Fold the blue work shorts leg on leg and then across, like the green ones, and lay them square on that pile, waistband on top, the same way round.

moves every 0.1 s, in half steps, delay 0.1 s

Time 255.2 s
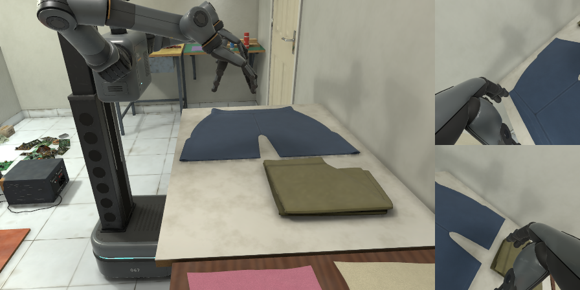C527 R510572486499600500600501500096t517487622i529606624m506607625r482607621e399510465 L512572592500600500400500501096t517513622i529394623m506393625r482393621e465552677

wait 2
Re502492501 Le499496502
R500502500e502484501 L500502500e498492504
Re504478500 Le498490504
Re504474500 Le495488504
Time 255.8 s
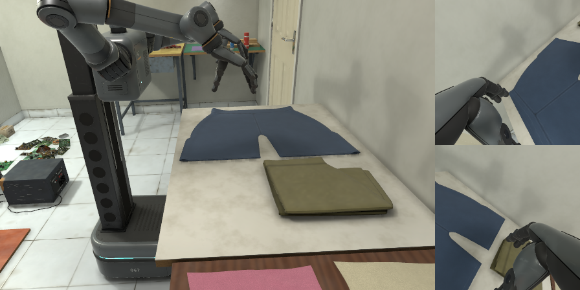C527 R510572486499600500600501500096t517487622i529606624m506607625r482607621e399509465 L512572591500600500400500501096t517513622i529394623m506393625r482393621e465551677

Re507468499 Le495484504
Re509464500 Le495480504
Re510462498 Le494478506
R500502500e513462498 Le494478506
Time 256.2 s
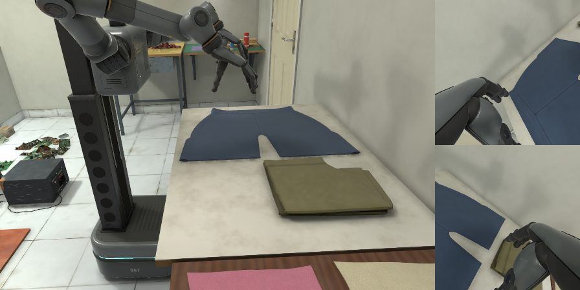C527 R510572486499600500600501500096t517487622i529606623m506607625r482607621e400502465 L512572592500600500400500501096t517513622i529394623m506393625r482393621e464548678

Re513460498 Le495478504
Re514462496 Le495478504
Re514466494 Le495478504
R500500500e513470493 Le495478504
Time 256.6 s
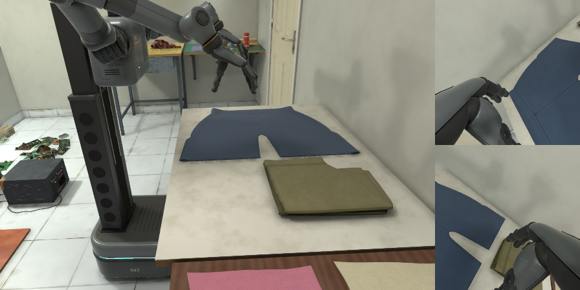C527 R510572486499600500600501500096t517487622i529606623m506607625r482607621e403493464 L512572592500600500400500501096t517513622i529394623m506393625r482393621e463543679

Re511476492 Le496480503
Re509482491 Le496484503
Re507486490 L500498500e497488501
R500498500 Le497490501
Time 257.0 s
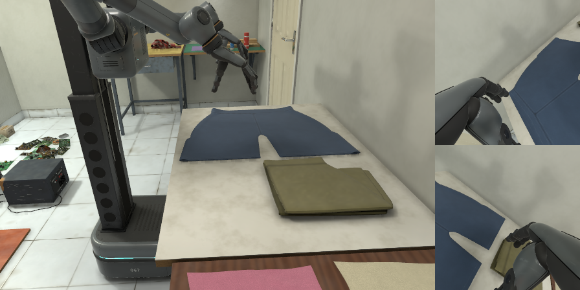C527 R510572487499600500600501500096t517487622i529606623m506607625r482607621e406488463 L512572591500600500400500501096t517513622i529394623m506393625r482393621e462538679

hold
hold
hold
hold
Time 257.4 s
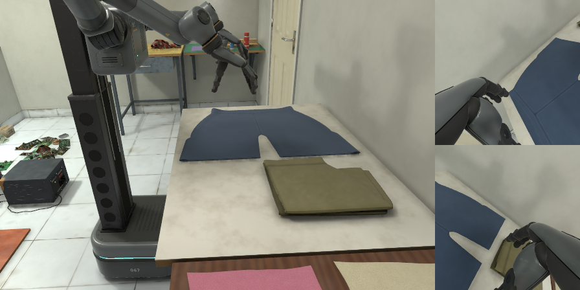C527 R510572487499600500600501501096t517487622i529606623m506607625r482607621e407487462 L512572591500600499400500500096t517513622i529394623m506393625r482393621e462537680

hold
R480522503t500504501i500496501m500495500r500495500 L486522504t500496501i500504501m500505500r500505500
R462546507t500510502i499490501m500489500r501490500 L474546507t500490502i499510501m500511500r501511500
R454554510498500499500t500510501i499489501m500488500r501488500 L471556507t500490501i499511501m500512500r501512500
R453556511t500512500i499488500m500488500r501488500 L471556507t500488500i499512500m500512500r501512500
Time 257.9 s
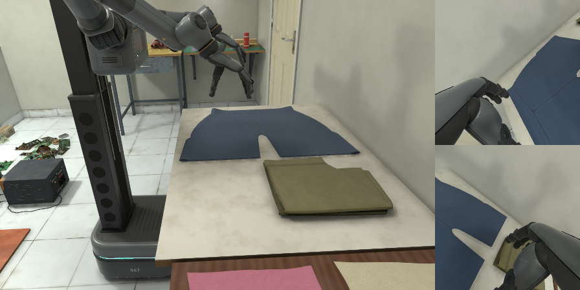C527 R506577487499600500600501500093t517492623i529601625m506602625r483602621e406486462 L510577592500600500400500500093t517508623i529399625m506398625r483399621e460540681

R455556512t500511500i499489500m500488500r501488500e498504495 L471556507t500489500i499512500m500512500r501512500
R456554511t500512500i499489500m500488500r501488500e509492505 L471554507t500488500i499511500m500512500r501512500
R454556510t500513500i499489500m500488500r501488500e512496504 L473556508503500499500t500487500i499511500m500512500r501512500
R458552511t500511500i500496500m500498500r500495500e509506496 L475552509t500489500i500504500m500502500r500505500
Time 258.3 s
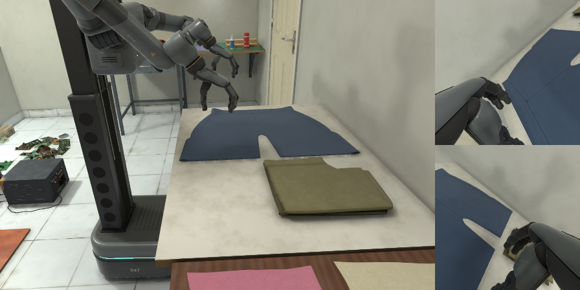C527 R496589490500600499600500500064t517506624i527586625m506586625r484586621e405487461 L503589594500600499400500500063t517494624i527415625m506414625r484414621e455545684

R474532507t500501500m500499500e505506496 L484532505t499500500m500501500
Rt500502500i500497500m500497500r500498500e503502499 Lt500498500i500502500m500503500r500502500
Rt501512498i499491499m500494499 Lt501487498i499509499m500506499r500502500
Rt500501500i500498500m500498500 Lt500499500i500502500m500502500
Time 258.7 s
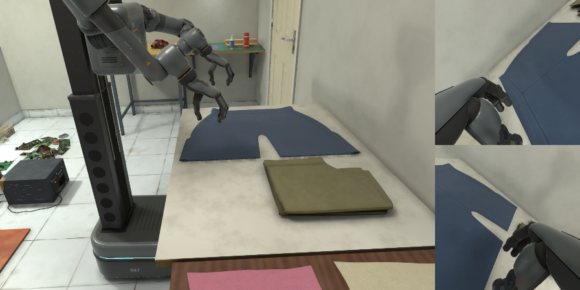C527 R490596491500600500600500500051t517514624i527581625m506581625r484580621e407488461 L500596595500600501400500500051t517487624i527420625m506419625r484420621e453548684

Rt500507499i500496499m500497499 Lt500491499i500505499m500503499
Rt499495500i500503500m500501500 Lt499506500i500497500m500499500
R486516501t500496500 L494514499t500504500
R464544504m500501501e500524482 L486544501m500499501e490514502
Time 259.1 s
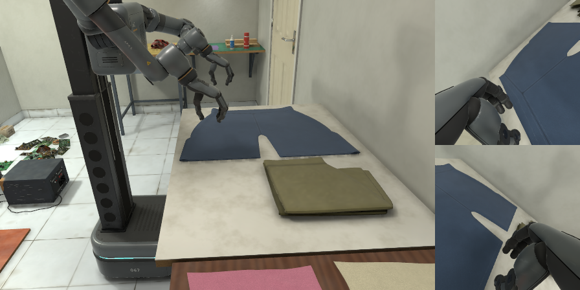C527 R490596491500600500600500500040t517520623i526575624m506577624r485578621e407488461 L500596595500600501400500500038t517479623i526425624m506423624r485422621e453548684

R449562507t500498501e501536476 L482564504
R442568507e500544475 L480568503
R442570507e502546474 L480568503497500501500
R444568507 L480566503
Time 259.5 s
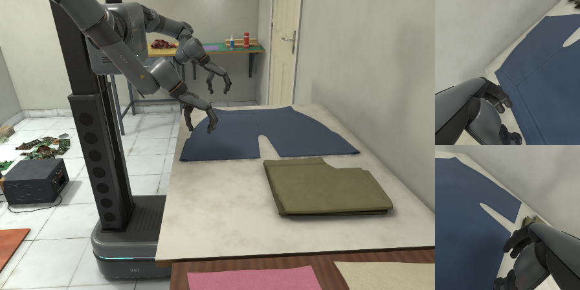C527 R480608492500600500600500500046t517515624i526578624m506578625r485578621e406495456 L496608596500600501400500500046t517484623i526422624m506422625r485422621e451553685

R456552506 L485552503
R478524502 L493524501
hold
hold
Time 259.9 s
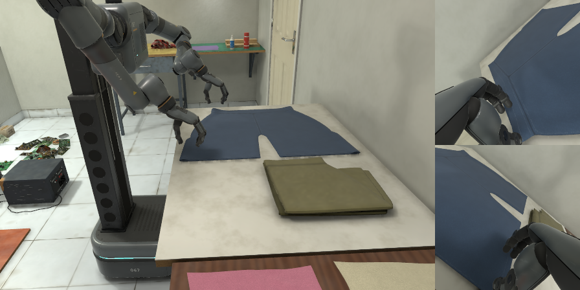C527 R471619493500600500600500500046t517516624i526578624m506578625r485578621e407502452 L494619596500600499400500500046t517484623i526422624m506422625r485422621e448558685

hold
L500500500
R500502500 L500502500
R497516501 L500516500
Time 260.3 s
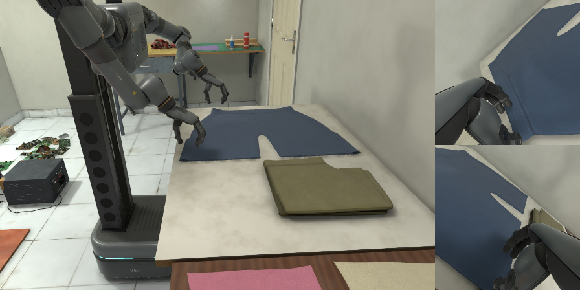C527 R471619493500600500600500500046t517516624i526578624m506578625r485578621e407502452 L494619596500600499400500500046t517484623i526422624m506422625r485422621e448558685

R496530500 L503530499
R495536497 L504536497
R495534497 L502534496501498498500
R496520500 L500522500
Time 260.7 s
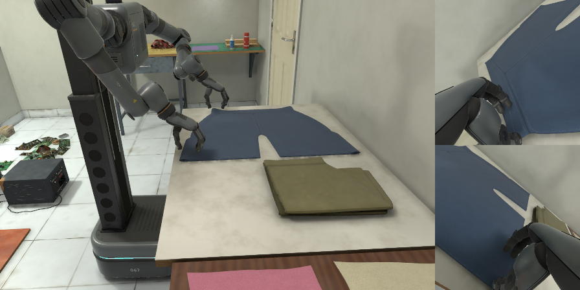C527 R470625493500600500600500500046t517516624i526578624m506578625r485578621e408508450 L494625596500600500400500500046t517484623i526422624m506422625r485422621e447560684

R497506501 L500506500500500500500
R500500500500502500500
hold
L500500500
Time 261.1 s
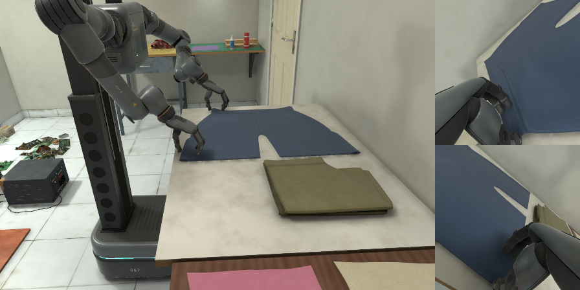C527 R470627493500600500600500499046t517516624i526578624m506578625r485578621e408511449 L494627596500600500400500500046t517484623i526422624m506422625r485422621e447562683

R500500500
R500502500 L500504500
R499504502 L499506502
R499506502 L500506500
R500506500 L500506500
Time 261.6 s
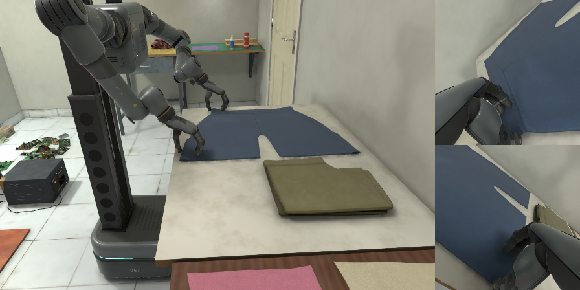C527 R470628494500600500600500499046t517516624i526578624m506578625r485578621e408512449 L494628596500600500400500500046t517484623i526422624m506422625r485422621e447562683

R501504498 L500506500
R500504500 L500506500
R499506502 L500506500
L500506500
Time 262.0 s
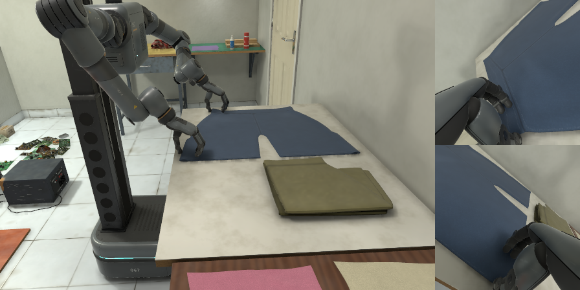C527 R470629493500600500600500499046t517516624i526578624m506578625r485578621e408513449 L494629595500600500400500500046t517484623i526422624m506422625r485422621e447563682

R500504500 L500508500
R500506500 L499508502
R500506500 L499508502
R501504498
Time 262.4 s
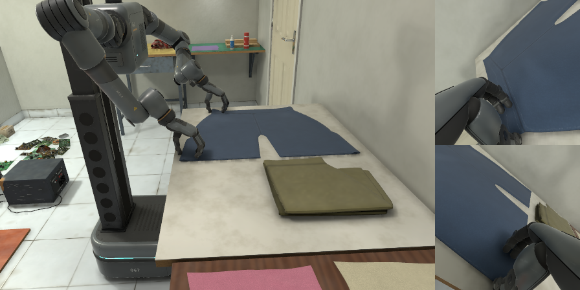C527 R470630494500600500600500499046t517516624i526578624m506578625r485578621e408514448 L494630596501600500400501500045t517484623i526423624m506422624r485422621e446563682

R501504498 Lm500499500
R500506500 Li500499501
hold
hold
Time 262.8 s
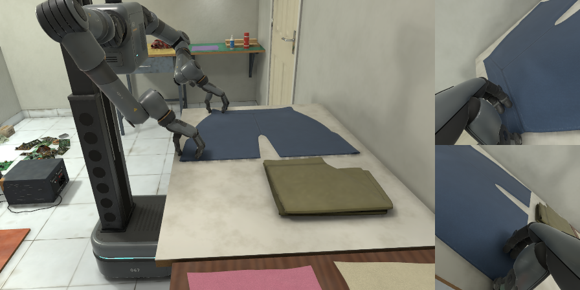C527 R470630493501600500600499499046t517516624i526578624m506578625r485578621e408515448 L494630596501600500400501500045t517484623i526423625m506422624r485422621e446563682

Rt500503500i500498501m500497500r500497500 Lt500497500i500502500m500502500r500503500
Rt500505500i500496500m500495500r500495500 Lt500495501i499505500m500504501r500505500
Rt500506500i500495500r500495500 Lr500505500
R500506500t500505500i499495500m500495500r500495500 Lt500496500i499505500m500505500r500505500
Rt500505500i500495500m500495500r500495500 Lt500495500i499506500m500505500r500505500
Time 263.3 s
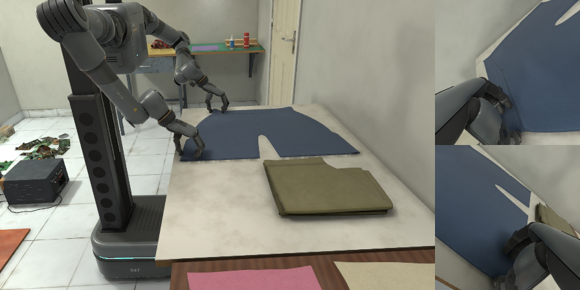C527 R470630493501600500600499499039t517520624i526575625m506575625r485574621e408515448 L495630596501600499400501500039t517481624i526425625m506425625r485426621e446563682

Rt500505500i500495500m500495500r500495500 Lt500495500i499506500m500505500r500505500
Rt500505500i500495500m500495500r500494500 Lt500495500i499506500m500505500r500505500
Rt500505500i500495500m500495500r500494500 Lt500495500i499507500m500505500r500505500
Rt500505500i500495500m500495500r501494500 Lt500494500i499507500m500505500r500505500
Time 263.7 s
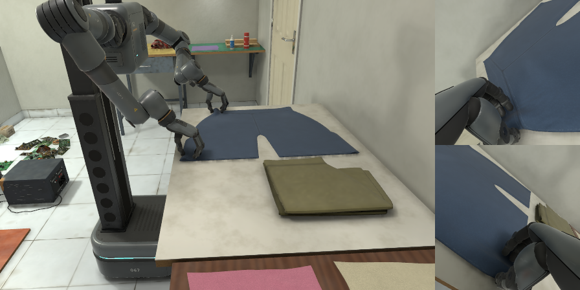C527 R470630494501600500600499499030t517525624i526571625m506570625r486568621e408516448 L495630596501600499400501500030t517476624i526430625m506429625r486432621e446563682

Rt500506500i500495500m500495500r501494500 L496508500i499508500m500505500r500505500
Rt500506500i499495500m500495500r501494500 Lt499494499i499508499m500505500r500505500
R496504498t500506500i499495500m500495500r501494500 L497508501t499494500i499509499m500505500r500505500
Rt500506500i499494500m500495500r501494500 Lt500494500i499508499m500505500r500506500
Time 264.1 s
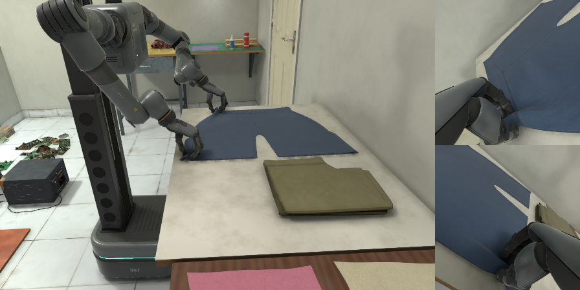C527 R470630494501600500600499500018t517531624i525566625m506565625r486560621e408516448 L495630595501600499400501500018t517471624i525437626m506435625r486438621e446563682

R499506497t500506500i499494500m500494500r501494500 Lt500495500i500502499m500505500r500506500
Rt500507500i499494500m500494500r501494500 L496506503t500494499m500505500r501506500
Rt500507499i499493499m500494499r501494499 Lt500493500m500505500r501506500
R496506498t500508499i499493499m500494499r500495499 Lm500505500r501506500
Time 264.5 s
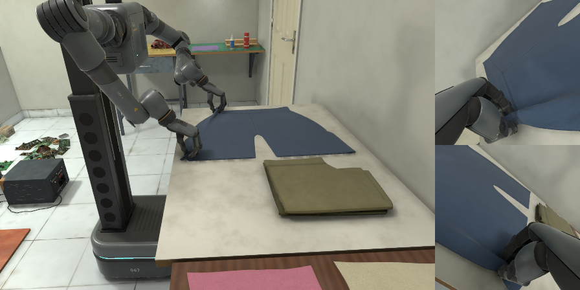C527 R470630494501600500600499500007t517537625i525560625m506559625r487553622e408515448 L494630595501600499400501500008t517465624i525441624m506441625r487445621e446563682

Rt500509499i499492499m500494499 L499508502t500494499i500499500m500501499r501506500
Rt500504499i500498499 Lt500493499m500501499r500502500
Rt501513496i499492497r500501500 Lt501481494i499507498m500506498r500497499
Rt503529488i499483493m500491495r500500501 L499506502t504468485i499515494m500510496
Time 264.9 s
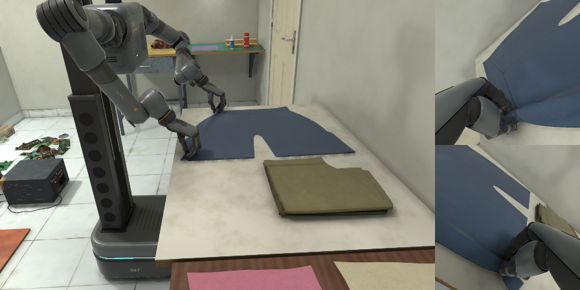C527 R470630494501600500600499500002t516539625i524557626m506557626r487548621e408515448 L494630595501600500400501500005t517462625i525440624m506442625r487452622e446563682

Rt506541479i498477490m500487493 Lt506460477i498522491m500514494
R497504496t507543476i498475488m500486493r500499500
L499508502
R500506500
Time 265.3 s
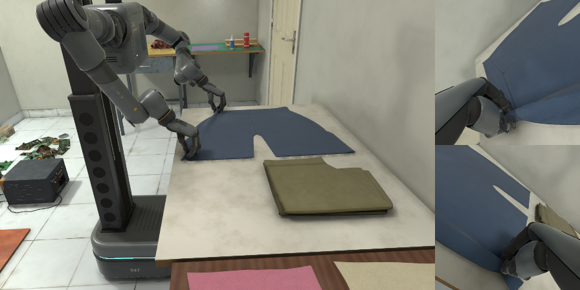C527 R470630494501600500600499499000t515542624i524555625m506556625r487548621e408515448 L494630595501600500400501500001t517459624i525441624m506442625r487448621e446563682

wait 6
L499506502
hold
L499508502
hold
hold
hold
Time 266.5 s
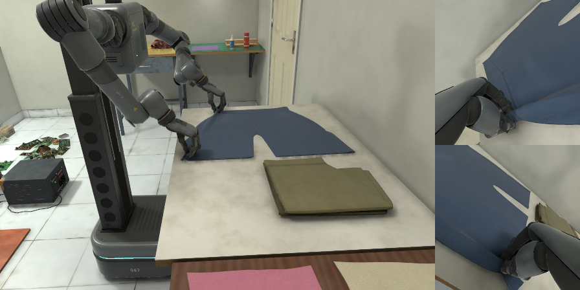C527 R470630494501600500600499500000t515542624i524555625m506556625r487548621e408515448 L494630595501600500400501500001t517459624i525441624m506442625r487448621e446563682

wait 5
R501488498 L502496501501500503500
R505472498 L504486502
R507464499 L506478501
R504462500502498501500 L506474501
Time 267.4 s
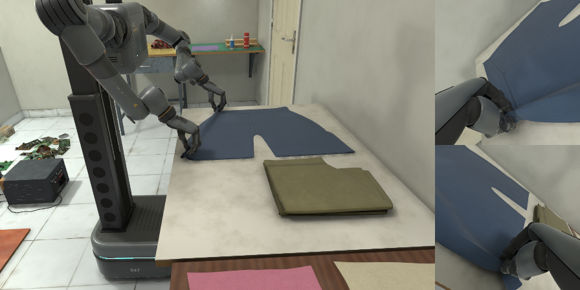C527 R471626493500600500600500499000t515543624i524555625m506556625r487548621e408512449 L495628596500600500400500500001t517459624i525441624m506442625r487448621e447563682

R504462500 L506472501
R507462499 L508474502502500501500
R513458500 L511476501
R518456500 L513474500
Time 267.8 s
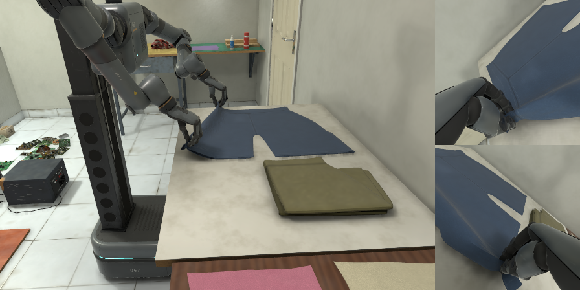C527 R472618493500600501600500500000t515543624i524555625m506556625r487548621e407502452 L496622596499600501400499500001t517459624i525441624m506442625r487448621e448561683

R521454500e500454525 L513474500
R521454500e513444534 L512474502
R521454502e520438543 L514474503
R521454502e517442545 L514474503
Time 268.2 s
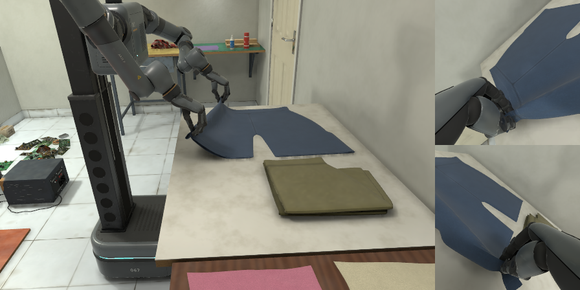C527 R477608493500600501600500500000t515543624i524555625m506556625r487548621e408492458 L499616596499600501400499500001t517459624i525441624m506442625r487448621e449558683

R520454504e507450542 L515476501
R519458503e500458538 L513476500
R512474499 L506484501
hold
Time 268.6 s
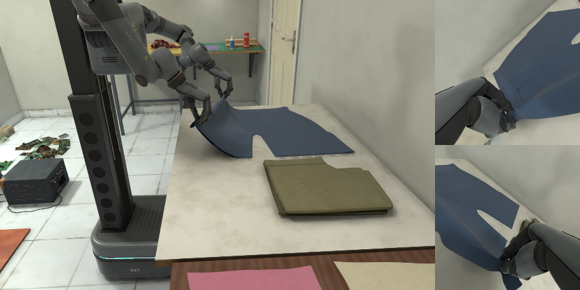C527 R481599494499600500600501500000t515543624i524555625m506556625r487548621e410480467 L502611596499600501400499500001t517459624i525441624m506442625r487448621e451555683

hold
hold
hold
hold
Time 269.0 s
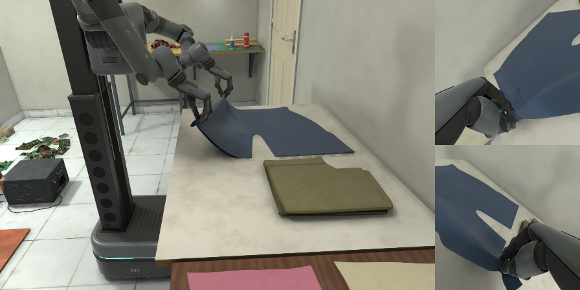C527 R481598494499600501600501500000t515543624i524555625m506556625r487548621e410479468 L502611596499600501400499500001t517459624i525441624m506442625r487448621e451555683

hold
L500500500
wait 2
R527480501 L512492502e507488499
R553462503498500499500 L524484501498498499500
R562458506 L530482503
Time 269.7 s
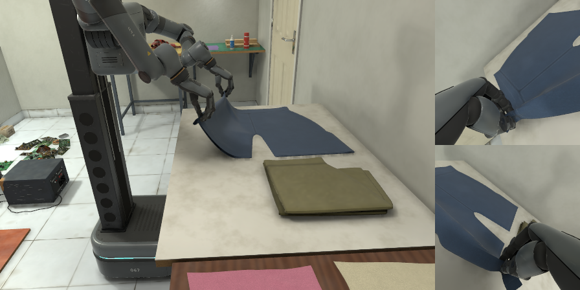C527 R485595494500600501600500500000t515543624i524555625m506556625r487548621e410479469 L504610596499600501400499500001t517459624i525441624m506442625r487448621e452554683

R564458507 L529482504500498500500
R562458506 L528480503500498500500
R561458505501500498500e518492514 L529478502
R562458503e512500504 L529480502500498500500
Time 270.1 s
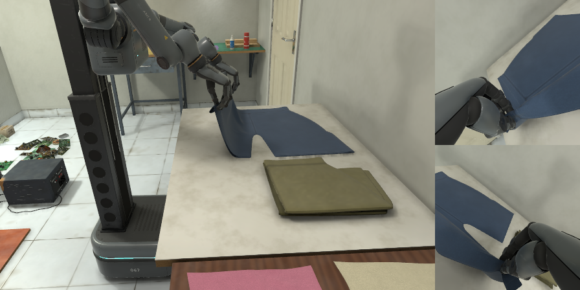C527 R499587495499600500600501500000t515543624i524555625m506556625r487548621e416474476 L511606597500600500400500498001t517459624i525441624m506442625r487448621e454552682

R557462503e511502501 L526482502500496500500
R535476503e507502499 L515488501
Re500502496 L505496503
hold
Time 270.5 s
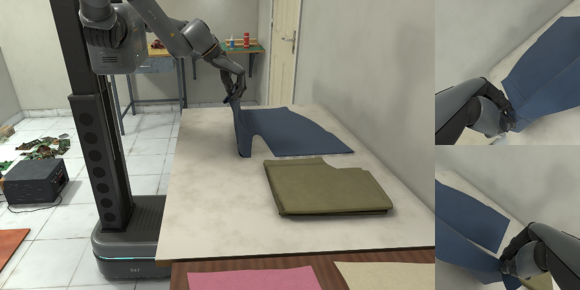C527 R509580496499600500600501501000t515543624i524555625m506556625r487548621e419473478 L515603597499600500400499496001t517459624i525441624m506442625r487448621e456550681

hold
hold
hold
hold
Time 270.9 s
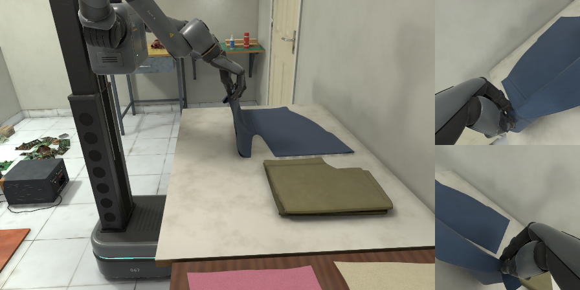C527 R509580496500600500600500500000t515543624i524555625m506556625r487548621e419474477 L515603597500600500400500496001t517459624i525441624m506442625r487448621e456550681

Re493510487
Re487520473
Re487526466
R501500498e486532458
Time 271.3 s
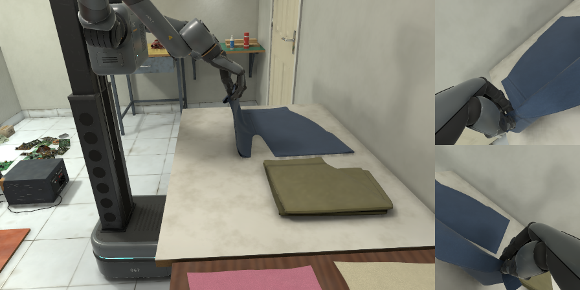C527 R509580496500600500600500500000t515543624i524555625m506556625r487548621e417476474 L515603597499600500400499496001t517459624i525441624m506442625r487448621e456550681

Re482542452
R498500499498502499500e480552449
Re480558449
R498500499500500500500e482562452
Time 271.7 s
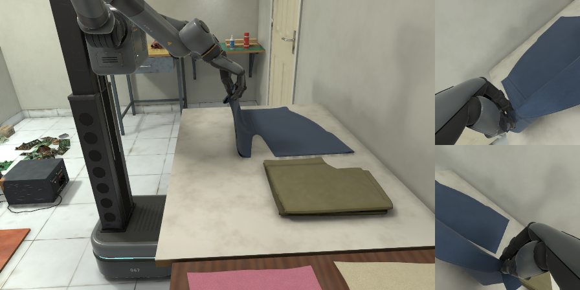C527 R509580495500600499600500500000t515543624i524555625m506556625r487548621e413485464 L515603597499600500400499496001t517459624i525441624m506442625r487448621e456550681

Re485558460
Re491548470
Re493538478
Re494528486
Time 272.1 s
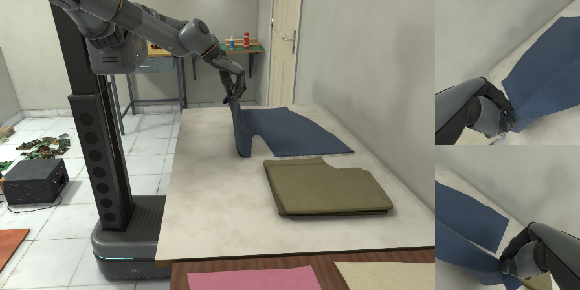C527 R509580495500600500600500500000t515543624i524555625m506556625r487548621e410497455 L515603597500600500400500496001t517459624i525441624m506442625r487448621e456550681

hold
Re498516492
hold
Re498512495
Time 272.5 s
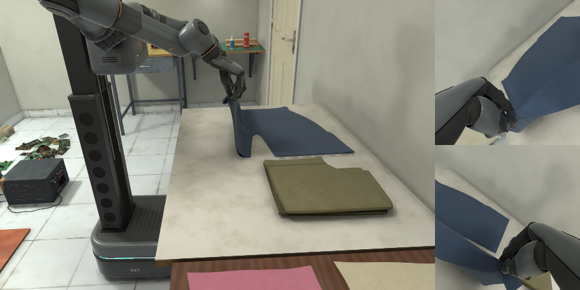C527 R509580496500600500600500500000t515543624i524555625m506556625r487548621e409502452 L515603597500600500400500496001t517459624i525441624m506442625r487448621e456550681

hold
hold
Re500508496
hold
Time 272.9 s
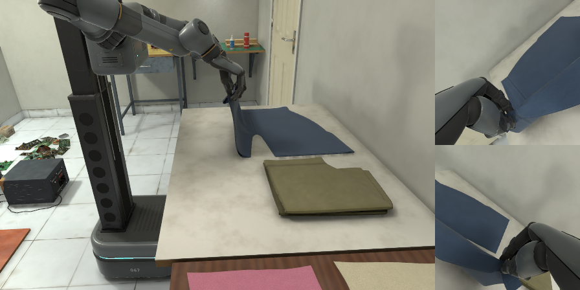C527 R509580495500600499600500500000t515543624i524555625m506556625r487548621e409504452 L515603597499600500400499496001t517459624i525441624m506442625r487448621e456550681

hold
hold
hold
hold
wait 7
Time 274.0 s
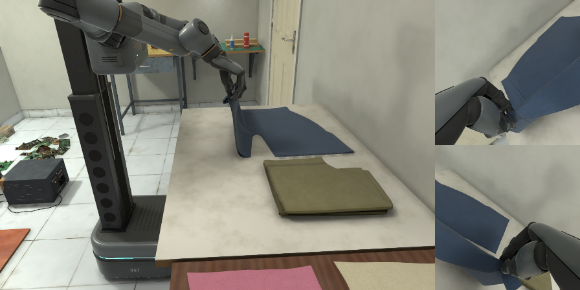C527 R509580495500600500600500500000t515543624i524555625m506556625r487548621e409505451 L515603597500600500400499496001t517459624i525441624m506442625r487448621e456550681

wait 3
R521482502 L512494502
R543464505 L524486501500498500500
R554458506502498501500 L531484501
R554458506 L530484503501496498500
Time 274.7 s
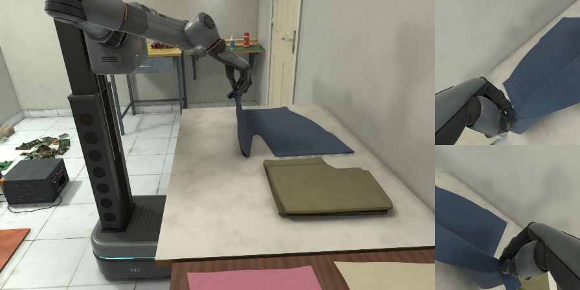C527 R515575496500600500600500500000t515543624i524555625m506556625r487548621e412506451 L518601597499600500400499495001t517459624i525441624m506442625r487448621e457550681

R552456505500498500500 L529484502
R550460504 L528486503
R554474504499498497500 L528490503500498500500
R559490504500498496500 L529496504
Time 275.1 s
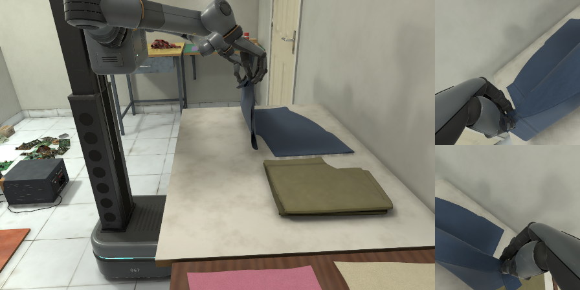C527 R527567497500600500600500502000t515543624i524555625m506556625r487548621e422509451 L525598598500600500400500494001t517459624i525441624m506442625r487448621e459549679

R561496505500500496500 L530500503500498500500e511494492
R559498504500500496500e546514511 L530500503e511494492
R559498504499498493500 L530498503e509496491
R557498503499498493500 L528500503500498500500
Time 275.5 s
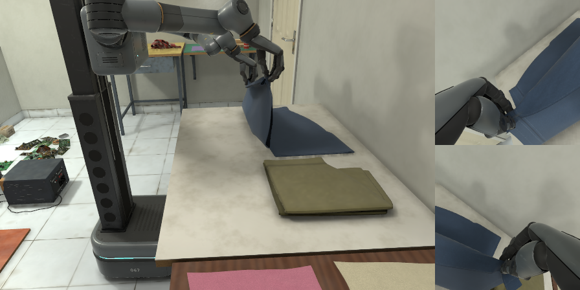C527 R540566498503600500600497503000t515543624i524555625m506556625r487548621e433514453 L532598598500600500400500492001t516459624i525441624m506442625r487448621e461548677

R551512502499498493500 L526506502
R546524502 L526512502
R544532503501500494500 L526514502501498498500
R544532503499500493500 L526512502
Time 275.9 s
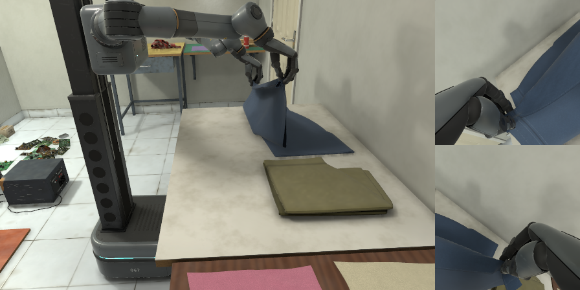C527 R552570499507600500600493504000t515543624i524555625m506556625r487548621e442518456 L538600599500600500400500491001t516459624i525441624m506442625r487448621e463548674

R542534502499500493500 L524512501
R541532504499498493500 L524514501
R541530504499498493500 L524514501498498499500
R541528504501500494500 L522512501
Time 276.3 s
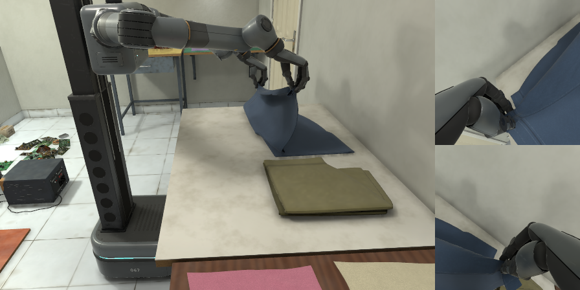C527 R561577500512599500599488505000t515543624i524555625m506556625r487548621e449524459 L544603599500600500400500490001t516459624i525441624m506442625r487448621e465550672

R524518501 L512508502
R506506501 L504502500
hold
hold
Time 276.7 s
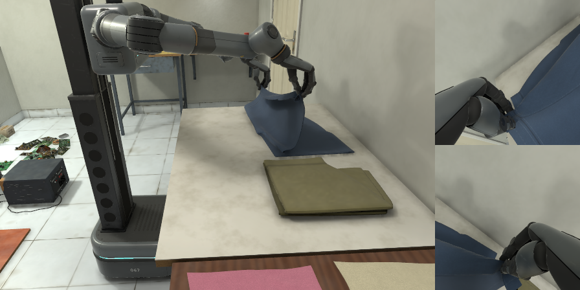C527 R566581500513599500599487505000t515543624i524555625m506556625r487548621e453527461 L546604599500600500401500490001t516459624i525441624m506442625r487448621e466551670

hold
hold
R501498498
R500496500
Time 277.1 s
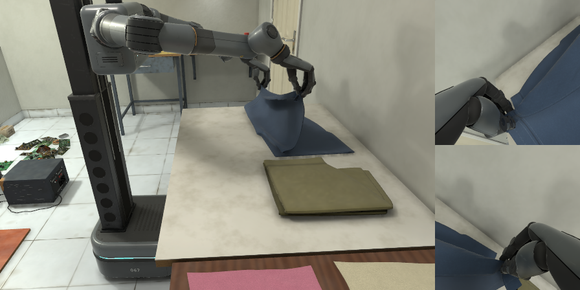C527 R566580500514599500599486505000t515543624i524555625m506556625r487548621e453527461 L546604599501600500401501490001t516459624i525441624m506442625r487448621e466551670

Re500502500 L497498501e504500502
Re500506500 Le504504502
Re498512499 L500498500e504510502
Re498514499 L502496501e504512502
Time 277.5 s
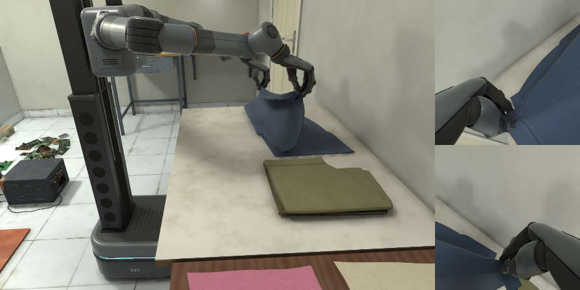C527 R566580500514599500599486505000t515543624i524555625m506556625r487548621e453528461 L546604599501600500401501490001t516459624i525441624m506442625r487448621e466551670

Re498518499 Le504516502
Re498520499 Le504520502
R498496499e498524499 Le504522502
Re498522499 Le504520502
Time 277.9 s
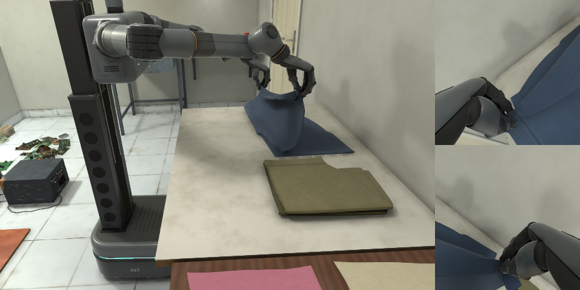C527 R566580500514599500599486505000t515543624i524555625m506556625r487548621e452532461 L546604599501600500401501490001t516459624i525441624m506442625r487448621e467555671

Re499522502 Le504520500
Re499524502 L500498500e504522500
Re499526502 Le504522500
Re501526503 Le504522500
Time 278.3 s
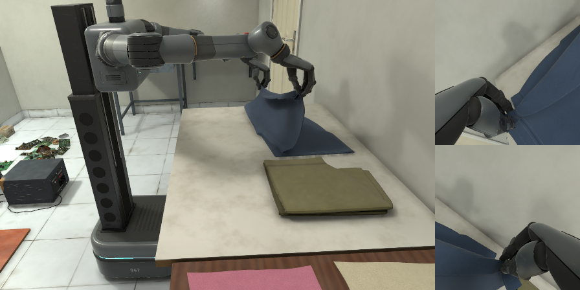C527 R566580500514599500599486505000t515543624i524555625m506556625r487548621e452537461 L546604599501600500401501490001t516459624i525441624m506442625r487448621e467560671

R500498500e501528503 Le504524500
Re501530503 Le505524498
Re501528503 Le505524498
Re501524503 Le504520497
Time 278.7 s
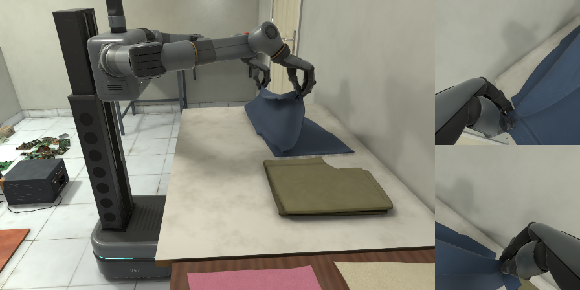C527 R566580500514599500599486505000t515543624i524555625m506556625r487548621e452544462 L546604599501600500401501490001t516459624i525441624m506442625r487448621e468565672

Re501520503 L500500500e504516497
R499500502e501516503 Le503514499
Re499512502
R500500500
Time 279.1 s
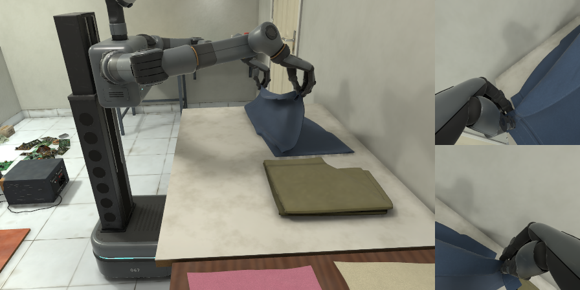C527 R566580500514599500599486505000t515543624i524555625m506556625r487548621e453548463 L546604599501600500401501490001t516459624i525441624m506442625r487448621e469569671

hold
hold
hold
hold
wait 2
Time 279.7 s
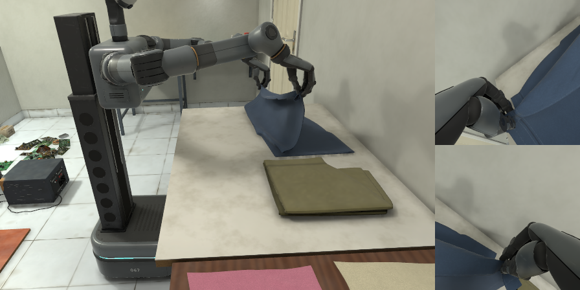C527 R566580500514599500599486505000t515543624i524555625m506556625r487548621e453549463 L546604599501600500401501490001t516459624i525441624m506442625r487448621e469569671

hold
R517518502499498497500 L509508500
R535536503500498496500 L518516500
R542544502500498496500 L523522503
R542542502 L523520503
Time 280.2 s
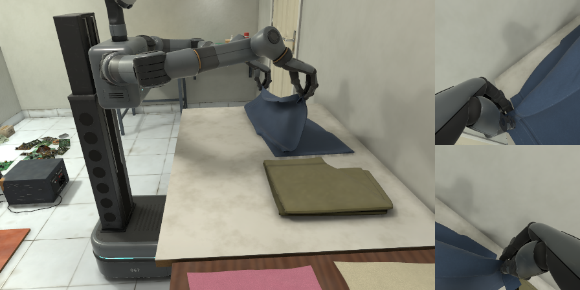C527 R570584500515599500599485506000t515543624i524555625m506556625r487548621e455551464 L548605599501600500401501490001t516459624i525441624m506442625r487448621e469570670

R541542504498500495500 L521518502
R541540504499500493500 L521518502500498500500
R541542504499498493500 L521520502
R539542503 L522518501
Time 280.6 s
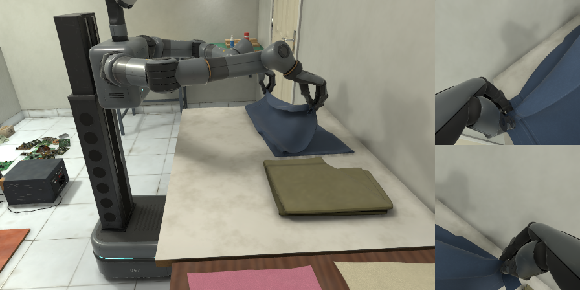C527 R579593501518598500598482507000t515543624i524555625m506557625r487548621e461556469 L553610599500600500401500489001t516459624i525441624m506442625r487448621e471572668

R535540503500500496500 L520518501500500500500
R533538502499500493500 L515516501
R531538501499500493500 L515516501
R530538503 L517518502
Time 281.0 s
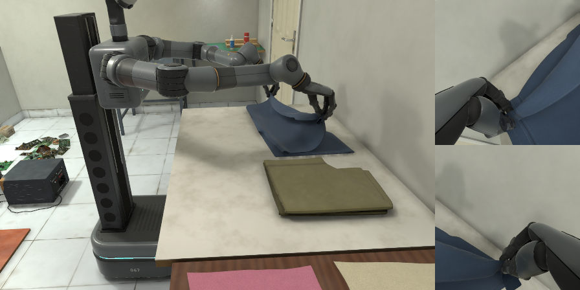C527 R588603502522598500597478508000t515543624i524555625m506557625r487548621e466562474 L558614599500600500401500489001t516459624i525441624m506442625r487448621e472574666

R530538503500500496500 L516518500
R533536502501500494500 L516518500
R531536501499500493500 L517516502500500500500
R530536503 L515516501
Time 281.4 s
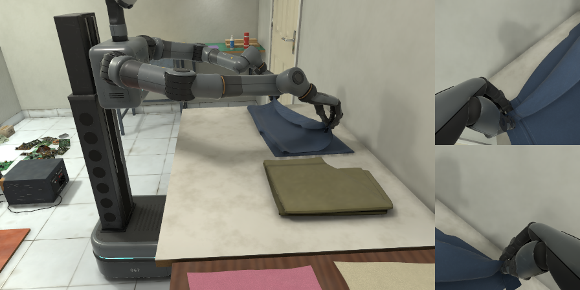C527 R595611502525597500596475508000t515543624i524555625m506557625r487548621e471567481 L561618600500600500401500489001t516459624i525441624m506442625r487448621e473575663

R526536502500502496500 L515518501
R523534503501502494500 L516520504
R522532501498500495500 L517518502
R520528501498500495500 L515516501
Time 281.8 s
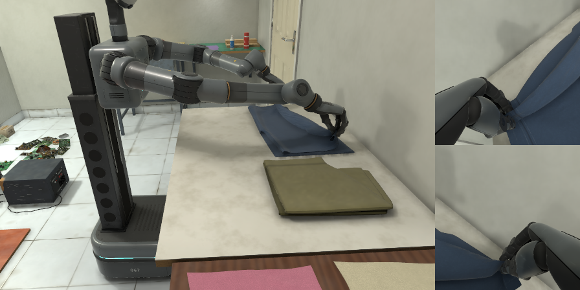C527 R601619503529596500595471507000t515543624i524555625m506557625r487548621e475572490 L565622600500600500401500489001t516459624i525441624m506442625r487448621e474577661

R512516502 L508510502
R503506499 L502504501
hold
hold
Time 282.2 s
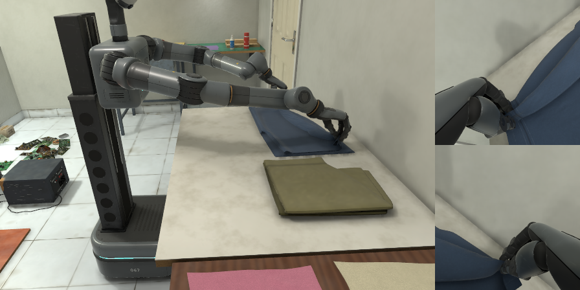C527 R604623503531595500595469508000t515543624i524555625m506557625r487548621e477574495 L567625600500600500401500489001t516459624i525441624m506442625r487448621e474578659

hold
hold
hold
R501500498t508540477 L500498500
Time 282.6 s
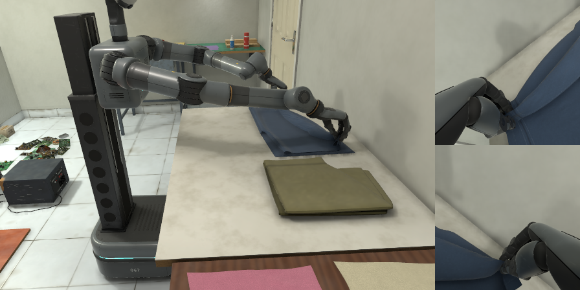C527 R604623503531595500595469507000t515543624i524555625m506557625r487548621e477574495 L567625600500600500401500489001t516459624i525441624m506442625r487448621e474578659

R503500499t506528486i499486493m500493496r499506501 Lt504473486i499513494m500507496r500495501
Rt503500497i501505499m500508499r499515501 L503498499t501500497i500497499m500493499r499487501
R502498501500500500500t502477500i502517500m500516499r498525502 Lt500522500i502484500m500483499r498478500
Rt502472500i502521500m500515499r498525500 L501498498t500527500i502481501m500481500r499484500
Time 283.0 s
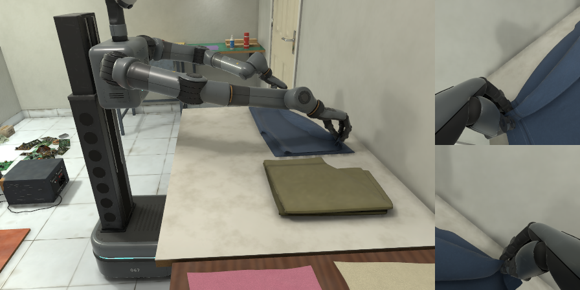C527 R604623503531595500595469507000t515543623i524556624m506559625r487554622e477574496 L568624600500600500401500489003t516459623i525440624m506440624r486442621e474578659

R500498500t501473500i502519500m500515500r499515499 L501498498502502501500t500525500i502484500r499490500
R504498502501500498500t500488500i501509500m500508501 L504498500t500510500i501494500m500495500r499494500
R506498501502500496500t500497500i500502500m500504500r500502499 L506498501500500500500t500502500
R506498501500500496500t500501500 L509498500i500501500
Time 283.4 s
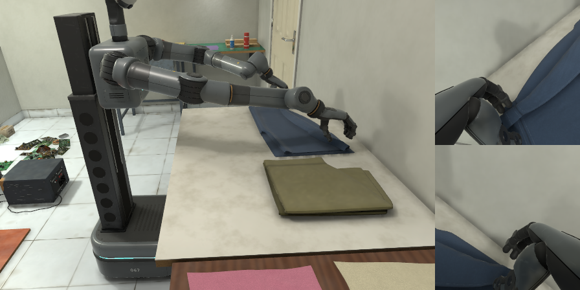C527 R605623503531595500595469507046t517515623i526578624m506577624r485577622e478574497 L568624600499600501400500490047t517485623i526421624m506422624r485425621e475578658

R507498499498500495500 L509498500t500499500
R506498501500500496500 L509498500
R506496501500500496500 L508500502
R506496501500500496500 L509500500
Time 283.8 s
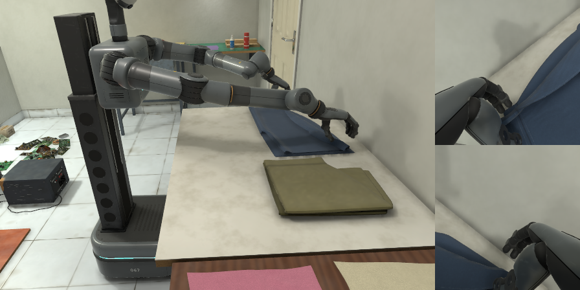C527 R606623503535594500594465507046t517516623i526577625m506578624r485578621e478575499 L570624600500600500401500490046t517484623i526422624m506422624r485422621e475577657

R506498501500500496500 L507498499
L504498500
hold
hold
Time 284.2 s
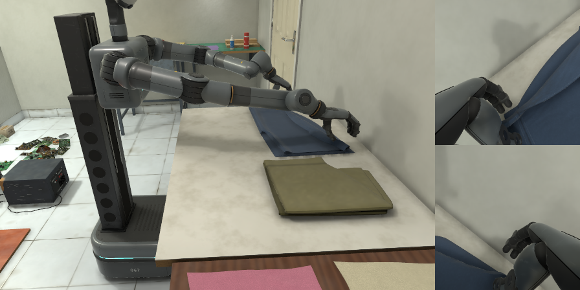C527 R608622503537593500593463507046t517516623i526577625m506578624r485578621e479575500 L572624600499600500401500490046t517484623i526422624m506422624r485422621e476577655

hold
R487498500 L499502502500500496500
R472496501 L499502502500500491500
R463496501 L499502502500500491500
R465496502e473498440 L500502500498500490500
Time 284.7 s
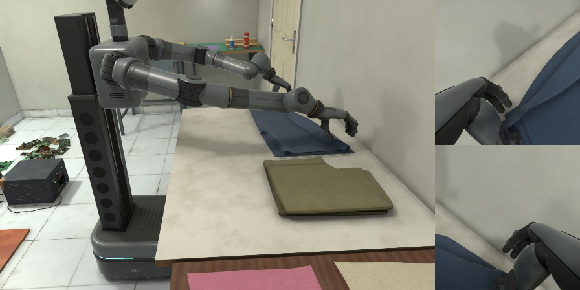C527 R605622503537593500593463507046t517516623i526577625m506578624r485578621e476576493 L572624600503600500401503490046t517484623i526422624m506422624r485422621e475578657

R476504503499500497500 L503504499498500490500e498504508
R486512504500500496500 L504504500500500491500
R491516504500500496500 L505504498500500491500
R493518501500500496500 L505506496500500491500
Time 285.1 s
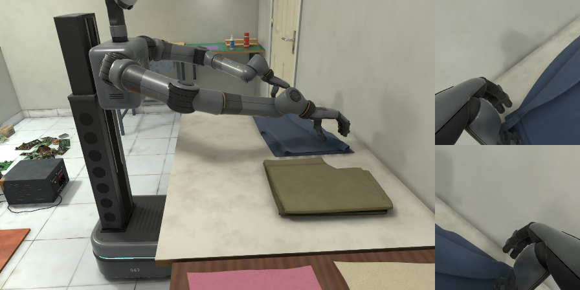C527 R599622504539592500592461507046t517516623i526577625m506578624r485578621e471577483 L573625600510600500401510490046t517484623i526422624m506422624r485422621e474579658

R502510501500500496500 L509504496500500491500
R512504502500500496500 L515502497501500494500
R520498501500500496500 L520500497500502496500
R521498502500498496500 L521498495500502496500
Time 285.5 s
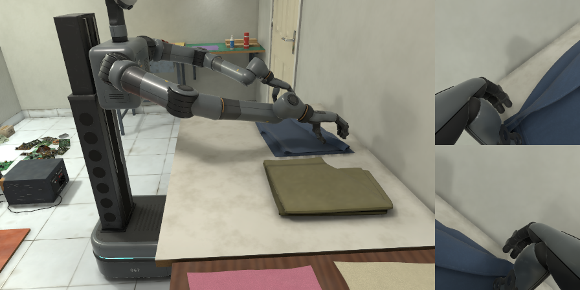C527 R600625504542591500590458507046t517516623i526577625m506578624r485578621e470581484 L575625599516599500402516490046t517484623i526422624m506422624r485422621e474580658

R521498500500500496500 L519498494500502496500
R521498500500500496500 L518498496500502496500
R521500500500500496500 L518498496500502496500
R520498501500500496500 L518498496500500496500
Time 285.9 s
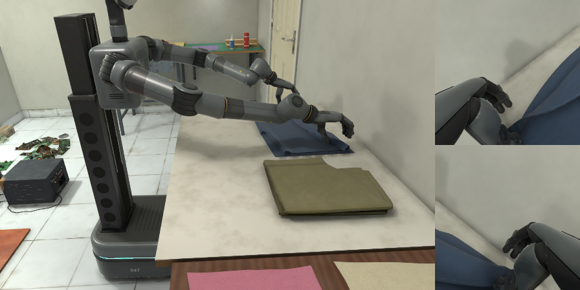C527 R605624504545589500589455507046t517516623i526577625m506578624r485578621e473581490 L580625598519598500402519491046t517484623i526422624m506422624r485422621e476581655

R520498501498500495500 L518498496500500496500
R520500501498500495500 L519500494501502494500
R520504501500500496500 L518500496501502494500
R518498500500500496500 L517500498500502496500
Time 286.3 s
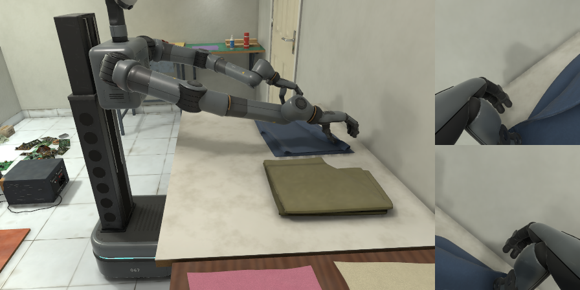C527 R609624505548588500587452507046t517516623i526577625m506578624r485578621e477581498 L584625597522597500403522492046t517484623i526422624m506422624r485422621e477581651

R511492501500502496500 L510500498
R504494500 L503498499
R501500498500500500500
hold
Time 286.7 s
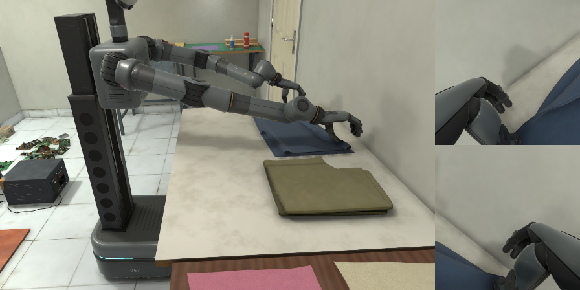C527 R612624505550586500586450507046t517516623i526577625m506578624r485578621e479581506 L587625597524597500403524493046t517484623i526422624m506422624r485422621e477581649

hold
hold
hold
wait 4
Le502482505
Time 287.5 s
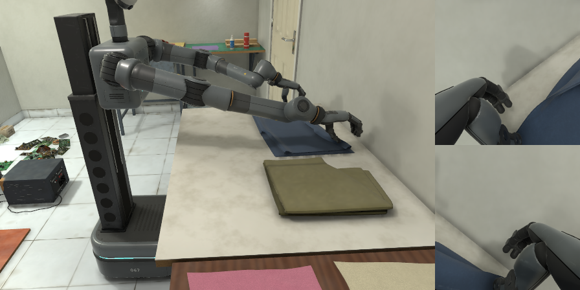C527 R612624505550586500586450507046t517516623i526577625m506578624r485578621e479580507 L586625597524597500403524493046t517484623i526422624m506422624r485422621e477581649

Le505466507
L501498498e508462502
Le507464499
R500498500 L502498496501500498500e506470497
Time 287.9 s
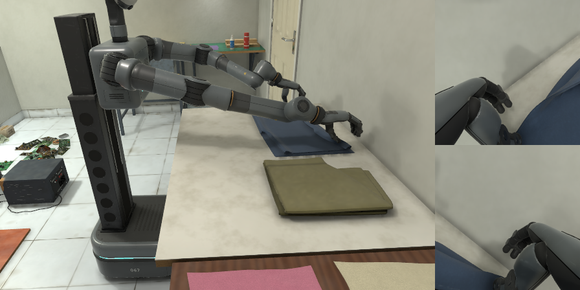C527 R612624505550586500586450507046t517516623i526577625m506578624r485578621e479580507 L587625597524597500403524493046t517484623i526422624m506422624r485422621e478576650

R500492500 L506498485500504496500e505484491
R500486500 L507500474500508496500
R500484500 L509500471503510495500
R503484499 L509502471503510495500
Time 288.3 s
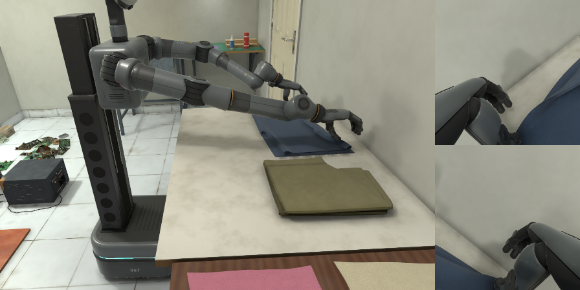C527 R612622505550586500586450507046t517516623i526577625m506578624r485578621e479579506 L588625593527596500404527497046t517484623i526422624m506422624r485422621e479572648

R502486501 L511500472501508494500
R501486503499500502500 L511500472502508492500
R497486501 L510500464503510490500
R494484499501500503500 L512498461503508490500
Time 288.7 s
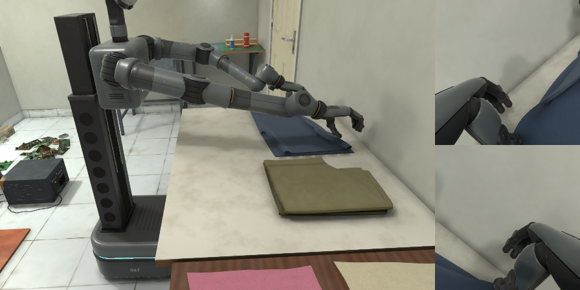C527 R613619505550587500587451507046t517516623i526577625m506578624r485578621e479578504 L590625586532595500405532504046t517484623i526422624m506422624r485422621e480573643

R493484496501500503500 L511498458503508490500
R494482499501500503500 L511498458504508488500
R492484502500500504500 L512500461504508488500
R492486502 L511500463504510488500
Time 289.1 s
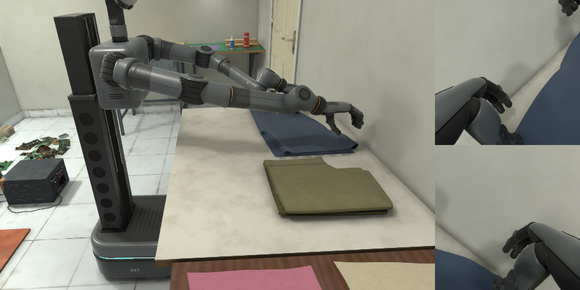C527 R611615505548588500588452507046t517516623i526577625m506578624r485578621e478576499 L593625577539592500409539511046t517484623i526422624m506422624r485422621e481576636

R491490500501500503500 L512498465504508488500
R491494500 L511498467504508488500e499504468
R491494500501500503500 L511498467504508488500
R490496502500498504500 L510498469503508490500
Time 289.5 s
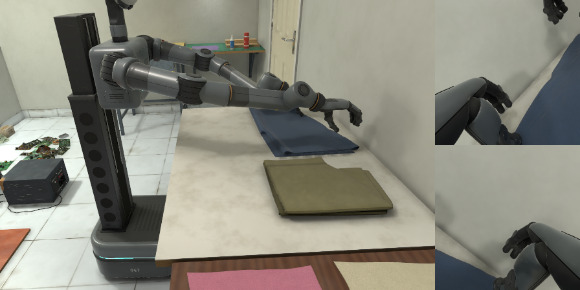C527 R609613505546589500589454506046t517516623i526577625m506578624r485578621e477574494 L596624569547588500413546518046t517484623i526422624m506422624r485422621e481578629

R491494500 L509500466503508490500
R491494500499500502500 L511498470504508488500
R493498501 L512498473504506488500
R494500499e498492490 L509512480504504493500e488510450
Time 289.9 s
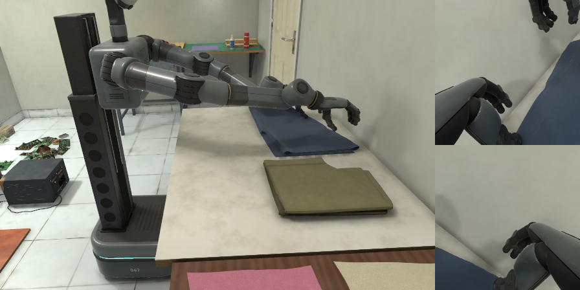C527 R607612505544590500589456507046t517516623i526577625m506578624r485578621e476573491 L599624562554584500418552525046t517484623i526422624m506422624r485422621e480581620

R495500502 L505528487504502497500e486508450
R496498500 L509504487501502494500e483510450
L509480482500502491500e485510460
L508480486498502495500
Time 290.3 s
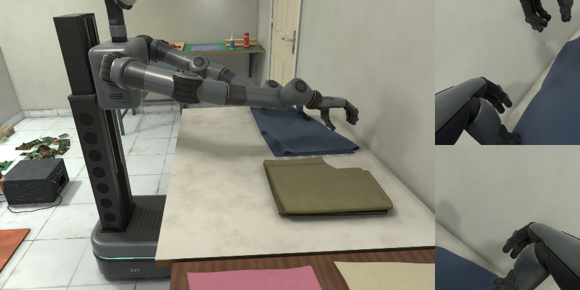C527 R606612505544590500589456507046t517516623i526577625m506578624r485578621e475572489 L601625559558582500421555527044t516483623i526422624m506422624r485422621e477583609

hold
L499498502
hold
hold
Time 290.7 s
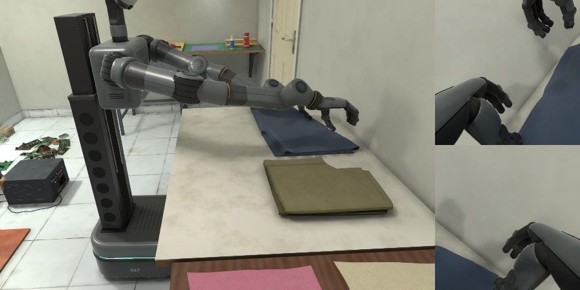C527 R606612505544590500590456507046t517516623i526577625m506578624r485578621e475572489 L601623558559581499422557527045t517484623i526422624m506422624r485422621e476583606

R495492502501500503500 L496516516503498506500e513486527
R487484502500498504500 L492494511e525468552
R485480503500498504500 L491458500498502504500e522464557
R485480503500498504500 L488456501498502504500e519462549
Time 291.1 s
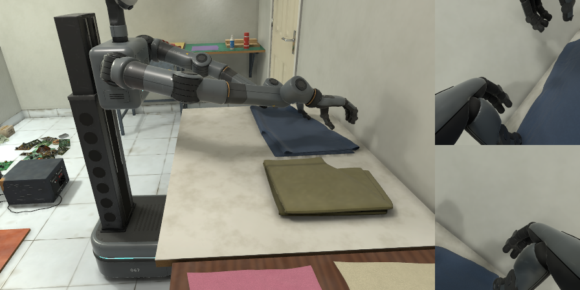C527 R605610505542591500590458508046t517516623i526577625m506578624r485578621e474570487 L600623559556583501420554527045t517484623i526422624m506422624r485422621e478580612

R481476501499498506500 L485462508499500506500
R477468506498496508500 L480460512501500512500
R461462513499494511500 L469454524500500516500
R443464522498492512500 L451454537501502519500
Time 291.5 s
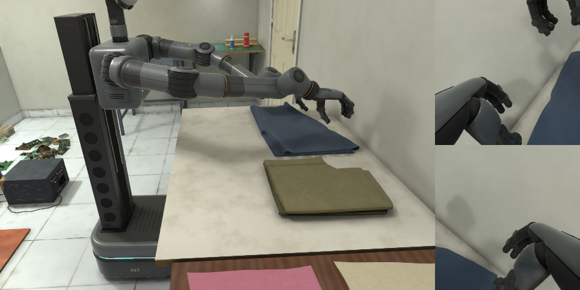C527 R600605506538593500592463511046t517516623i526577625m506578624r485578621e472566483 L596613561551586500417549528045t517484623i526422624m506422624r485422621e482570623

R433466523497490514500 L441454543501504519500
R432466525497488514500 L439456542501504519500e489430576
R434468526498488512500 L441456543501504519500e482428568
R435470524498490512500 L441458543501504519500e477432560
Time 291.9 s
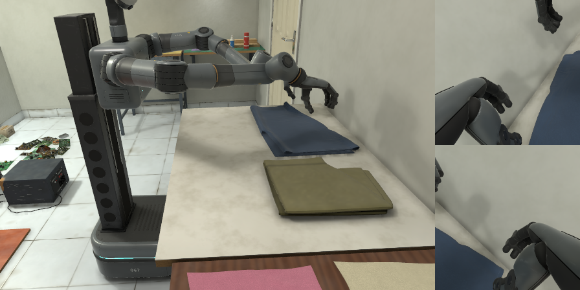C527 R585597512529596501594472519046t517516623i526577625m506578624r485578621e465558473 L583603570539592500412537530045t517484623i526422624m506422624r485422621e481555641

R435468524497490514500 L441458543500502521500e474442554
R434466526497488514500 L441458543502502522500e469444549
R434466526499488515500 L443458544502504522500
R434466526499490515500 L443458544501504519500
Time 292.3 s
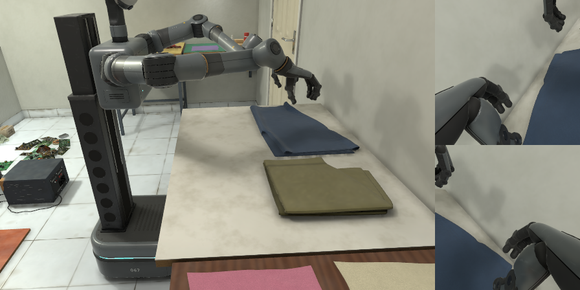C527 R570590517519598500595481527046t517516623i526577625m506578624r485578621e459552468 L570594580526597500409524533045t517484623i526422624m506422624r485422621e475542654

R434476526498490512500e473476483 L440468545500504516500
R435488524498488508500e471478482 L441482548501504514500
R433494523500488509500 L440490549501504512500
R434496522500490509500 L440492549501504512500
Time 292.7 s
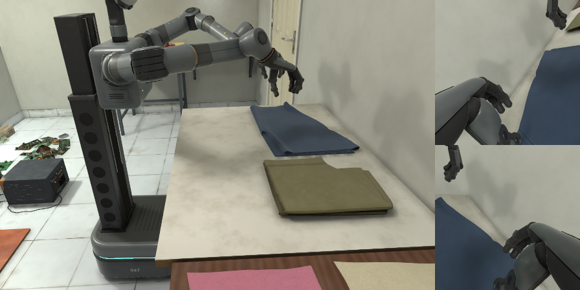C527 R555586522512599500593489535046t517516623i526577625m506578624r485578621e453547463 L556588590515599500408514536045t517484623i526422624m506422624r485422621e467534666

R434496522500490509500 L439494551501502512500
R435494524500490509500 L439492551501504512500
R435494524500488509500 L439492551501504512500
R433494523500488509500 L440492549502504510500e444490541
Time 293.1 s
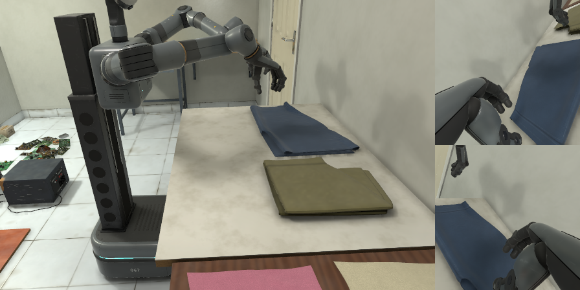C527 R540585527505600500591495542046t517516623i526577625m506578624r485578621e446544460 L542586601508600500408507540045t517484623i526422624m506422624r485422621e456532678

R434496522499490506500 L441492550500504509500e442492537
R434496522499490506500 L441492550499504511500
R453496516499492506500 L458494537500502509500
R483498507 L484498514
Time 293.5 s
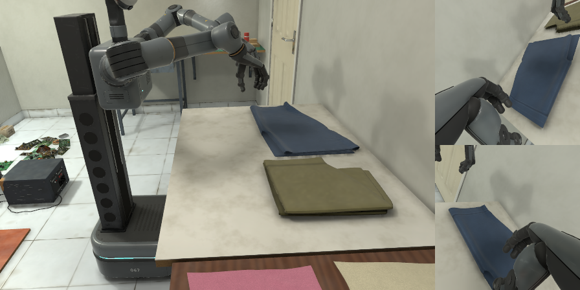C527 R526584532501600500587499549046t517516623i526577625m506578624r485578621e440542457 L528584612502600500409502542045t517484623i526422624m506422624r485422621e443531687

R500502500
L505504498
hold
hold
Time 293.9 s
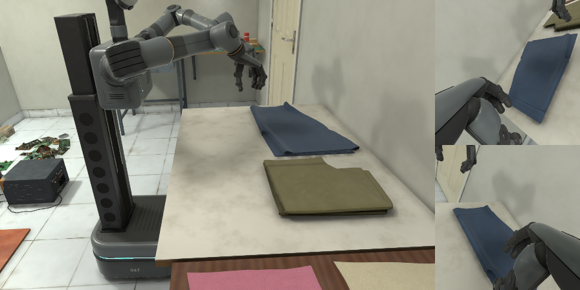C527 R525584532500600500587500550046t517516623i526577625m506578624r485578621e439542457 L528584612501600500409500542045t517484623i526422624m506422624r485422621e441531688

R499498502
R499498502 L499500502
hold
L499498502
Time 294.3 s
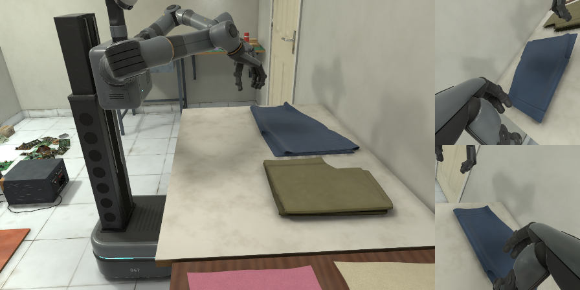C527 R525584533500600500587500550046t517516623i526577625m506578624r485578621e439542457 L528584613501600500409500542045t517484623i526422624m506422624r485422621e441531688

hold
hold
B500500499
B500500494
B500500486
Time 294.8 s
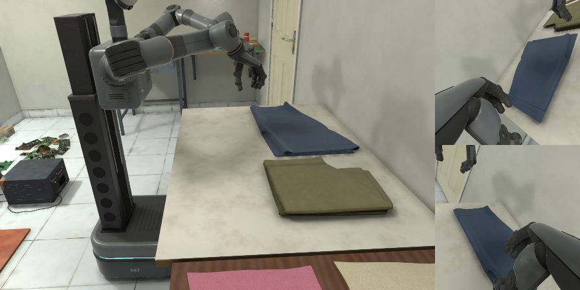C527 R525584533500600500587500550046t517516623i526577625m506578624r485578621e439542457 L527584613501600500409500542045t517484623i526422624m506422624r485422621e441531688

B500500476
R499500497 L500500496 B500500468
B500500460
R499500497 B500500453
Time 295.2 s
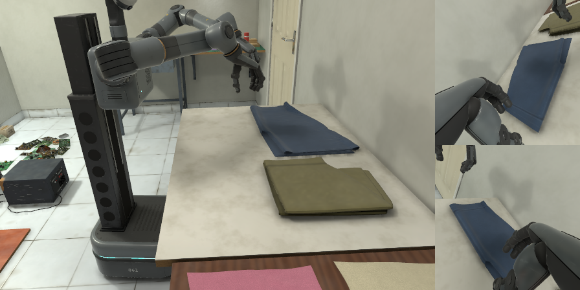C527 R522584524500600500590500544046t517516623i526577625m506578624r485578621e432542454 L530584604501600500412501548045t517484623i526422624m506422624r485422621e448531684

B500500446
B500500441
R499500497 B500500435
L499500497 B500500430
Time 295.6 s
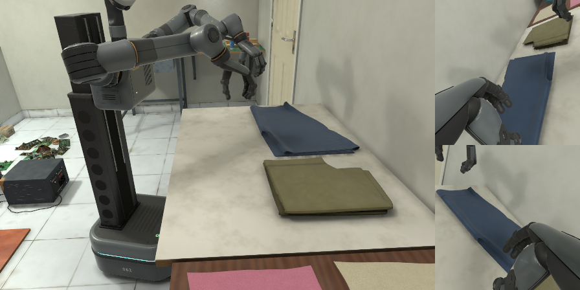C527 R512584503500600500596500529046t517516623i526577625m506578624r485578621e412542448 L532584581501600500421500561045t517484623i526422624m506422624r485422621e465531673

R498500499 B500500425
B500500422
B500500420
L500498500500502500500 B500500419
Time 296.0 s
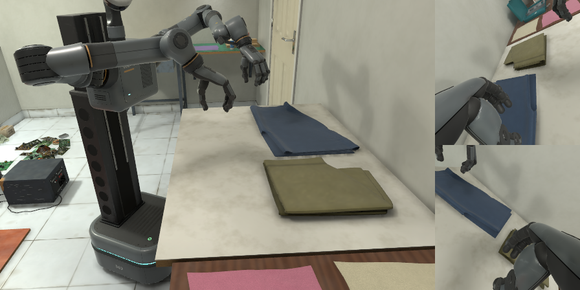C527 R493584477500600500600500507046t517516623i526577625m506578624r485578621e383542446 L530584548501600500437500577045t517484623i526422624m506422624r485422621e485531653

B500500418
B500500418
B500500419
B500500422
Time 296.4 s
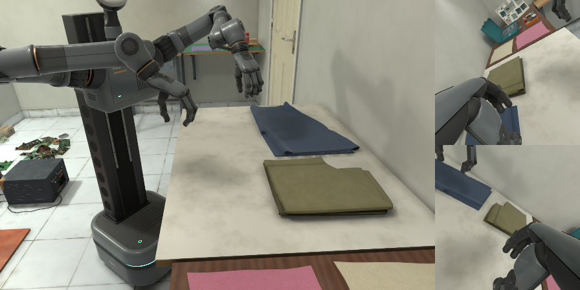C527 R465584454500600500598500482046t517516623i526577625m506578624r485578621e351542451 L519584513500600500458500591045t517484623i526422624m506422624r485422621e501531627

L499500502 B500500425
B500500429
B500500435
B500500440
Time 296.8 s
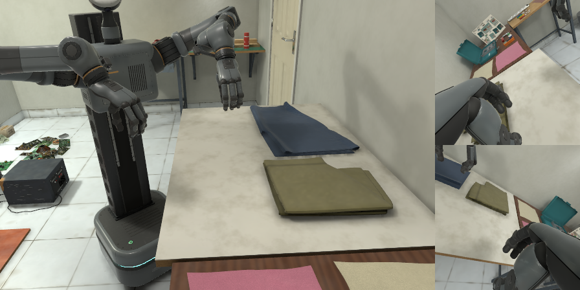C527 R435584439500600500592500460046t517516623i526577625m506578624r485578621e324542463 L501584485500600500480500598045t517484623i526422624m506422624r485422621e510531599

B500500446
L502500501 B500500453
B500500461
R502500501 L504500502500498500500 B500500468
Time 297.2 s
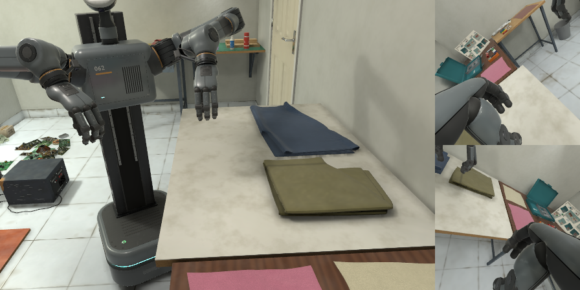C527 R412584433500600500584500445046t517516623i526577625m506578624r485578621e306542475 L484584467501600500497500600045t517484623i526422624m506422624r485422621e512531578

B500500476
R504498502 L501500503 B500500485
L501500503 B500500494
B504500499
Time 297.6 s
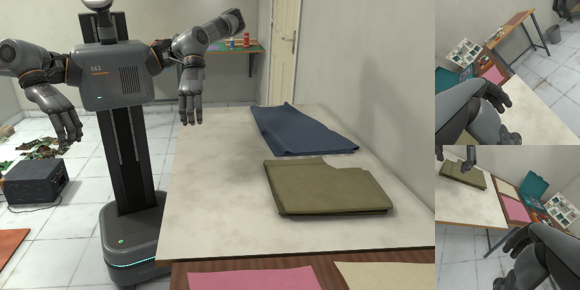C527 R401584432500600500579500439046t517516623i526577625m506578624r485578621e298542482 L476584460501600500504500600045t517484623i526422624m506422624r485422621e512531569

R502500501 B512500501
R502502496 B522500500
B531500500
B540500500
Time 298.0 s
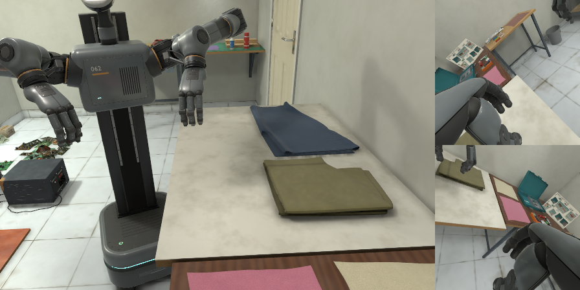C527 R403583428500600500579500439046t517516623i526577625m506578624r485578621e300542477 L478583456501600499504501600045t517484623i526422624m506422624r485422621e514532564

B548500500
B554500500
B559500500
B564500500
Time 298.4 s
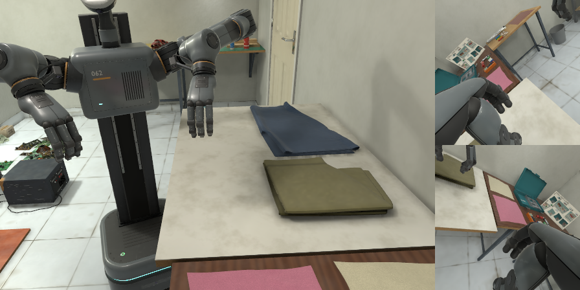C527 R410584409500600500579500439046t517516623i526577625m506578624r485578621e308542459 L486584437501600500504500600045t517484623i526422624m506422624r485422621e522532545

B567500500
B568500500
B566500500
B565500500
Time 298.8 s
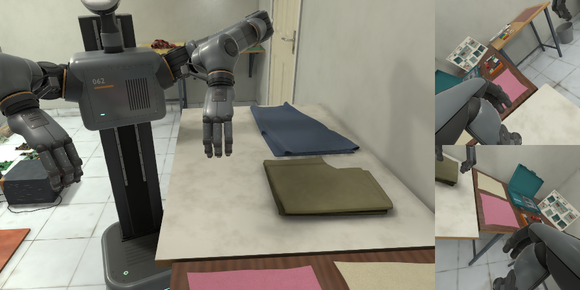C527 R422584381500600500579500439046t517516623i526577625m506578624r485578621e319542432 L497584409500600500504500600045t517484623i526422624m506422624r485422621e533532518

B561500500
B558500500
B551500500
B544500500
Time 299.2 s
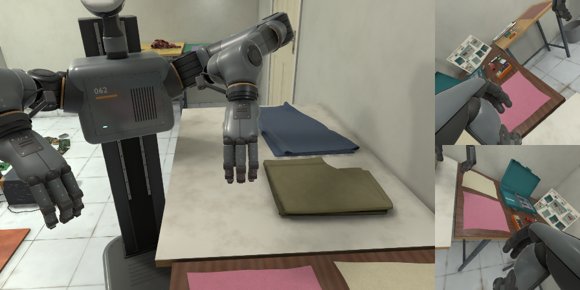C527 R432584356500600500579500439046t517516623i526577625m506578624r485578621e329542406 L507584384500600500504500600045t517484623i526422624m506422624r485422621e544532493

B536500500
B527500500
B518500500
hold
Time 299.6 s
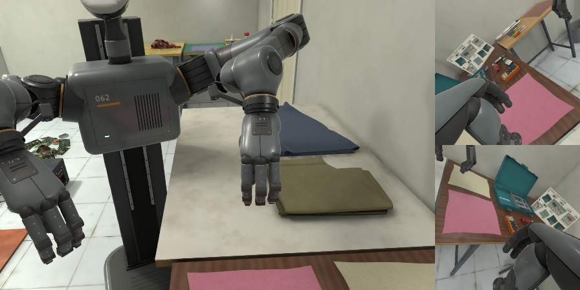C527 R439584340500600500579501439046t517516623i526577625m506578624r485578621e336542391 L514584369500600500504500600045t517484623i526422624m506422624r485422621e550531478

B501500504
B499500512
B500500524
R504502500 L504500500 B500500536
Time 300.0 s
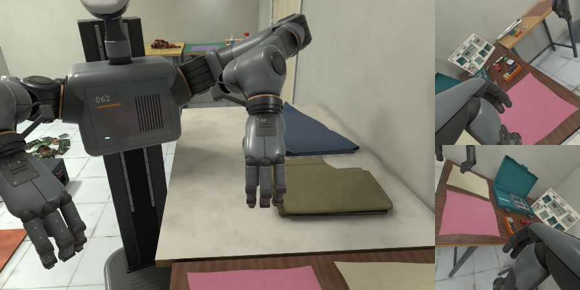C527 R441584340500600500580500440046t517516623i526577625m506578624r485578621e338542388 L515584369501600500503500600045t517484623i526422624m506422624r485422621e551531477

R505502498 B500500546
L504500502 B500500554
R501498503500498500500 B500500560
R501498503 B500500567
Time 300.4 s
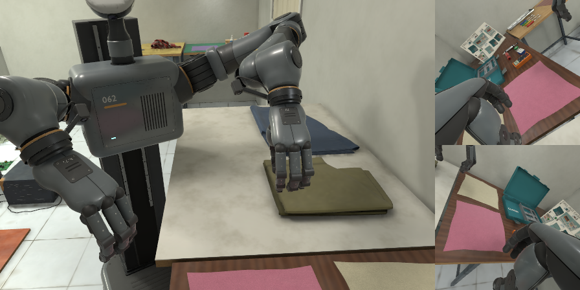C527 R460584342500600500587500451046t517516623i526577625m506578624r485578621e351542377 L530584381501600500490500600045t517484623i526422624m506422624r485422621e550532494

B500500572
R502500501 L502500501 B500500576
L501500503 B500500578
B500500579
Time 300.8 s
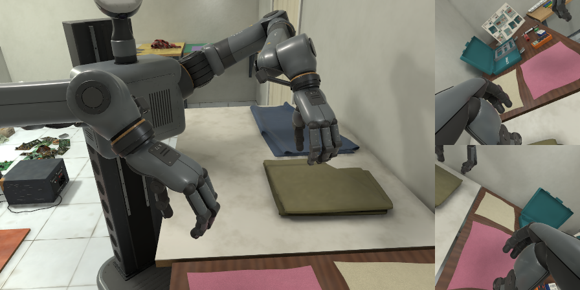C527 R489584353500600500596500471046t517516623i526577625m506578624r485578621e375542364 L549584406501600500469500595045t517484623i526422624m506422624r485422621e545532521

B500500579
B500500576
B500500572
B500500567
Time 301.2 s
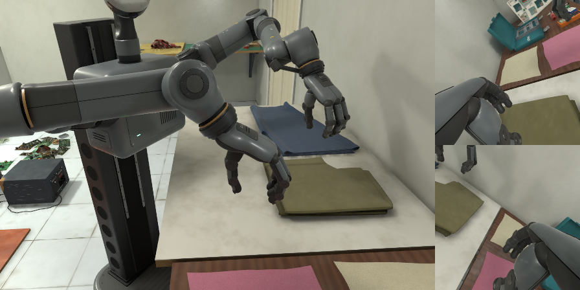C527 R518584372499600500600501495046t517516623i526577625m506578624r485578621e405542355 L564584438500600500447500585045t517484623i526422624m506422624r485422621e532532548

B500500561
B500500552
B500500544
R499500497 L499500497 B500500534
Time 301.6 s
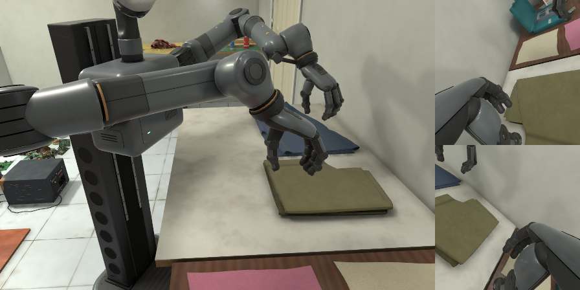C527 R537584392499600500599501514046t517516623i526577625m506578624r485578621e429542353 L570584465500600500432500574045t517484623i526422624m506422624r485422621e518532567

B500500524
R497500496 L499500497 B500500513
R497500496500502500500
L499498497
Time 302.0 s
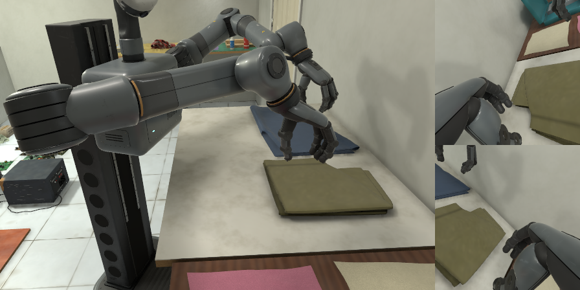C527 R544584401499600500598501522046t517516623i526577625m506578624r485578621e440542354 L571584476500600500426500568045t517484623i526422624m506422624r485422621e511532574

hold
hold
hold
hold
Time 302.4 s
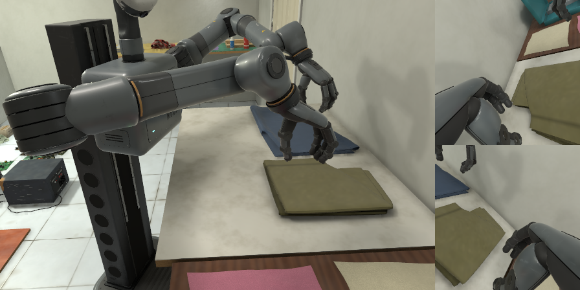C527 R544584400499600500598501521046t517516623i526577625m506578624r485578621e439542354 L571584476500600500427500568045t517484623i526422624m506422624r485422621e511532574

B500500509
B500500525
R501500503 L501500503 B500500543
L501500507 B500500551
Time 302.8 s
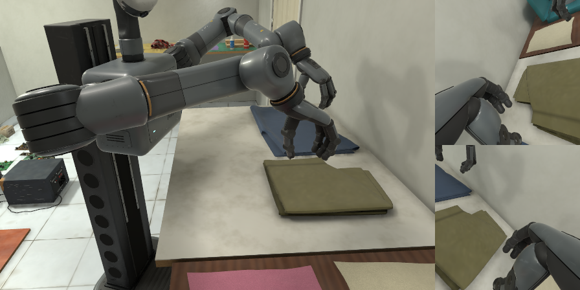C527 R547584405500600500597500525046t517516623i526577625m506578624r485578621e443542354 L571584482501600501424500565045t517484623i526422624m506422624r485422621e509531576

B500500548
B500500534
B500500514
R499500493 L499500493
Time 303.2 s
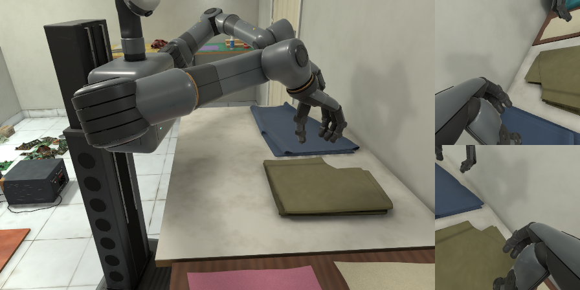C527 R556584422499600499593501538046t517516623i526577625m506578624r485578621e461542358 L570584502500600500416500554045t517484623i526422624m506422624r485422621e494532587

hold
hold
hold
hold
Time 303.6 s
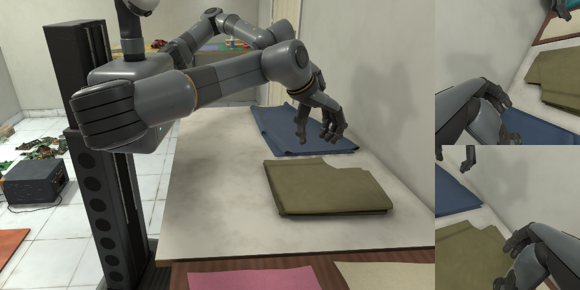C527 R556584421499600500593501537046t517516623i526577625m506578624r485578621e460542358 L570584500500600500416500555045t517484623i526422624m506422624r485422621e495532587

hold
R498500499
hold
hold
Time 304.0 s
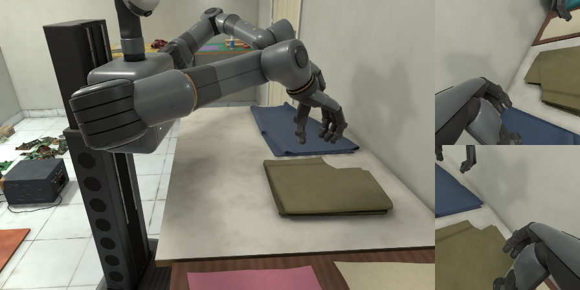C527 R556584421499600500593501537046t517516623i526577625m506578624r485578621e460542358 L570584500500600500416500555045t517484623i526422624m506422624r485422621e495532586

R495504538500490500500t500497500i500503500m500503500r500503500 L508504515500508500500t500504500i500497500m500497500r500496500
R492510575500478500500t500493500i501507500m500507500r499507500 L516510529500516500500t500508500i501493500m500493500r499492500
R492512591500474500500 L521512534500520500500t500507500
R492510591500476500500 L520512535500520500500
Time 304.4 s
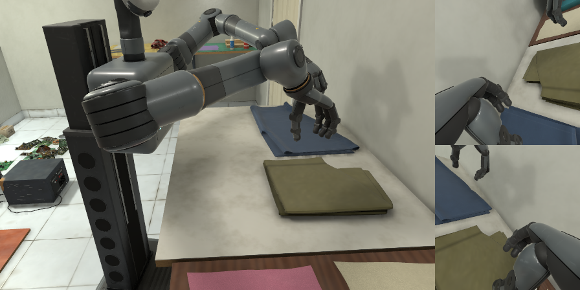C527 R554585431499600500589501546054t517512623i527582625m506582624r484583621e464543359 L572585504500600500421500561055t517489623i527417624m506418624r484417621e494533588

R489510589500476500500 L519510533500520500500
R488512586500474500500i500501500e550504525 L517510532500520500500
R490512587501474498500e550502529 L519512533500520500500
R492510588501476498500 L520512531500520500500
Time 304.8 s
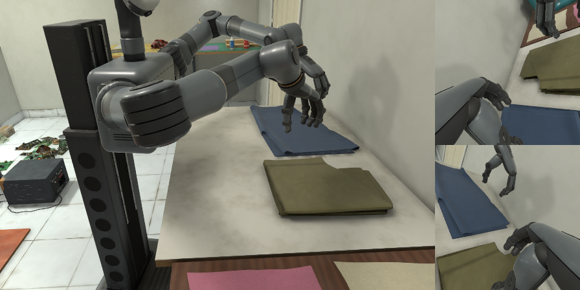C527 R552588451500600499578501563059t517509623i527585625m506584624r484585621e476545364 L576588511501600500431500573060t517491623i527415624m506415624r484415621e493534589

R490512587500476500500 L520512531500520500500
R490510587500474500500 L519510533500520500500
R490510587502474501500 L519510533502520501500
R490512587503476499500e549504549 L519510533500520500500
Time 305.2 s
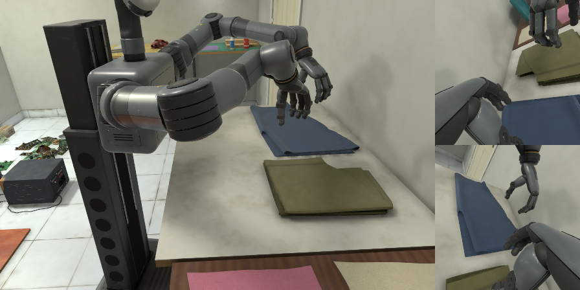C527 R550590470500600499564501577060t517509623i527585625m506584624r484585621e488546372 L581590518500600500443500582060t517491623i527415624m506415624r484415621e494536589

R490512587501476498500 L519512533500520500500
R490510587500476500500 L518512534500518500500
R490510587500476500500 L518510534500518500500
R491512586501476498500 L517512532502520501500
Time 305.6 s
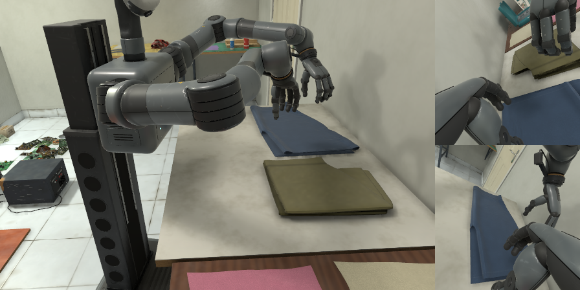C527 R548593490500600499549501587060t517509623i527585625m506584624r484585621e499548384 L585593525500600500456501590060t517491623i527415624m506415624r484415621e497539588

R496518580503476499500 L515516528502518501500
R502524569502478501500 L512524524500514500500
R505526564500480500500e525512559 L512526524500514500500e514508491
R504526565501480498500e521508559 L510526524500514500500
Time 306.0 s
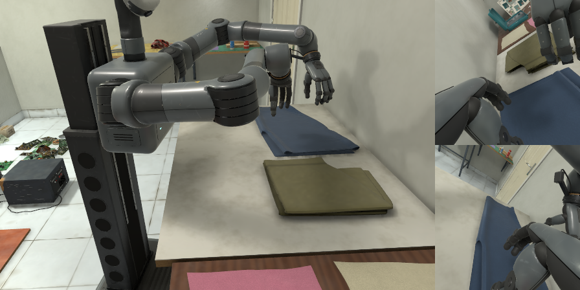C527 R547597507499600499533501595060t517509623i527585625m506584624r484585621e507552398 L588597532500600500468500595060t517491623i527415624m506415624r484415621e500542587

R504526565501480498500e518516560 L509526525500514500500
R504526565500480500500 L509526525502514501500
R504524565500480500500 L510524524502514501500
R503526563501480498500 L510526524500514500500
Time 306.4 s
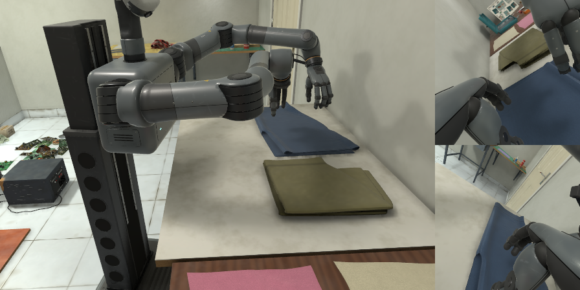C527 R548603522500600499517501598060t517509623i527585625m506584624r484585621e512555413 L591603537500600500479500598060t517491623i527415624m506415624r484415621e504544585

R504526565501480498500 L510526524500514500500
R504526565502480501500 L509526525500514500500
R504526565500480500500 L510526524500514500500
R504524561501482498500 L510526524500514500500
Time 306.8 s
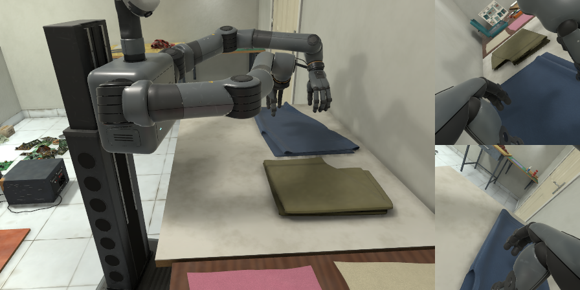C527 R549609536499600500502500600060t517509623i527585625m506584624r484585621e513560429 L593609543500600500490500599060t517491623i527415624m506415624r484415621e508548582

R503514538501490498500 L506514514
Re498496517
hold
L500498496
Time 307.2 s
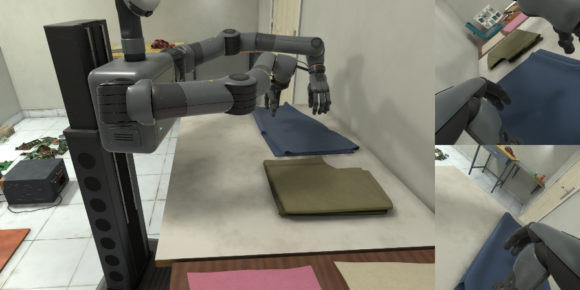C527 R550611543500600499495501600060t517509623i527585625m506584624r484585621e512562440 L594611545500600499495501600060t517491623i527415624m506415624r484415621e510551580

R499500497
hold
R500500500 L499500502
hold
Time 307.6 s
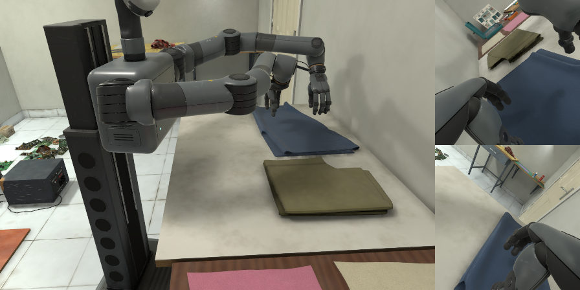C527 R550611543500600500495500600060t517509623i527585625m506584624r484585621e512562440 L594612545500600500495500600060t517491623i527415624m506415624r484415621e510551580

hold
R501500498
hold
hold
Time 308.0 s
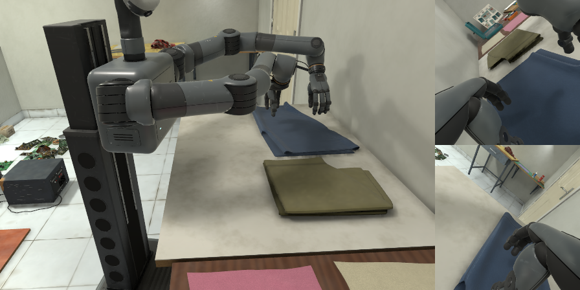C527 R550611542500600500495500600060t517509623i527585625m506584624r484585621e512562440 L594612545500600500495500600060t517491623i527415624m506415624r484415621e510551580

hold
R498518499 L500516500
R499538502 L499536502
R501546503500498500500 L501544503502500501500
R501544503 L501544503e506510494
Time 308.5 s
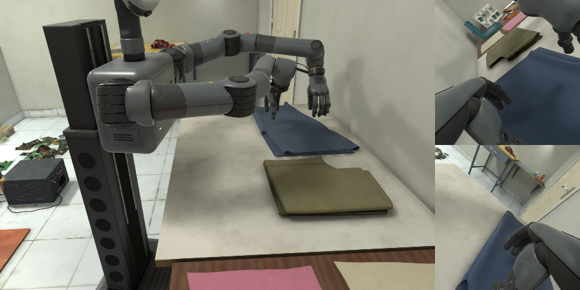C527 R550615542500600500495500600060t517509623i527585625m506584624r484585621e512564440 L594615545500600500495500600060t517491623i527415624m506415624r484415621e510553580

R499542502 L499542502
R497540501 L499538502
R499524502 L499524502
R500508500
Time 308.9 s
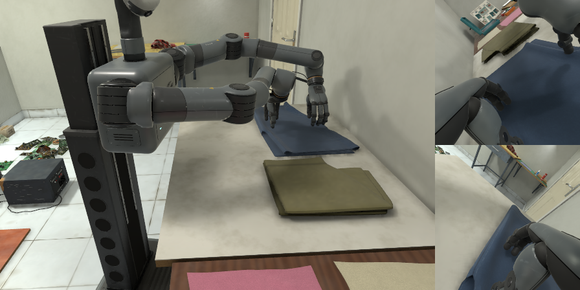C527 R550625543500600500494500600060t517509623i527585625m506584624r484585621e511569441 L594625546500600500495500600060t517491623i527415624m506415624r484415621e512556579

hold
hold
L500500500
hold
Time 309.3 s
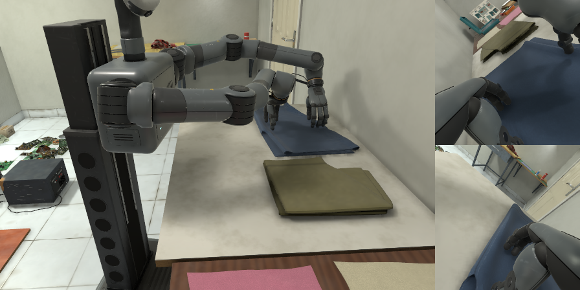C527 R550626543500600500494500600060t517509623i527585625m506584624r484585621e511570441 L594626546500600500495500600060t517491623i527415624m506415624r484415621e512556579

R500500500 L500502500
R500504500 L498504499
R500506500 L498506499
R498506499 L500506500
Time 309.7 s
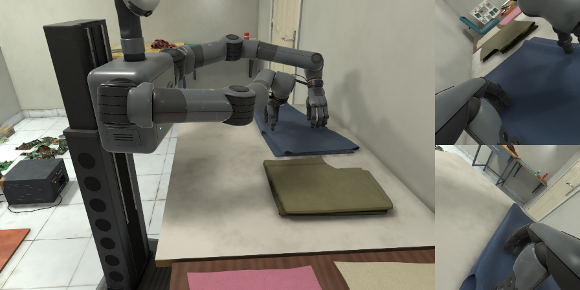C527 R550627543500600500494500600060t517509623i527585625m506584624r484585621e511570441 L594627546500600500495500600060t517491623i527415624m506415624r484415621e512556579

R498506499 L500506500
R500508500 L500508500
R500508500 L500508500
R500506500 L500506500
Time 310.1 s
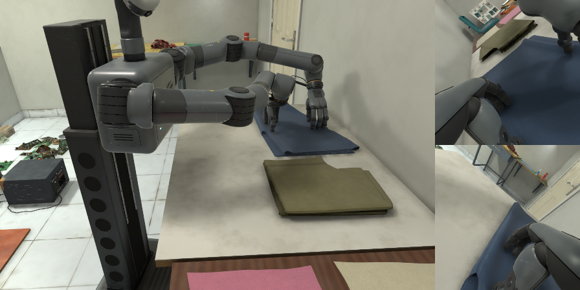C527 R550628543500600500494500600060t517509623i527585625m506584624r484585621e511571441 L594628546500600500495500600060t517491623i527415624m506415624r484415621e512557579

R500506500 L498506499
R500508500 L498506499
R500508500 L500508500
R500508500 L500508500
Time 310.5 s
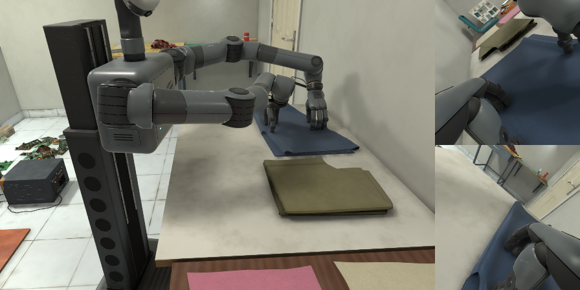C527 R550630543500600500494500600060t517509623i527585625m506584624r484585621e511572442 L594629546500600500495500600060t517491623i527415624m506415624r484415621e512558579

R500508500 L500508500i500500501
R500508500 Lm500499501
Rm500501501 L500508500
R500508500 L500510500
Li500499500
Rm500502501
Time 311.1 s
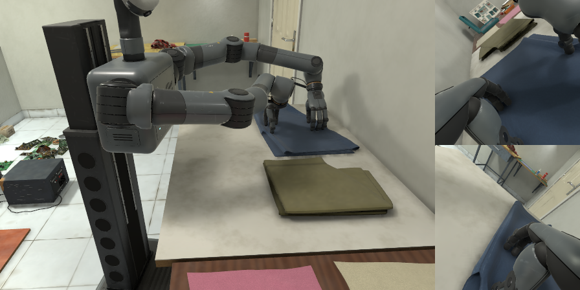C527 R549630543501600500494500600060t517508623i527585625m506584624r484585621e510572442 L594630546500600500494500600059t516492623i527416625m506416624r484415621e513558578

R501508498 L500510500t501499501m500498501
Rt500500501 Li500498500
hold
Rt500505500i499495500m500495500r500495500 Lt500496500i500504500m500505500r500505500
Rt500504500 Lt500497500
Ri499495500m500495500r500495500 Li500505500m500505500r500505500
Rt500504500i500495500m500495500r500495500 Lt500497500i500505500m500505500r500505500
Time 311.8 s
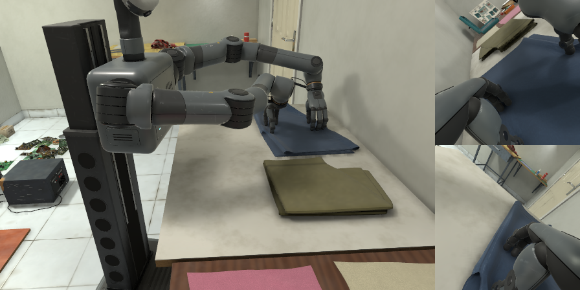C527 R549630543501600500494500600055t517510624i527582625m506582625r484581621e510572442 L594630545500600500495500600056t517491624i527418625m506418625r484418621e513558578

Ri500495500m500495500r500495500 L500510504i500505500m500505500r500505500
Ri500495500m500495500r500495500 Li500505500m500505500r500505500
Rt500505500i500495500m500495500r500495500 Lt500496500i500505500m500505500r500505500
Ri500495500m500495500r500495500 Li500505500m500505500r500505500
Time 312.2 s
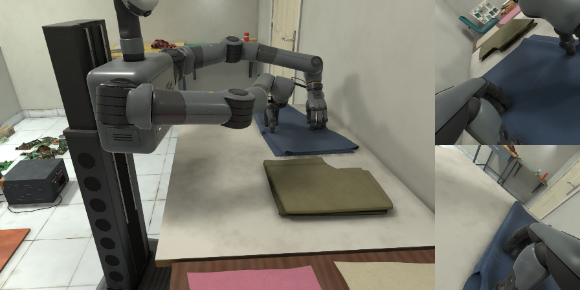C527 R549630543500600500494500600050t516512624i526578625m506577625r485576621e510572442 L594630545500600500495500600050t517489624i526422625m506423625r485424621e513558578

Rt500505500i500495500m500495500r500495500 Lt500495500i499506500m500505500r500506500
Rt501505500i500495500m500495500r500495500 Lm500505500r500506500
Rt501505500i500495500m500495500r500495500 L501512503t500495500i499506500m500505500r501506500
Rt501506500i500495500m500495500r500495500 Lt500494500i499506500m500505500r501506500
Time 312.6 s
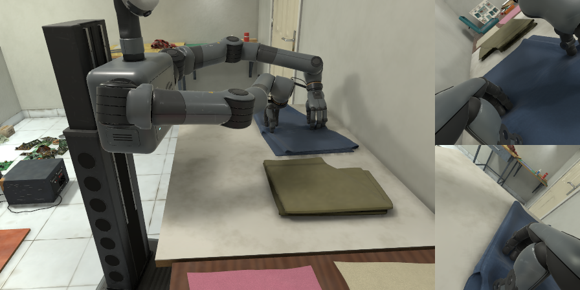C527 R549630543500600500494500600043t516514624i526574625m506573625r485569621e510572442 L594629545500600500495500600043t517486624i526426625m506427625r485431621e513558578

R502510501t501506500i499495500m500495500r500495500 Lt500494500i499506500m500505500r501506500
Rt500507500i499494500m500495500r500495500 Lt500493500i499507500m500505500r501506500
Rt500507500i499494500m500495500r500495500 L502510505t500493500i499507500m500505500r501506500
Rt501507500i499494500m500495500r500495500 Lt500492499i499508499m500505500r501506500
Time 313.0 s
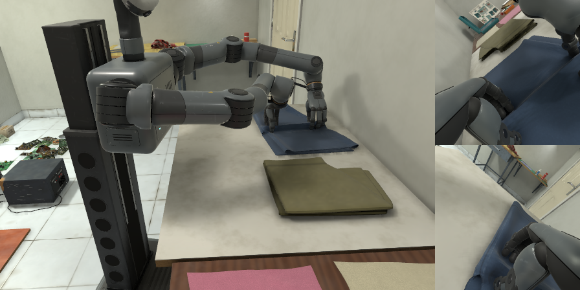C527 R549630543501600500494500600034t516518624i525569625m506568625r486563621e510572442 L594629545500600500495500600033t517482624i525432625m506433625r486438621e513558578

R501508498t501508500i499493500m500495500r500495500 Lt500492499i499508499m500505500r501506499
Rt501508500i499493500m500495500r500495500 L501512503t500492499i499508499m500505500r501506499
Rt501509499i499492499m500494500r500495500 Lm500505500r501506500
Rt501509499i499491499m500494500r500494500 Lt500494500i499506500m500505500
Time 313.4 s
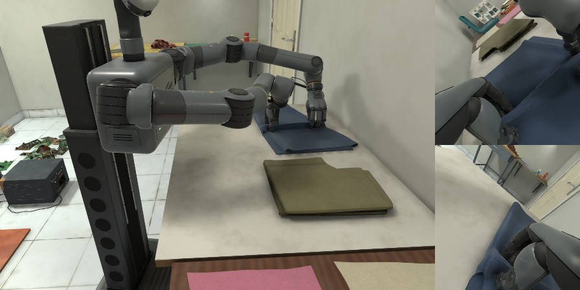C527 R549630543501600500494500600023t516523624i525563626m506562625r487557621e510572442 L594629545500600500495500600019t516475624i525439625m506439625r487445621e513558578

R503510499t501505499i499492499m500494499r501494500 Lt500494500i499506500m500505500r500505500
Ri499493499m500493499r501494499 L503510504t500493500i499507500m500505500
Ri499492499m500493499r501494499 Lt500492500i499508499m500506500
Ri500497499m500494499 Lt500496499i500503498m500506499r500502500
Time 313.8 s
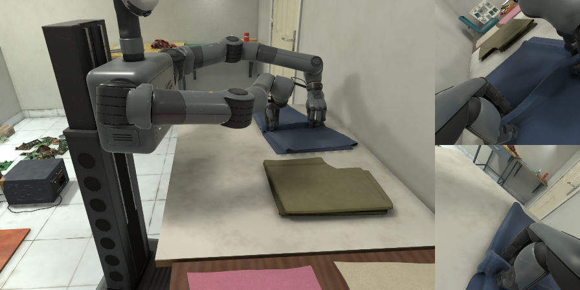C527 R549630543501600500494500600016t516525624i524557626m506557625r487552622e510572442 L594629545500600500495500600011t516471624i524444626m506445625r487451621e513558578

R502510496499500502500t502513497i499493497m500496498 Lm500507500
Rt504529491i499485493m500493496 Lt501486496i499508497m500503498
Rt506541483i498477489m500489494 L501510503t503471491i499517494m500506496
Rt506541482i498477489m500489494r501493496 Lt505459482i498524490m500509494
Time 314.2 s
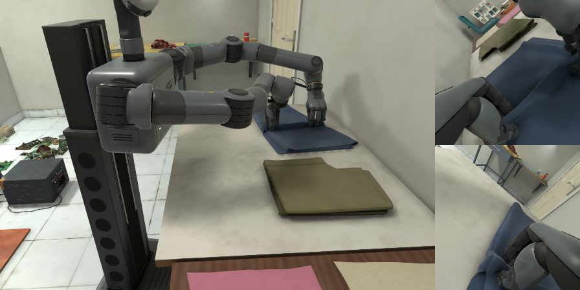C527 R549630543500600500494500600008t515529623i524552625m506554625r487550622e510572442 L594629545500600500495500600007t517471624i524446625m506449625r487452621e513558578

R500510500 Lt506457479i498526488m500511494
Rm500488494 Lm500512493
R500510500t507539481i498476488m500487494 Lt506457478
Li498525487m500513493
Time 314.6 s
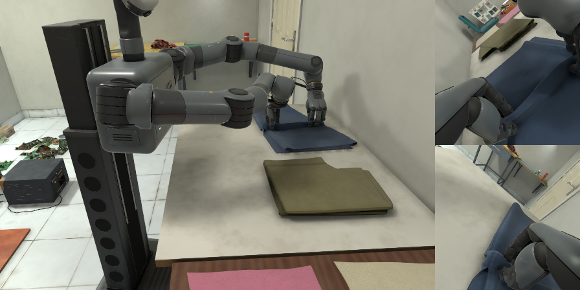C527 R550630543500600500494500600005t515532623i524552625m506554625r487550621e510572442 L594629545500600500494500600003t516468624i524449625m506448625r487452622e512558578

R499510502t507540481i498475488m500486494 L502510505
hold
Rm500486493 Li498526487
R500510500t507542480i498475487m500486493r500494497
R500508500 Lt507456478
L503512504
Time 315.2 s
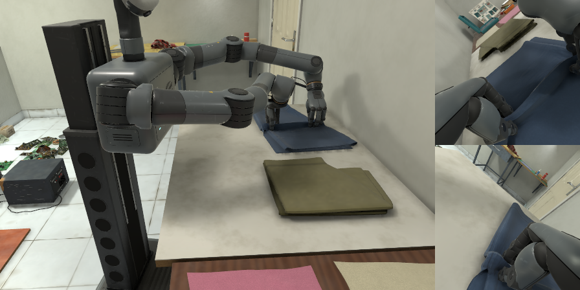C527 R550629543500600500494500600004t515531623i524550625m506552625r487550621e510572442 L594629545500600500494500600003t516468624i524449625m506448625r487452622e512558578

R500510500
hold
L503510504
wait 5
R500508500
hold
hold
hold
R500496500 L503498504
R498482499 L503486504
R497474501 L501476503
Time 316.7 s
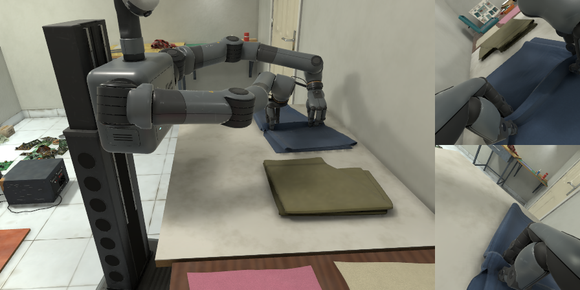C527 R550628543500600500494500600004t515531624i524550625m506552626r487549621e511572442 L594628546500600500494500600003t516468624i524449625m506448625r487452622e512558578

R497468501m500486492 L500468500
R498466499 L502464501
R499468497 L503466499
R499470497 L503468499
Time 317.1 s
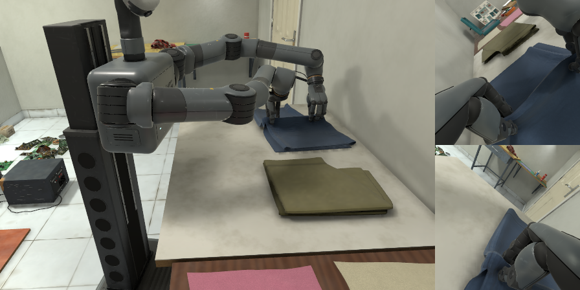C527 R550622543500600500494500600004t515531624i524550625m506552625r487549621e511569441 L594622546500600500495500600003t516468624i524449625m506448625r487452622e511556579

R498470499 L503468499
R497468501 L503466499
R497468501 L502466501
R497468501 L502466501
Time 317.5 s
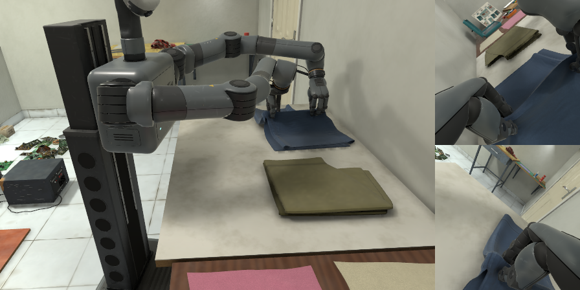C527 R550615543500600500494500600004t515531624i524550625m506552625r487549621e511566440 L594615545499600500495500600003t516468624i524449625m506448625r487452622e511554580

R497470501e501480498 L502470501e499482497
R497480501 L501480503
L501490503
hold
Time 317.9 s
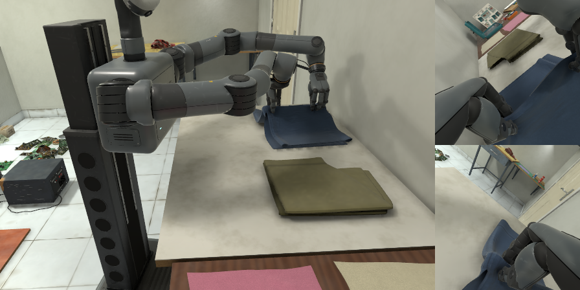C527 R550610543500600500494500600004t515531624i524550625m506552625r487549621e512563440 L594611546499600501495499600003t516468624i524449625m506448625r487452622e510551580

hold
hold
R496484500 L500480496
R496468500 L498464495498498499500
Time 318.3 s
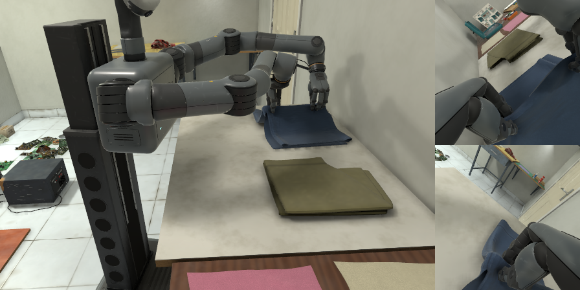C527 R550610543500600500494500600004t515531624i524550625m506552625r487549621e512563441 L594610546499600500495499600003t516468624i524449625m506448625r487452622e510551580

R496462500 L497458496
R495462502 L497460496
R496462503 L497460496501500498500
R497462501 L498460495
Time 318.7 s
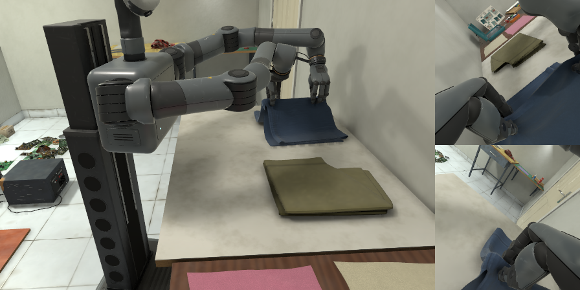C527 R549602543500600500494500600004t515531624i524550625m506552625r487549621e512560441 L593602545500600500494500600003t516468624i524449625m506448625r487452622e509548580

R497462501 L497458494
R496462500 L496458495
R496462500 L495458497
R495460497e498472499 L495460497
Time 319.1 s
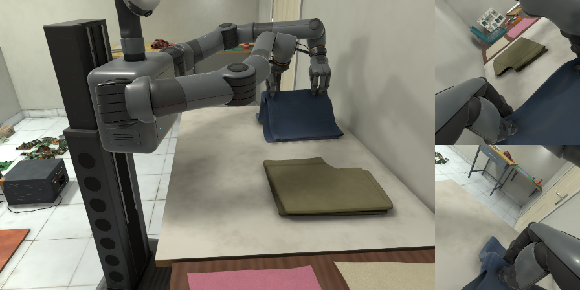C527 R549594543500600500494500600004t515531624i524550625m506552625r487548621e511556441 L593593544500600500494500600003t516468624i524449625m506448625r487452622e508545581

R495458497 L495458497
R494456499 L495456497e495482497
R494458499 L495458497e493480496
R494460499 L495458497
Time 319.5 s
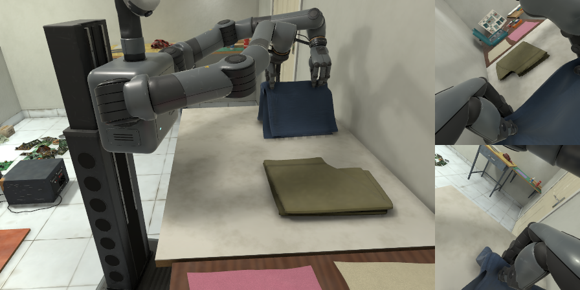C527 R548585543500600500494500600004t515531624i524550625m506552625r487548621e511551441 L592584543500600500494500600003t516468624i524449625m506448625r487452622e507542581

R494460499 L495460497
R492458498 L495458497
R493458496499500502500 L493458496
R492458498 L493458496
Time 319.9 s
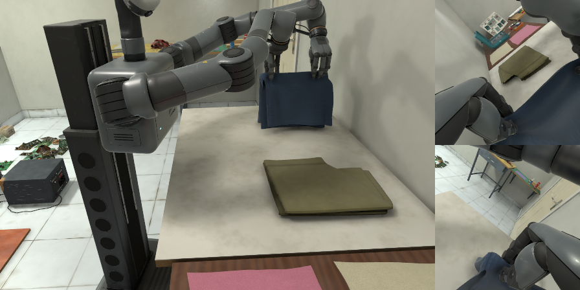C527 R546576543500600500494500600004t515531624i524550625m506552625r487548621e510547442 L591575543500600500494500600003t516468624i524449625m506448625r487452622e506539580

R492460498 L495458497
R494458499 L495458497
R494458499 L495460497
R494462499 L495462497
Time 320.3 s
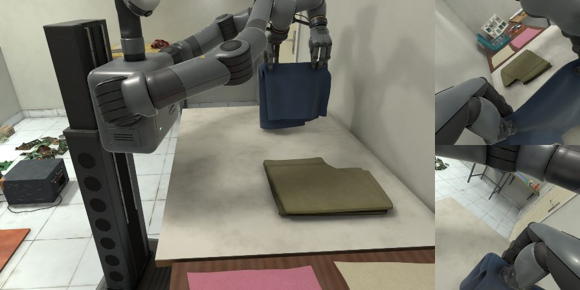C527 R545567543499600500494500600004t515531624i524550625m506552625r487548621e509543443 L589566543500600500494500600003t516468624i524449625m506448625r487452622e506537579

R495476497 L496476498
hold
R500498500
hold
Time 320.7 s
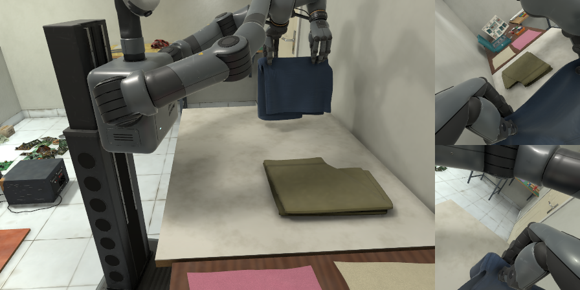C527 R545563542499600500494500600004t515531624i524550625m506552625r487548621e508541444 L589562542500600500494500600003t516468624i524449625m506448625r487452622e506536578

L498498499
hold
hold
hold
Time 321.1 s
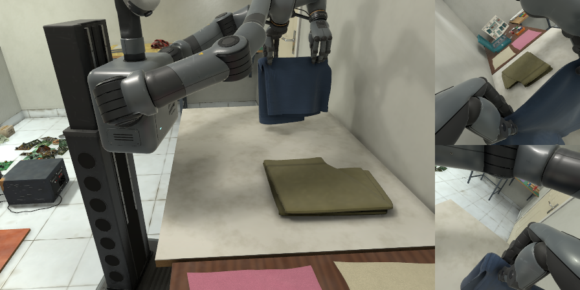C527 R545563542499600500494500600004t515531624i524550625m506552625r487548621e508541444 L589562542500600500494500600003t516468624i524449625m506448625r487452622e506536578

hold
hold
L499498497
L500498496
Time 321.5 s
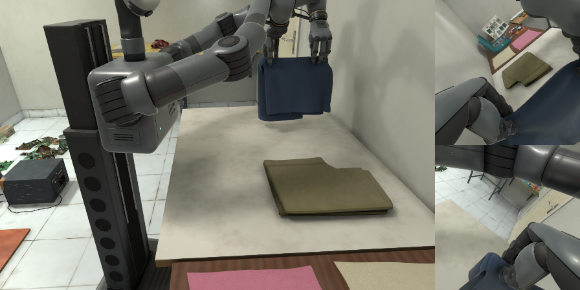C527 R545563542499600499494500600004t515531624i524550625m506552625r487548621e508541444 L589562542500600500494500600003t516468624i524449625m506448625r487452622e506536578

hold
hold
hold
hold
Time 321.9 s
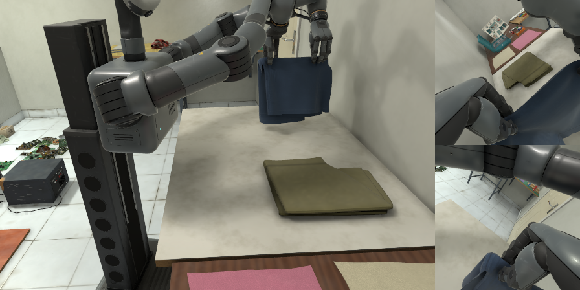C527 R545563542499600500494500600004t515531624i524550625m506552625r487548621e508541444 L589562542500600500494500600003t516468624i524449625m506448625r487452622e507536578

hold
hold
hold
hold
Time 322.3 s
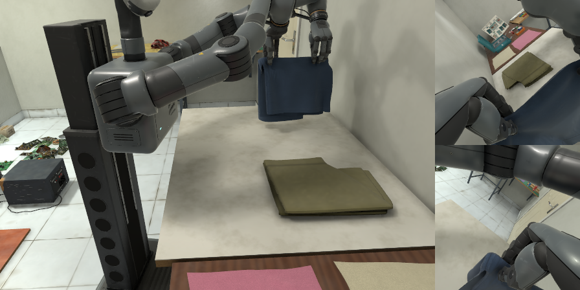C527 R545563542499600500494500600004t515531624i524550625m506552625r487548621e508541444 L589562542500600500494500600003t516468624i524449625m506448625r487452622e507536578

hold
hold
hold
hold
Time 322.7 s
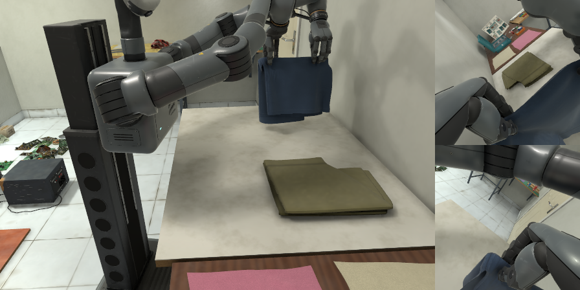C527 R545563542499600500494500600004t515531624i524550625m506552625r487548621e508541444 L589562542500600500494500600003t516468624i524449625m506448625r487452622e507536578

hold
hold
hold
hold
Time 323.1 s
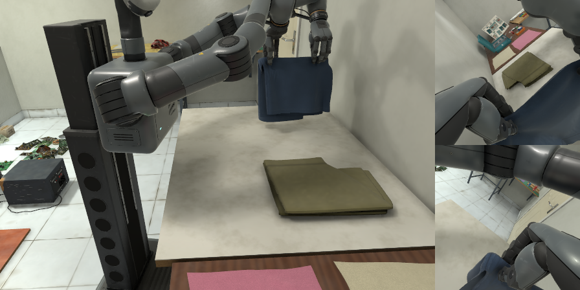C527 R545563542499600500494500600004t515531624i524550625m506552625r487548621e508541444 L589562542500600500494500600003t516468624i524449625m506448625r487452622e507536578

hold
hold
hold
hold
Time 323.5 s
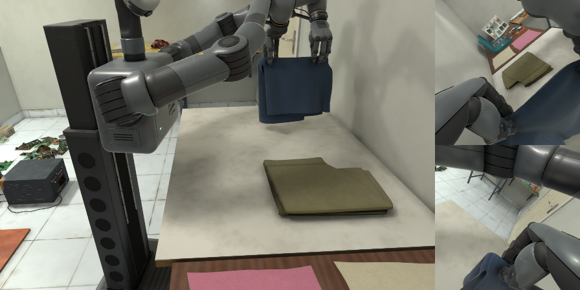C527 R545563542499600500494500600004t515531624i524550625m506552625r487548621e508541444 L589562542500600500494500600003t516468624i524449625m506448625r487452622e507536578

hold
hold
hold
hold
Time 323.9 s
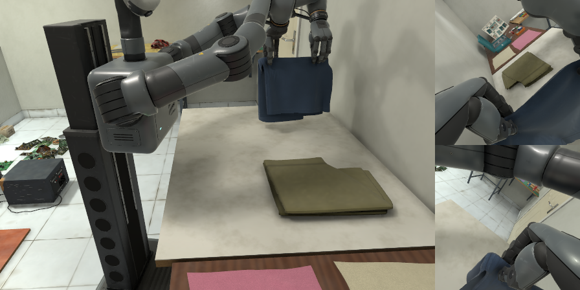C527 R545563542499600500494500600004t515531624i524550625m506552625r487548621e508541444 L589562542500600500494500600003t516468624i524449625m506448625r487452622e507536578

hold
hold
hold
hold
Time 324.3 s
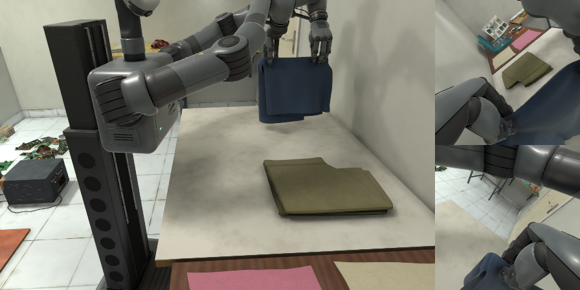C527 R545563542499600500494500600004t515531624i524550625m506552625r487548621e508541444 L589562542500600500494500600003t516468624i524449625m506448625r487452622e507536578

hold
hold
hold
hold
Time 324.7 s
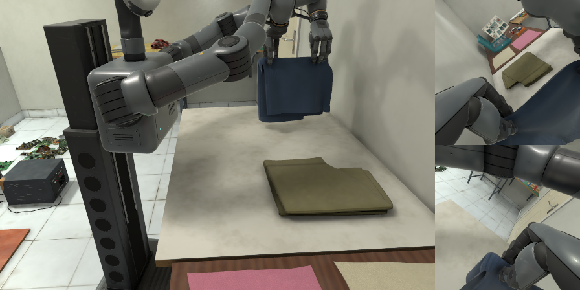C527 R545563542499600500494500600004t515531624i524550625m506552625r487548621e508541444 L589562542500600500494500600003t516468624i524449625m506448625r487452622e507536578

hold
hold
hold
hold
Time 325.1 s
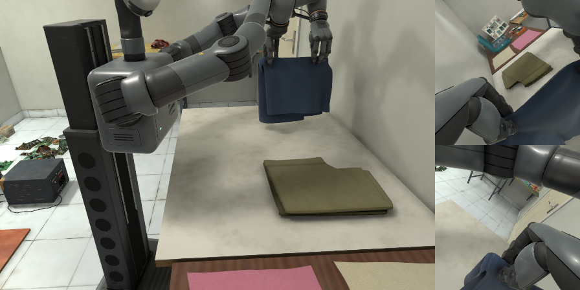C527 R545563542499600500494500600004t515531624i524550625m506552625r487548621e508541444 L589562542500600500494500600003t516468624i524449625m506448625r487452622e507536578

hold
hold
hold
hold
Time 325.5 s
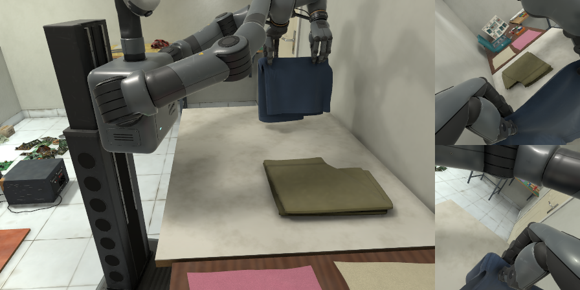C527 R545563542499600500494500600004t515531624i524550625m506552625r487548621e508541444 L589562542500600500494500600003t516468624i524449625m506448625r487452622e507536578

hold
hold
hold
hold
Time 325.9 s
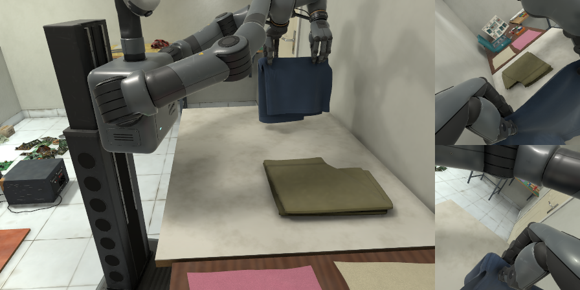C527 R545563542499600500494500600004t515531624i524550625m506552625r487548621e508541444 L589562542500600500494500600003t516468624i524449625m506448625r487452622e507536578

hold
hold
hold
R497498496 L500500496e499494497
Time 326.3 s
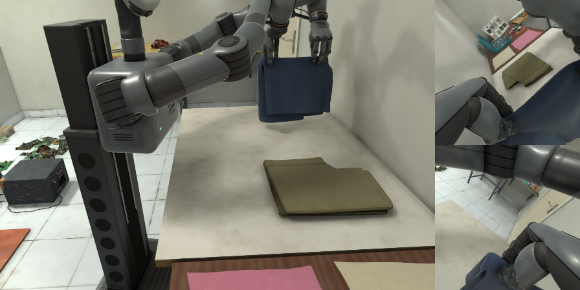C527 R545563542499600500494500600004t515531624i524550625m506552625r487548621e508541444 L589562542500600500494500600003t516468624i524449625m506448625r487452622e507536578

R498502478503500499500 L500502479e500492496
R499504459504500500500e512506443 L498504461503500499500
R500504448506500501500 L499504450504498500500
R499506447504500500500 L500504445504500500500
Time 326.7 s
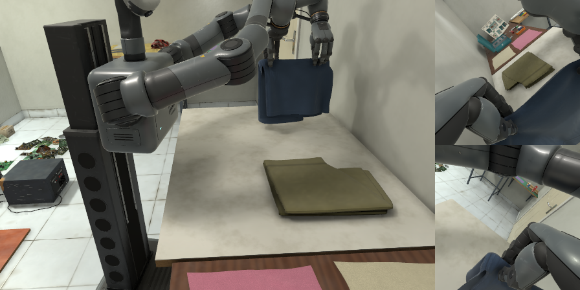C527 R545563537500600502494498600004t515531624i524550625m506552625r487548621e510541438 L589563536500600501494499600003t516468624i524449625m506448625r487452622e507535577

R497506451504500500500 L500504448505500498500
R499506452504500500500 L499506452505500498500
R498506453504500500500 L498506456504500500500
R498506453504500500500 L498504453504500500500
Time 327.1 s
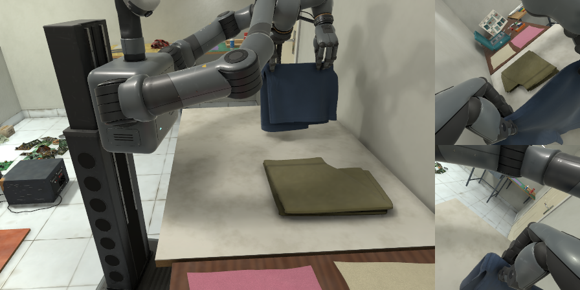C527 R545565526500600506494494600004t515531624i524550625m506552625r487548621e511545424 L589565525500600505494495600003t516468624i524449625m506448625r487452622e508534575

R499504452 L499504452504500500500e509492482
R499504452504500500500 L500506453504500500500e509490480
R498510453 L500510453
R499516454504500502500 L499516454503500499500
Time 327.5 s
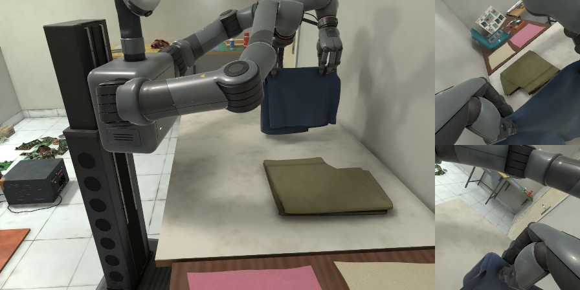C527 R544567516500600510495490599004t515531624i524550625m506552625r487548621e511549413 L589566515500600509494491599003t516468624i524449625m506448625r487452622e511533571

R498518456504498502500e490520454 L500518457505500498500
R497518458504498500500e487514452 L500518457505500498500
R497518458504500500500e486518454 L498516456504500500500
R498518456504500500500 L500516457504500500500
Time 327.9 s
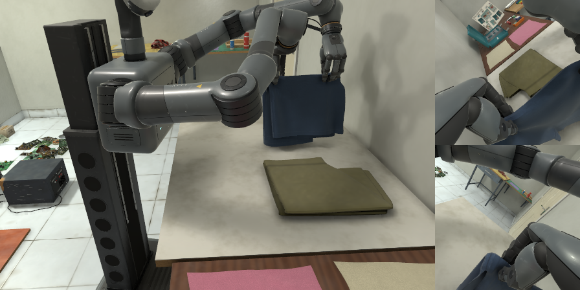C527 R544571506500599513494487599004t515531624i524550625m506552625r487548621e509553403 L588571505500599512493488599003t516468624i524449625m506448625r487452622e514533567

R498518456504500500500 L500518457505500498500
R498518456 L500520457
R498518456504500500500 L500518457504500500500
R498516461 L498516461
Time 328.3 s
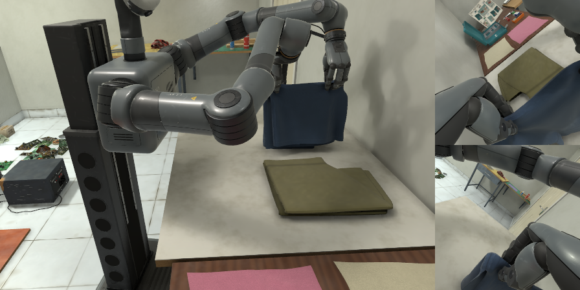C527 R544575496500599516494484599004t515531624i524550625m506552625r487548621e506558394 L588575496500599515493485599003t516468624i524449625m506448625r487452622e516534562

R500510475502500501500 L500508475503500499500
hold
hold
hold
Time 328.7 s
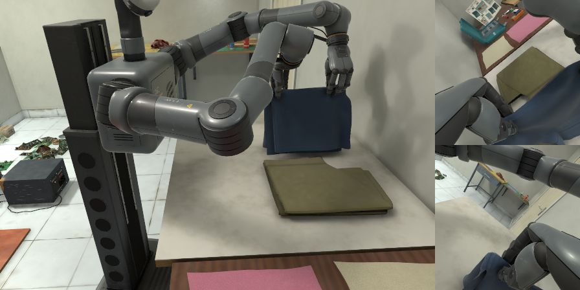C527 R544577492500598518494482598004t515531624i524551625m506552625r487548621e503561389 L588577491500598517493483598003t516468624i524449625m506448625r487452622e518534559

hold
B500500499
L499500502 B500500497
R498498504 L500500504 B500500495
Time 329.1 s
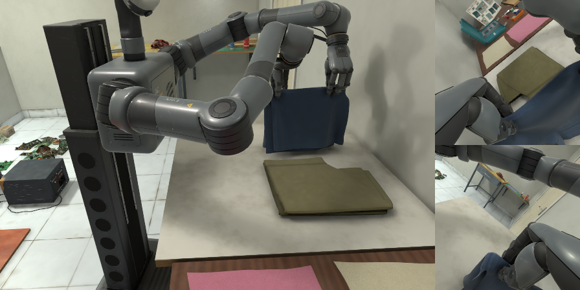C527 R544577492500598518494482598004t515531624i524551625m506552625r487548621e503561389 L588577491500599517493483598003t516468624i524449625m506448625r487452622e518534559

R497498505500498500500 L499498506 B500500493
R497500505 L498498508500498500500 B500500491
R498500508500498500500 L499498511 B500500489
R498498512500498500500 L500498518500496500500e493494510 B500500488
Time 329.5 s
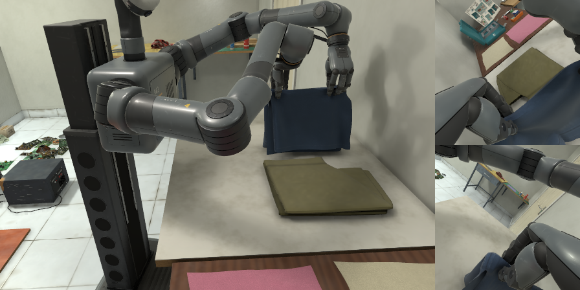C527 R544577491500598518495482598004t515531624i524551625m506552625r487548621e502561388 L588577490500599517495483598003t516468624i524449625m506448625r487452622e519534558

R498498517500496500500 L499498522500496500500e491492513 B500500486
R496498520500494500500 L498498526500496500500 B500500485
R496498520500494500500 L497498530500494500500 B500500484
R497500523500496500500 L498500533500494500500 B500500483
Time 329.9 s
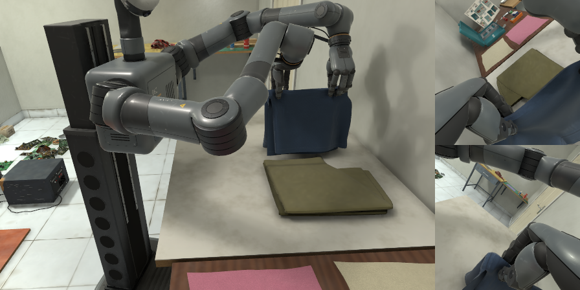C527 R544577489500598518496482598004t515531624i524551625m506552625r487548621e500561388 L589577488501599517496483599003t516468624i524449625m506448625r487452622e521533558

R498500526500494500500 L499498536500494500500 B500500481
R497500528500494500500 L498498538500494500500 B500500480
R496498529500494500500e511492522 L496498541502492501500 B500500479
R497498532501492498500e514492525 L497498544502492501500 B500500478
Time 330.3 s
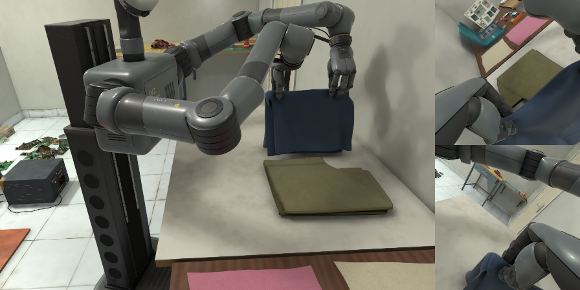C527 R545577488500598517498483598004t515531624i524551625m506552625r487548621e497561389 L589577486501599516497484599003t516468624i524449625m506448625r487452622e522534558

R496498534501492498500e512496524 L498498546501492498500e482498529 B500500477
R496500534500492500500e513498527 L497500548500492500500e480494533 B500500477
R496498537500492500500e515496531 L498498551500492500500 B500500477
R497500539500490500500e516498534 L497498553500492500500 B500500476
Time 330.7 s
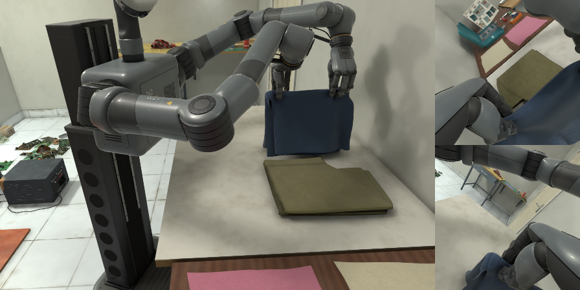C527 R545577487500598517498483598004t515531624i524551625m506552625r487548621e494560390 L589577485501599517497483599003t516468624i524449625m506448625r487452622e524533558

R497498539500490500500e514498533 L498498551500490500500 B500500476
R496498537500492500500e514496530 L498498551500490500500 B500500476
R496500537500492500500e512498529 L497500553502492501500 B500500477
R495498538501490498500e512496529 L499498554502492501500 B500500477
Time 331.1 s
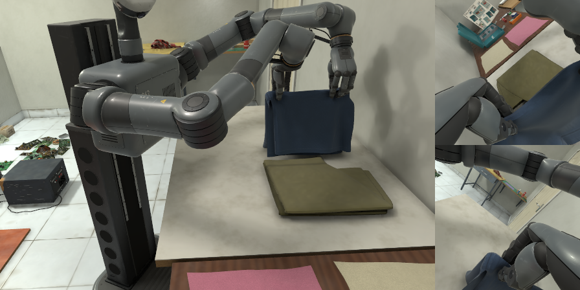C527 R545577487500598517498483598004t515531624i524551625m506552625r487548621e491559392 L589577484501599516498484599003t516468624i524449625m506448625r487452622e525534559

R495500538500490500500 L499500554500490500500 B500500478
R496498537500492500500 L498498551500490500500 B500500478
R496498537500492500500 L496498550500492500500 B500500479
R496498537500492500500 L497498548500492500500 B500500479
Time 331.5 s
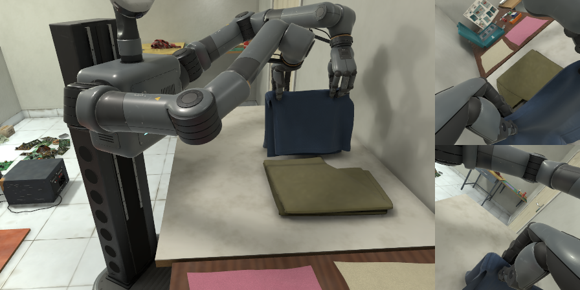C527 R545577487501598517498483598004t515531624i524551625m506552625r487548621e488558395 L589577485501599517497483599003t516468624i524449625m506448625r487452622e525534560

R496498534500492500500 L499496545501492498500 B500500481
R497498532500492500500 L499498545503492499500 B500500482
R497498530501492498500 L499498545502492501500 B500500484
R497500530501494498500 L499498540500492500500 B500500485
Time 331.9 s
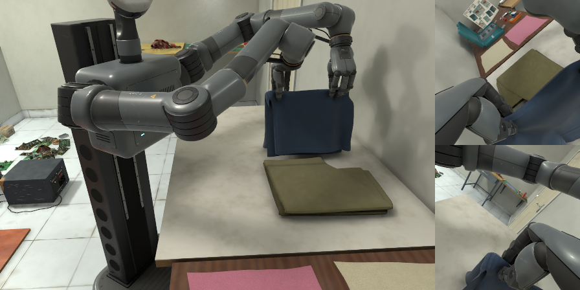C527 R545577488500598517497483598004t515531624i524551625m506552625r487548621e486558398 L589577486501599517497483598003t516468624i524449625m506448625r487452622e525535560

R497500528500494500500 L498498538500494500500 B500500487
R497498523500494500500 L498498533500496500500 B500500488
R498498521500496500500 L498498529500496500500 B500500490
R497500519500496500500 L499498527500494500500 B500500491
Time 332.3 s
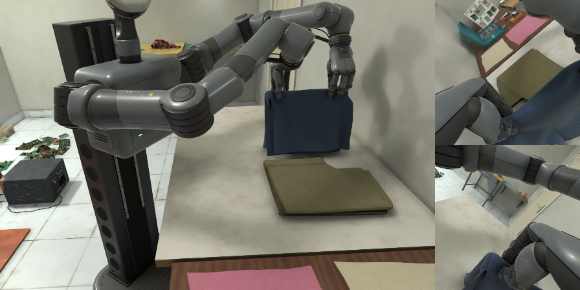C527 R545577489500598517497483598004t515531624i524551625m506552625r487548621e484558401 L589577487501599517496484599003t516468624i524449625m506448625r487452622e525536561

R498500517500496500500 L499498522 B500500493
R498498512500496500500 L499498520500498500500 B500500495
R497498510 L499498515502498501500
R497498510500498500500 L500498513502496501500
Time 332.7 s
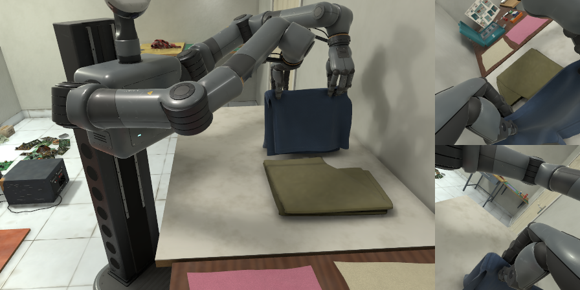C527 R544577490500598517496483598004t515531624i524551625m506552625r487548621e483557403 L589577489501599517496483599003t516468624i524449625m506448625r487452622e524537562

R498500508 L500498509
R499500506 L499498506
R499498502
hold
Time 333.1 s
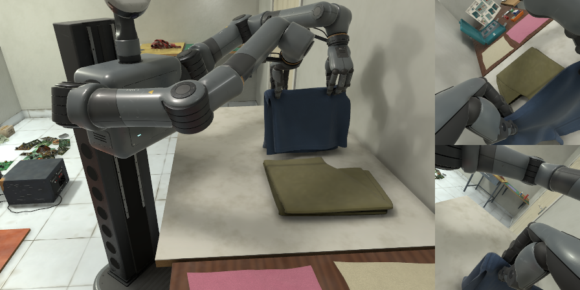C527 R544577492500598517495483598004t515531624i524551625m506552625r487548621e484557404 L588577491500599517494483598003t516468624i524449625m506448625r487452622e523537563

hold
hold
hold
hold
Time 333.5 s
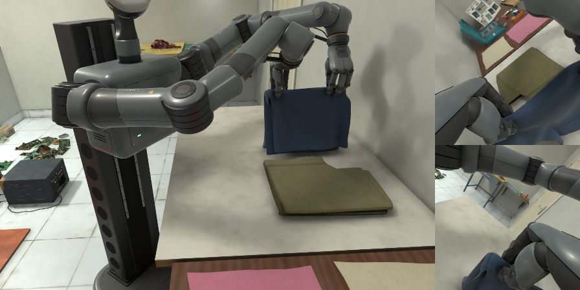C527 R544577492500598517495483598004t515531624i524551625m506552625r487548621e484557404 L588577491500599517494483598003t516468624i524449625m506448625r487452622e523537563

hold
hold
hold
hold
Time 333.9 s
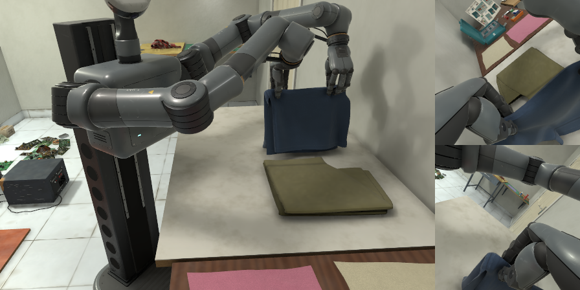C527 R544577492500598517495483598004t515531624i524551625m506552625r487548621e484557404 L588577491500599517494483598003t516468624i524449625m506448625r487452622e523537563

hold
hold
hold
hold
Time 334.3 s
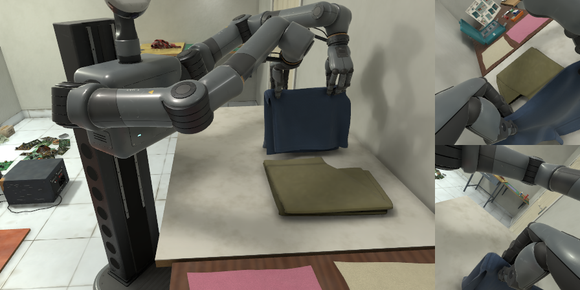C527 R544577492500598517495483598004t515531624i524551625m506552625r487548621e484557404 L588577491500599517494483598003t516468624i524449625m506448625r487452622e523537563

hold
hold
hold
hold
hold
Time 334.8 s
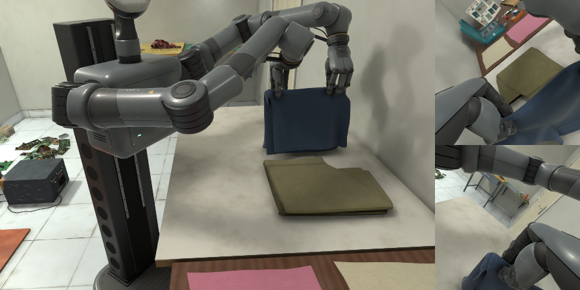C527 R544577492500598517495483598004t515531624i524551625m506552625r487548621e484557404 L588577491500599517494483598003t516468624i524449625m506448625r487452622e523537563

hold
hold
hold
R500504487 L499504488
R500508475502500501500 L500508475503500499500
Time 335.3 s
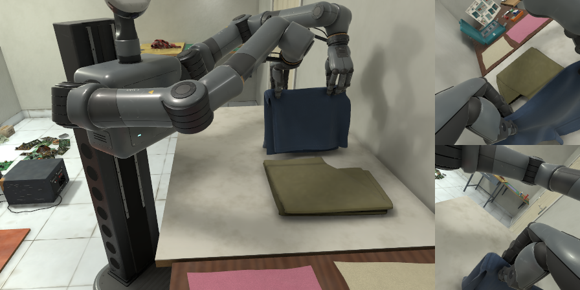C527 R544577492500598517495483598004t515531624i524551625m506552625r487548621e484557404 L588577491500599517494483598003t516468624i524449625m506448625r487452622e523537563

R499510468504500500500 L502510467504500500500
R500510466 L502510467504500500500
R501510469503500499500 L501510469
R500508470503500499500 L500508470503502499500
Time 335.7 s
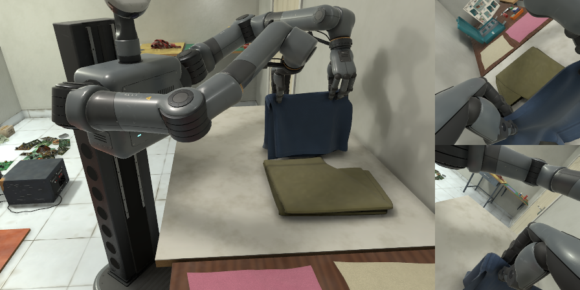C527 R545579485500598519495481598004t515531624i524551625m506552625r487548621e482560400 L589579485500598519494481598003t516468624i524449625m506448625r487452622e526537560

R500506466 L499506468503502499500
R501504460502500501500 L502504462503500499500
R499502459504500502500 L501502460
R499502459 L501502460503500499500
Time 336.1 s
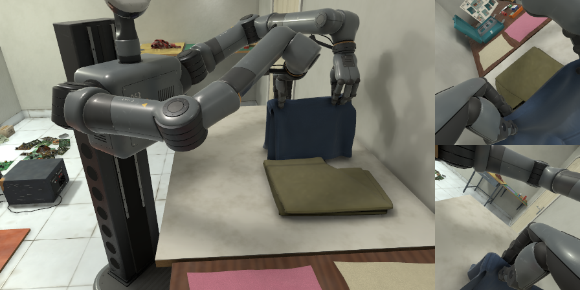C527 R545581478500598521495479598004t515531624i524551625m506552626r487548621e480563395 L589581478500598521495479598003t516468624i524449625m506448625r487452622e530536555

R500502462503498499500 L501502460503500499500
R500504462 L501502460503500499500
R501504460502500501500e485504476 L501502460503500499500
R499502459502500501500e485502476 L501504460
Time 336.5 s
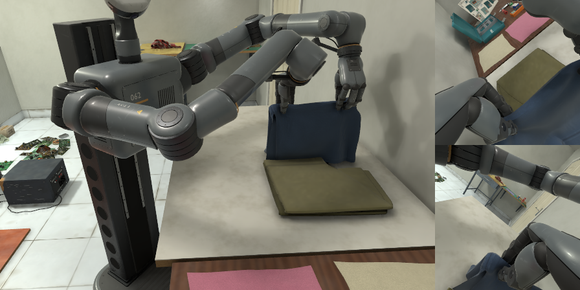C527 R545582469500597523494477597004t515531624i524551625m506552626r487548621e478565390 L589581469500597523494477597003t516468624i524449625m506448625r487452622e534536549

R499502459503500499500e488508480 L500502462503500499500
R500502462e489506483 L500502462
R500502462502500501500e487502482 L503502461503500499500
R501504460 L503504461
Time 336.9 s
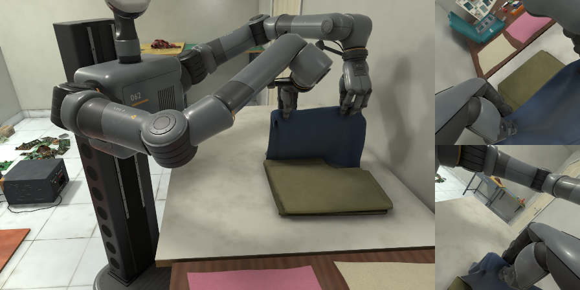C527 R546582461500597525494475597004t515531624i524551625m506552626r487548621e475566386 L589582460500597525495475597003t516468624i524449625m506448625r487452622e537536542

R501512460502500501500 L502510462503500499500e511496467
R501516464504500500500 L501516464503500499500
R500518466 L502520467503500499500
R500520466503500499500 L502520467503500499500
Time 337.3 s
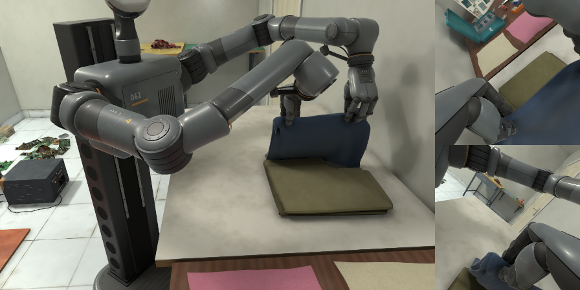C527 R546585452500596527494473596004t515531624i524551625m506552626r487548621e473568383 L590585452500596527494473596003t516468624i524449625m506448625r487452622e540535535

R500520466503500499500 L503520465503500499500
R499520468 L502518467
R500512479502500501500 L501510480
L500502496500500500500
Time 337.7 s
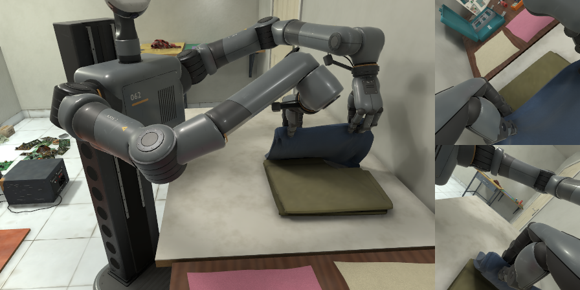C527 R546590445500596529494471596004t515531624i524551625m506552626r487548621e470572380 L590589444500596529494471596003t516468624i524449625m506448625r487452622e542537528

hold
hold
hold
hold
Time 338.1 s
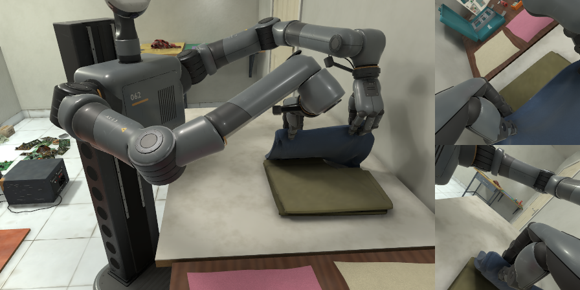C527 R546590444500596529494471595004t515531624i524551625m506552626r487548621e470572380 L590590444500596529494471596003t516468624i524449625m506448625r487452622e542537527

hold
hold
R499506488 L499506488503500499500
R500514475502500501500 L501514476
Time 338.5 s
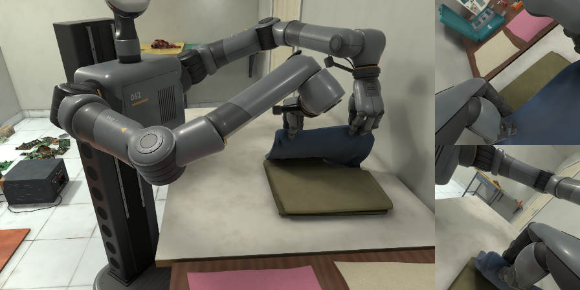C527 R547590444500596529494471595004t515531624i524551625m506552626r487548621e470572380 L590590443500596529494471596003t516468624i524449625m506448625r487452622e542537527

R501518469503500499500 L503518470504502500500
R499516468503500499500 L502518467
R498516470 L501516469503500499500
R499516472503500499500 L501516473503500499500
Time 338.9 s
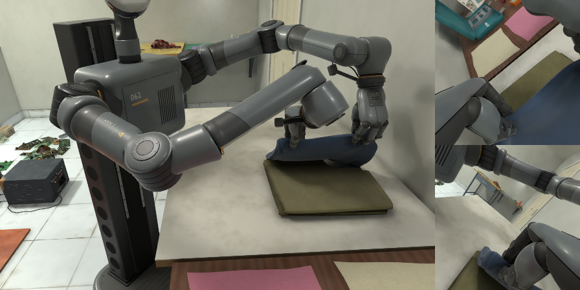C527 R547594437500595531494469595004t515531624i524551625m506552626r487548621e469574378 L591594436500595532495468595003t516468624i524449625m506448625r487452622e544539520

R501518473504500500500 L502518474503500499500
R501522473 L502520474504500500500
R501522476502500501500 L501522476e502506467
R500522475503500499500 L501522476503500499500e501506469
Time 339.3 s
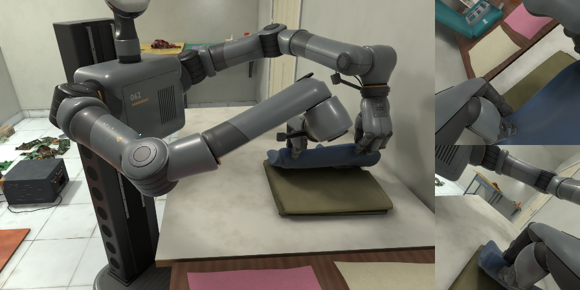C527 R547599431500594533494467594004t515531624i524551625m506552626r487548621e467577377 L591599431500594534495466594003t516468624i524449625m506448625r487452622e545541513

R500522475504500500500 L501520476503500499500e501510469
R500522475 L501522476503500499500e502512467
R501522476503500499500 L501522476503500499500e500508466
R501522476503500499500 L501522476504500500500e498514465
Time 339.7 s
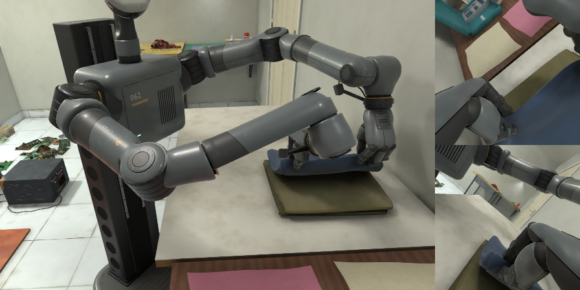C527 R548604426500593536494464593004t515531624i524551625m506553626r487548621e466579377 L591604425500593536495464593003t516468624i524449625m506448625r487452622e545543506

R499522477 L501520478e498514470
R499522481504500502500 L501522480503500499500
R500522482504502500500 L503522481504500497500
R500522482 L503522481
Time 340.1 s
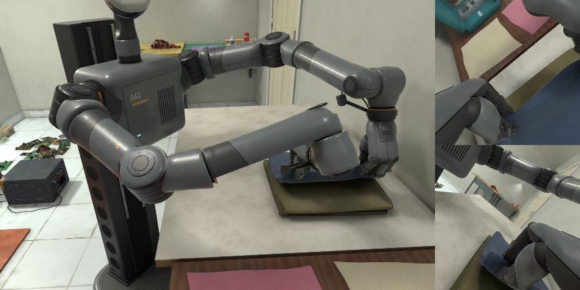C527 R548609421500592539494461592004t515531624i524551625m506553626r487548621e466581377 L591609421500592539494461592003t516468624i524449625m506448625r487452622e544546499

R500522479503500499500 L500522482504502500500
R499522481 L500520482
R499522481504500502500 L501520480503500499500
R500520482 L500520482503500499500
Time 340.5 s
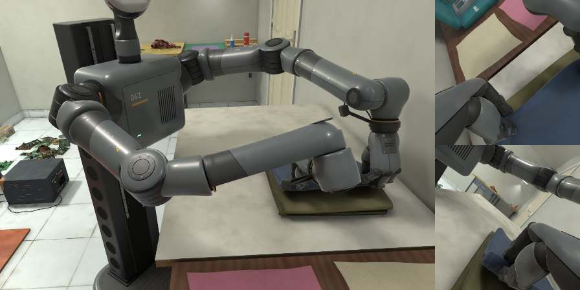C527 R548614417500591540494460591004t515532623i524551625m506553626r487549621e466583378 L592613417500591541495459591003t516468624i524449625m506448625r487452622e543549493

R498512490502500501500 L500512491
R499504497
hold
hold
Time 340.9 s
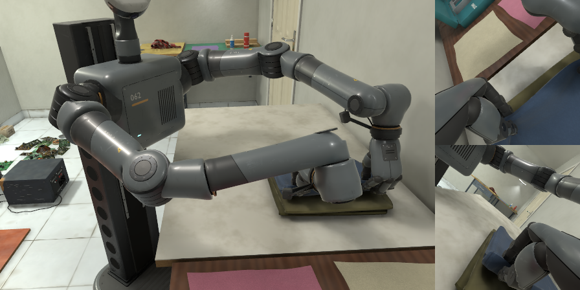C527 R548616415500591542494458591004t515532623i524551625m506553626r487549621e466584378 L592616415500591542495458591003t516468624i524449625m506448625r487452622e542551489

R497502496503500499500 L501504498503500499500
R498506495 L500506496504498500500
R498508495504502500500 L500508496504498500500
R497508496504500500500t507542480 L499506497504500500500
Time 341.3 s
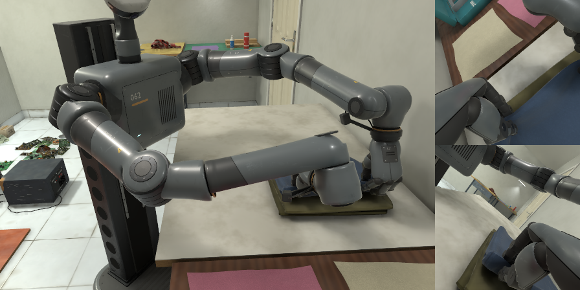C527 R548617415500590543494457590004t515532623i524551625m506553626r487549621e466584379 L592617414500590544494456590003t516468624i524449625m506448625r487452622e542552488

R496504498503500499500 L499504497
R498500499i498474486
Rm500485492 L500498500
hold
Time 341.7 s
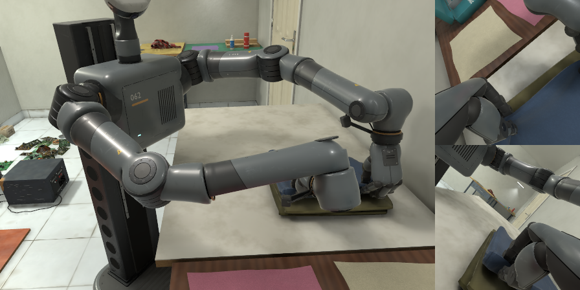C527 R548618415501589545494455589004t515532624i524552625m506553626r487549621e466585379 L592618414500589545494455589003t516468624i524449625m506448625r487452622e541553485

Lt506456479
R498500499t505532486i499482491m500492494r500501499 Lt505466486i499517492m500506496r500495500
Rt503508497i501506500m500510499r499515501 Lt502492497i501495500m500489500r499486501
Rt502485500i502521500m500526500r498524501 L499498502t501514499i502475500m500476501r497471500
R498500499t502478501i502523500m500520499r498527500 Lt501521499i502475500m500479500r498476500
Rt501476500i502522498m500517498r498517499 L497500501t500523500i502478498m500484499r499486499
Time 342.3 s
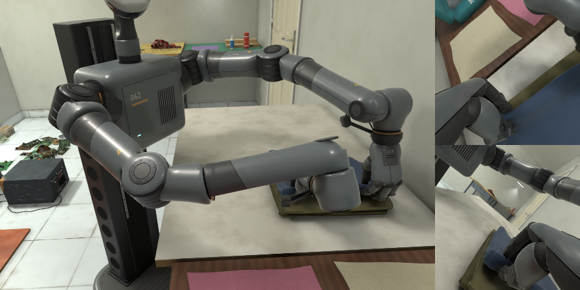C527 R548618415501589545494455589013t516533623i525560626m506564626r486562622e465585378 L592618414500589545494455589012t517467623i525441626m506437625r486437622e541553486

Rt500489500i501512499m500507499r499509499 Lt500511500m500491499r499493499
R500498496t500498500i500504500 L497500496t500503500i500496499
R500500491t500502500m500501500e504490497 L499500493t500499500m500498500
R501500489i500499500 L500500491i500501501
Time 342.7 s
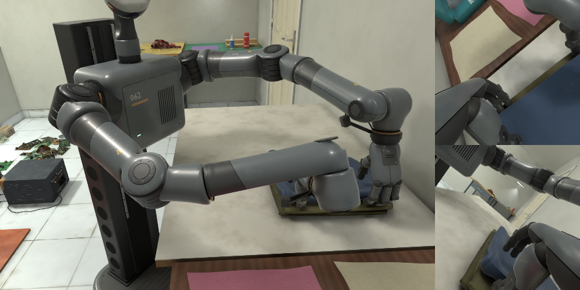C527 R548618414501589545494455589053t517511624i527581625m506580625r484580621e465585378 L591618414500589545494455589051t517488624i527419624m506420625r485421621e541553486

R501500489 L498500490
R500498491 L498500490
R500498491 L501498489
R500500491 L501498489
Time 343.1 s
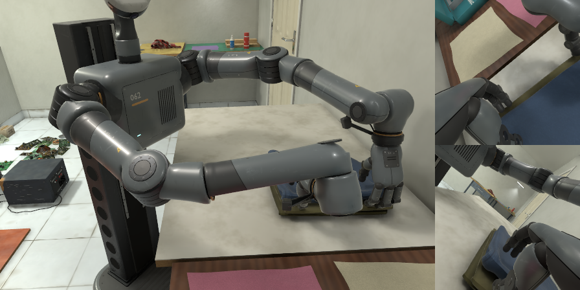C527 R548618412501589545494455589050t517513623i527580625m506580624r484580621e466583378 L591618412500589545494455589050t517487624i527420625m506420625r484420621e540554483

R500500491 L500500491
R499500493 L499500493
L499500497
hold
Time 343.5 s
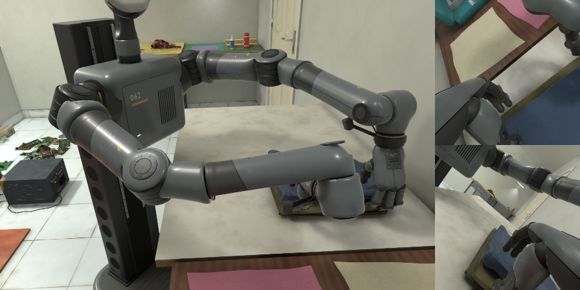C527 R548618410501589545494455589050t517513623i527580625m506580624r484580621e466583378 L591618410500589545495455589050t517487624i527420625m506420625r484420621e538555479

hold
R498478499497500501500 L498478504496500500500
R496454498491500500500 L496456507491500500500
R494444499488500501500 L493446512489500499500e516458547
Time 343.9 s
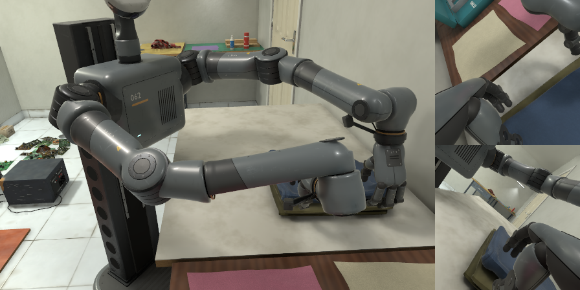C527 R548615409500590544495456590050t517513623i527580625m506580624r484580621e466582378 L591615410500590543494457590050t517487624i527420625m506420625r484420621e539554481

R492448498488502501500 L490448515489498499500
R492458494489510503500 L488454527489492499500
R490466488490518506500 L484464543490488497500
R487468491492522507500 L481466553488486496500
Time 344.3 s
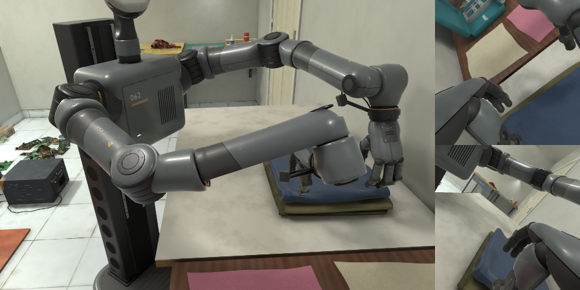C527 R546605408501594535500465594050t517513623i527580625m506580624r484580621e463578374 L589604415500593536490464593050t517487624i527420625m506420625r484420621e543545494

R486468492490522506500e463484467 L478464554488484496500
R487468491490522506500 L477464551490484497500
R488470489490522506500 L477468551490484497500
R489470487490524506500 L479466552490484497500e485474580
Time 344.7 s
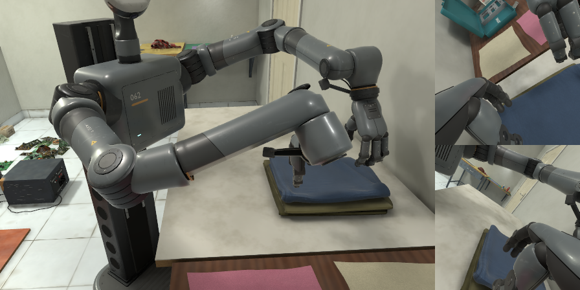C527 R543598406502596528518473595050t517513623i527580625m506580624r484580621e456575367 L584596426500596528478473594050t517487624i527420625m506420625r484420621e544538515

R488468489490524506500 L479466552490486497500e480476576
R487468491490522506500 L477466551490486497500e478484572
R488470489492522507500 L479468552490484497500e475492573
R488470489490522506500 L482464551488484496500e471492571
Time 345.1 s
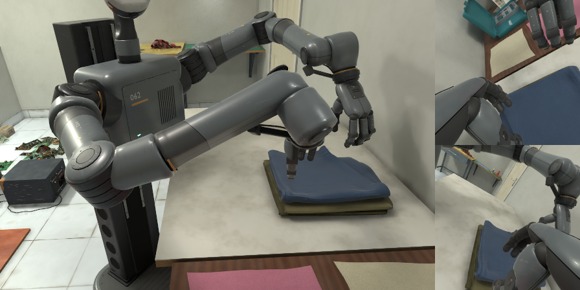C527 R541591403501598520536481592050t517513623i527580625m506580624r484580621e450571362 L580589438500598520466481592050t517487624i527420625m506420625r484420621e540533532

R490470490491522504500 L482466551490484497500
R491476491494524503500 L480476550492484498500
R495484493494524503500 L482484547494486499500
R497490494495524502500 L485488544496486500500
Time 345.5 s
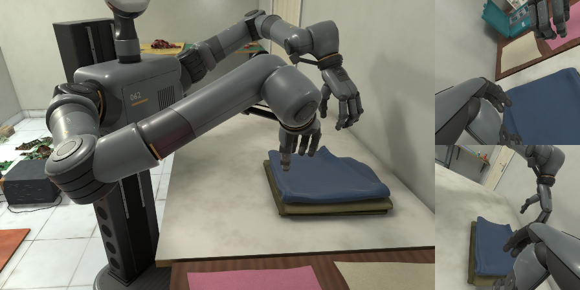C527 R538586400501599513552488584050t517513623i527580625m506580624r484580621e445566359 L575583449500599513455489588050t517487624i527420625m506420625r484420621e533532547

R497490494495524502500 L487490545496484500500
R495488493493524501500 L485488546496484500500
R494486494493522501500 L485488546496486500500
R494488494495524502500 L485488546494486499500
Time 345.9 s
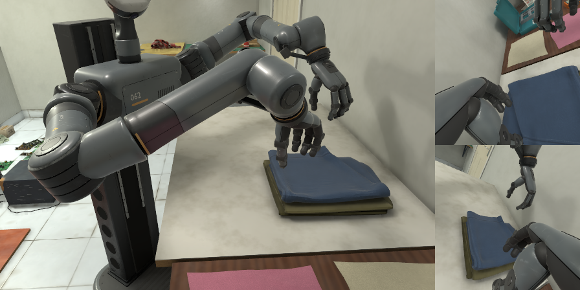C527 R538583399502600508567493574050t517513623i527580625m506580624r484580621e440563357 L572580459500600509445493583050t517487624i527420625m506420625r484420621e526534558

R497490494495524502500 L485488546494486499500
R497488494495524502500 L485488546496486500500
R497488494495524502500 L485490546496484500500
R497488494495524502500 L485490546494484499500
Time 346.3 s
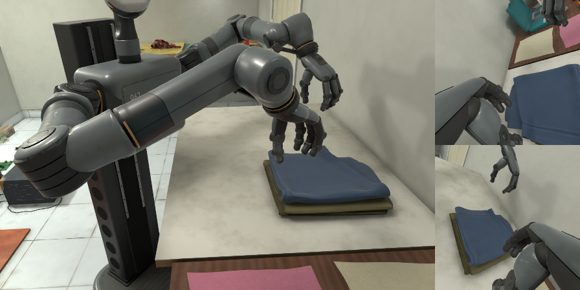C527 R537581397501600504580497560050t517513623i527580625m506580624r484580621e437560356 L569578469500600504436497577050t517487624i527420625m506420625r484420621e518537568

R497488494495522502500e488476498 L486490543496486500500
R497494496e494486499 L491494525497492501500
R498498499497504501500e500498500 L496498507
hold
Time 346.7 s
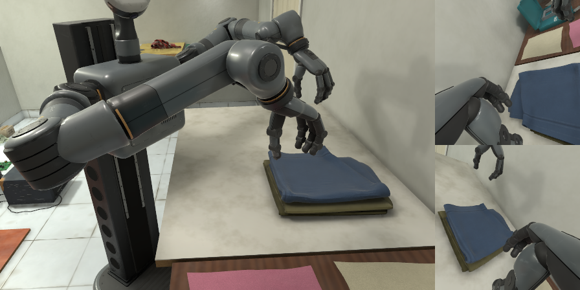C527 R536579396500600500587499550050t517513623i527580625m506580624r484580621e435556355 L566576476500600500429500571050t517487624i527420625m506420625r484420621e510540574

R501502498500500500500
R498500499t500497500i500503500m500503500r500503500 Lt500503500i500497500m500497500r500497500
R494496499500502500500t500492500i501509500m500508500r499508500 L490496502t500508500i501492500m500492500r499491500
R488494498500504500500t500486500i501514500m500513500r499513500 L481494501t500513500i501487500m500487500r499486500
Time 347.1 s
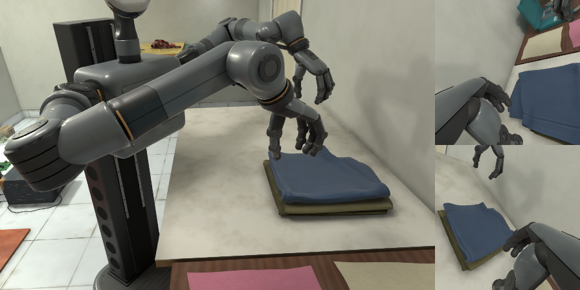C527 R536579396500600500587500549053t517512623i527581625m506582624r484582621e435557355 L566576476500600501430499571053t517488624i527419625m506418625r484418621e510540574

R484492496500506500500t500483500i502516500m500516500r499515500 L478492499t500517500i502484500m500484500r499485500
R484492496t500482499i502516499m500517500r499514500 L476492499t500517499i502484499m500483500r499484500
R486494497500504500500t500487498i501512498m500514500r499513500 L478494499t500513498i501488499m500486500r499487500
R486496497500506500500m500508500r499509500 L479494500i501493498
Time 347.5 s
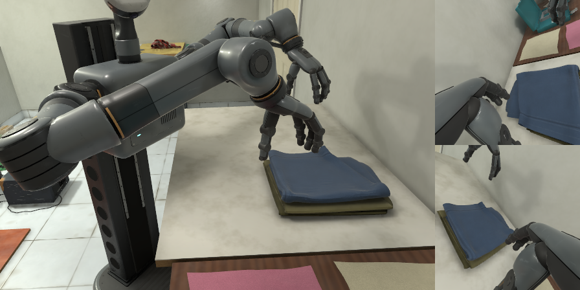C527 R533577395500600500589500546094t517491623i529602624m506602625r483600621e432556354 L561575476500600501430500571093t517508623i529398625m506399625r483399622e508541575

R488494498 L483492502e488496505
R488494498500504500500i500501500 L484492500e480478503
R489494499500504500500 L484496500500500500500t500501500e474470502
R490496497500504500500 L485494503497498501500e463462501
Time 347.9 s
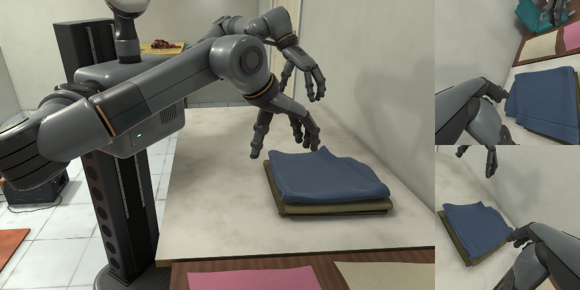C527 R530576395501600500590500543096t517487622i529606623m506607625r482607621e429555354 L558574476500600500430500571096t517512622i529398625m506393625r482394621e505539576

R490496497502504501500 L486492501498500499500e455450494
R488494496 L481494497e452440484
R486494497500504500500 L477494497e442432476
R486494497500506500500 L477494497502502501500e433428469
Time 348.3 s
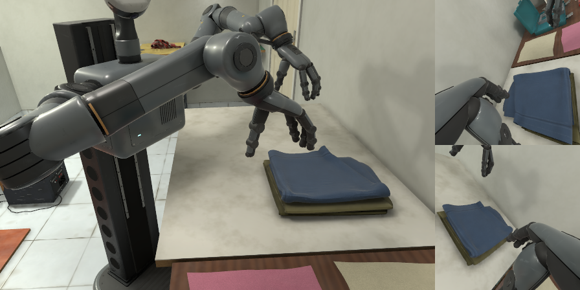C527 R528575394500600501591500541096t517487622i529606623m506607625r482607621e426555353 L554572476500600500429500571096t517513622i529398625m506393625r482394621e496528575

R484494496500506500500 L476494499e427430459
R488496498500504500500 L479494498e437444460
R495496497 L490496497e467470478
Le492492494
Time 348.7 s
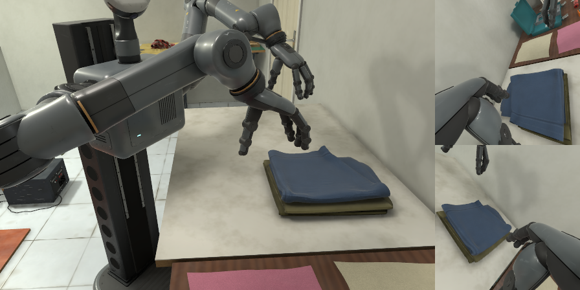C527 R525574393500600501593499537096t517487622i529606623m506607625r482607621e423554353 L549571476500600501430500571096t517513622i529398625m506393625r482394621e482514567

L504502502500500500500
hold
hold
hold
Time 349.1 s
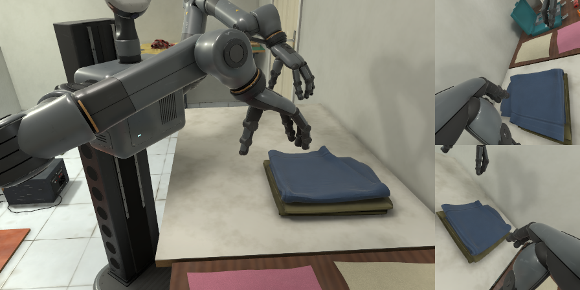C527 R525574393500600501593500537096t517487622i529606623m506607625r482607621e423554353 L550572476500600500430500571096t517513622i529398625m506393625r482394621e481513566

hold
L500500500
hold
hold
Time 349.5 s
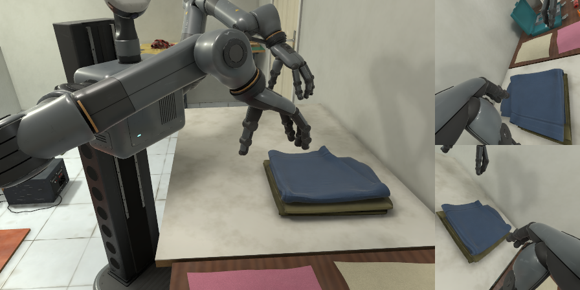C527 R525574393500600501593499537096t517487622i529606623m506607625r482607621e423554353 L549572476500600500430500571096t517513622i529398625m506393625r482394621e481513566

hold
hold
hold
hold
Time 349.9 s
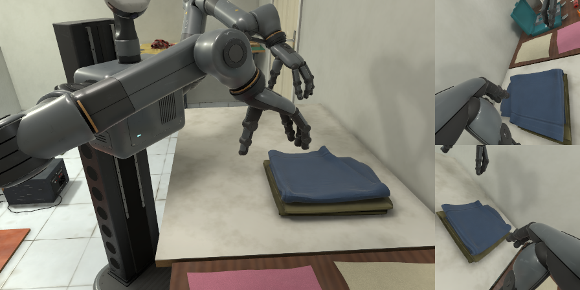C527 R525574393500600501593499537096t517487622i529606623m506607625r482607621e423554353 L549571476500600500430500571096t517513622i529398625m506393625r482394621e481513566

hold
hold
hold
hold
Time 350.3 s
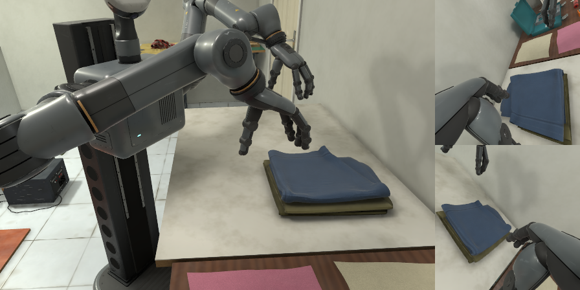C527 R525574393500600501593499537096t517487622i529606623m506607625r482607621e423554353 L549571476500600500430500571096t517513622i529398625m506393625r482394621e481513566

done
